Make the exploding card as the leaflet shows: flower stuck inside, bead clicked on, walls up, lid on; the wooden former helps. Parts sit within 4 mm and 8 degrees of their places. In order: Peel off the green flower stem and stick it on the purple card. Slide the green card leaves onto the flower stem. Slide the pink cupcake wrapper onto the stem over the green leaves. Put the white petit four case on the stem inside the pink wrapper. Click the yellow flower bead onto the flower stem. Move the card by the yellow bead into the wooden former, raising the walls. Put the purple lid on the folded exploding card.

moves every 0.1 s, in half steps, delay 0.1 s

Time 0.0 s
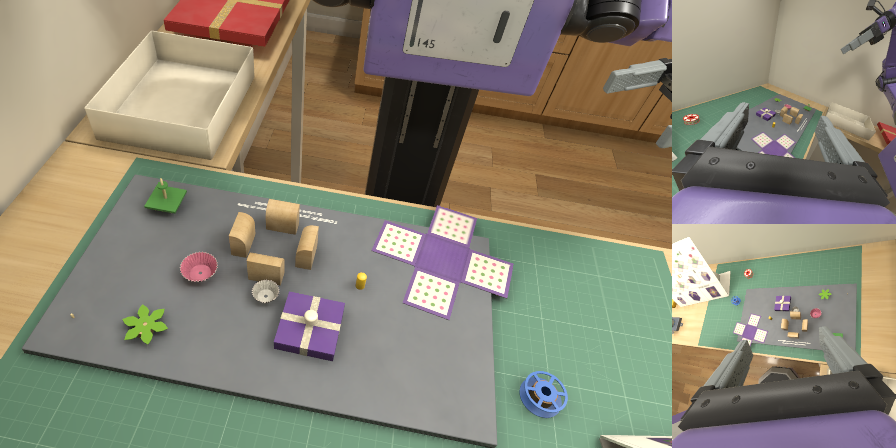C548 R476549405517576437401514491094e433570483 L594579377404507473472496596094e697594457

hold
R493512497
R484530491500502500500
R468560483502510502500
R452588476507520503500
R441610472511530502500
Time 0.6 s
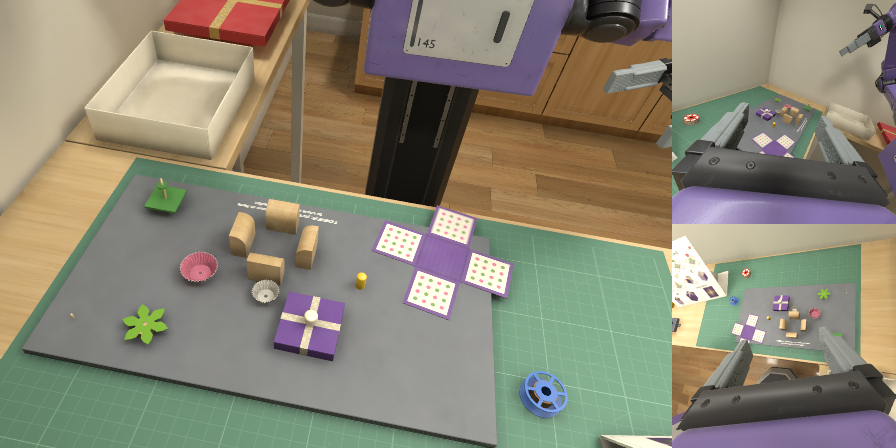C548 R473554404515576437401514493094e432575485 L594579377404507473472496596094e697594457

R436620471513540503500
R434622471513544503500
R437620473513548505460
R437620473515548505460
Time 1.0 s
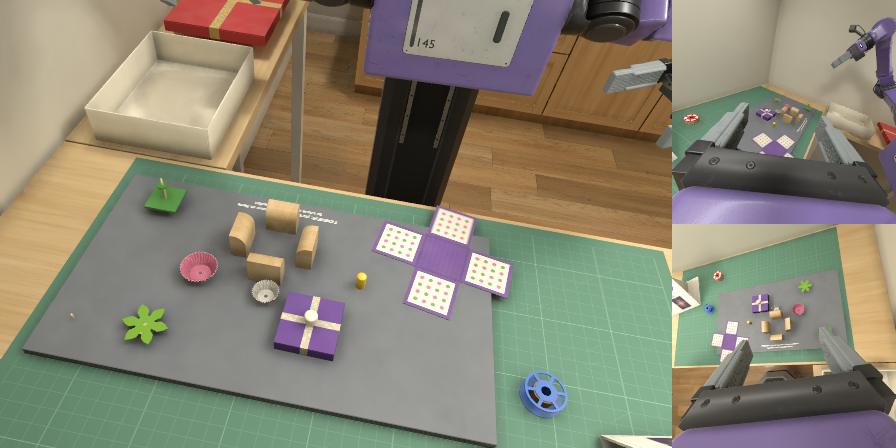C548 R463572399502581441402513515094e431583488 L594579377404507473472496596094e697594457

R439622474515548505460
R440624476515548505483
R442624478516550507500
R444626479516550507500
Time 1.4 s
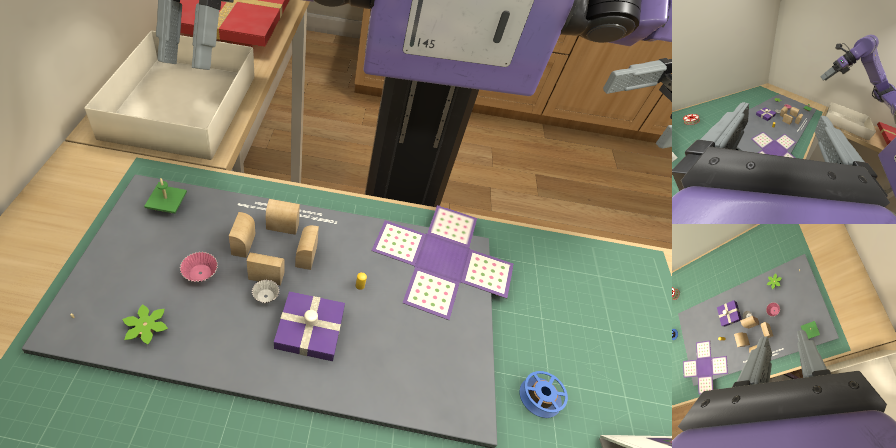C548 R453592395485585449409508540039e431587489 L594579377404507473472496596094e697594457

R444626479514548507500
R449626483511542506500
R455622483509532504500
R466604487507520503500
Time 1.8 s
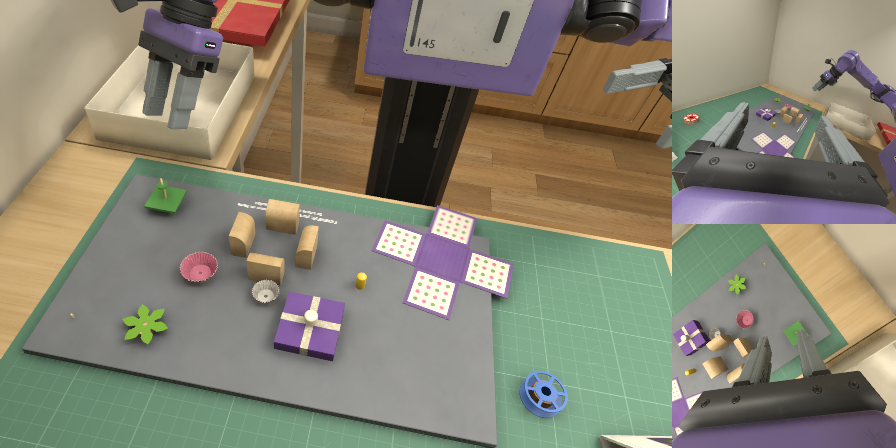C548 R445611392471588462422502562039e431588488 L594579377404507473472496596094e697594457

R477582489502510502500
R486552493
R493528497
hold
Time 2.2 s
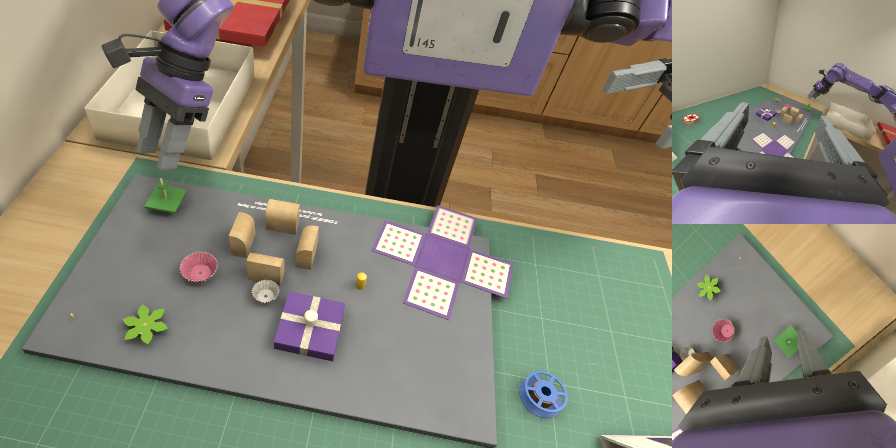C548 R441624390468588465426500567039e431589488 L594579377404507473472496596094e697594457

hold
hold
R500502500
R496508501
R492518502
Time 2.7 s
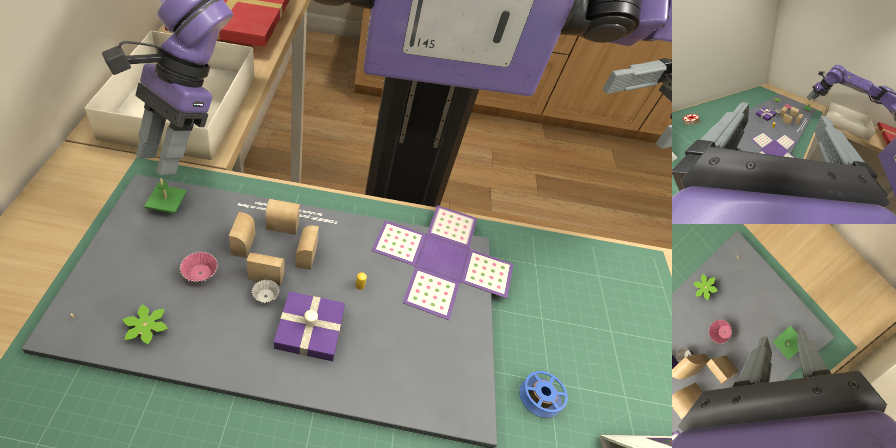C548 R441625390468588465426500567039e431589488 L594579377404507473472496596094e697594457

R492528502
R494534501
R498538500
R500540500
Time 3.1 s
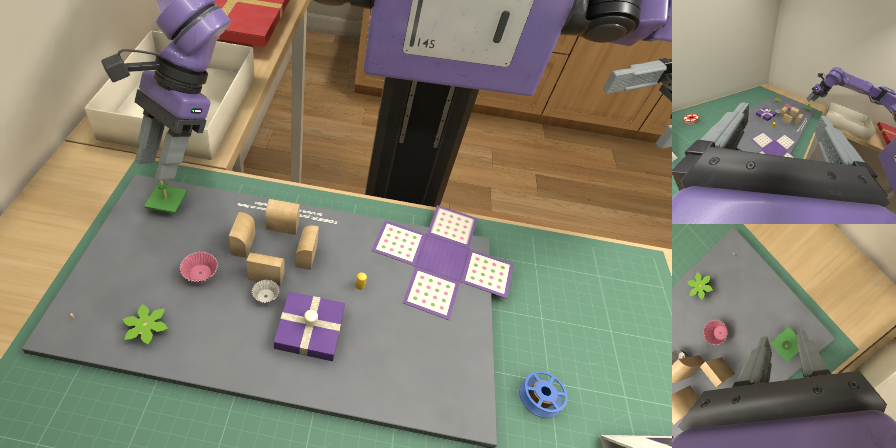C548 R440629391468588465426500567039e431590489 L594579377404507473472496596094e697594457

R500540500
R500538500
R500532500
R500524500
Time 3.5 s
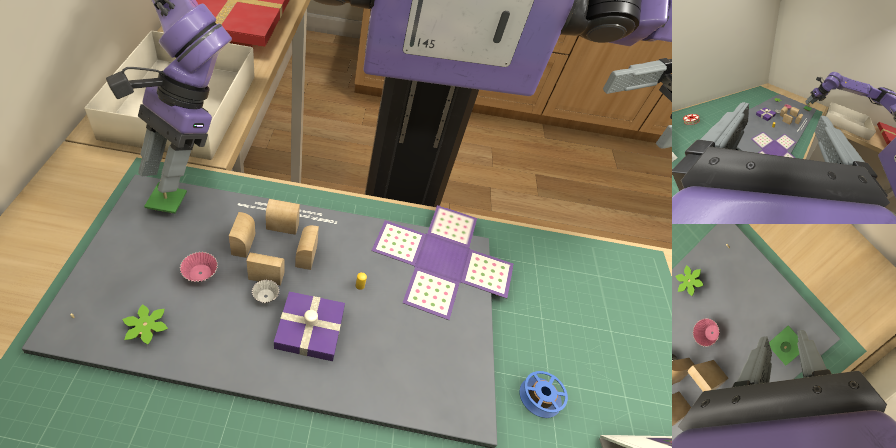C548 R440635390468588465426500567039e431591489 L594579377404507473472496596094e697594457

R500514500
hold
hold
hold
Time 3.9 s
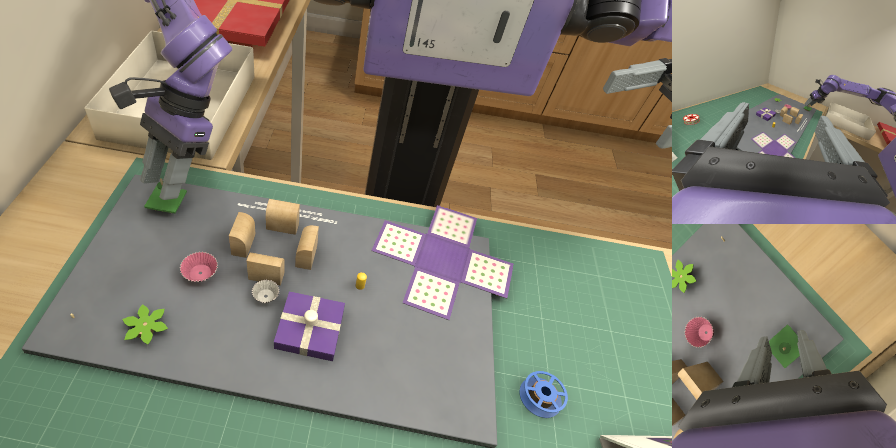C548 R440638390468588465426500567039e431591489 L594579377404507473472496596094e697594457

R500500500500500500472
hold
hold
hold
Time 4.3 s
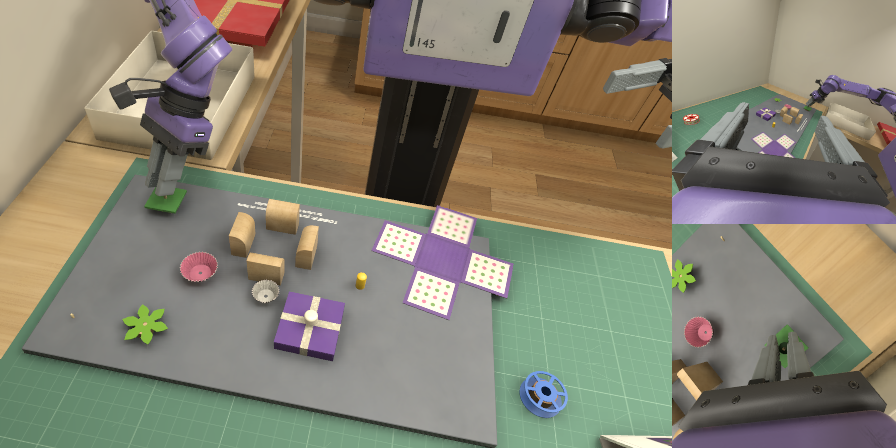C548 R440638390468588465426500567015e431591489 L594579377404507473472496596094e697594457

hold
R500500500500500500494
R500500500500500500504
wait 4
R504478501
R514456499
R545434492500494500500
R579428485500488500500
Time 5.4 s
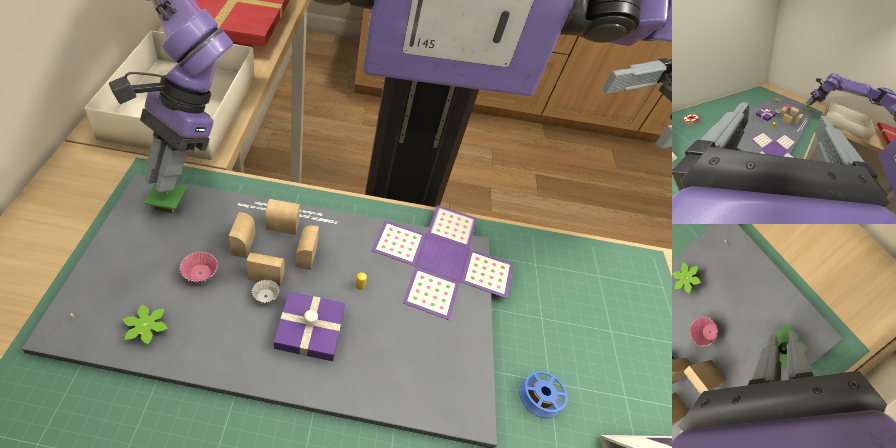C548 R442633390469588465426500567015e431590488 L594579377404507473472496596094e697594457

R612440478502476500500
R629458474502464500500
R635478472502456500500
R633492473500450498500
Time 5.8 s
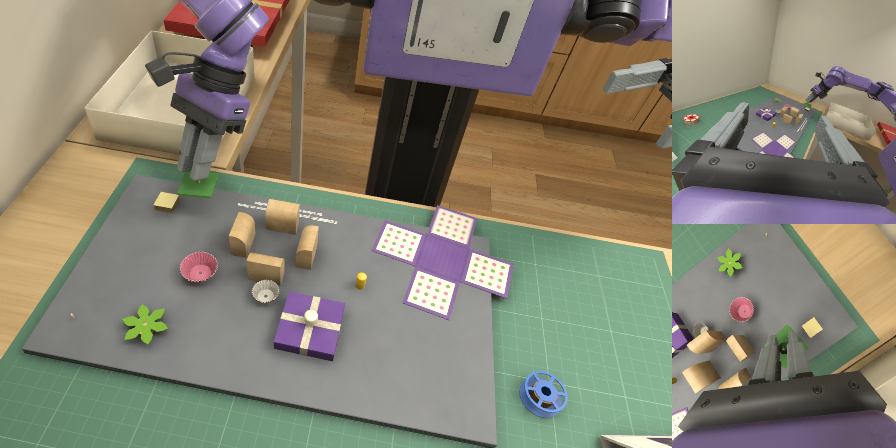C548 R460625386474588461416499554015e431583480 L594579377404507473472496596094e697594457

R630500476500448498500e511470446
R628504476500446498500e512478444
R628506476500446498500e516476441
R630506476500446498500
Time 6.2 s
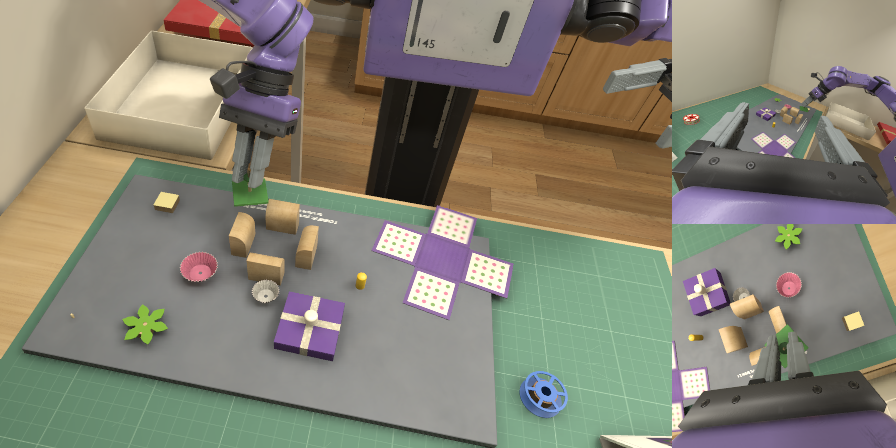C548 R482625382487588455403499526015e433578471 L594579377404507473472496596094e697594457

R630504476500446498500
R628504478500446498500
R628504478500446498500
R628504478500446498500
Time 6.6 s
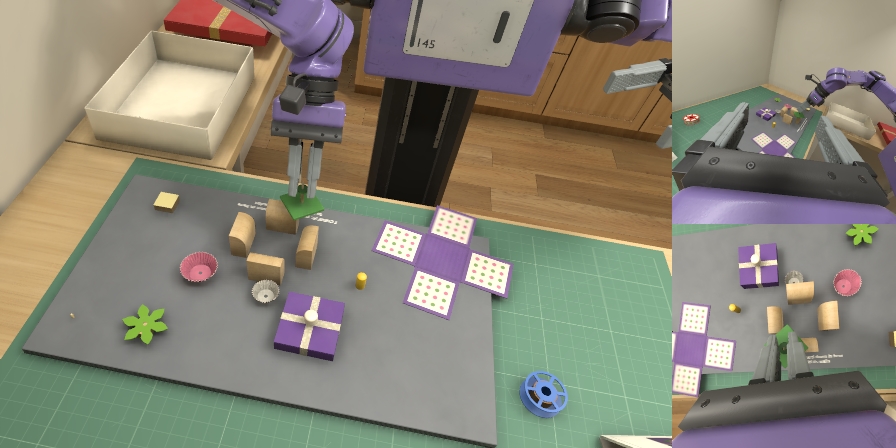C548 R500626379499589454400499501015e437573460 L594579377404507473472496596094e697594457

R628504478500446498500
R628504478500446498500
R628506478500446498500
R628506478498448498500
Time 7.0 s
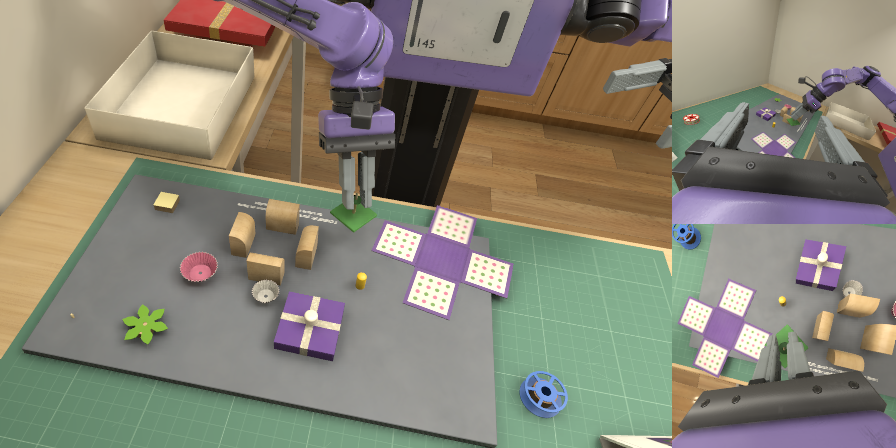C548 R519626375512589456404499473015e445569448 L594579377404507473472496596094e697594457

R633512479498448498500
R637518478500450498500e568510418
R633532479500458498500
R620542480500470498500
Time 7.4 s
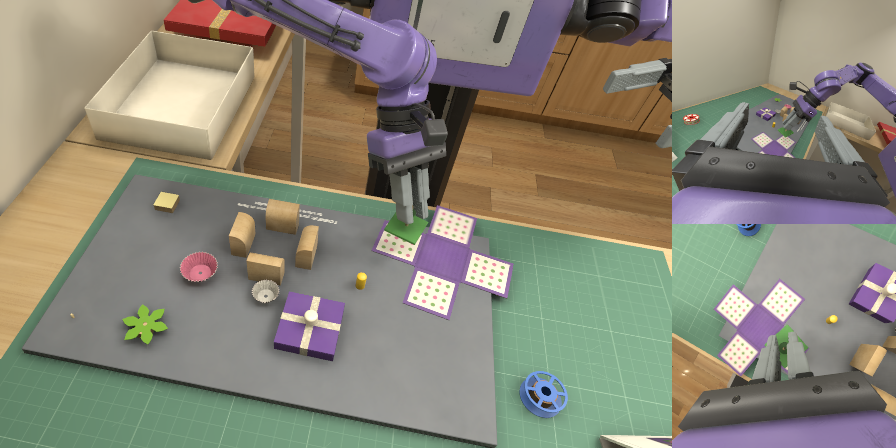C548 R540629372523589460414499448015e455569435 L594579377404507473472496596094e697594457

R589550485500482498500
R555548490
R525534494
R508520498498498498500
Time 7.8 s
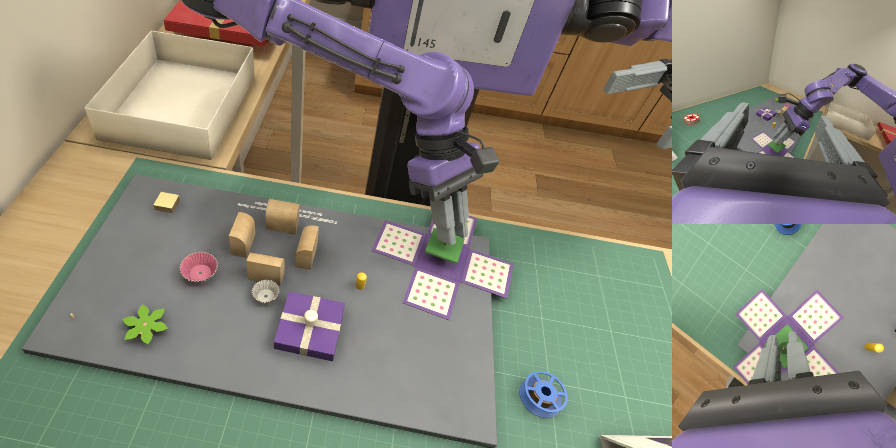C548 R552636370527589462419500442015e463573427 L594580377404507473472496596094e697594457

hold
hold
hold
hold
R498506498
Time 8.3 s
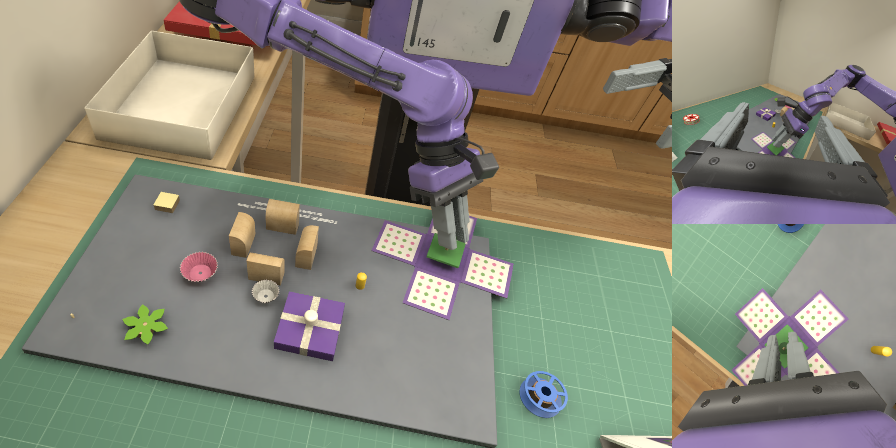C548 R552637370527588462419500441015e463573427 L594579377404507473472496596094e697594457

R498510498500498498500
R498516498
R498516500
R498514500500500500500
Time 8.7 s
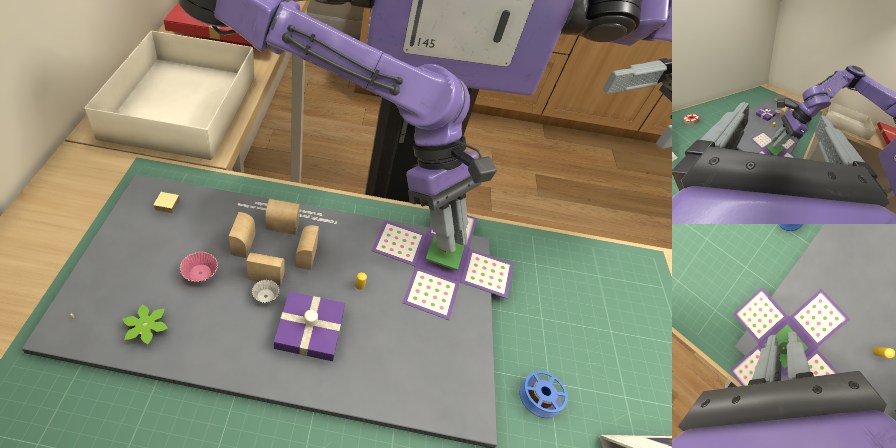C548 R552639369528588462419500441015e462574427 L594579377404507473472496596094e697594457

R498512500
R500512500
R500512500
R502512500
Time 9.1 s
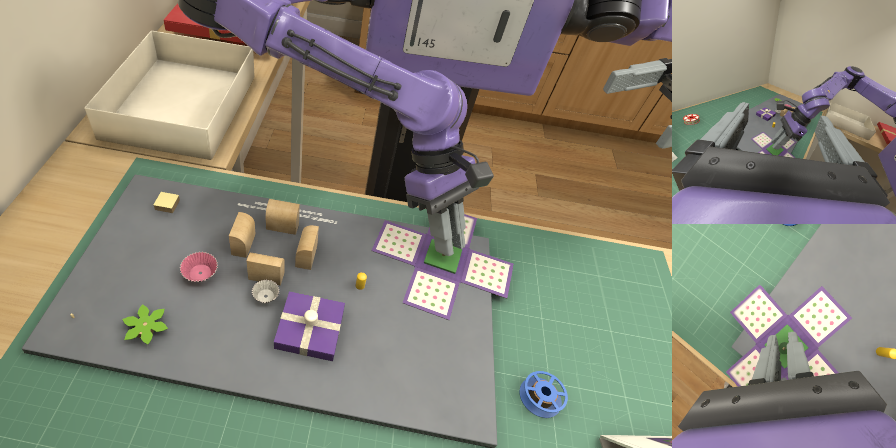C548 R551641369528588462419500441015e462575427 L594579377404507473472496596094e697594457

R502514500
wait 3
R500508500
R500502500
R500500500
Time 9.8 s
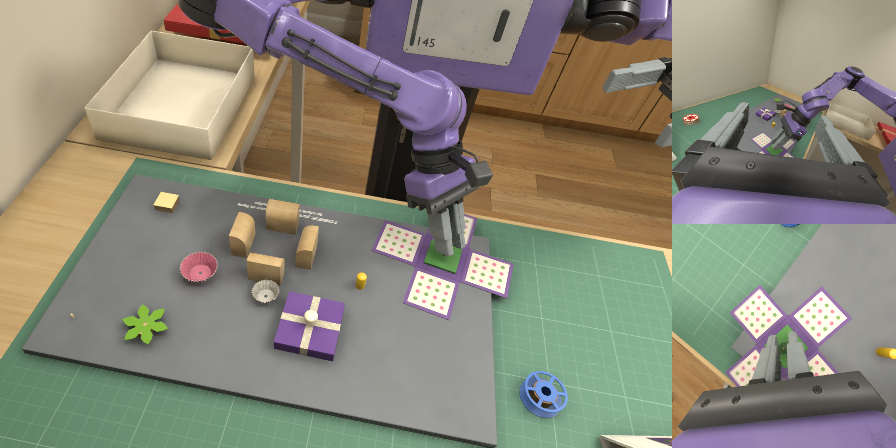C548 R551641369528588461419500441015e462575427 L594579378404507473472496596094e697594457

R500500500502500500523
hold
hold
hold
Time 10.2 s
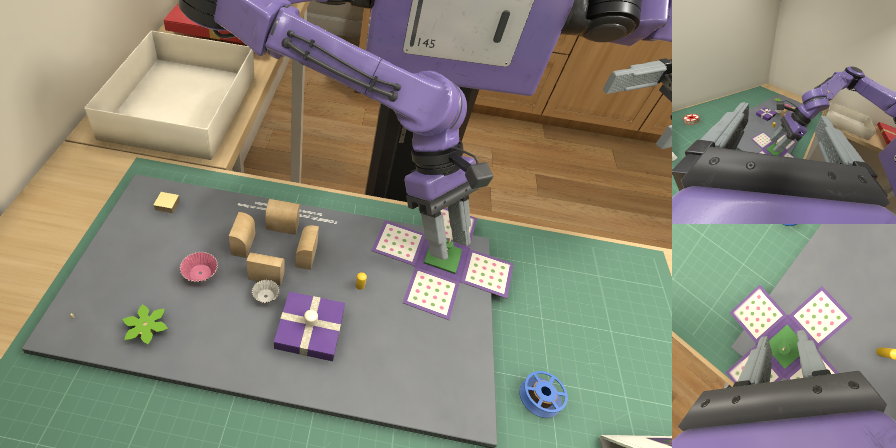C548 R551641369528588462419500441038e462575427 L594579377404507473472496596094e697594457

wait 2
R500480500
R498458500
R487442497
R469442490500502502536
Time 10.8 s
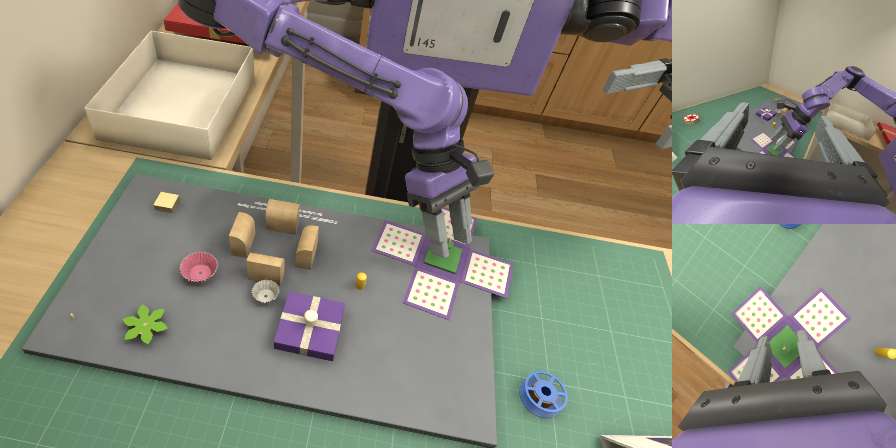C548 R551637369528588462419501441038e462573428 L594579377404507473472496596094e697594457

R436454477500506500500
R402468466500514500500
R374484456500524500500
R361496453498534500500
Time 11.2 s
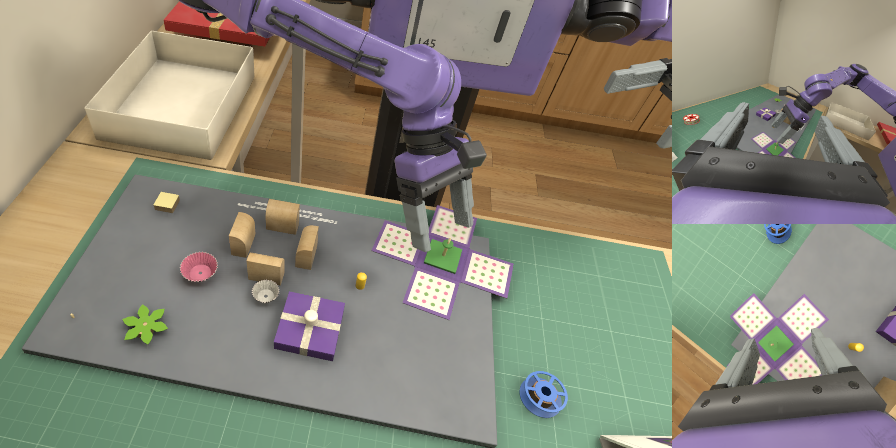C548 R541630366527588461417500444074e455571434 L594579377404507473472496596094e697594457

R356502450498540500500
R354506450498544500500
R354508450498548500500
R352510451498548500500
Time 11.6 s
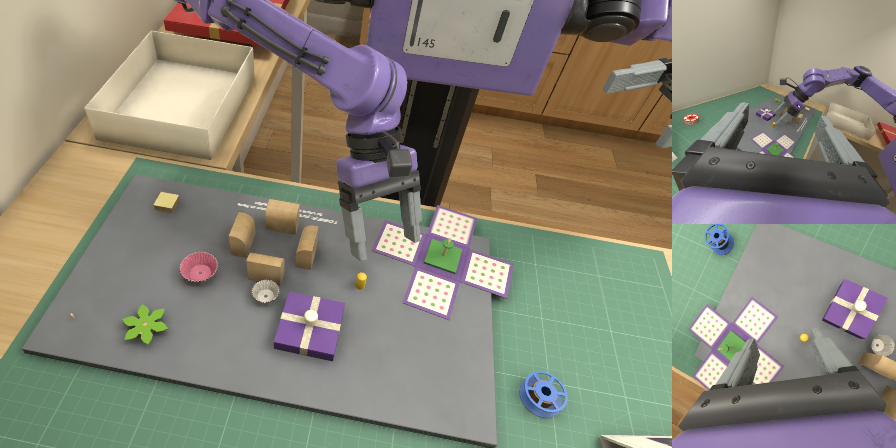C548 R519630358518588455407500463074e448573441 L594579377404507473472496596094e697594457

R352510451498550500500
R352508451498548500500
R352508453498550500500
R352508451498548500500
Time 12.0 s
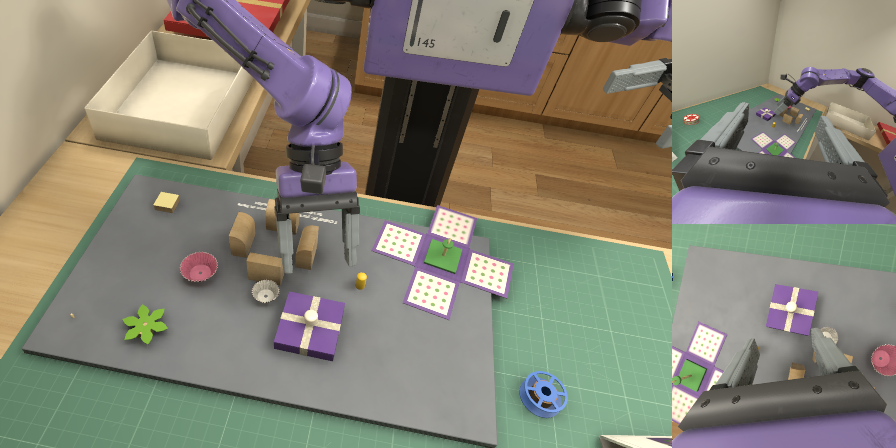C548 R496632351506587451401500488074e444574446 L594579377404507473472496596094e697594457

R350508453498548500500
R352510453500548500500
R352510453498546500500
R355512454498542502500
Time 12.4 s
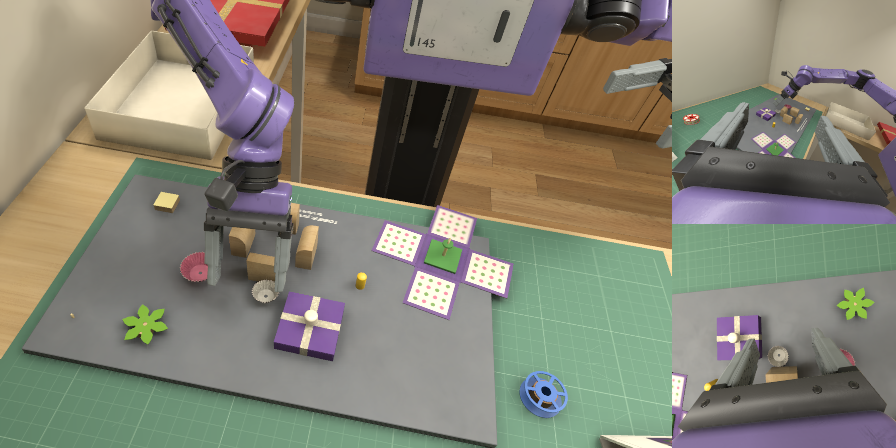C548 R473633343494587451401501514074e443576446 L594579377404507473472496596094e697594457

R366516458498534502500
R381520461498524502500
R407522469
R436522479500506500500
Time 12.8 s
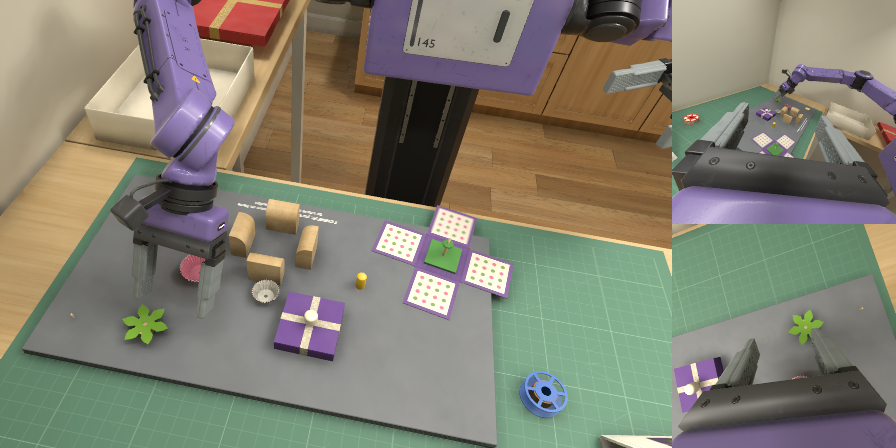C548 R452636337484587453405500532074e445578444 L594579377404507473472496596094e697594457

R464516487
hold
hold
hold
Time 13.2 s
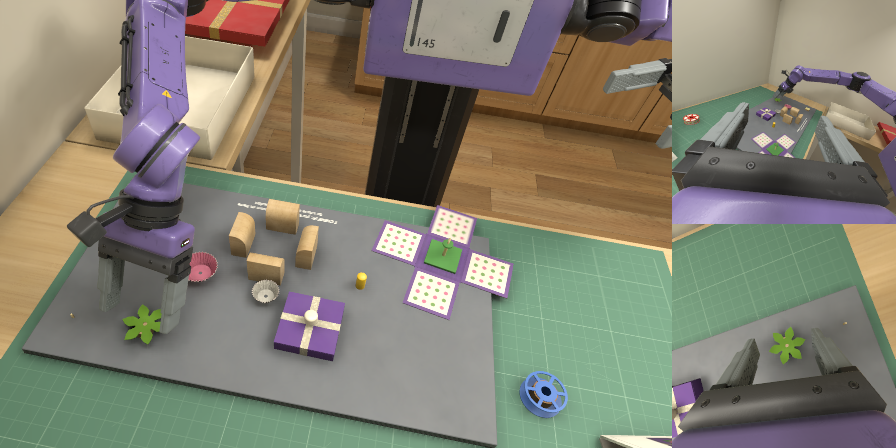C548 R446638335484587453406500533074e445579443 L594579377404507473472496596094e697594457

hold
R500510500498496500500
R500518498498492500500
R500530498500492500500
R500536498500494500500
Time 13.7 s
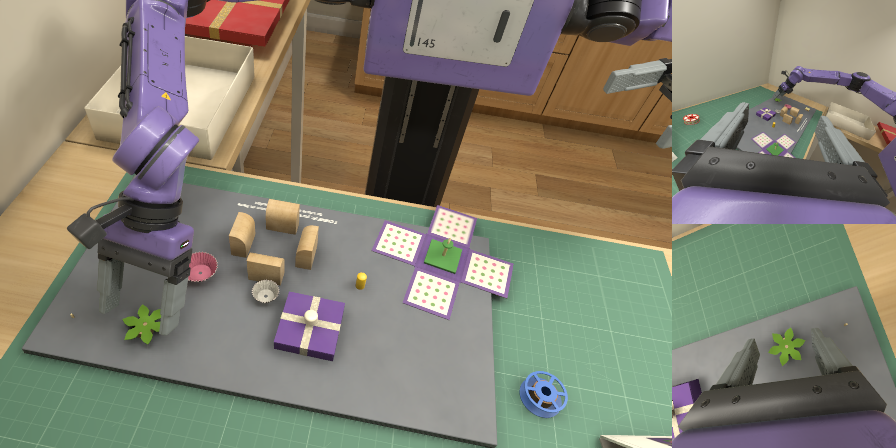C548 R445640334485586452405500531074e445580443 L594579377404507473472496596094e697594457

R500532500
R500524500
R500514502
R500508502
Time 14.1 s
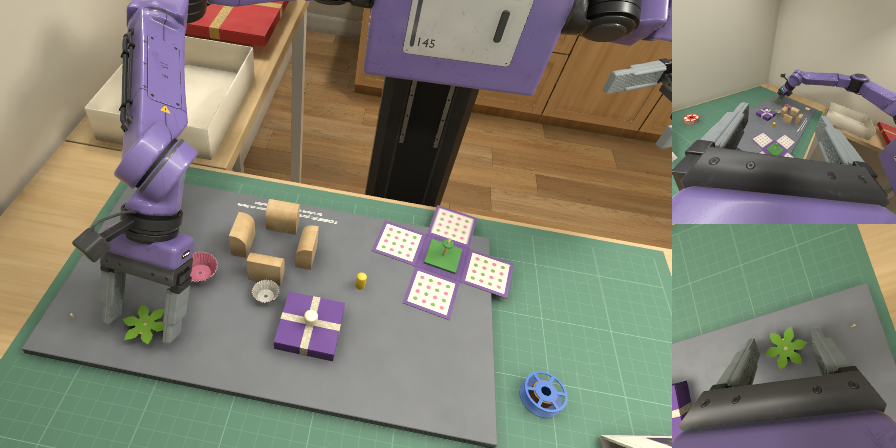C548 R445645334486587452404500529074e445582443 L594579377404507473472496596094e697594457

hold
R500502500
hold
R500500500500500500491
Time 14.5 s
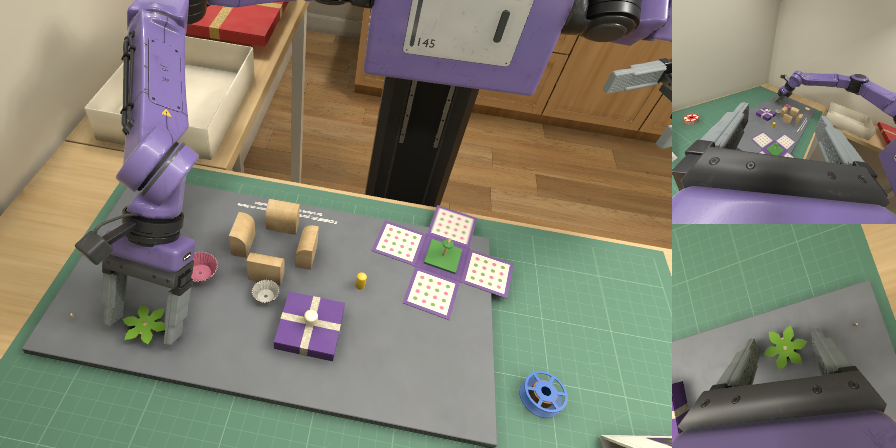C548 R445645334485587452404500529074e445582443 L594579377404507473472496596094e697594457

hold
hold
hold
R500500500500500500496
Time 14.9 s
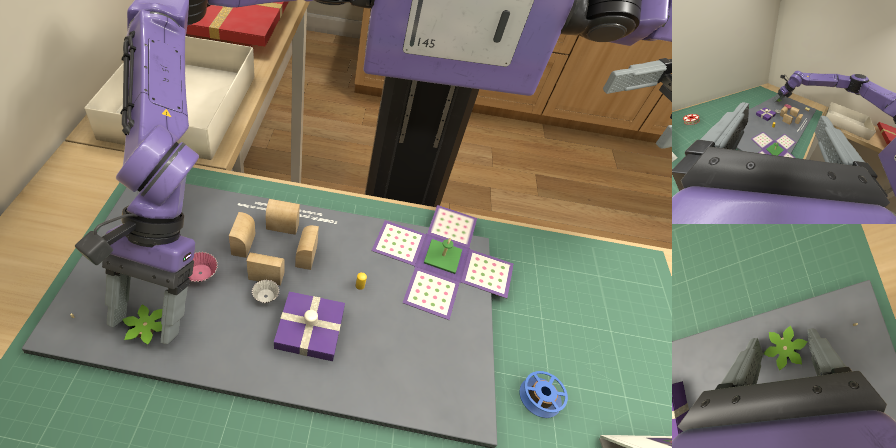C548 R445645334486587452404500529065e445582443 L594579377404507473472496596094e697594457

hold
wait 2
R507478503e497498505
R518458506
R551440517500496500500
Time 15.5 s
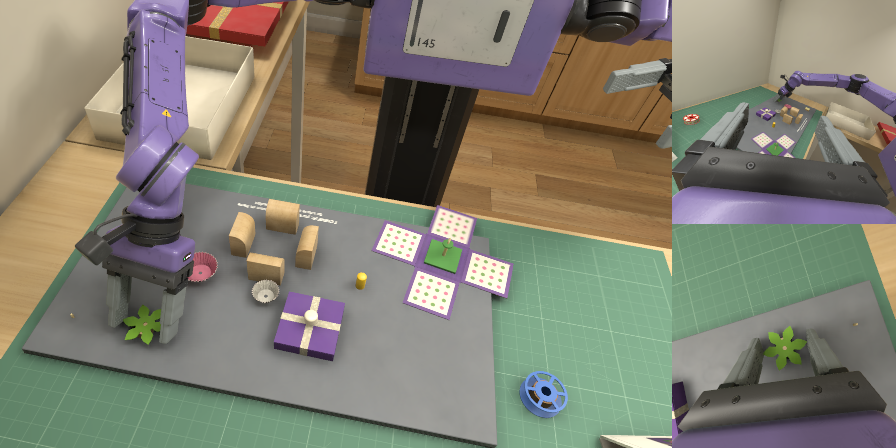C548 R446644334486587452404500529062e444582443 L594580377404507473472496596094e697594457

R586438530500490500500
R619450539500480500500
R637464546500472500500
R646478548500464500500
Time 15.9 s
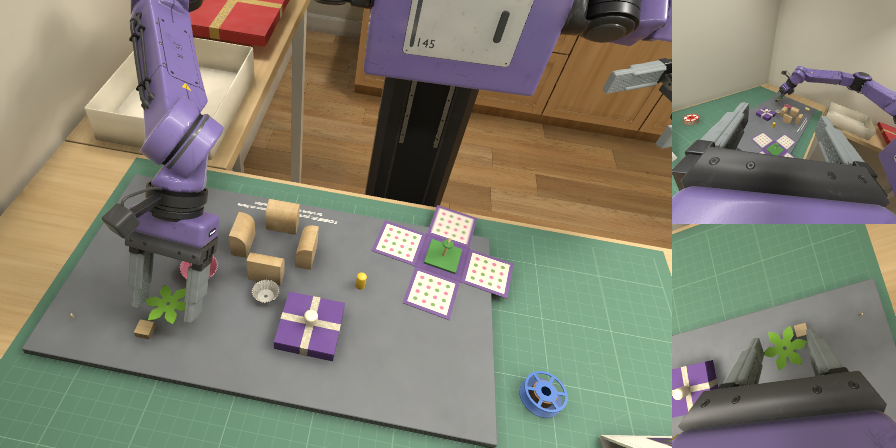C548 R459635339488586451403500524062e443578446 L594579377404507473472496596094e697594457

R650486551502460500500
R653490552502458500500
R655490552502458500500
R655490552502458500500
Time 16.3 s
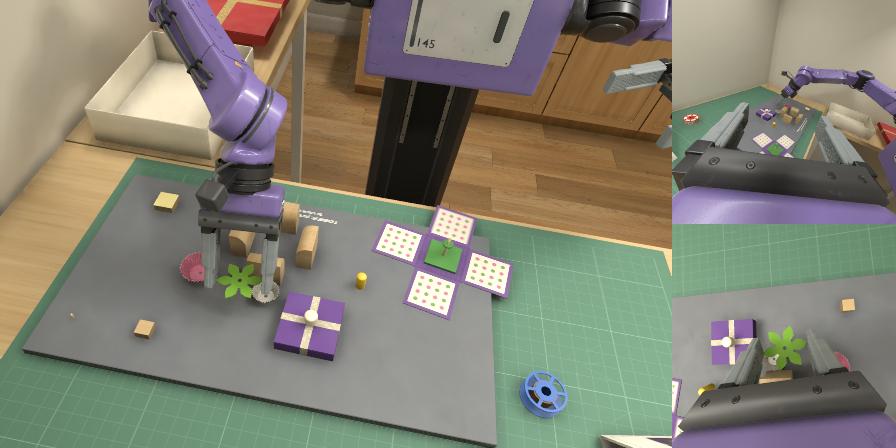C548 R482633346498586450400500503062e443575447 L594579377404507473472496596094e697594457

R655490552500456500500
R653490552500456500500
R651492553500456500500
R651492553502456498500e531496463
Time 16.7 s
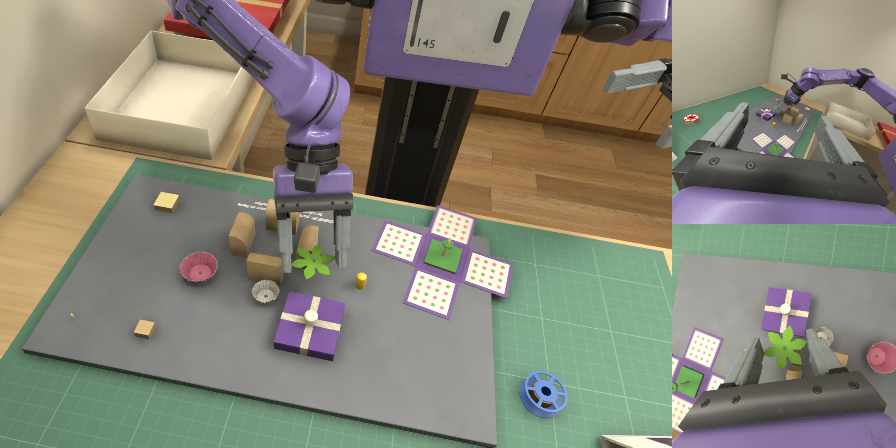C548 R506631354509586451402499480062e446573443 L594579377404507473472496596094e697594457

R653492554502458498500
R651494555502460498500
R649496553500462500500
R640506549500470500500
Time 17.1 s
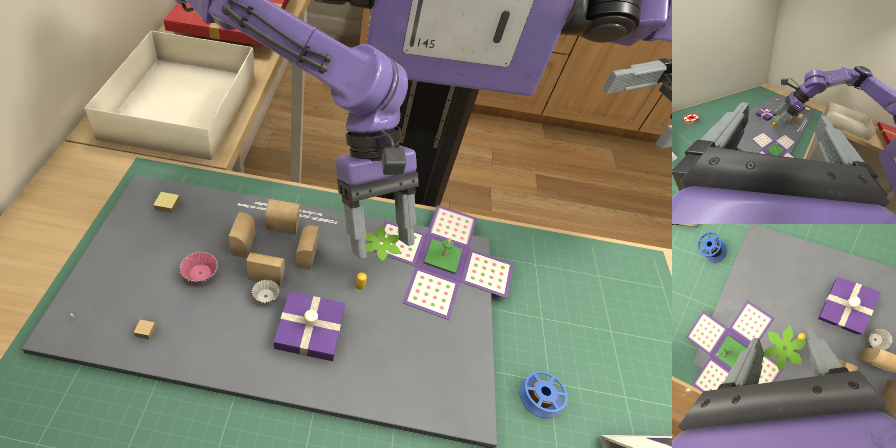C548 R529630362520587454409500459062e453572436 L594579377404507473472496596094e697594457

R626514544500478500500
R596524534
R564528523500492498500
R534522513
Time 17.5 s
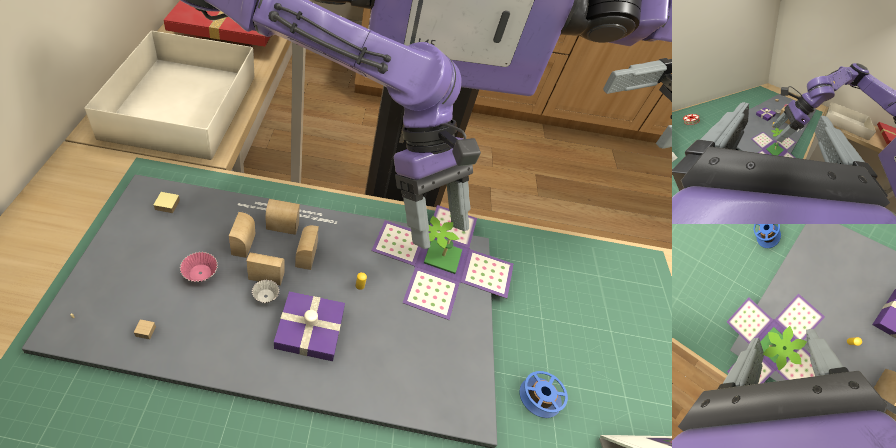C548 R548632368525587457414499449062e461571429 L594580377404507473472496596094e697594457

hold
hold
hold
hold
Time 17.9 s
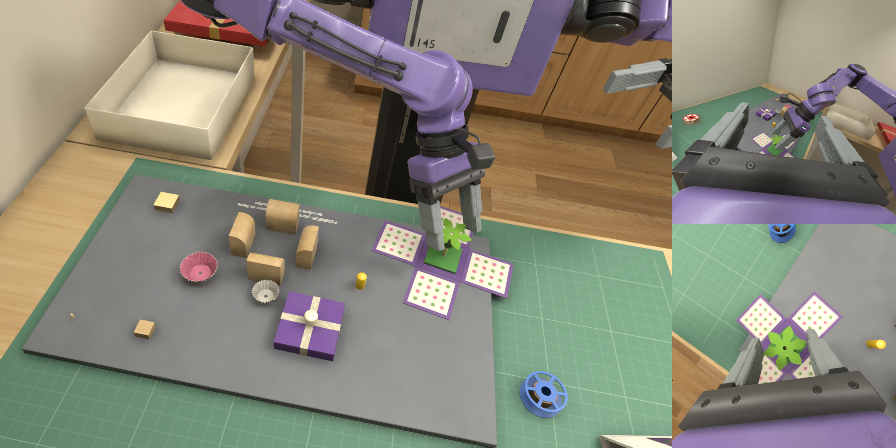C548 R551634370526587457415500447062e462572428 L594579377404507473472496596094e697594457

R500504500500502500500
R500510498
R500516498
R500522498
R500522500
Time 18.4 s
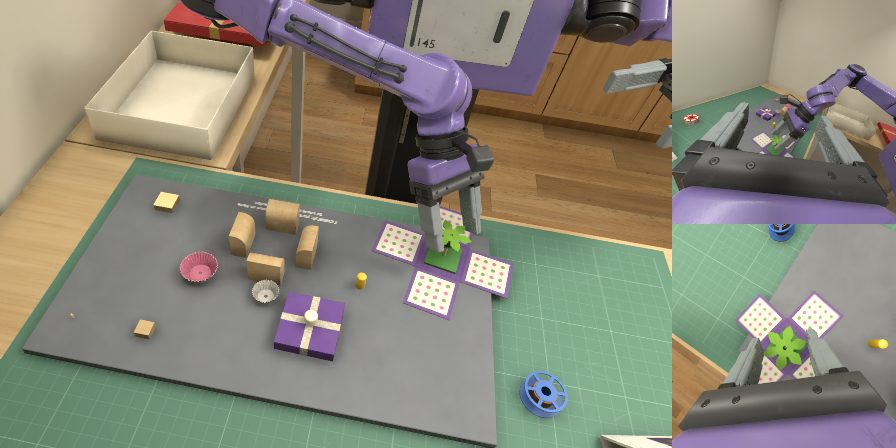C548 R551636369526587457414500448062e462573428 L594579377404507473472496596094e697594457

R500522500
hold
R498510502
hold
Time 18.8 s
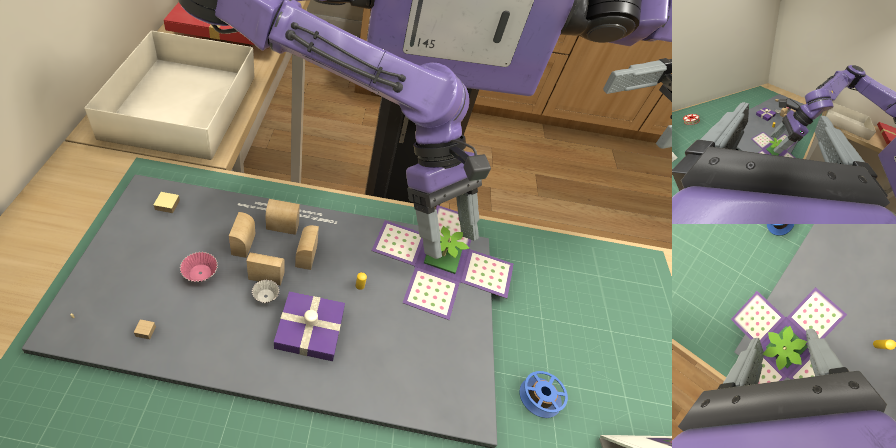C548 R551639369526587457414500448062e462574427 L594579377404507473472496596094e697594457

hold
R500500500
hold
hold
R500500500500500500511
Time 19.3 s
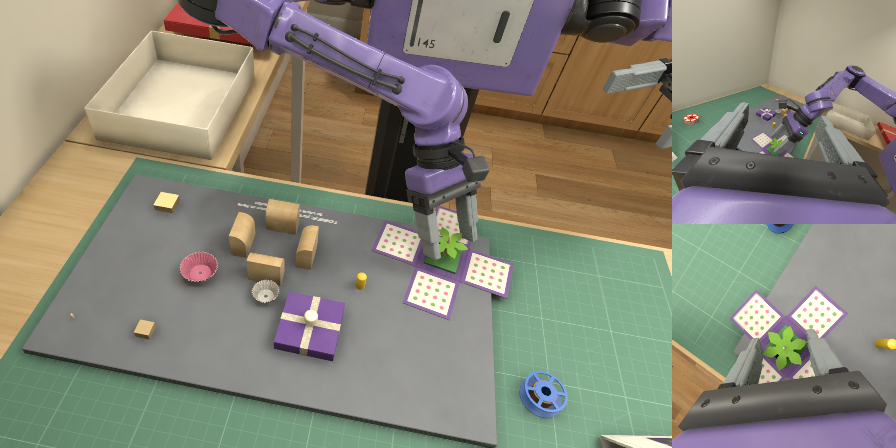C548 R551639369526587457414500448062e462574427 L594579377404507473472496596094e697594457

hold
hold
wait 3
R496482499
R487466499500502500491
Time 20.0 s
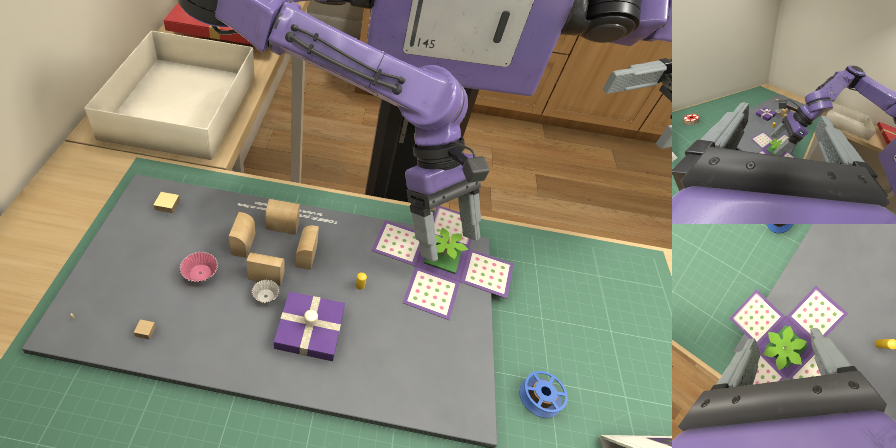C548 R551639369526587457414500448073e462574427 L594579377404507473472496596094e697594457

R458456493500504500500
R424458490500508500500
R388468484500516500500
R365480481500524500500
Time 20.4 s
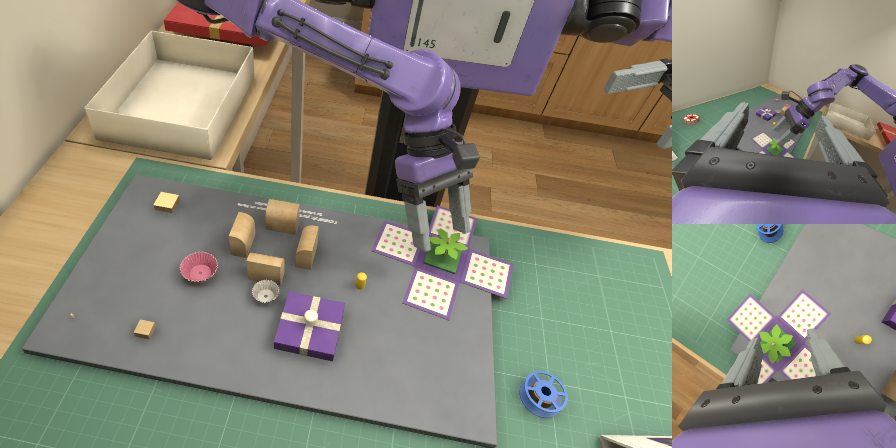C548 R542633368524586456413500451064e456572433 L594579377404507473472496596094e697594457

R352488479500530500500
R350494480500534500500
R348498478500538502500
R348498478500540502500
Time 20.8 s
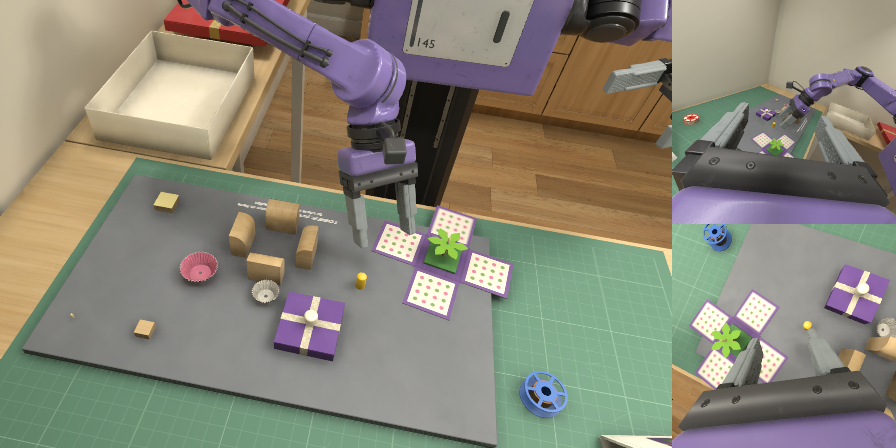C548 R519631365517586452406500467064e446573444 L594579377404507473472496596094e697594457

R348500478502540502500
R346498479500540500500
R346500480500540500500
R346500480500540500500
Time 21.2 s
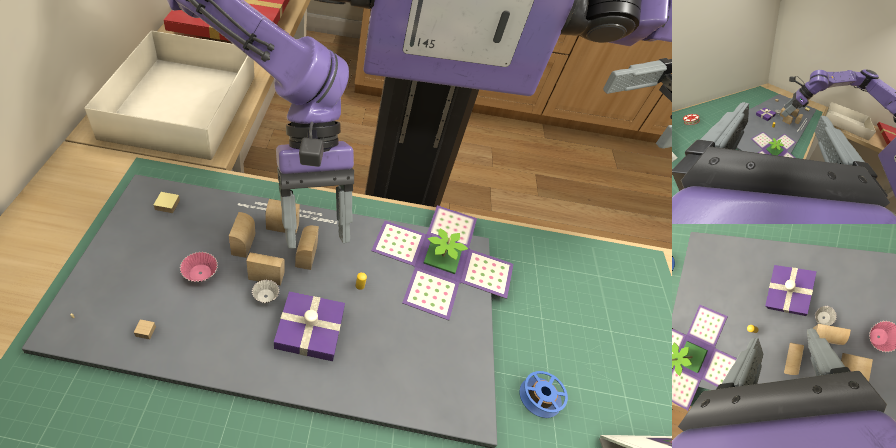C548 R495631362507586450401501488064e439575454 L594579377404507473472496596094e697594457

R348502480500538502500
R350506480500536502500e480520539
R361514481500528502500e484524530
R376522484500522500500
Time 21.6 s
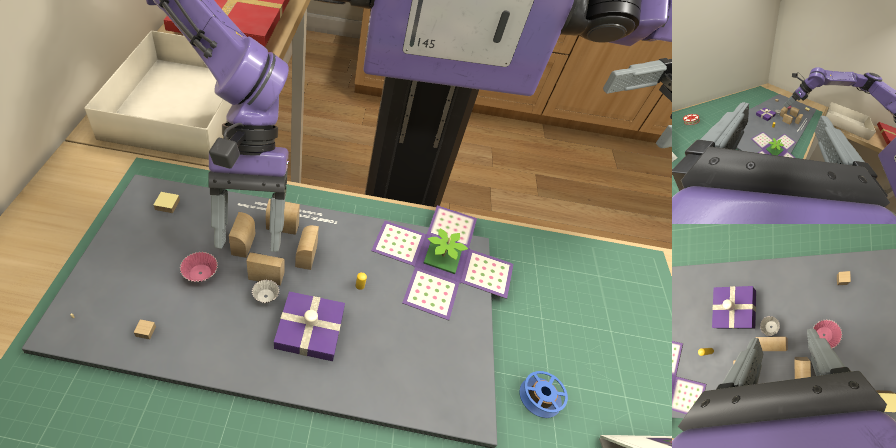C548 R472632359497587450400500507064e436578461 L594579377404507473472496596094e697594457

R407528488
R439530493
R469524497
hold
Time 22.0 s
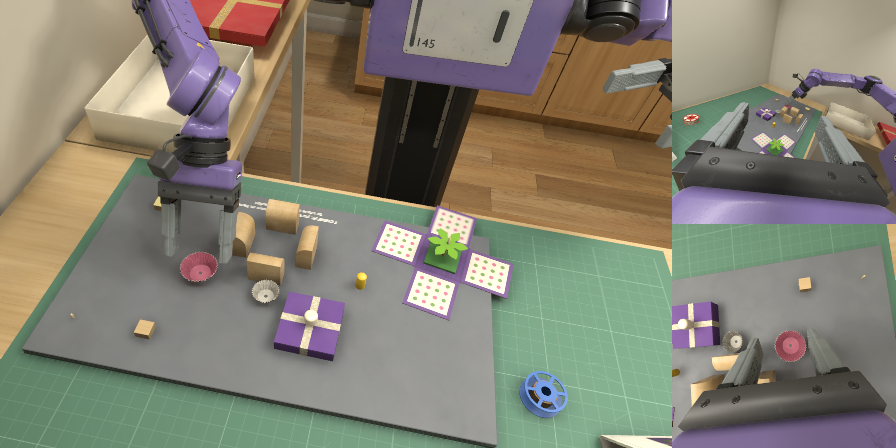C548 R460636357494587450401501512064e435581463 L594579377404507473472496596094e697594457

hold
hold
hold
R502508500
R502518500
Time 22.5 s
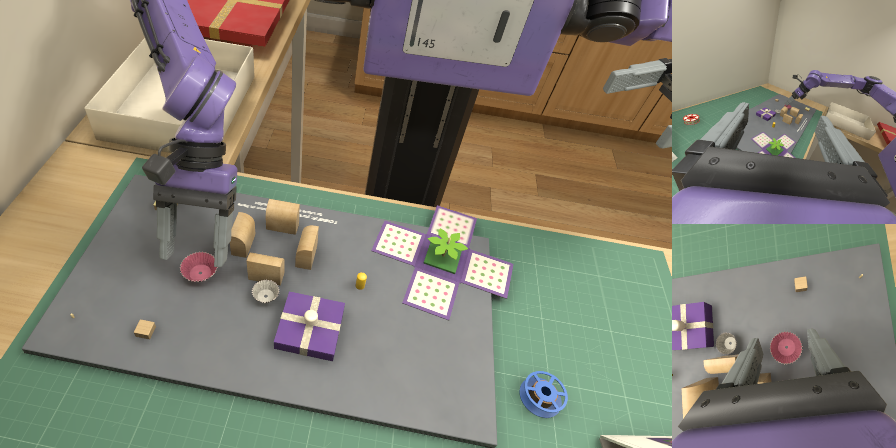C548 R459637357494586450401500513064e435581463 L594579377404507473472496596094e697594457

R502530500
R500536500
R500532500
R500524500
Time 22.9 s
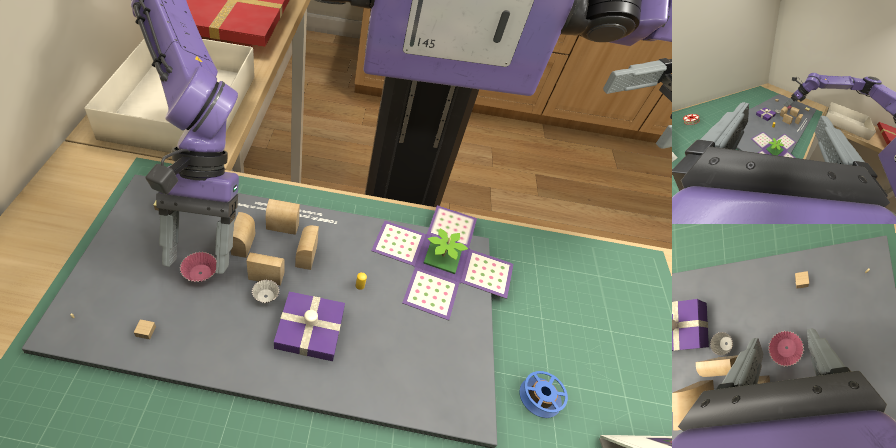C548 R459642357494587450401500513064e435582463 L594579377404507473472496596094e697594457

R500514500
hold
R500504500
hold
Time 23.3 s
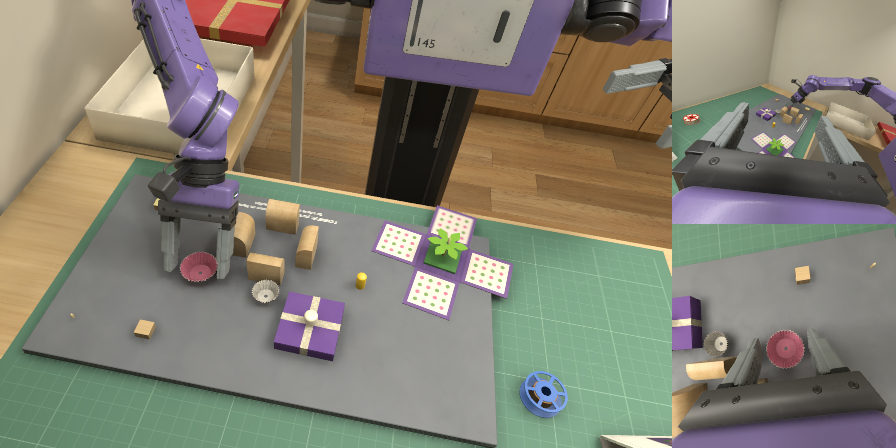C548 R459644357494586450401500513064e435582462 L594579377404507473472496596094e697594457

R500500502500500500487
hold
hold
R500500500
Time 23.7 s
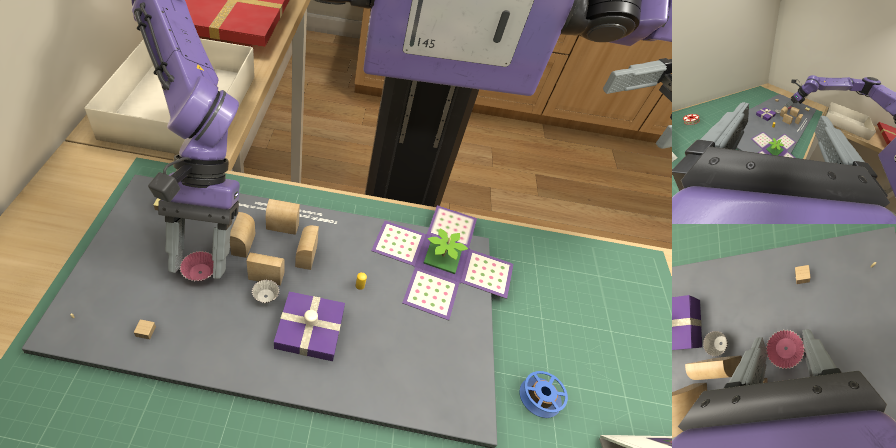C548 R459644357494586450401500513052e435582462 L594579377404507473472496596094e697594457

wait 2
R500478500
R500456500
R502434502
R511426502
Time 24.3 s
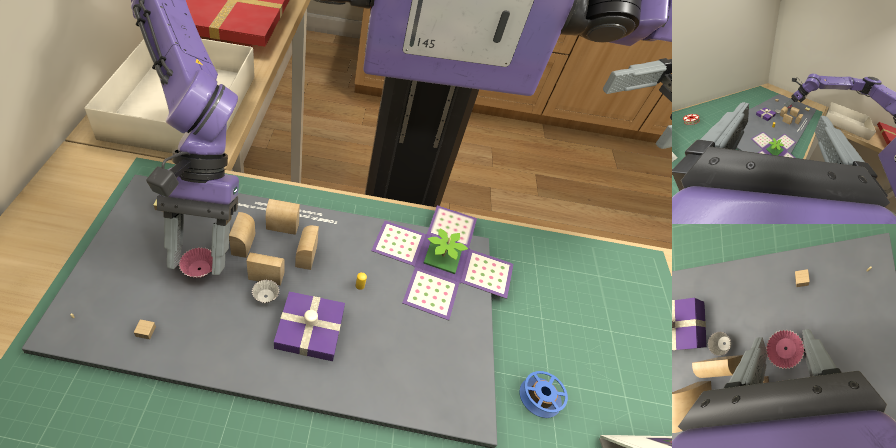C548 R459639357494586450401500513052e435581463 L594579377404507473472496596094e697594457

R540432506
R574444510502496500500
R610462515502490500500
R633474518500484500500
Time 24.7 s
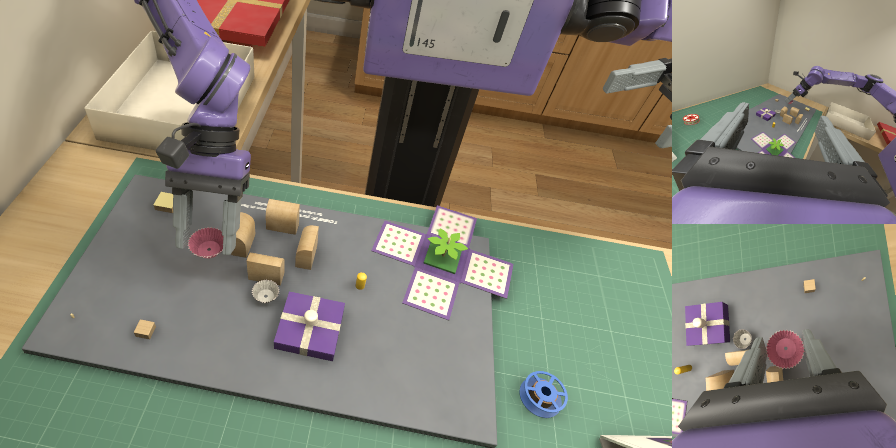C548 R468629358495587450401500511052e436578462 L594579377404507473472496596094e697594457

R644486520500480500500
R648490521500476500500
R650494520500476500500
R650496522500474500500
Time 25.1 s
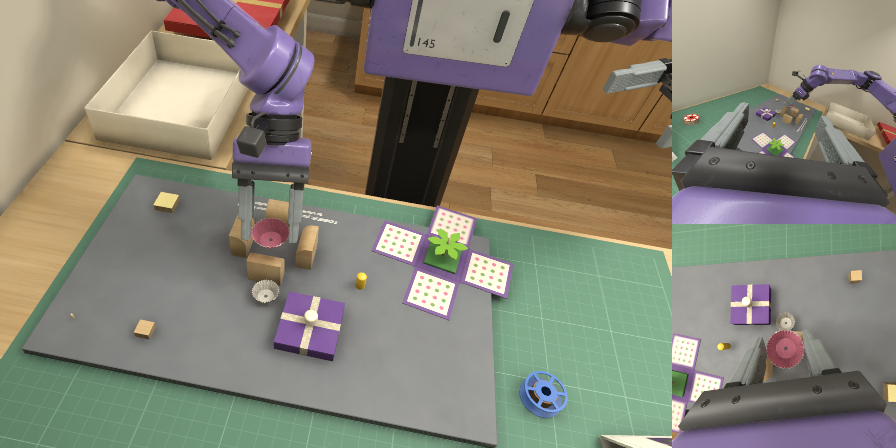C548 R491627361500587450400500500052e439574455 L594579377404507473472496596094e697594457

R652498522500474500500
R650498522500474500500e547484434
R650498522500474500500
R650498520500474500500
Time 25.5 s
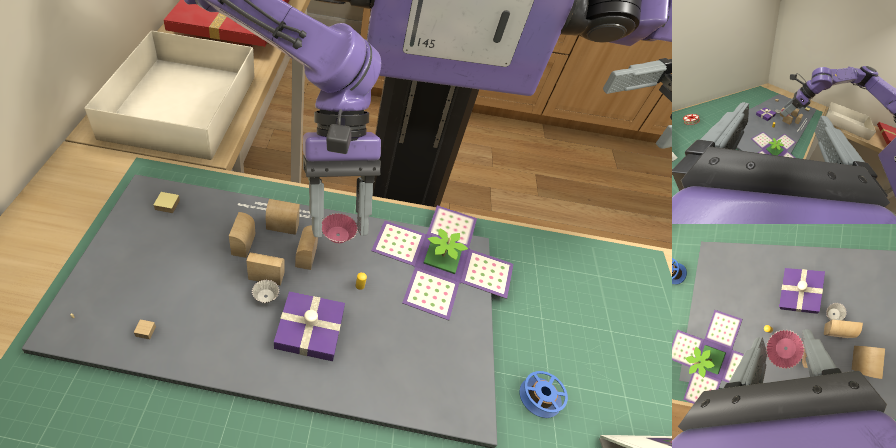C548 R514627364507587450401499486052e446570445 L594580377404507473472496596094e697594457

R650498522500474498500
R648500523500476498500
R640504521500480498500
R625508518
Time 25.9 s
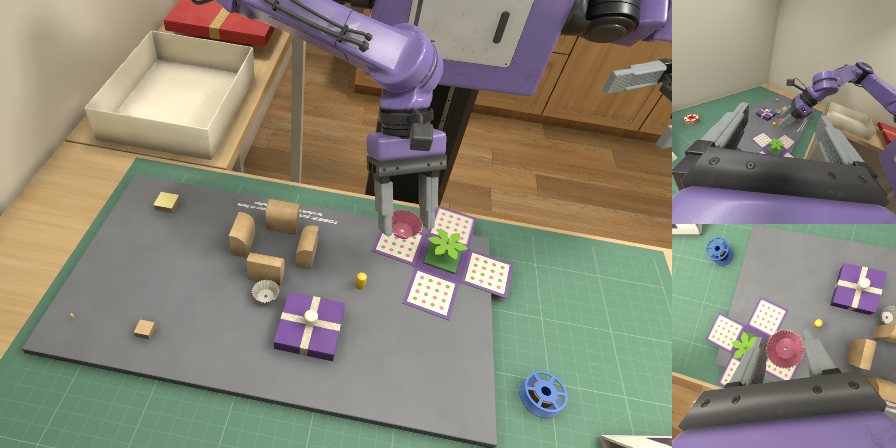C548 R537627367513587452404500473052e457568434 L594579377404507473472496596094e697594457

R597514513500492500500
R568518510
R536514506
hold
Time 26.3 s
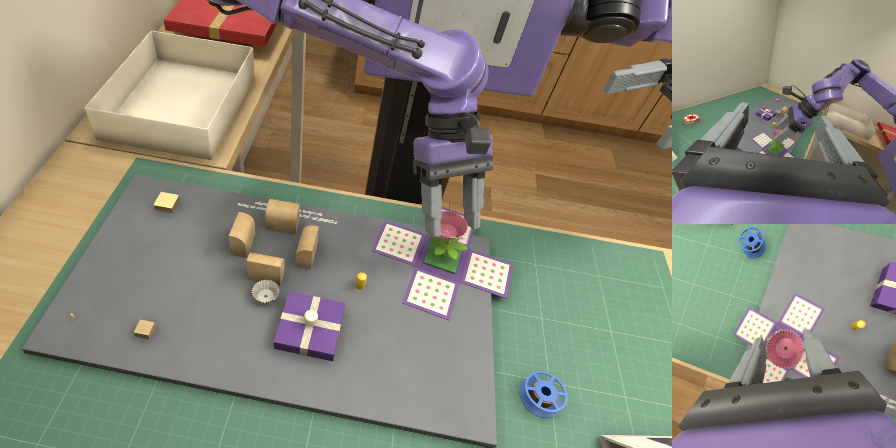C548 R550629369514587452405499470052e466567427 L594580377404507473472496596094e697594457

hold
hold
hold
R502504498
R501510496
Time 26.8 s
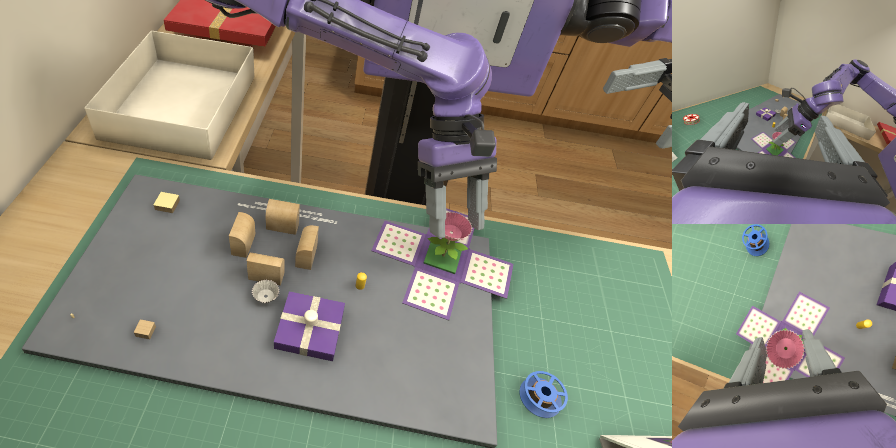C548 R551630369515587452405500470052e466567427 L594579377404507473472496596094e697594457

R501516496
R500520498
R500520500
R500520500
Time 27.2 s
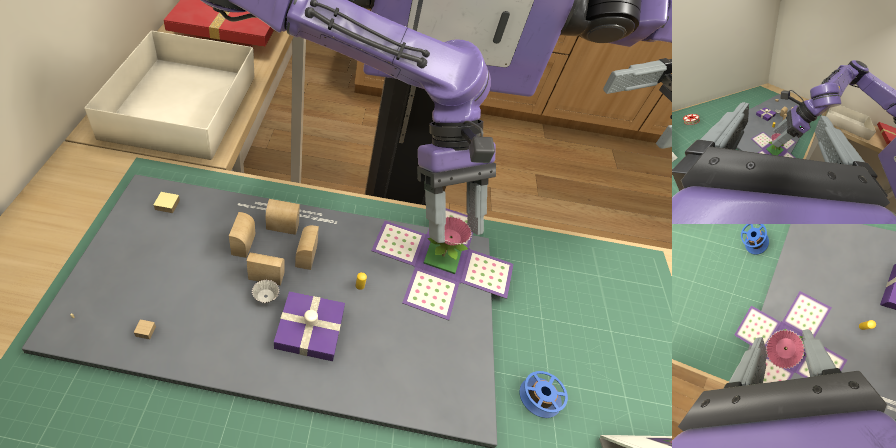C548 R551632369515587452405500470052e467569426 L594579377404507473472496596094e697594457

R500516500
hold
hold
hold
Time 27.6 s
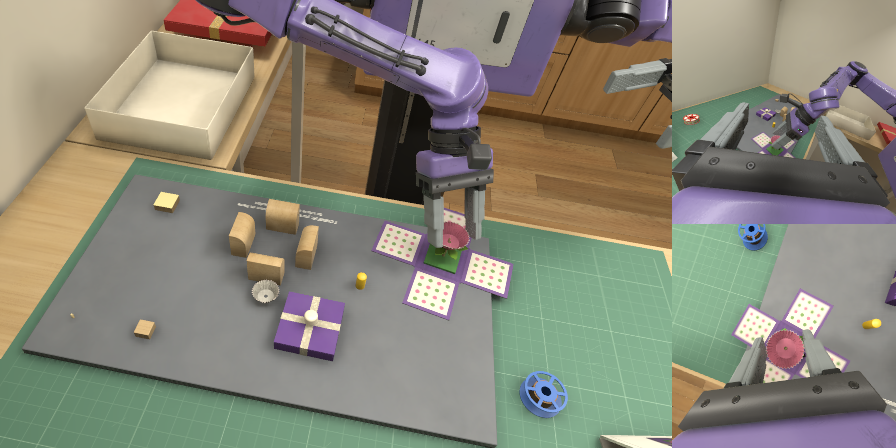C548 R551635369515587452405500470052e467569426 L594579377404507473472496596094e697594457

hold
R500500502500500500510
hold
hold
hold
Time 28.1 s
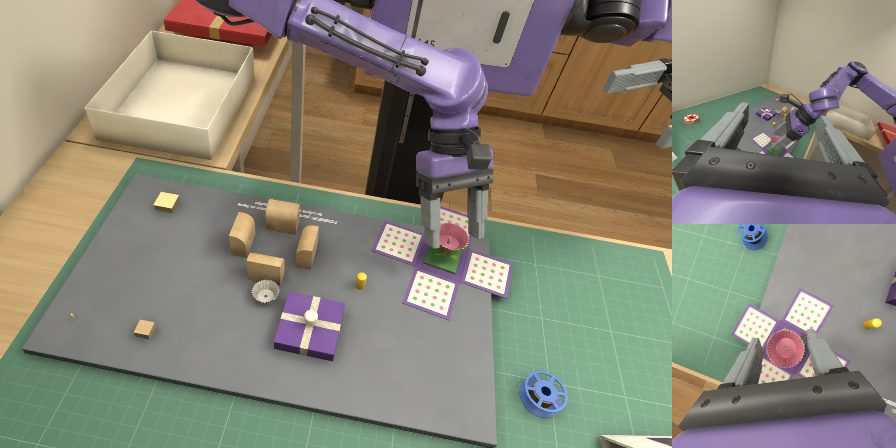C548 R551635369515587452405500470062e467569426 L594579377404507473472496596094e697594457

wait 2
R496482499
R487466495
R456458485502504500500
R421464474504510499480
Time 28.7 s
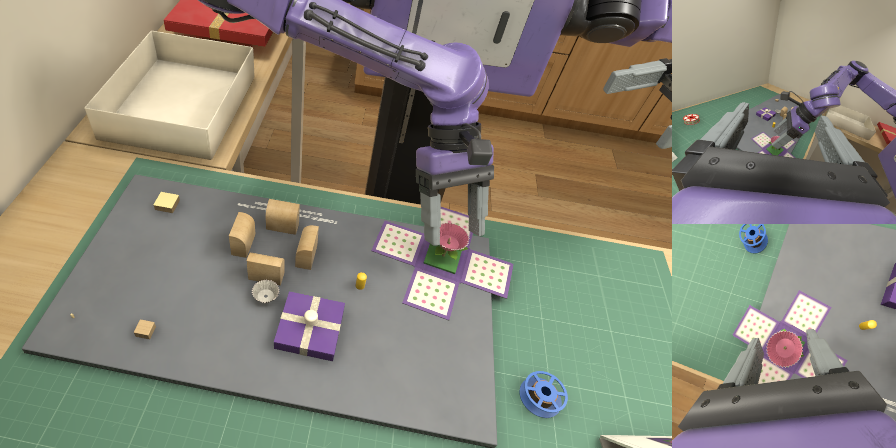C548 R549631368515587452405500470062e465568427 L594579377404507473472496596094e697594457

R386478464506520499500
R364492458510528500500
R353504454513534501500
R351508455515538501500
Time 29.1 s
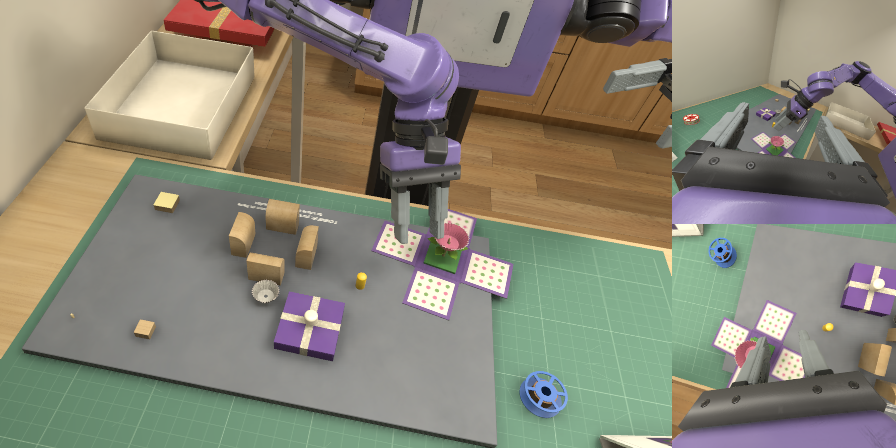C548 R530628362509589455402501482042e457568434 L594579377404507473472496596094e697594457

R351512455515540501500
R351512455513540501500
R351516455513540501500
R353518456513538501500
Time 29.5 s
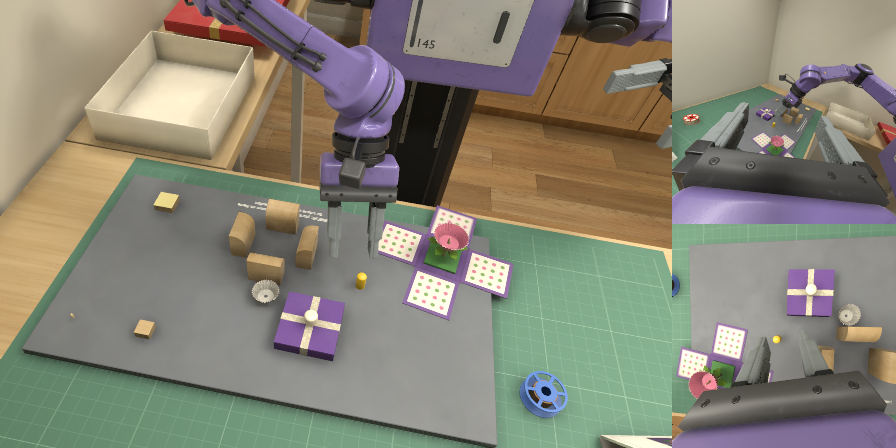C548 R507630355500592460400502504042e451570439 L594579377404507473472496596094e697594457

R362524459511532502500
R379532463509526502500
R410536473
R441538482
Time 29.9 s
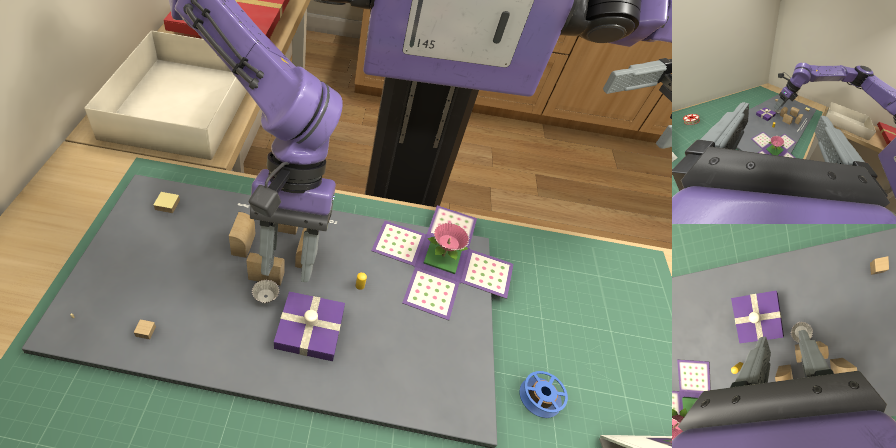C548 R487635349494594466402501519042e449572440 L594579377404507473472496596094e697594457

R470528492
R487516497500502500500
hold
hold
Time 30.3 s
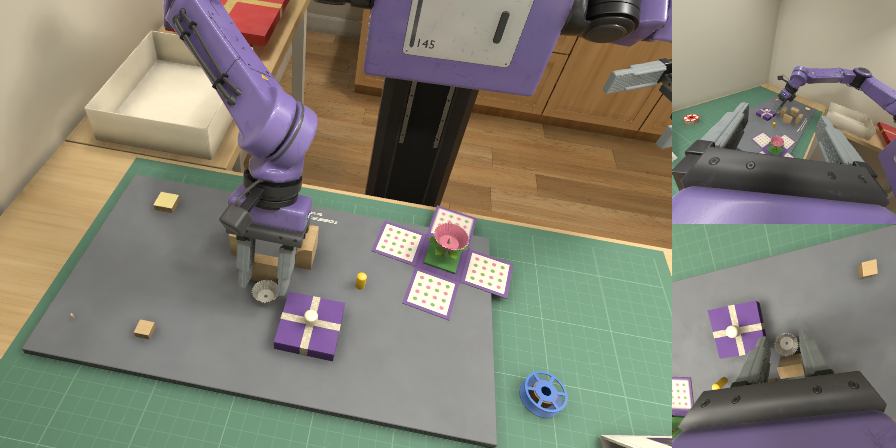C548 R483638348493594466402500521042e449574440 L594579377404507473472496596094e697594457

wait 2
R500504498
R500508498
R500512498
R500514498
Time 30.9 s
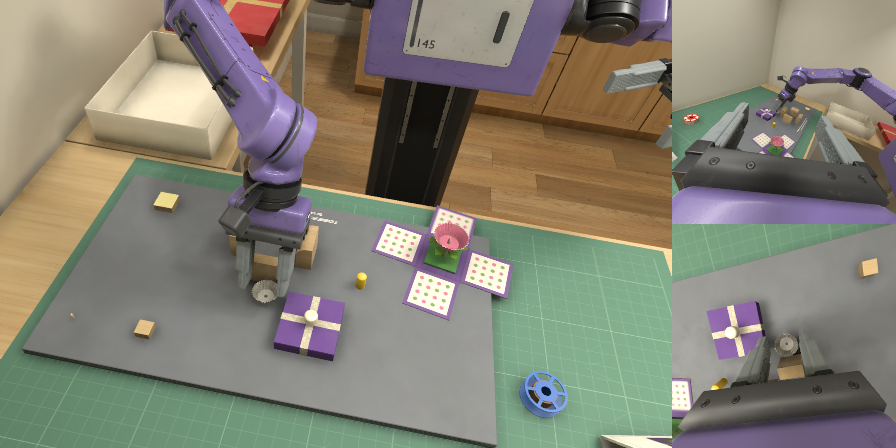C548 R483639348493594466402500521042e449574440 L594579377404507473472496596094e697594457

R500516500
R500516500
R500516500
R500516500
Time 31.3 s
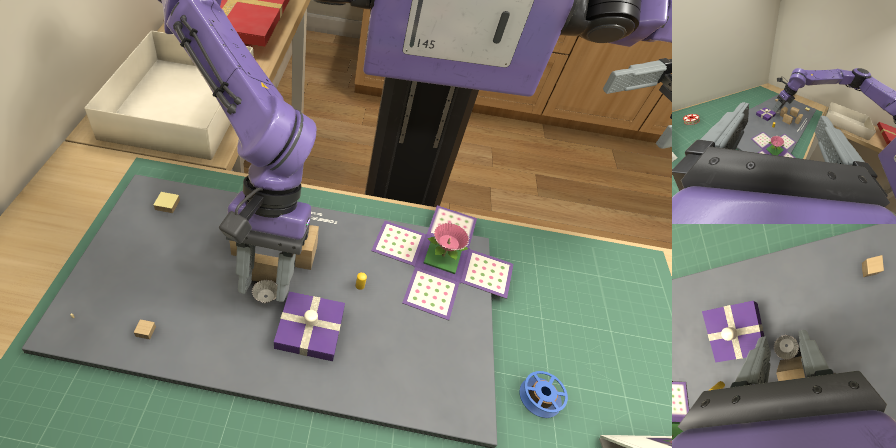C548 R483642348493594466402500521042e449575439 L594579377404507473472496596094e697594457

R500514500
R500512500
R500508500
R498506500
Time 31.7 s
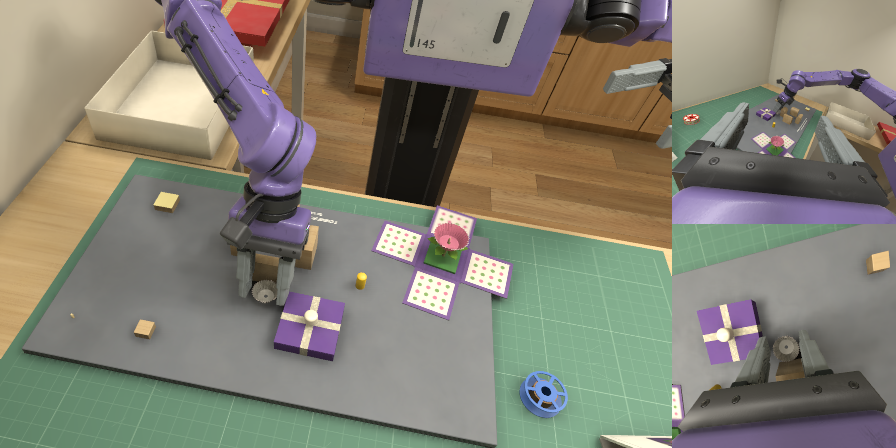C548 R483644348493594466402500521042e449576439 L594579377404507473472496596094e697594457

hold
hold
R500500500500500500495
hold
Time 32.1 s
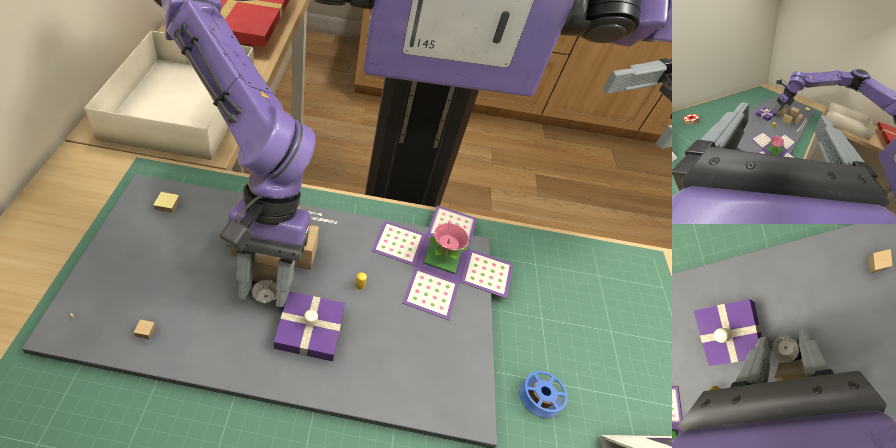C548 R483644348493594466402500521042e449576439 L594579377404507473472496596094e697594457

hold
hold
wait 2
R500480498
R501456496
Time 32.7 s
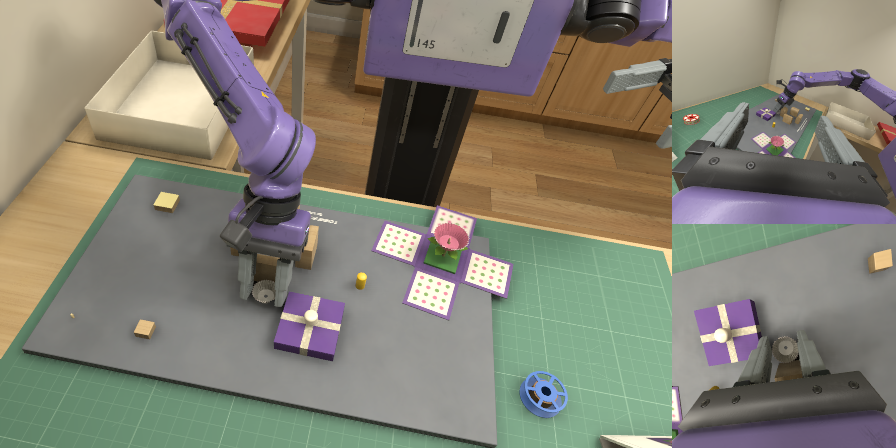C548 R483644348493594466402500521038e449576439 L594579377404507473472496596094e697594457

R509426494
R522410497500498500500e510470498
R556416510500490500500
R589432523500484500500
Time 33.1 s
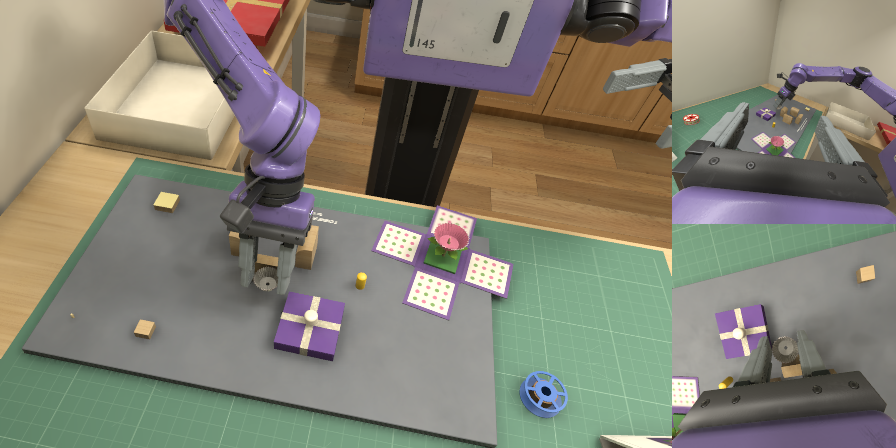C548 R486632347494594466402500520038e450572439 L594579377404507473472496596094e697594457

R618460535500474500500
R634478542500470500500
R639492547502464500500
R642498549502464500500
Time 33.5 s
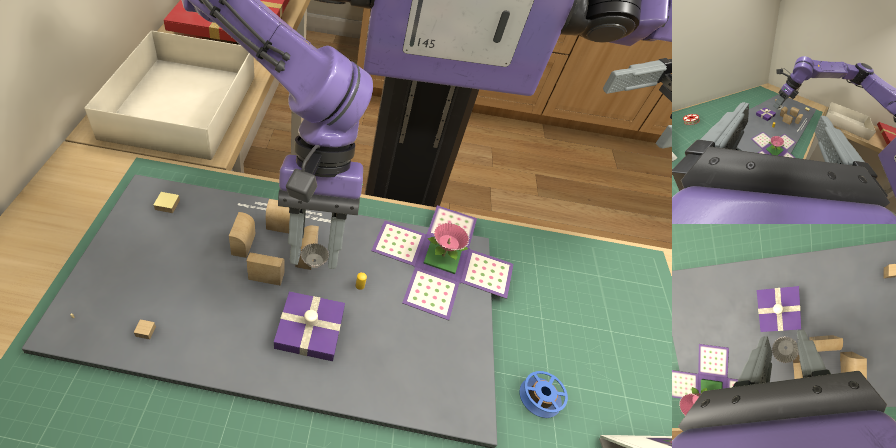C548 R505627353498594465400500505038e453568437 L594579377404507473472496596094e697594457

R642500549500462500500
R642502549500462500500
R642502551500462500500
R640504551500464500500
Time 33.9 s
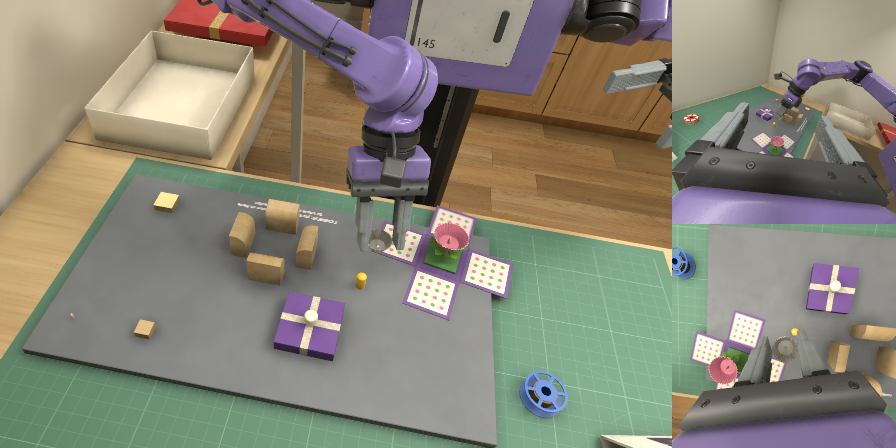C548 R527627360505594466401500485038e460567432 L594579377404507473472496596094e697594457

R631508547500470500500
R618512542500478500500
R589516532
R562518521500492498500
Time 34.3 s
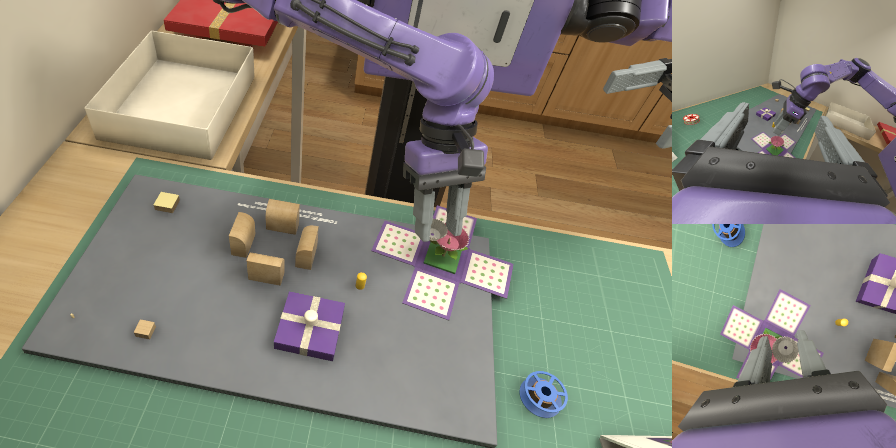C548 R547628367509594467404499471038e469566426 L594579377404507473472496596094e697594457

R536514513
hold
hold
hold
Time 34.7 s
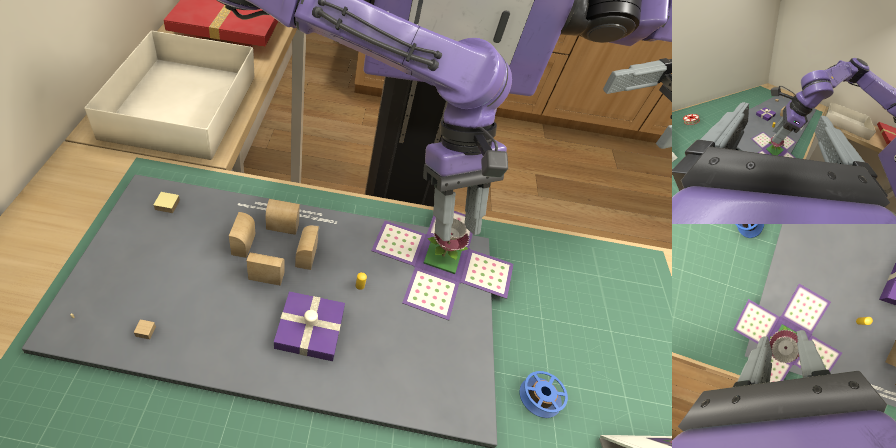C548 R551630368510594467405500469038e471566424 L594579377404507473472496596094e697594457

hold
R498504500
R498508500
R498514500
R500516500
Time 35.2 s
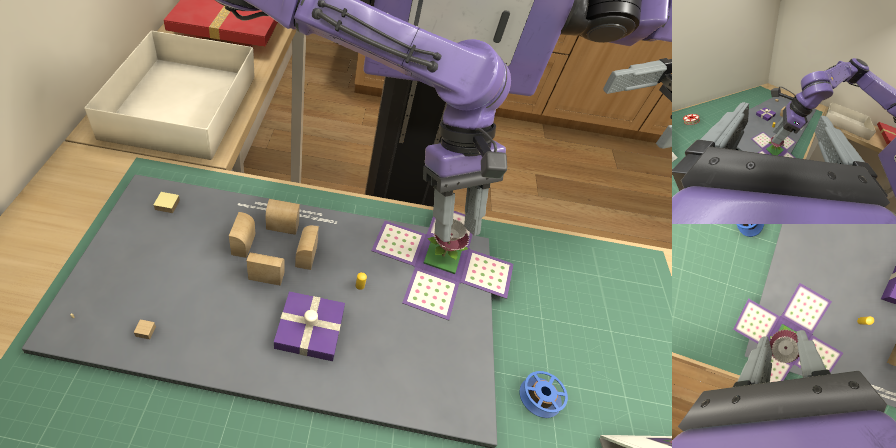C548 R551631368511594467405500470038e471567424 L594579377404507473472496596094e697594457

R500514500
R500510500
hold
hold
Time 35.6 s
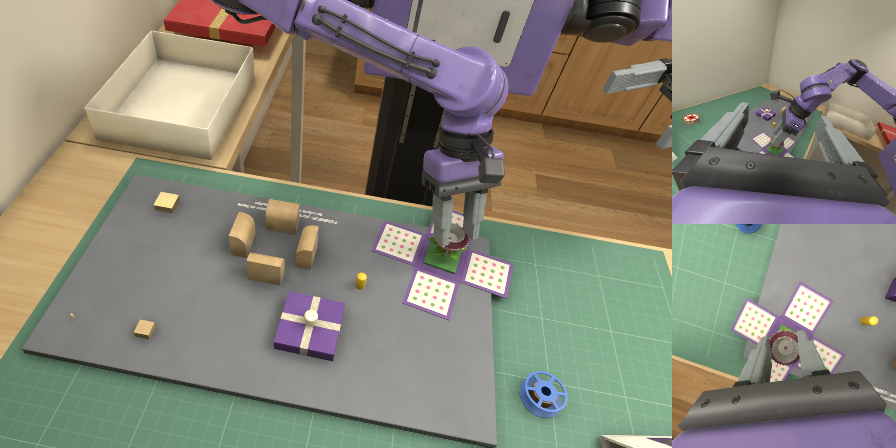C548 R551633368511594467405500469038e471568424 L594579377404507473472496596094e697594457

hold
R500500500502500500511
hold
hold
hold
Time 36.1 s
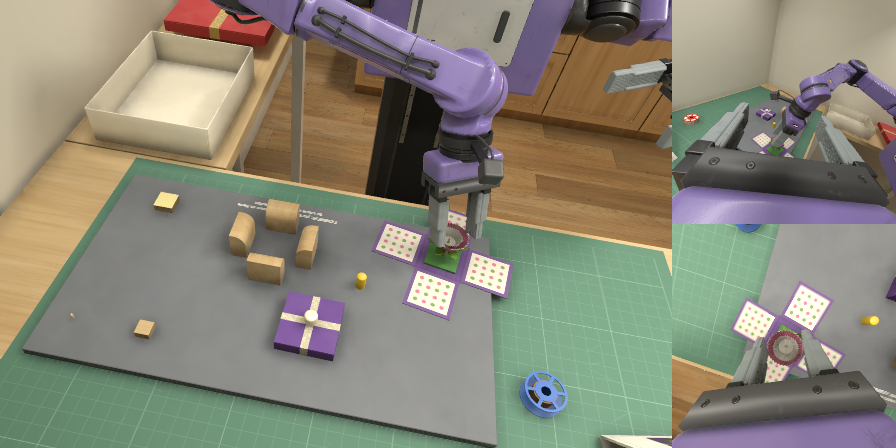C548 R551633368511594468405500469049e471568424 L594579377404507473472496596094e697594457

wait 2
R493488497
R482478492498502500482
R452474478494506499500
R420478464489512498500
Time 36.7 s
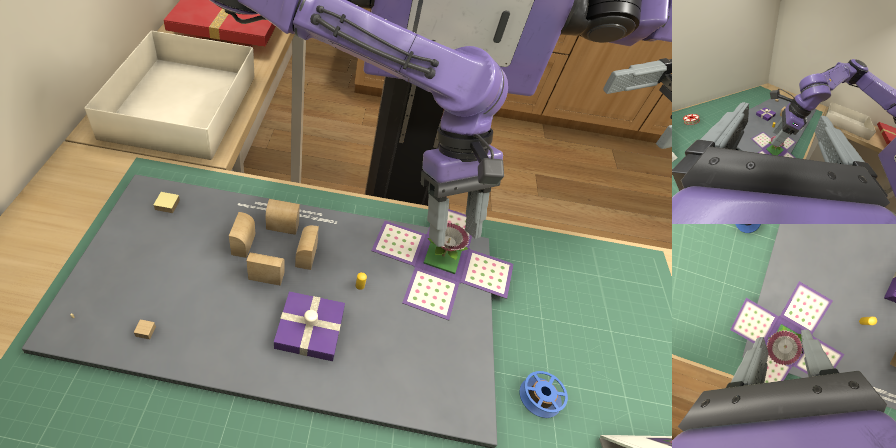C548 R550631368510594467405500470031e470567425 L594579377404507473472496596094e697594457

R391486450485518497500
R375496443483522496500
R375508443483524496500
R386520449485520497500
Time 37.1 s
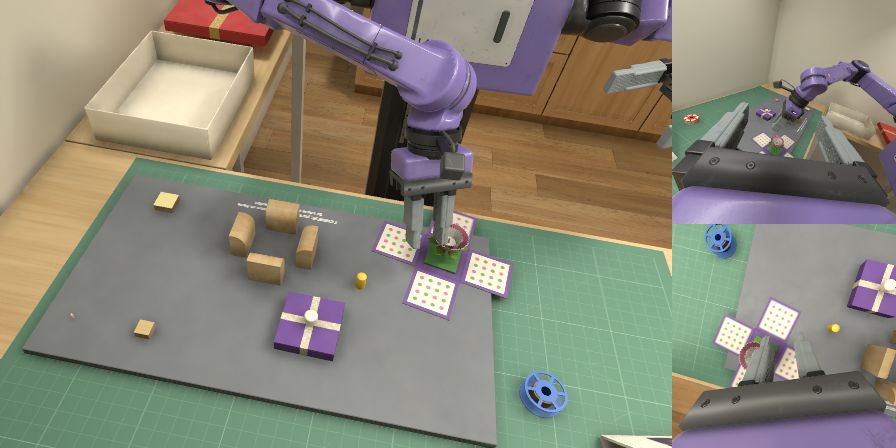C548 R531629359508590458402500480031e459568431 L594579377404507473472496596094e697594457

R416530463489514498500
R446534477
R473526490
hold
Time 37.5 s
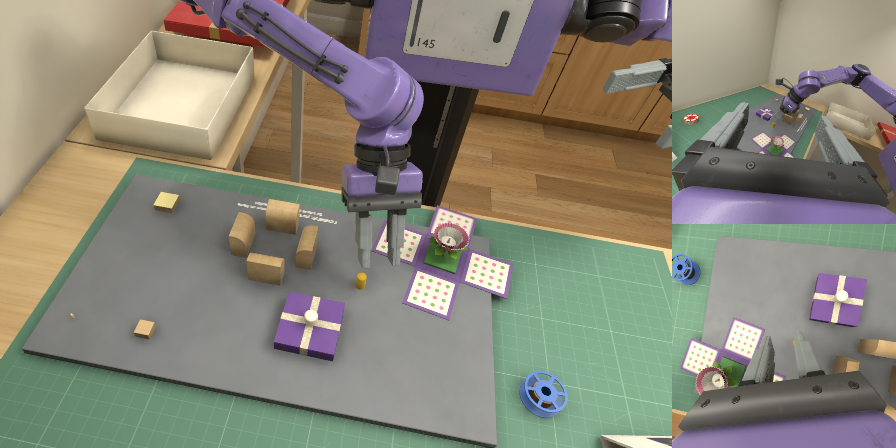C548 R521634355507588454401500486031e454572435 L594579377404507473472496596094e697594457

hold
hold
hold
R496504499
R493508497
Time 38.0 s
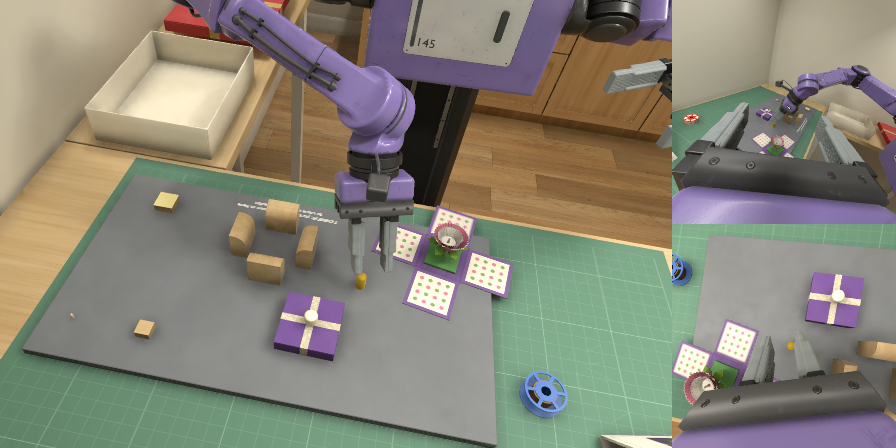C548 R520635354506588454401500486031e454572435 L594579377404507473472496596094e697594457

R489512496
R489516496
R491526496
R494536499
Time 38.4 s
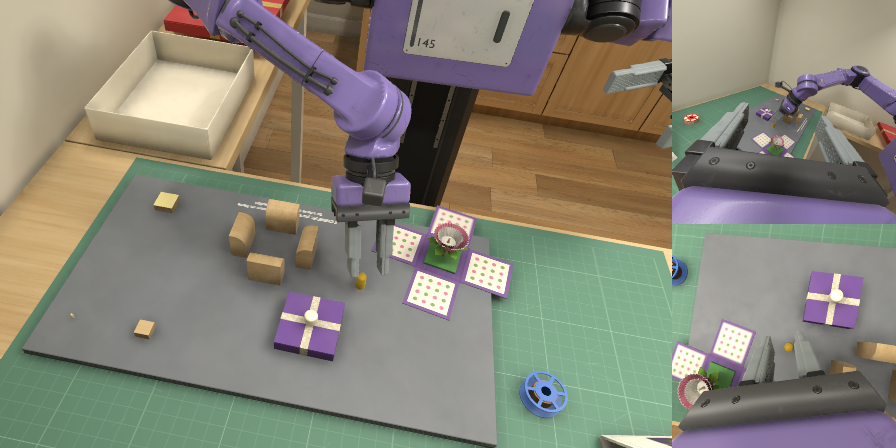C548 R518637354506588454401500486031e453573435 L594579377404507473472496596094e697594457

R498534498
R498526500
R500516500
hold
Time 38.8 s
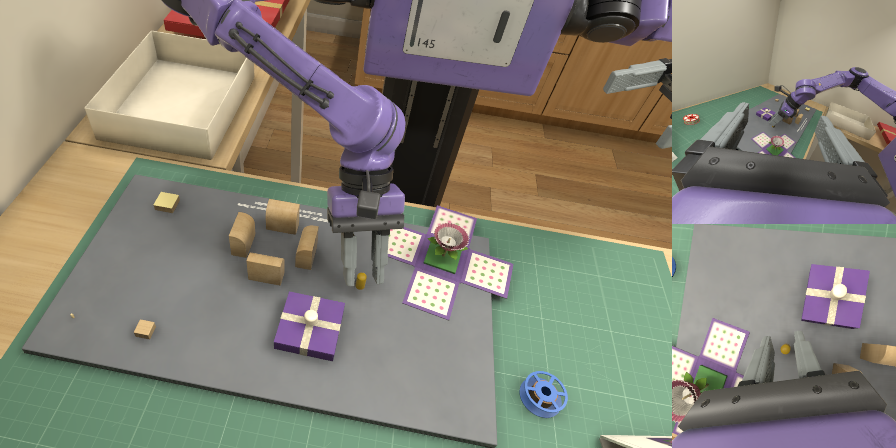C548 R518642354506588454401500486031e453575434 L594579377404507473472496596094e697594457

hold
hold
R500500500500502500476
hold
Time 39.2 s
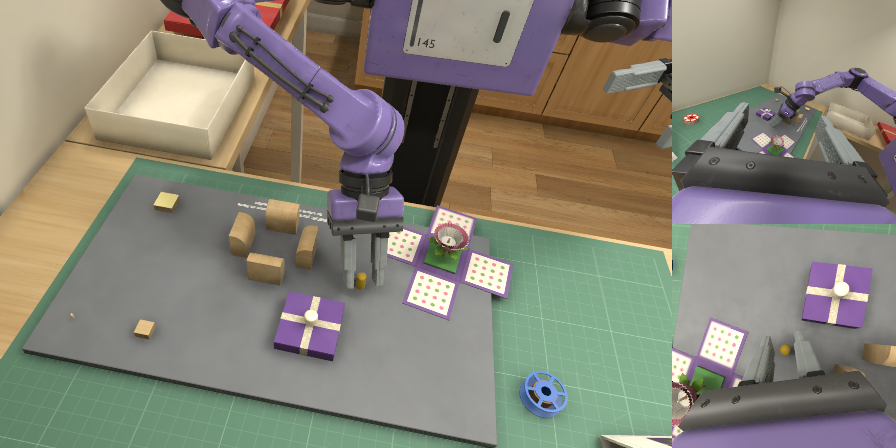C548 R518643354506588454401500486031e453575434 L594579377404507473472496596094e697594457

hold
hold
hold
hold
R500482502
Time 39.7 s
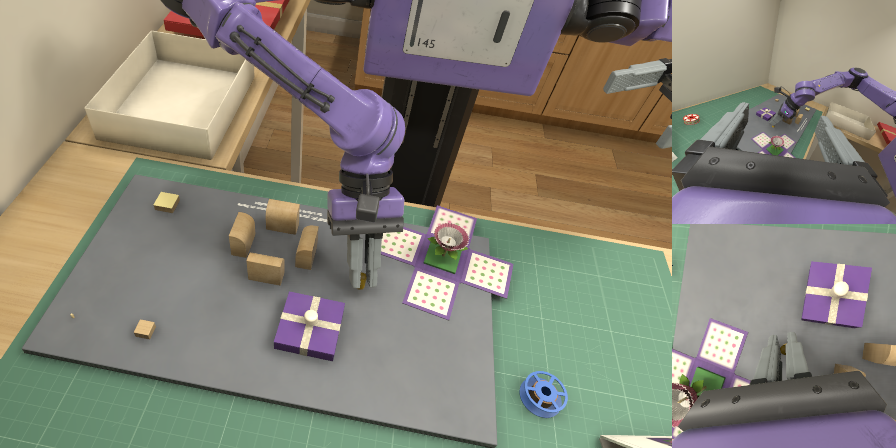C548 R518642354506588454401500487013e454575434 L594579377404507473472496596094e697594457

R505464503
R523440509
R544428521500502500500e515472495
R573434533500506500500
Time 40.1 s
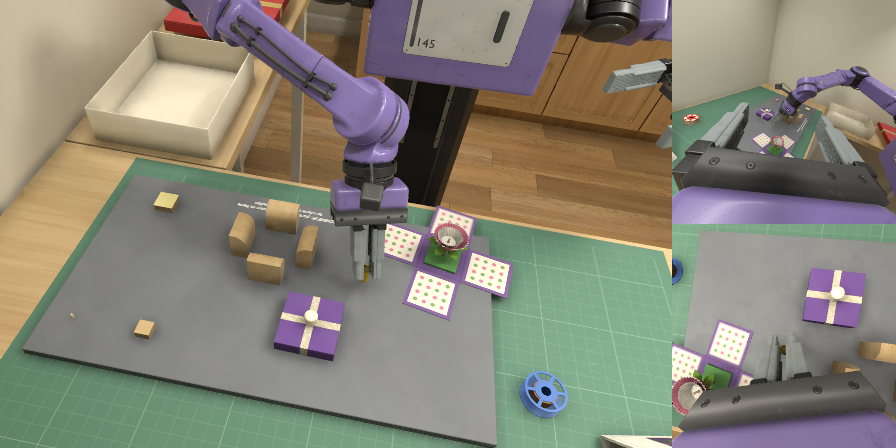C548 R520635355506588453401500487013e454572434 L594579377404507473472496596094e697594457

R596446545500508500500
R609464550500510500500
R614474551500510500500
R607484548500508500500
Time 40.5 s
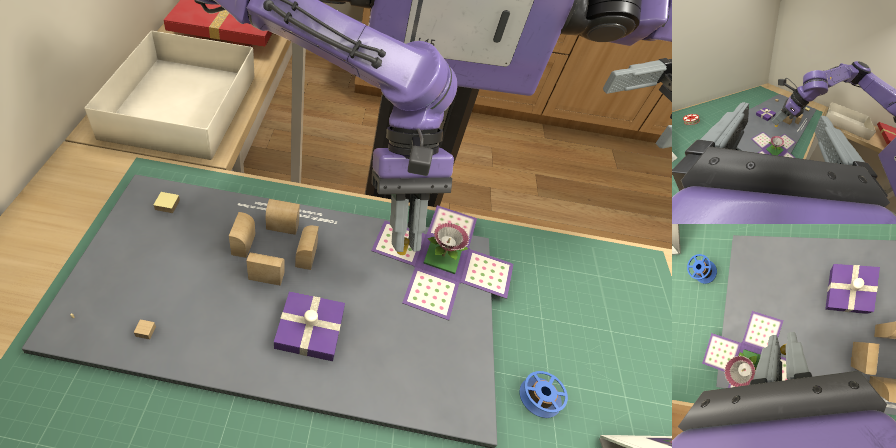C548 R536628362504588453400500492013e462567430 L594579377404507473472496596094e697594457

R594492545500506500500
R571502536500504500500
R550508524
R530508514
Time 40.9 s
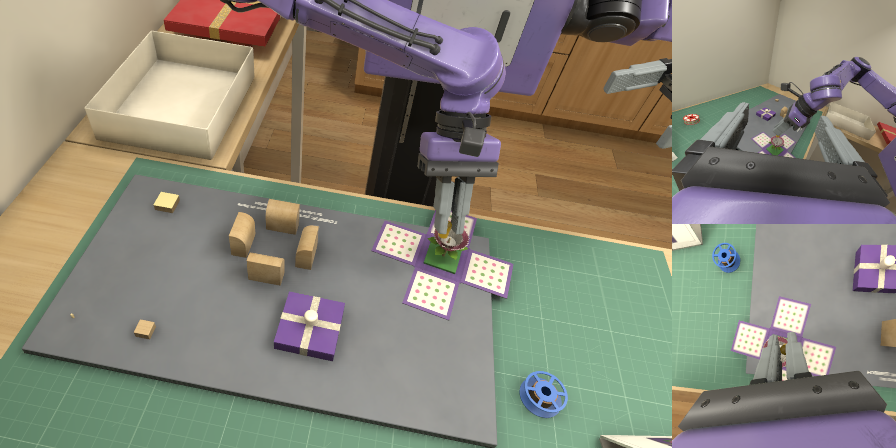C548 R549628368502588453400500495013e471565425 L594579377404507473472496596094e697594457

hold
hold
hold
hold
R500504500
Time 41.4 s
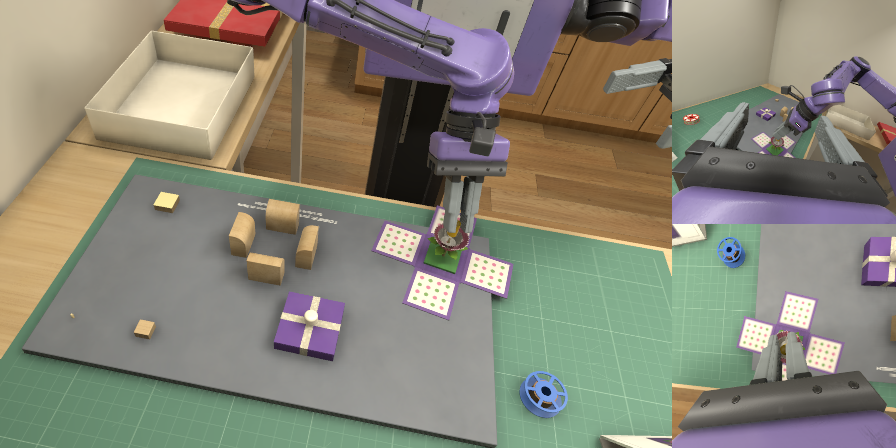C548 R550628369502588453400500495013e472565424 L594579377404507473472496596094e697594457

R498510500
R498516500
R500518500
R500518500
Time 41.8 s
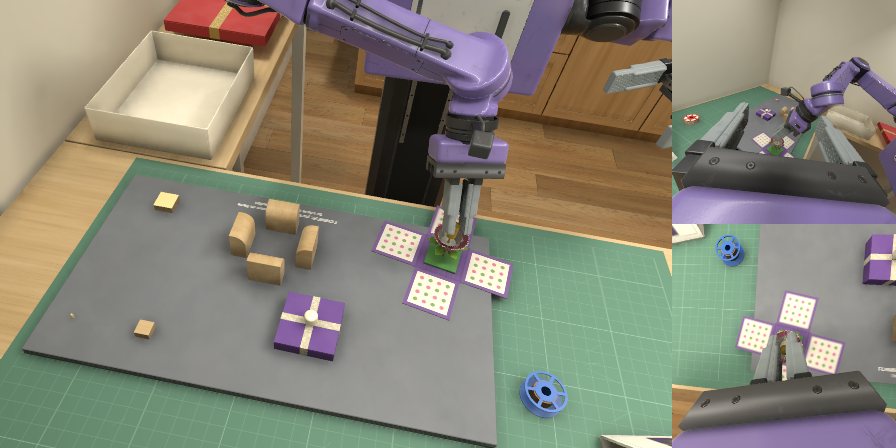C548 R550630369502588453400500495013e472565424 L594579377404507473472496596094e697594457

R500518500
R500518500
R500518500
R500516498
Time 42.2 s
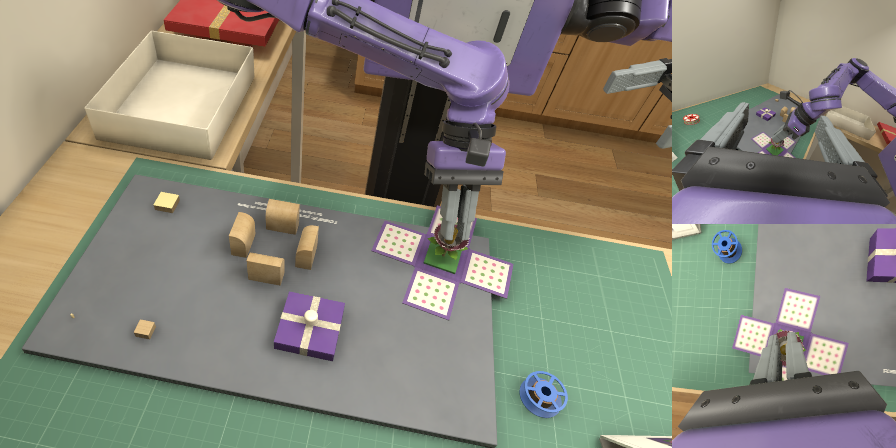C548 R550633368502588453400500495013e472567423 L594579377404507473472496596094e697594457

R500516498
R500518498
R500520498
hold
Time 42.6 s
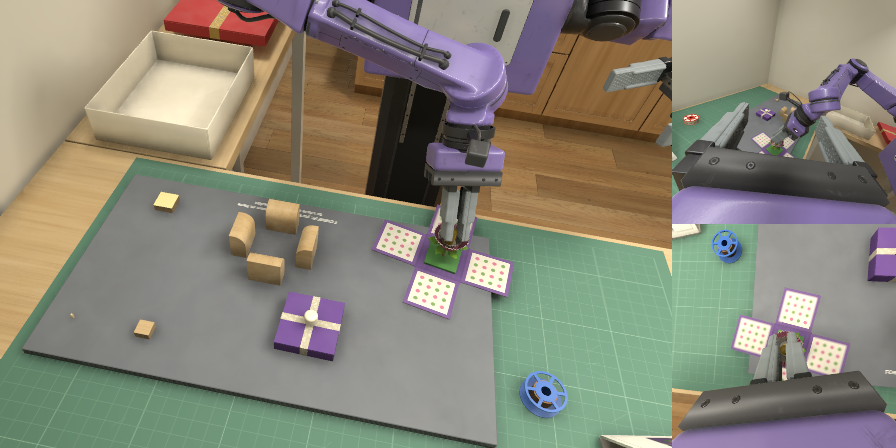C548 R550633368502588452400500495013e472567423 L594579378404507473472496596094e697594457

R500520498
hold
hold
hold
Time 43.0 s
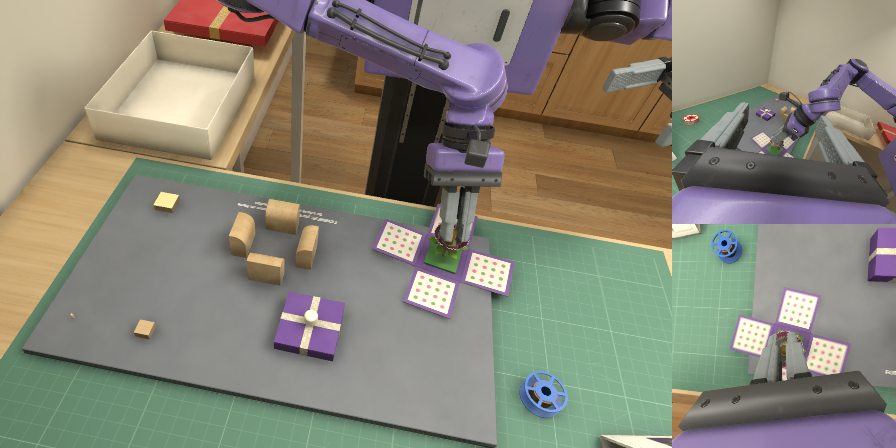C548 R550633368502588452400500495013e472567423 L594579378404507473472496596094e697594457

R500498498
R496474499
R477440497
R452410498500498500500
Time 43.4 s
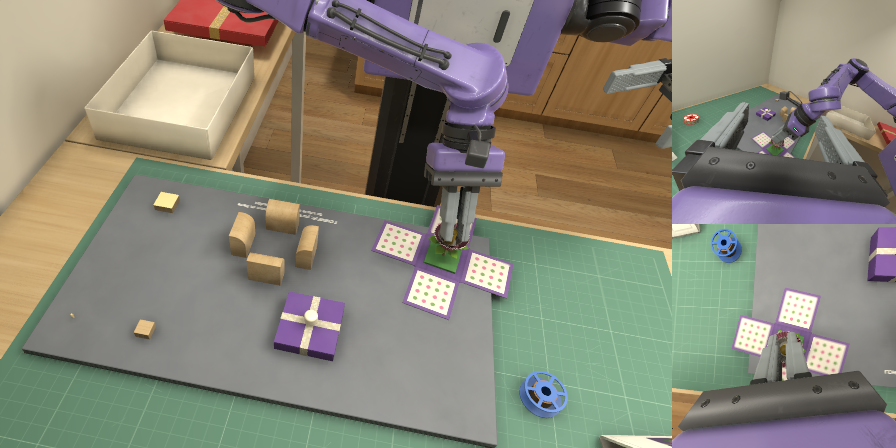C548 R550631368502588453400500495013e472566424 L594580377404507473472496596094e697594457

R416410502500494500500
R388428504500490500500
R365456501502488500500
R354476499502486500500
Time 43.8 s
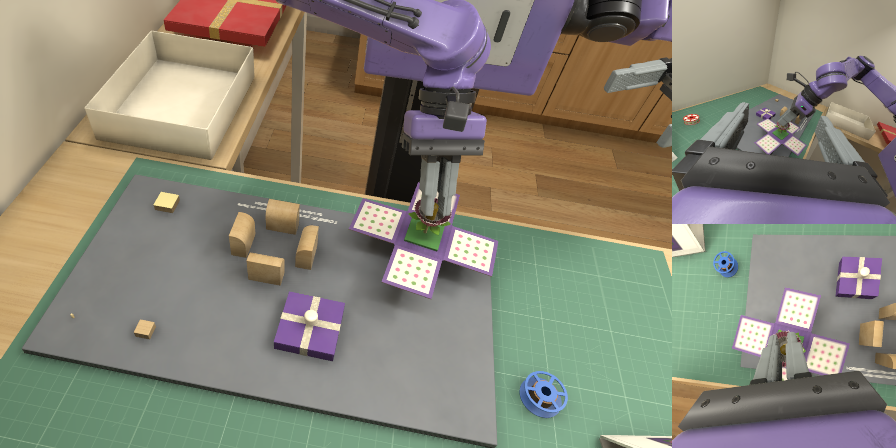C548 R532618368505588453401500490013e459563434 L594579377404507473472496596094e697594457

R351488500500484500500
R349494502500484502500
R349494502500484502500
R351498504500484502500
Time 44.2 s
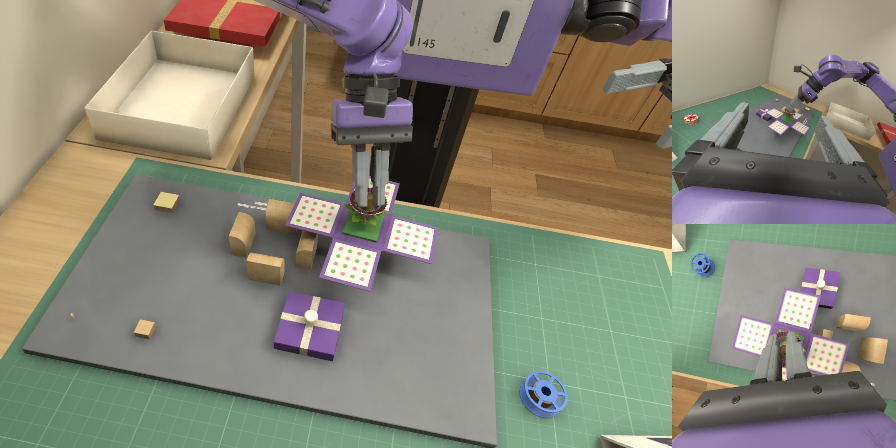C548 R512616369509588453402500482013e444568449 L594579377404507473472496596094e697594457

R359502502500488500500
R371508502500490500500
R400514501
R431518501
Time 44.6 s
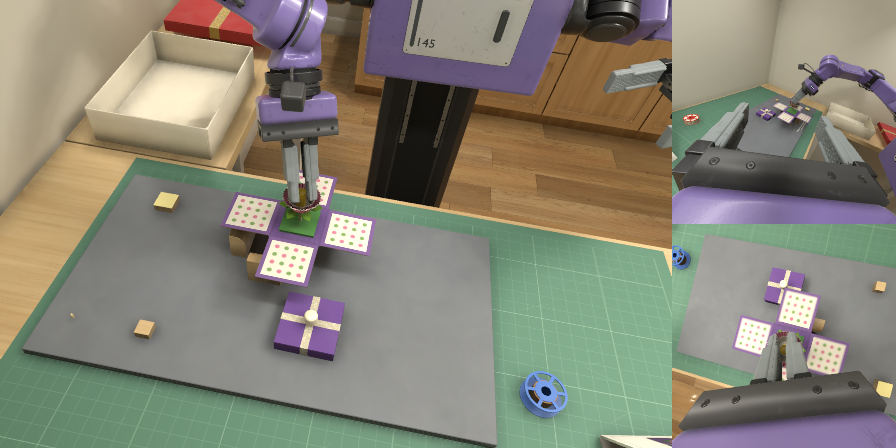C548 R491617369512588454403500476013e436574462 L594579377404507473472496596094e697594457

R461516500
hold
hold
hold
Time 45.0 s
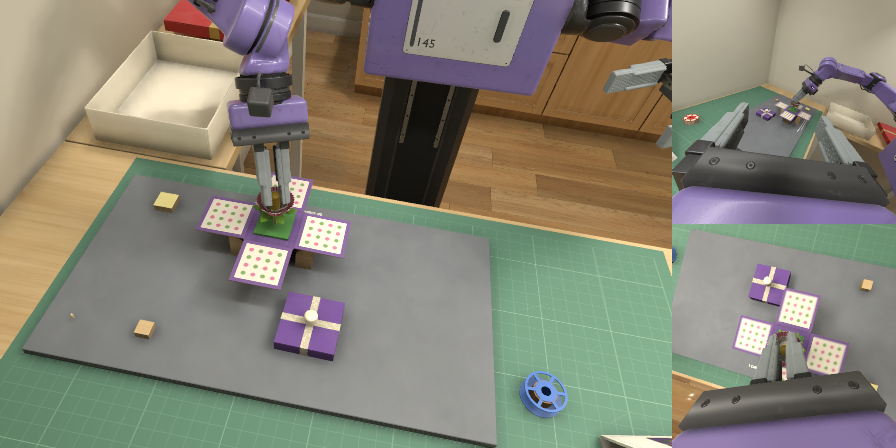C548 R486619369512588454403500476013e435575465 L594579377404507473472496596094e697594457

hold
R500506498502500500500
R500512498503498497500
R500520498
R500526498
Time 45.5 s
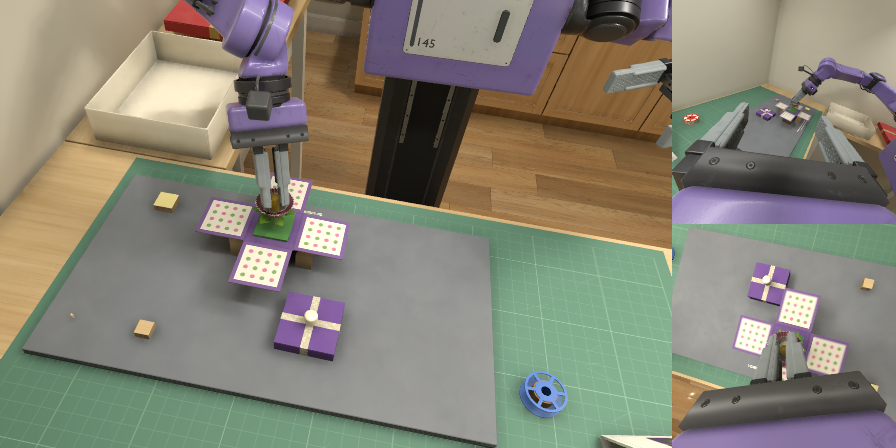C548 R486621369513589456403501475013e435576464 L594579377404507473472496596094e697594457

R500530498500500500500
R500532500
R500532500
R500534500
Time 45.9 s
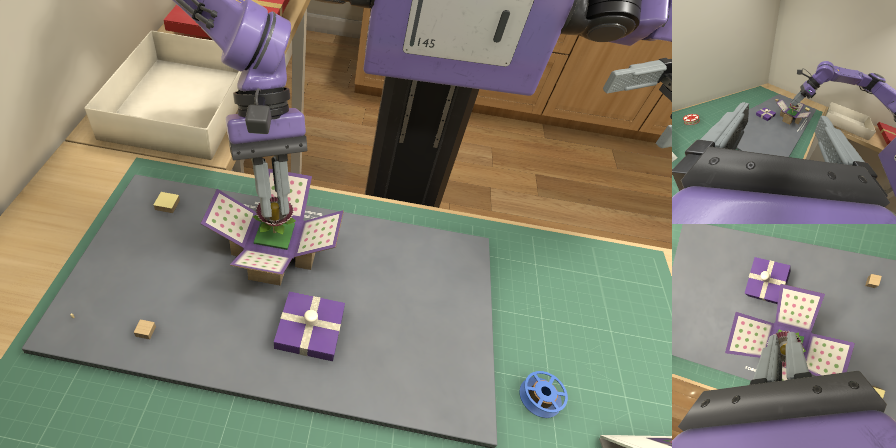C548 R486625369513589455403501475013e435577464 L594579377404507473472496596094e697594457

R500534500
R500534500
R500530500
R500526500
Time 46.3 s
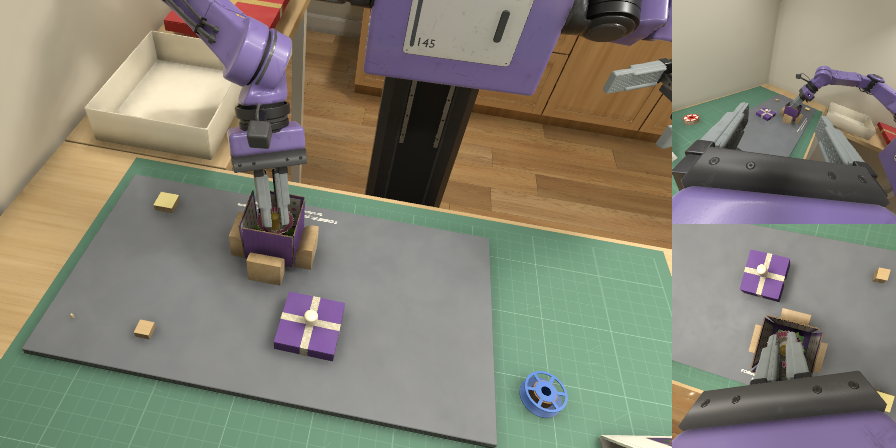C548 R486630369513589456403501475013e435578464 L594579377404507473472496596094e697594457

R500520500
R500514500
R500508500
R500504500
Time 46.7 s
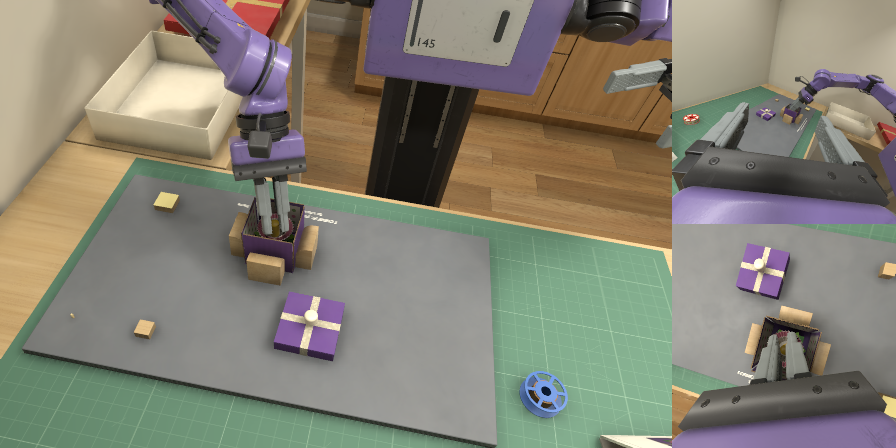C548 R486633369513589456403501475013e435579464 L594579377404507473472496596094e697594457

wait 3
R500500500
hold
R500500500500500500511
hold
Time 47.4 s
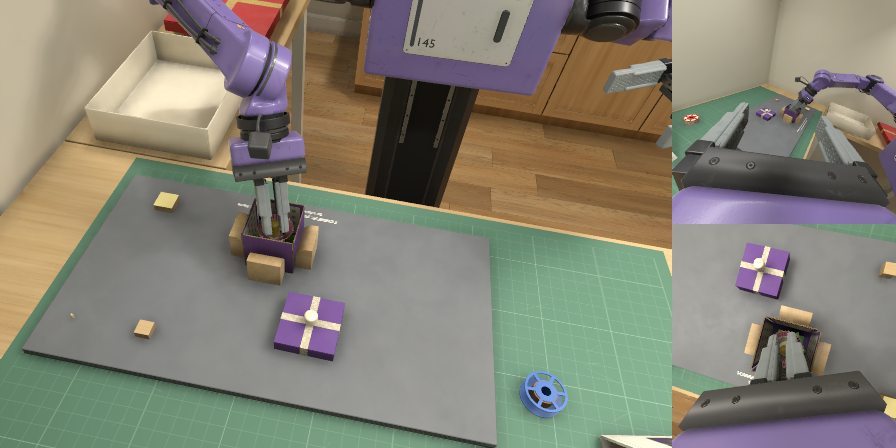C548 R486633369513589456403501475015e435579464 L594579377404507473472496596094e697594457

hold
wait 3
R500482500
R502466498
R507458486
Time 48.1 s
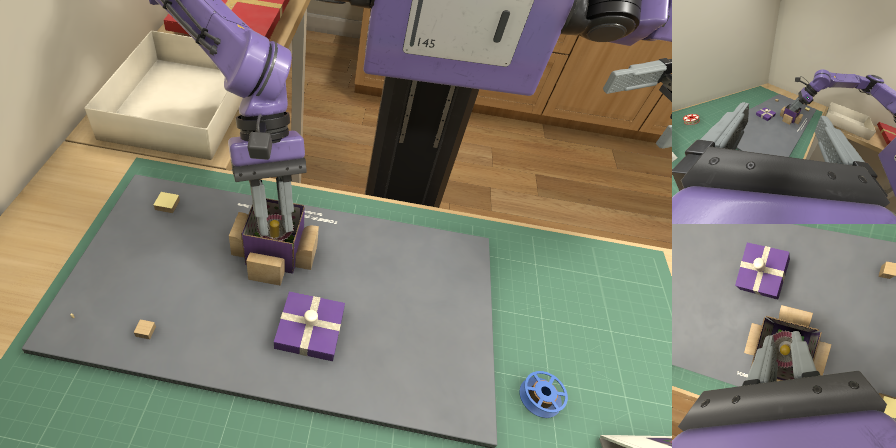C548 R486632369513589455403501475024e435578464 L594579377404507473472496596094e697594457

R514462468500504500514
R527474437498512500500e529480436
R539484407496524501500
R550494385496532501500
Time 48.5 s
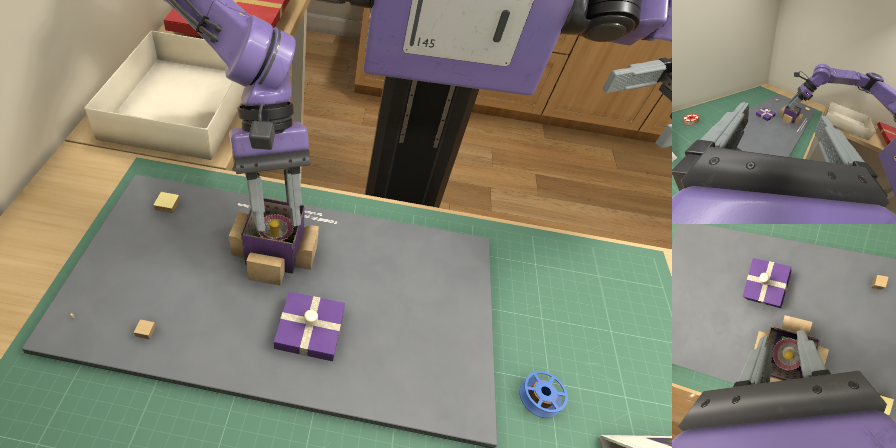C548 R488627363511589455402501478038e438575456 L594579378404507473472496596094e697594457

R555502375494538501500
R553512380494536501500
R547522396492530502500
R532530423494520501500
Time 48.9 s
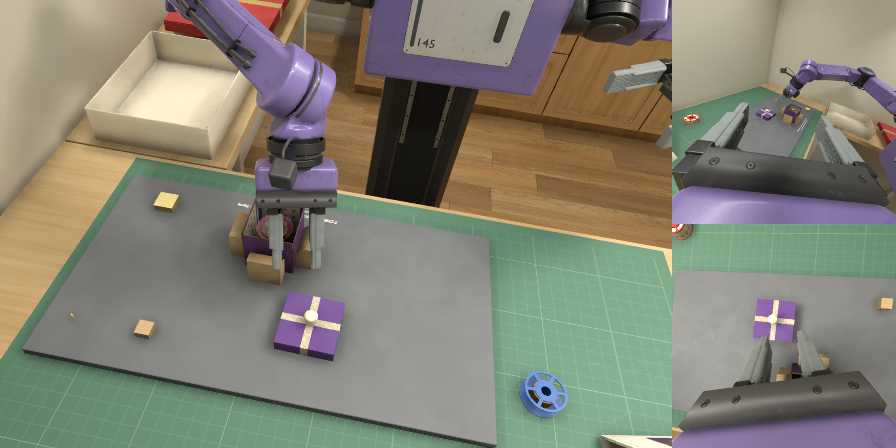C548 R496627344502588452400500497038e450572439 L594580377404507473472496596094e697594457

R520534453
R509526476498506500500
hold
hold
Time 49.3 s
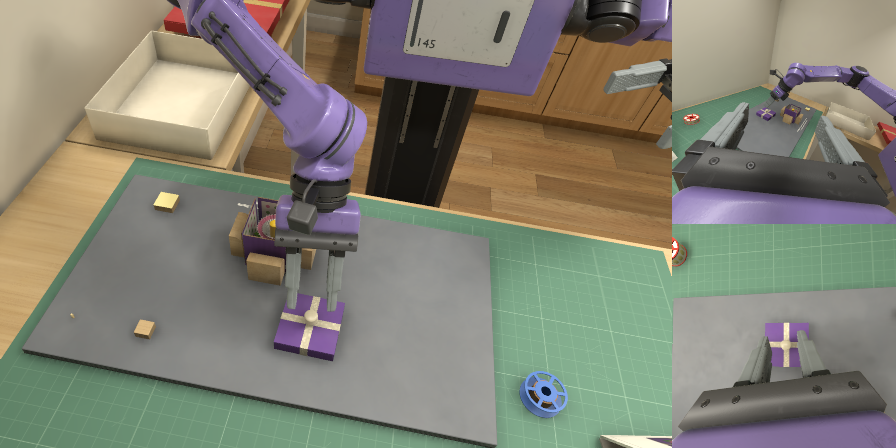C548 R500632336498587451400500504038e455574433 L594579377404507473472496596094e697594457

hold
hold
R500510500
R500518500
R500526500
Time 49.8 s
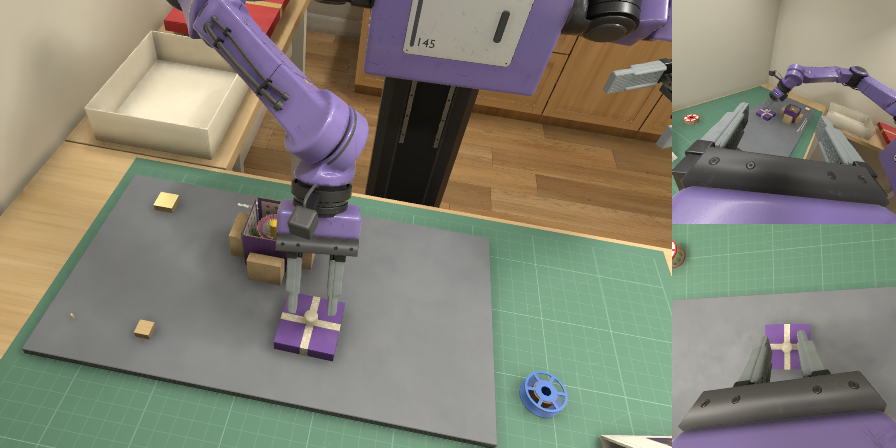C548 R500633336498587450400500504038e455574433 L594579377404507473472496596094e697594457

R500528500
R500530500
R500530500
R500526500
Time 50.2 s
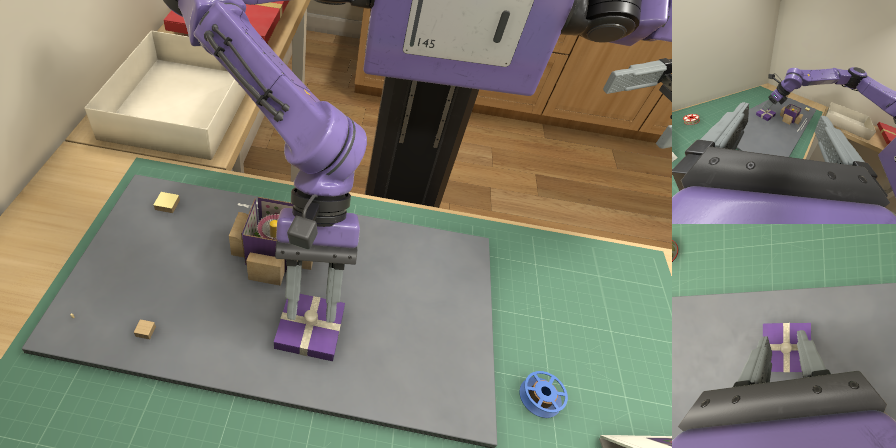C548 R500637336498587450400500504038e455576432 L594579377404507473472496596094e697594457

R500520500
R500512500
R500508500
hold
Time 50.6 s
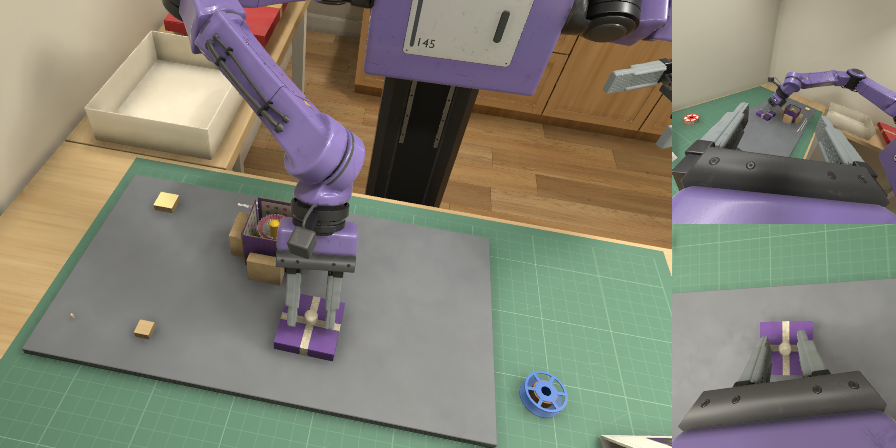C548 R500640336498587450400500504038e455577432 L594579377404507473472496596094e697594457

hold
hold
R500500500500500500475
hold
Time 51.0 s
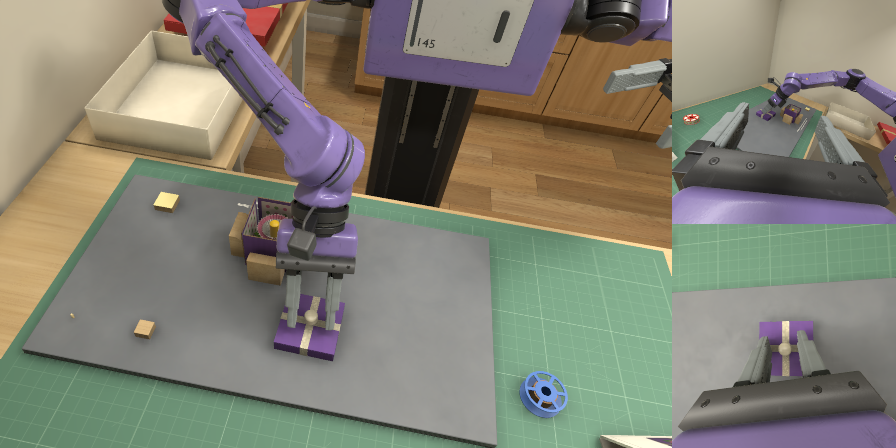C548 R500641336498587450400500504032e455577432 L594579377404507473472496596094e697594457

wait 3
R500500500500500500494
hold
hold
R500478500
R498454502
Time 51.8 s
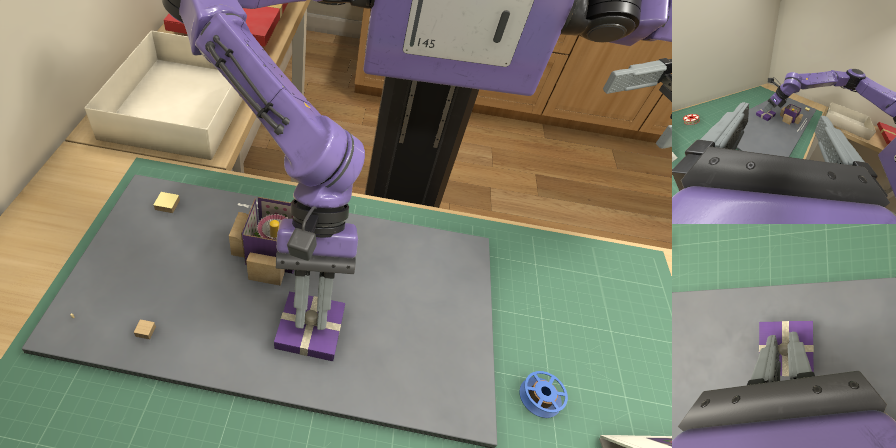C548 R500640336498587451400500504017e456577432 L594579377404507473472496596094e697594457

R496416509
R491392524
R479390552
R465404581500498500500
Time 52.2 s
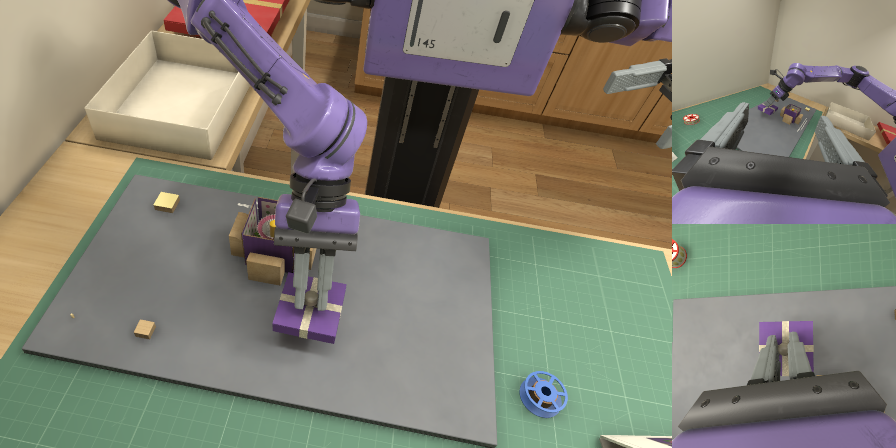C548 R498624340498587450400500504017e453571436 L594580377404507473472496596094e697594457

R452438609
R445468625
R445492625502498500500
R452506615
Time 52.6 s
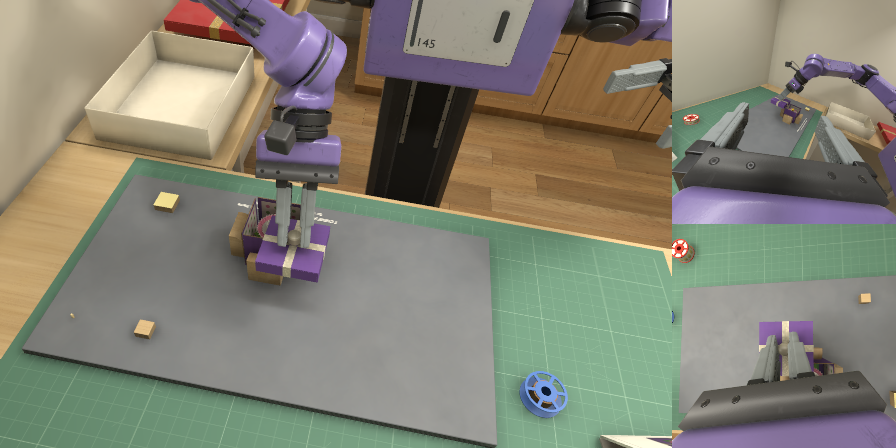C548 R491618356498586449400500503017e442569452 L594579377404507473473496596094e697594457

R462516590
R473520565
R484516538
hold
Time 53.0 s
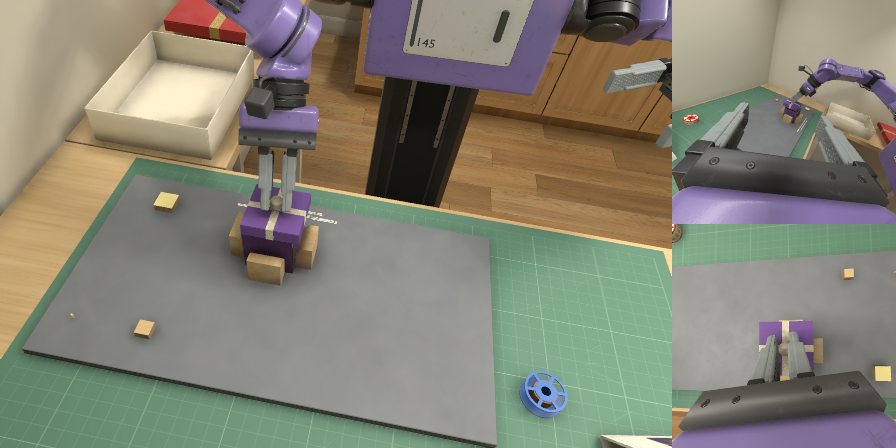C548 R486620368499587450400500503017e436573463 L594579377404507473472496596094e697594457

R497504507
hold
hold
R498504500
R498506500
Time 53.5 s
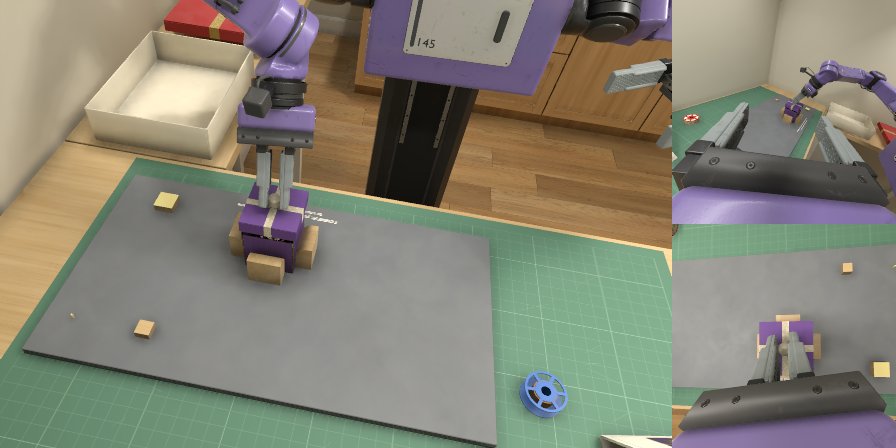C548 R486621369499587450400500503017e436574463 L594579377404507473472496596094e697594457

R498510500
R498512500
R500514500
R500514500
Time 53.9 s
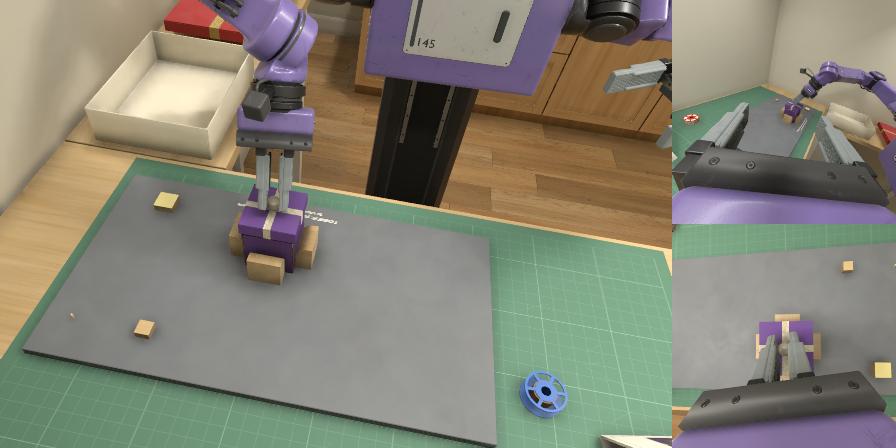C548 R485623369498587450400500503017e436574463 L594579377404507473472496596094e697594457

R500512500
hold
R500502500500500498500
hold
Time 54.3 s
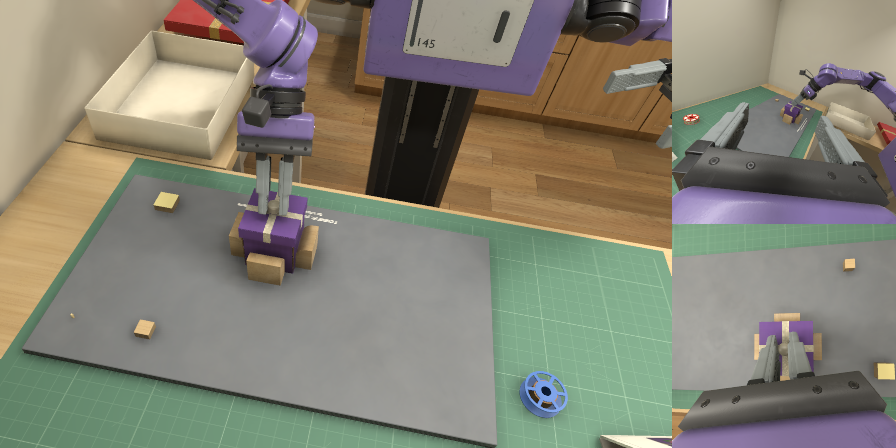C548 R485624369499587450400500503017e436575463 L594579377404507473472496596094e697594457

hold
hold
hold
R500506500
R500514500
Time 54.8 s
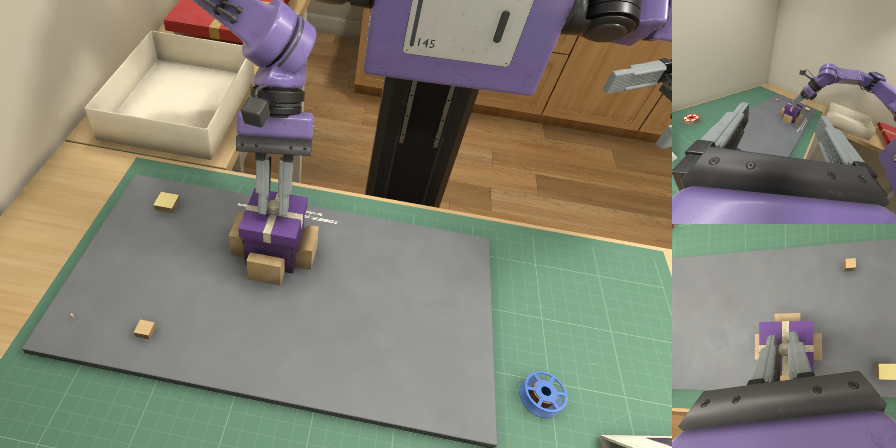C548 R485624369499587450400501503017e436575464 L594579377404507473472496596094e697594457

R500518500
R500518500
R500516500
R500512500
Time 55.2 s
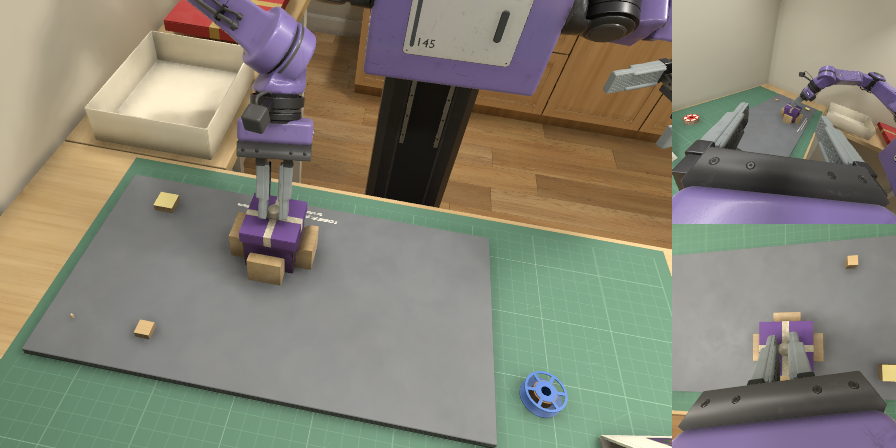C548 R485627369499587450400501503017e435575463 L594579377404507473472496596094e697594457

R500510500
R500508500
hold
R500508500500500500500
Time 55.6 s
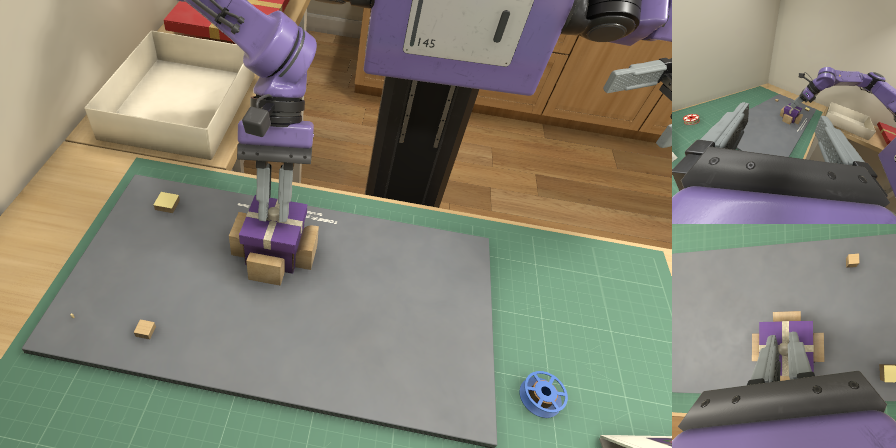C548 R485627369499586449400500503017e435576463 L594579378404507473472496596094e697594457

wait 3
R500504500
R500502500
hold
R500502500502500500521
hold
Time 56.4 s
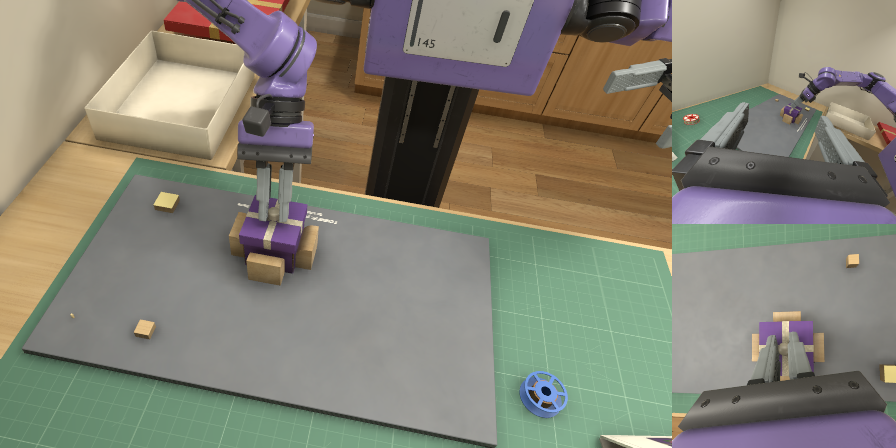C548 R485628369499587450400500503036e435576463 L594579377404507473472496596094e697594457

hold
hold
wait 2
R500476500
R499450504
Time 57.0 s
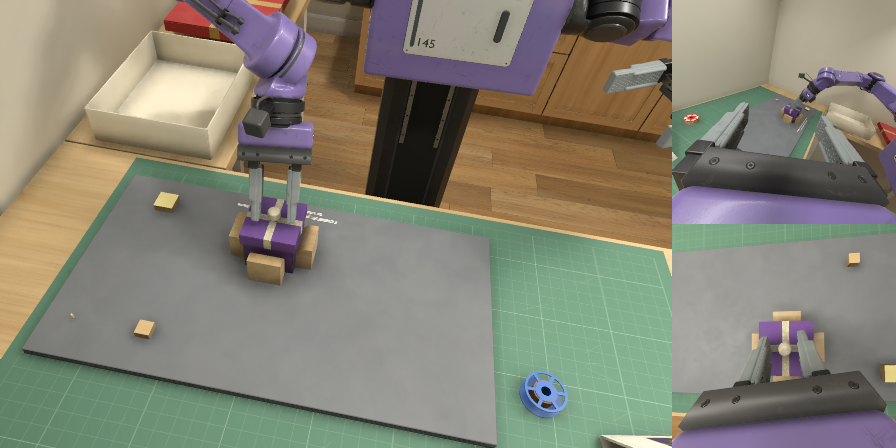C548 R485628369499587450400500503038e435575463 L594579377404507473472496596094e697594457

R499416525
R501396549
R502396573
R503410587
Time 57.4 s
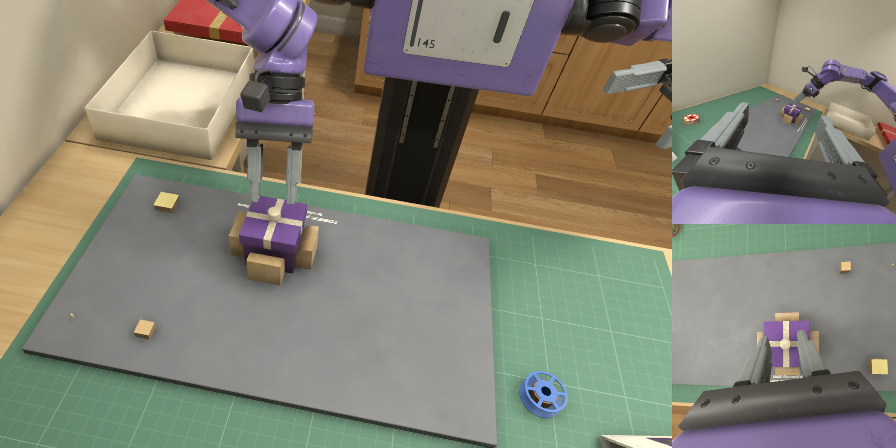C548 R485615373499587450400500503038e435573468 L594580377404507473472496596094e697594457

R502434582
R502456565
R501476541
hold
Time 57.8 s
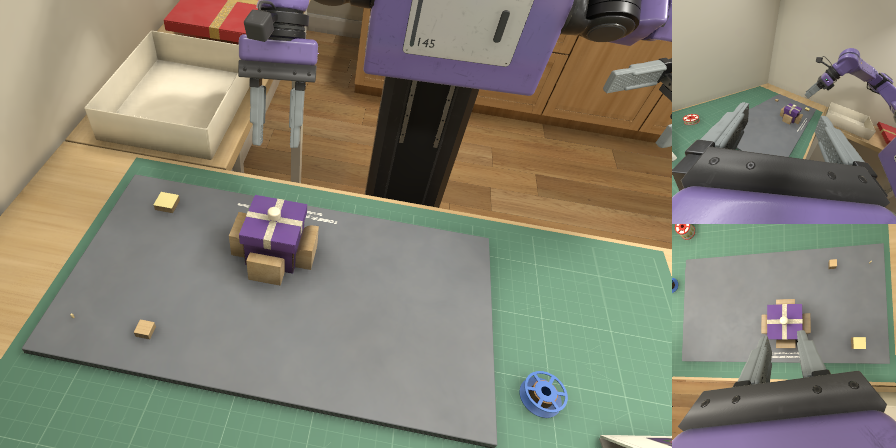C548 R486605385499586450400500503038e433575475 L594579377404507473473496596094e697594457

hold
hold
hold
hold
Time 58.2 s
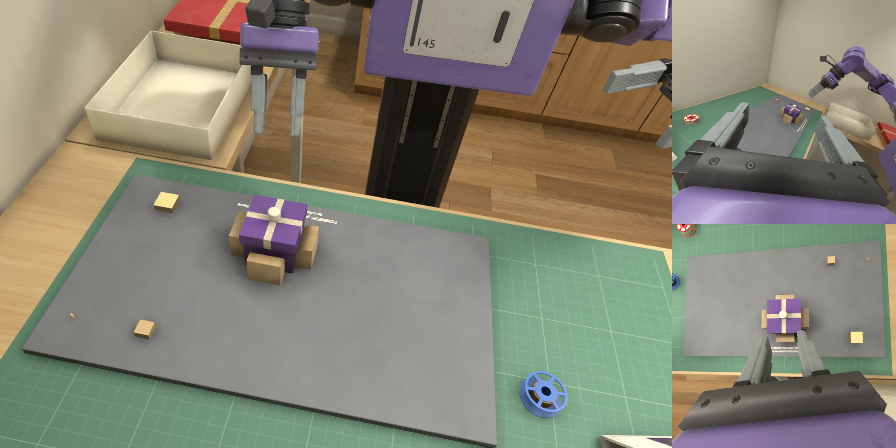C548 R486604386499587450400500503038e433575476 L594579377404507473472496596094e697594457

hold
hold
hold
hold
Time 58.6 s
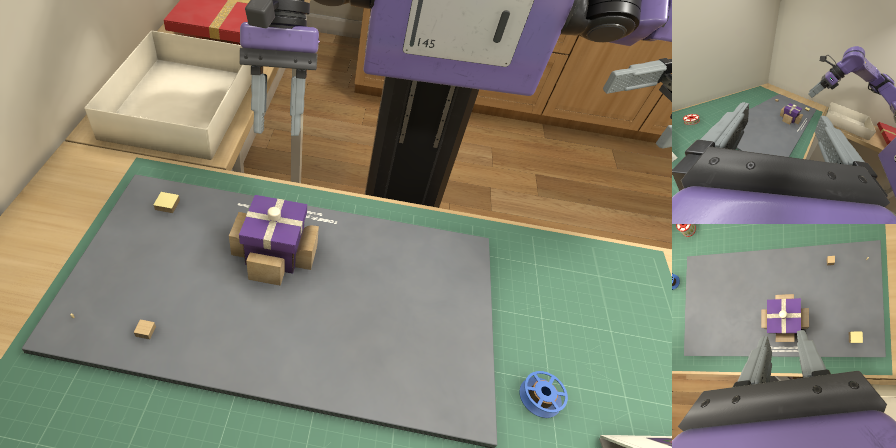C548 R486604386499587450400500503038e433575476 L594579377404507473472496596094e697594457

hold
hold
hold
hold
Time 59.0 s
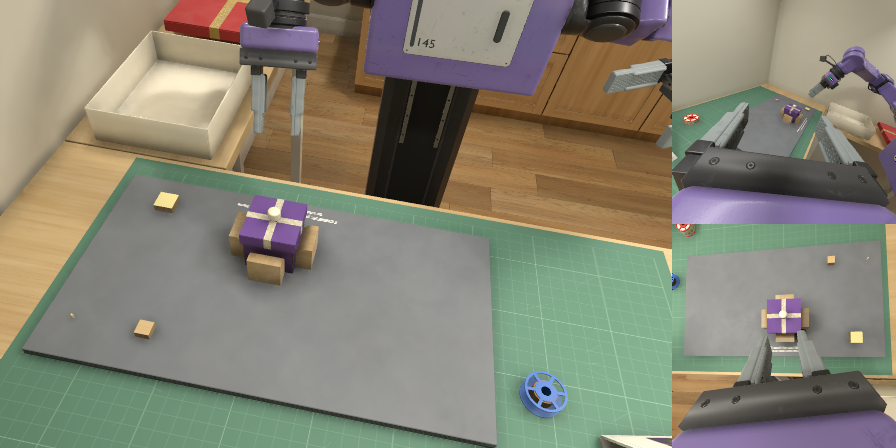C548 R486604386499587450400500503038e433575476 L594579377404507473472496596094e697594457

done
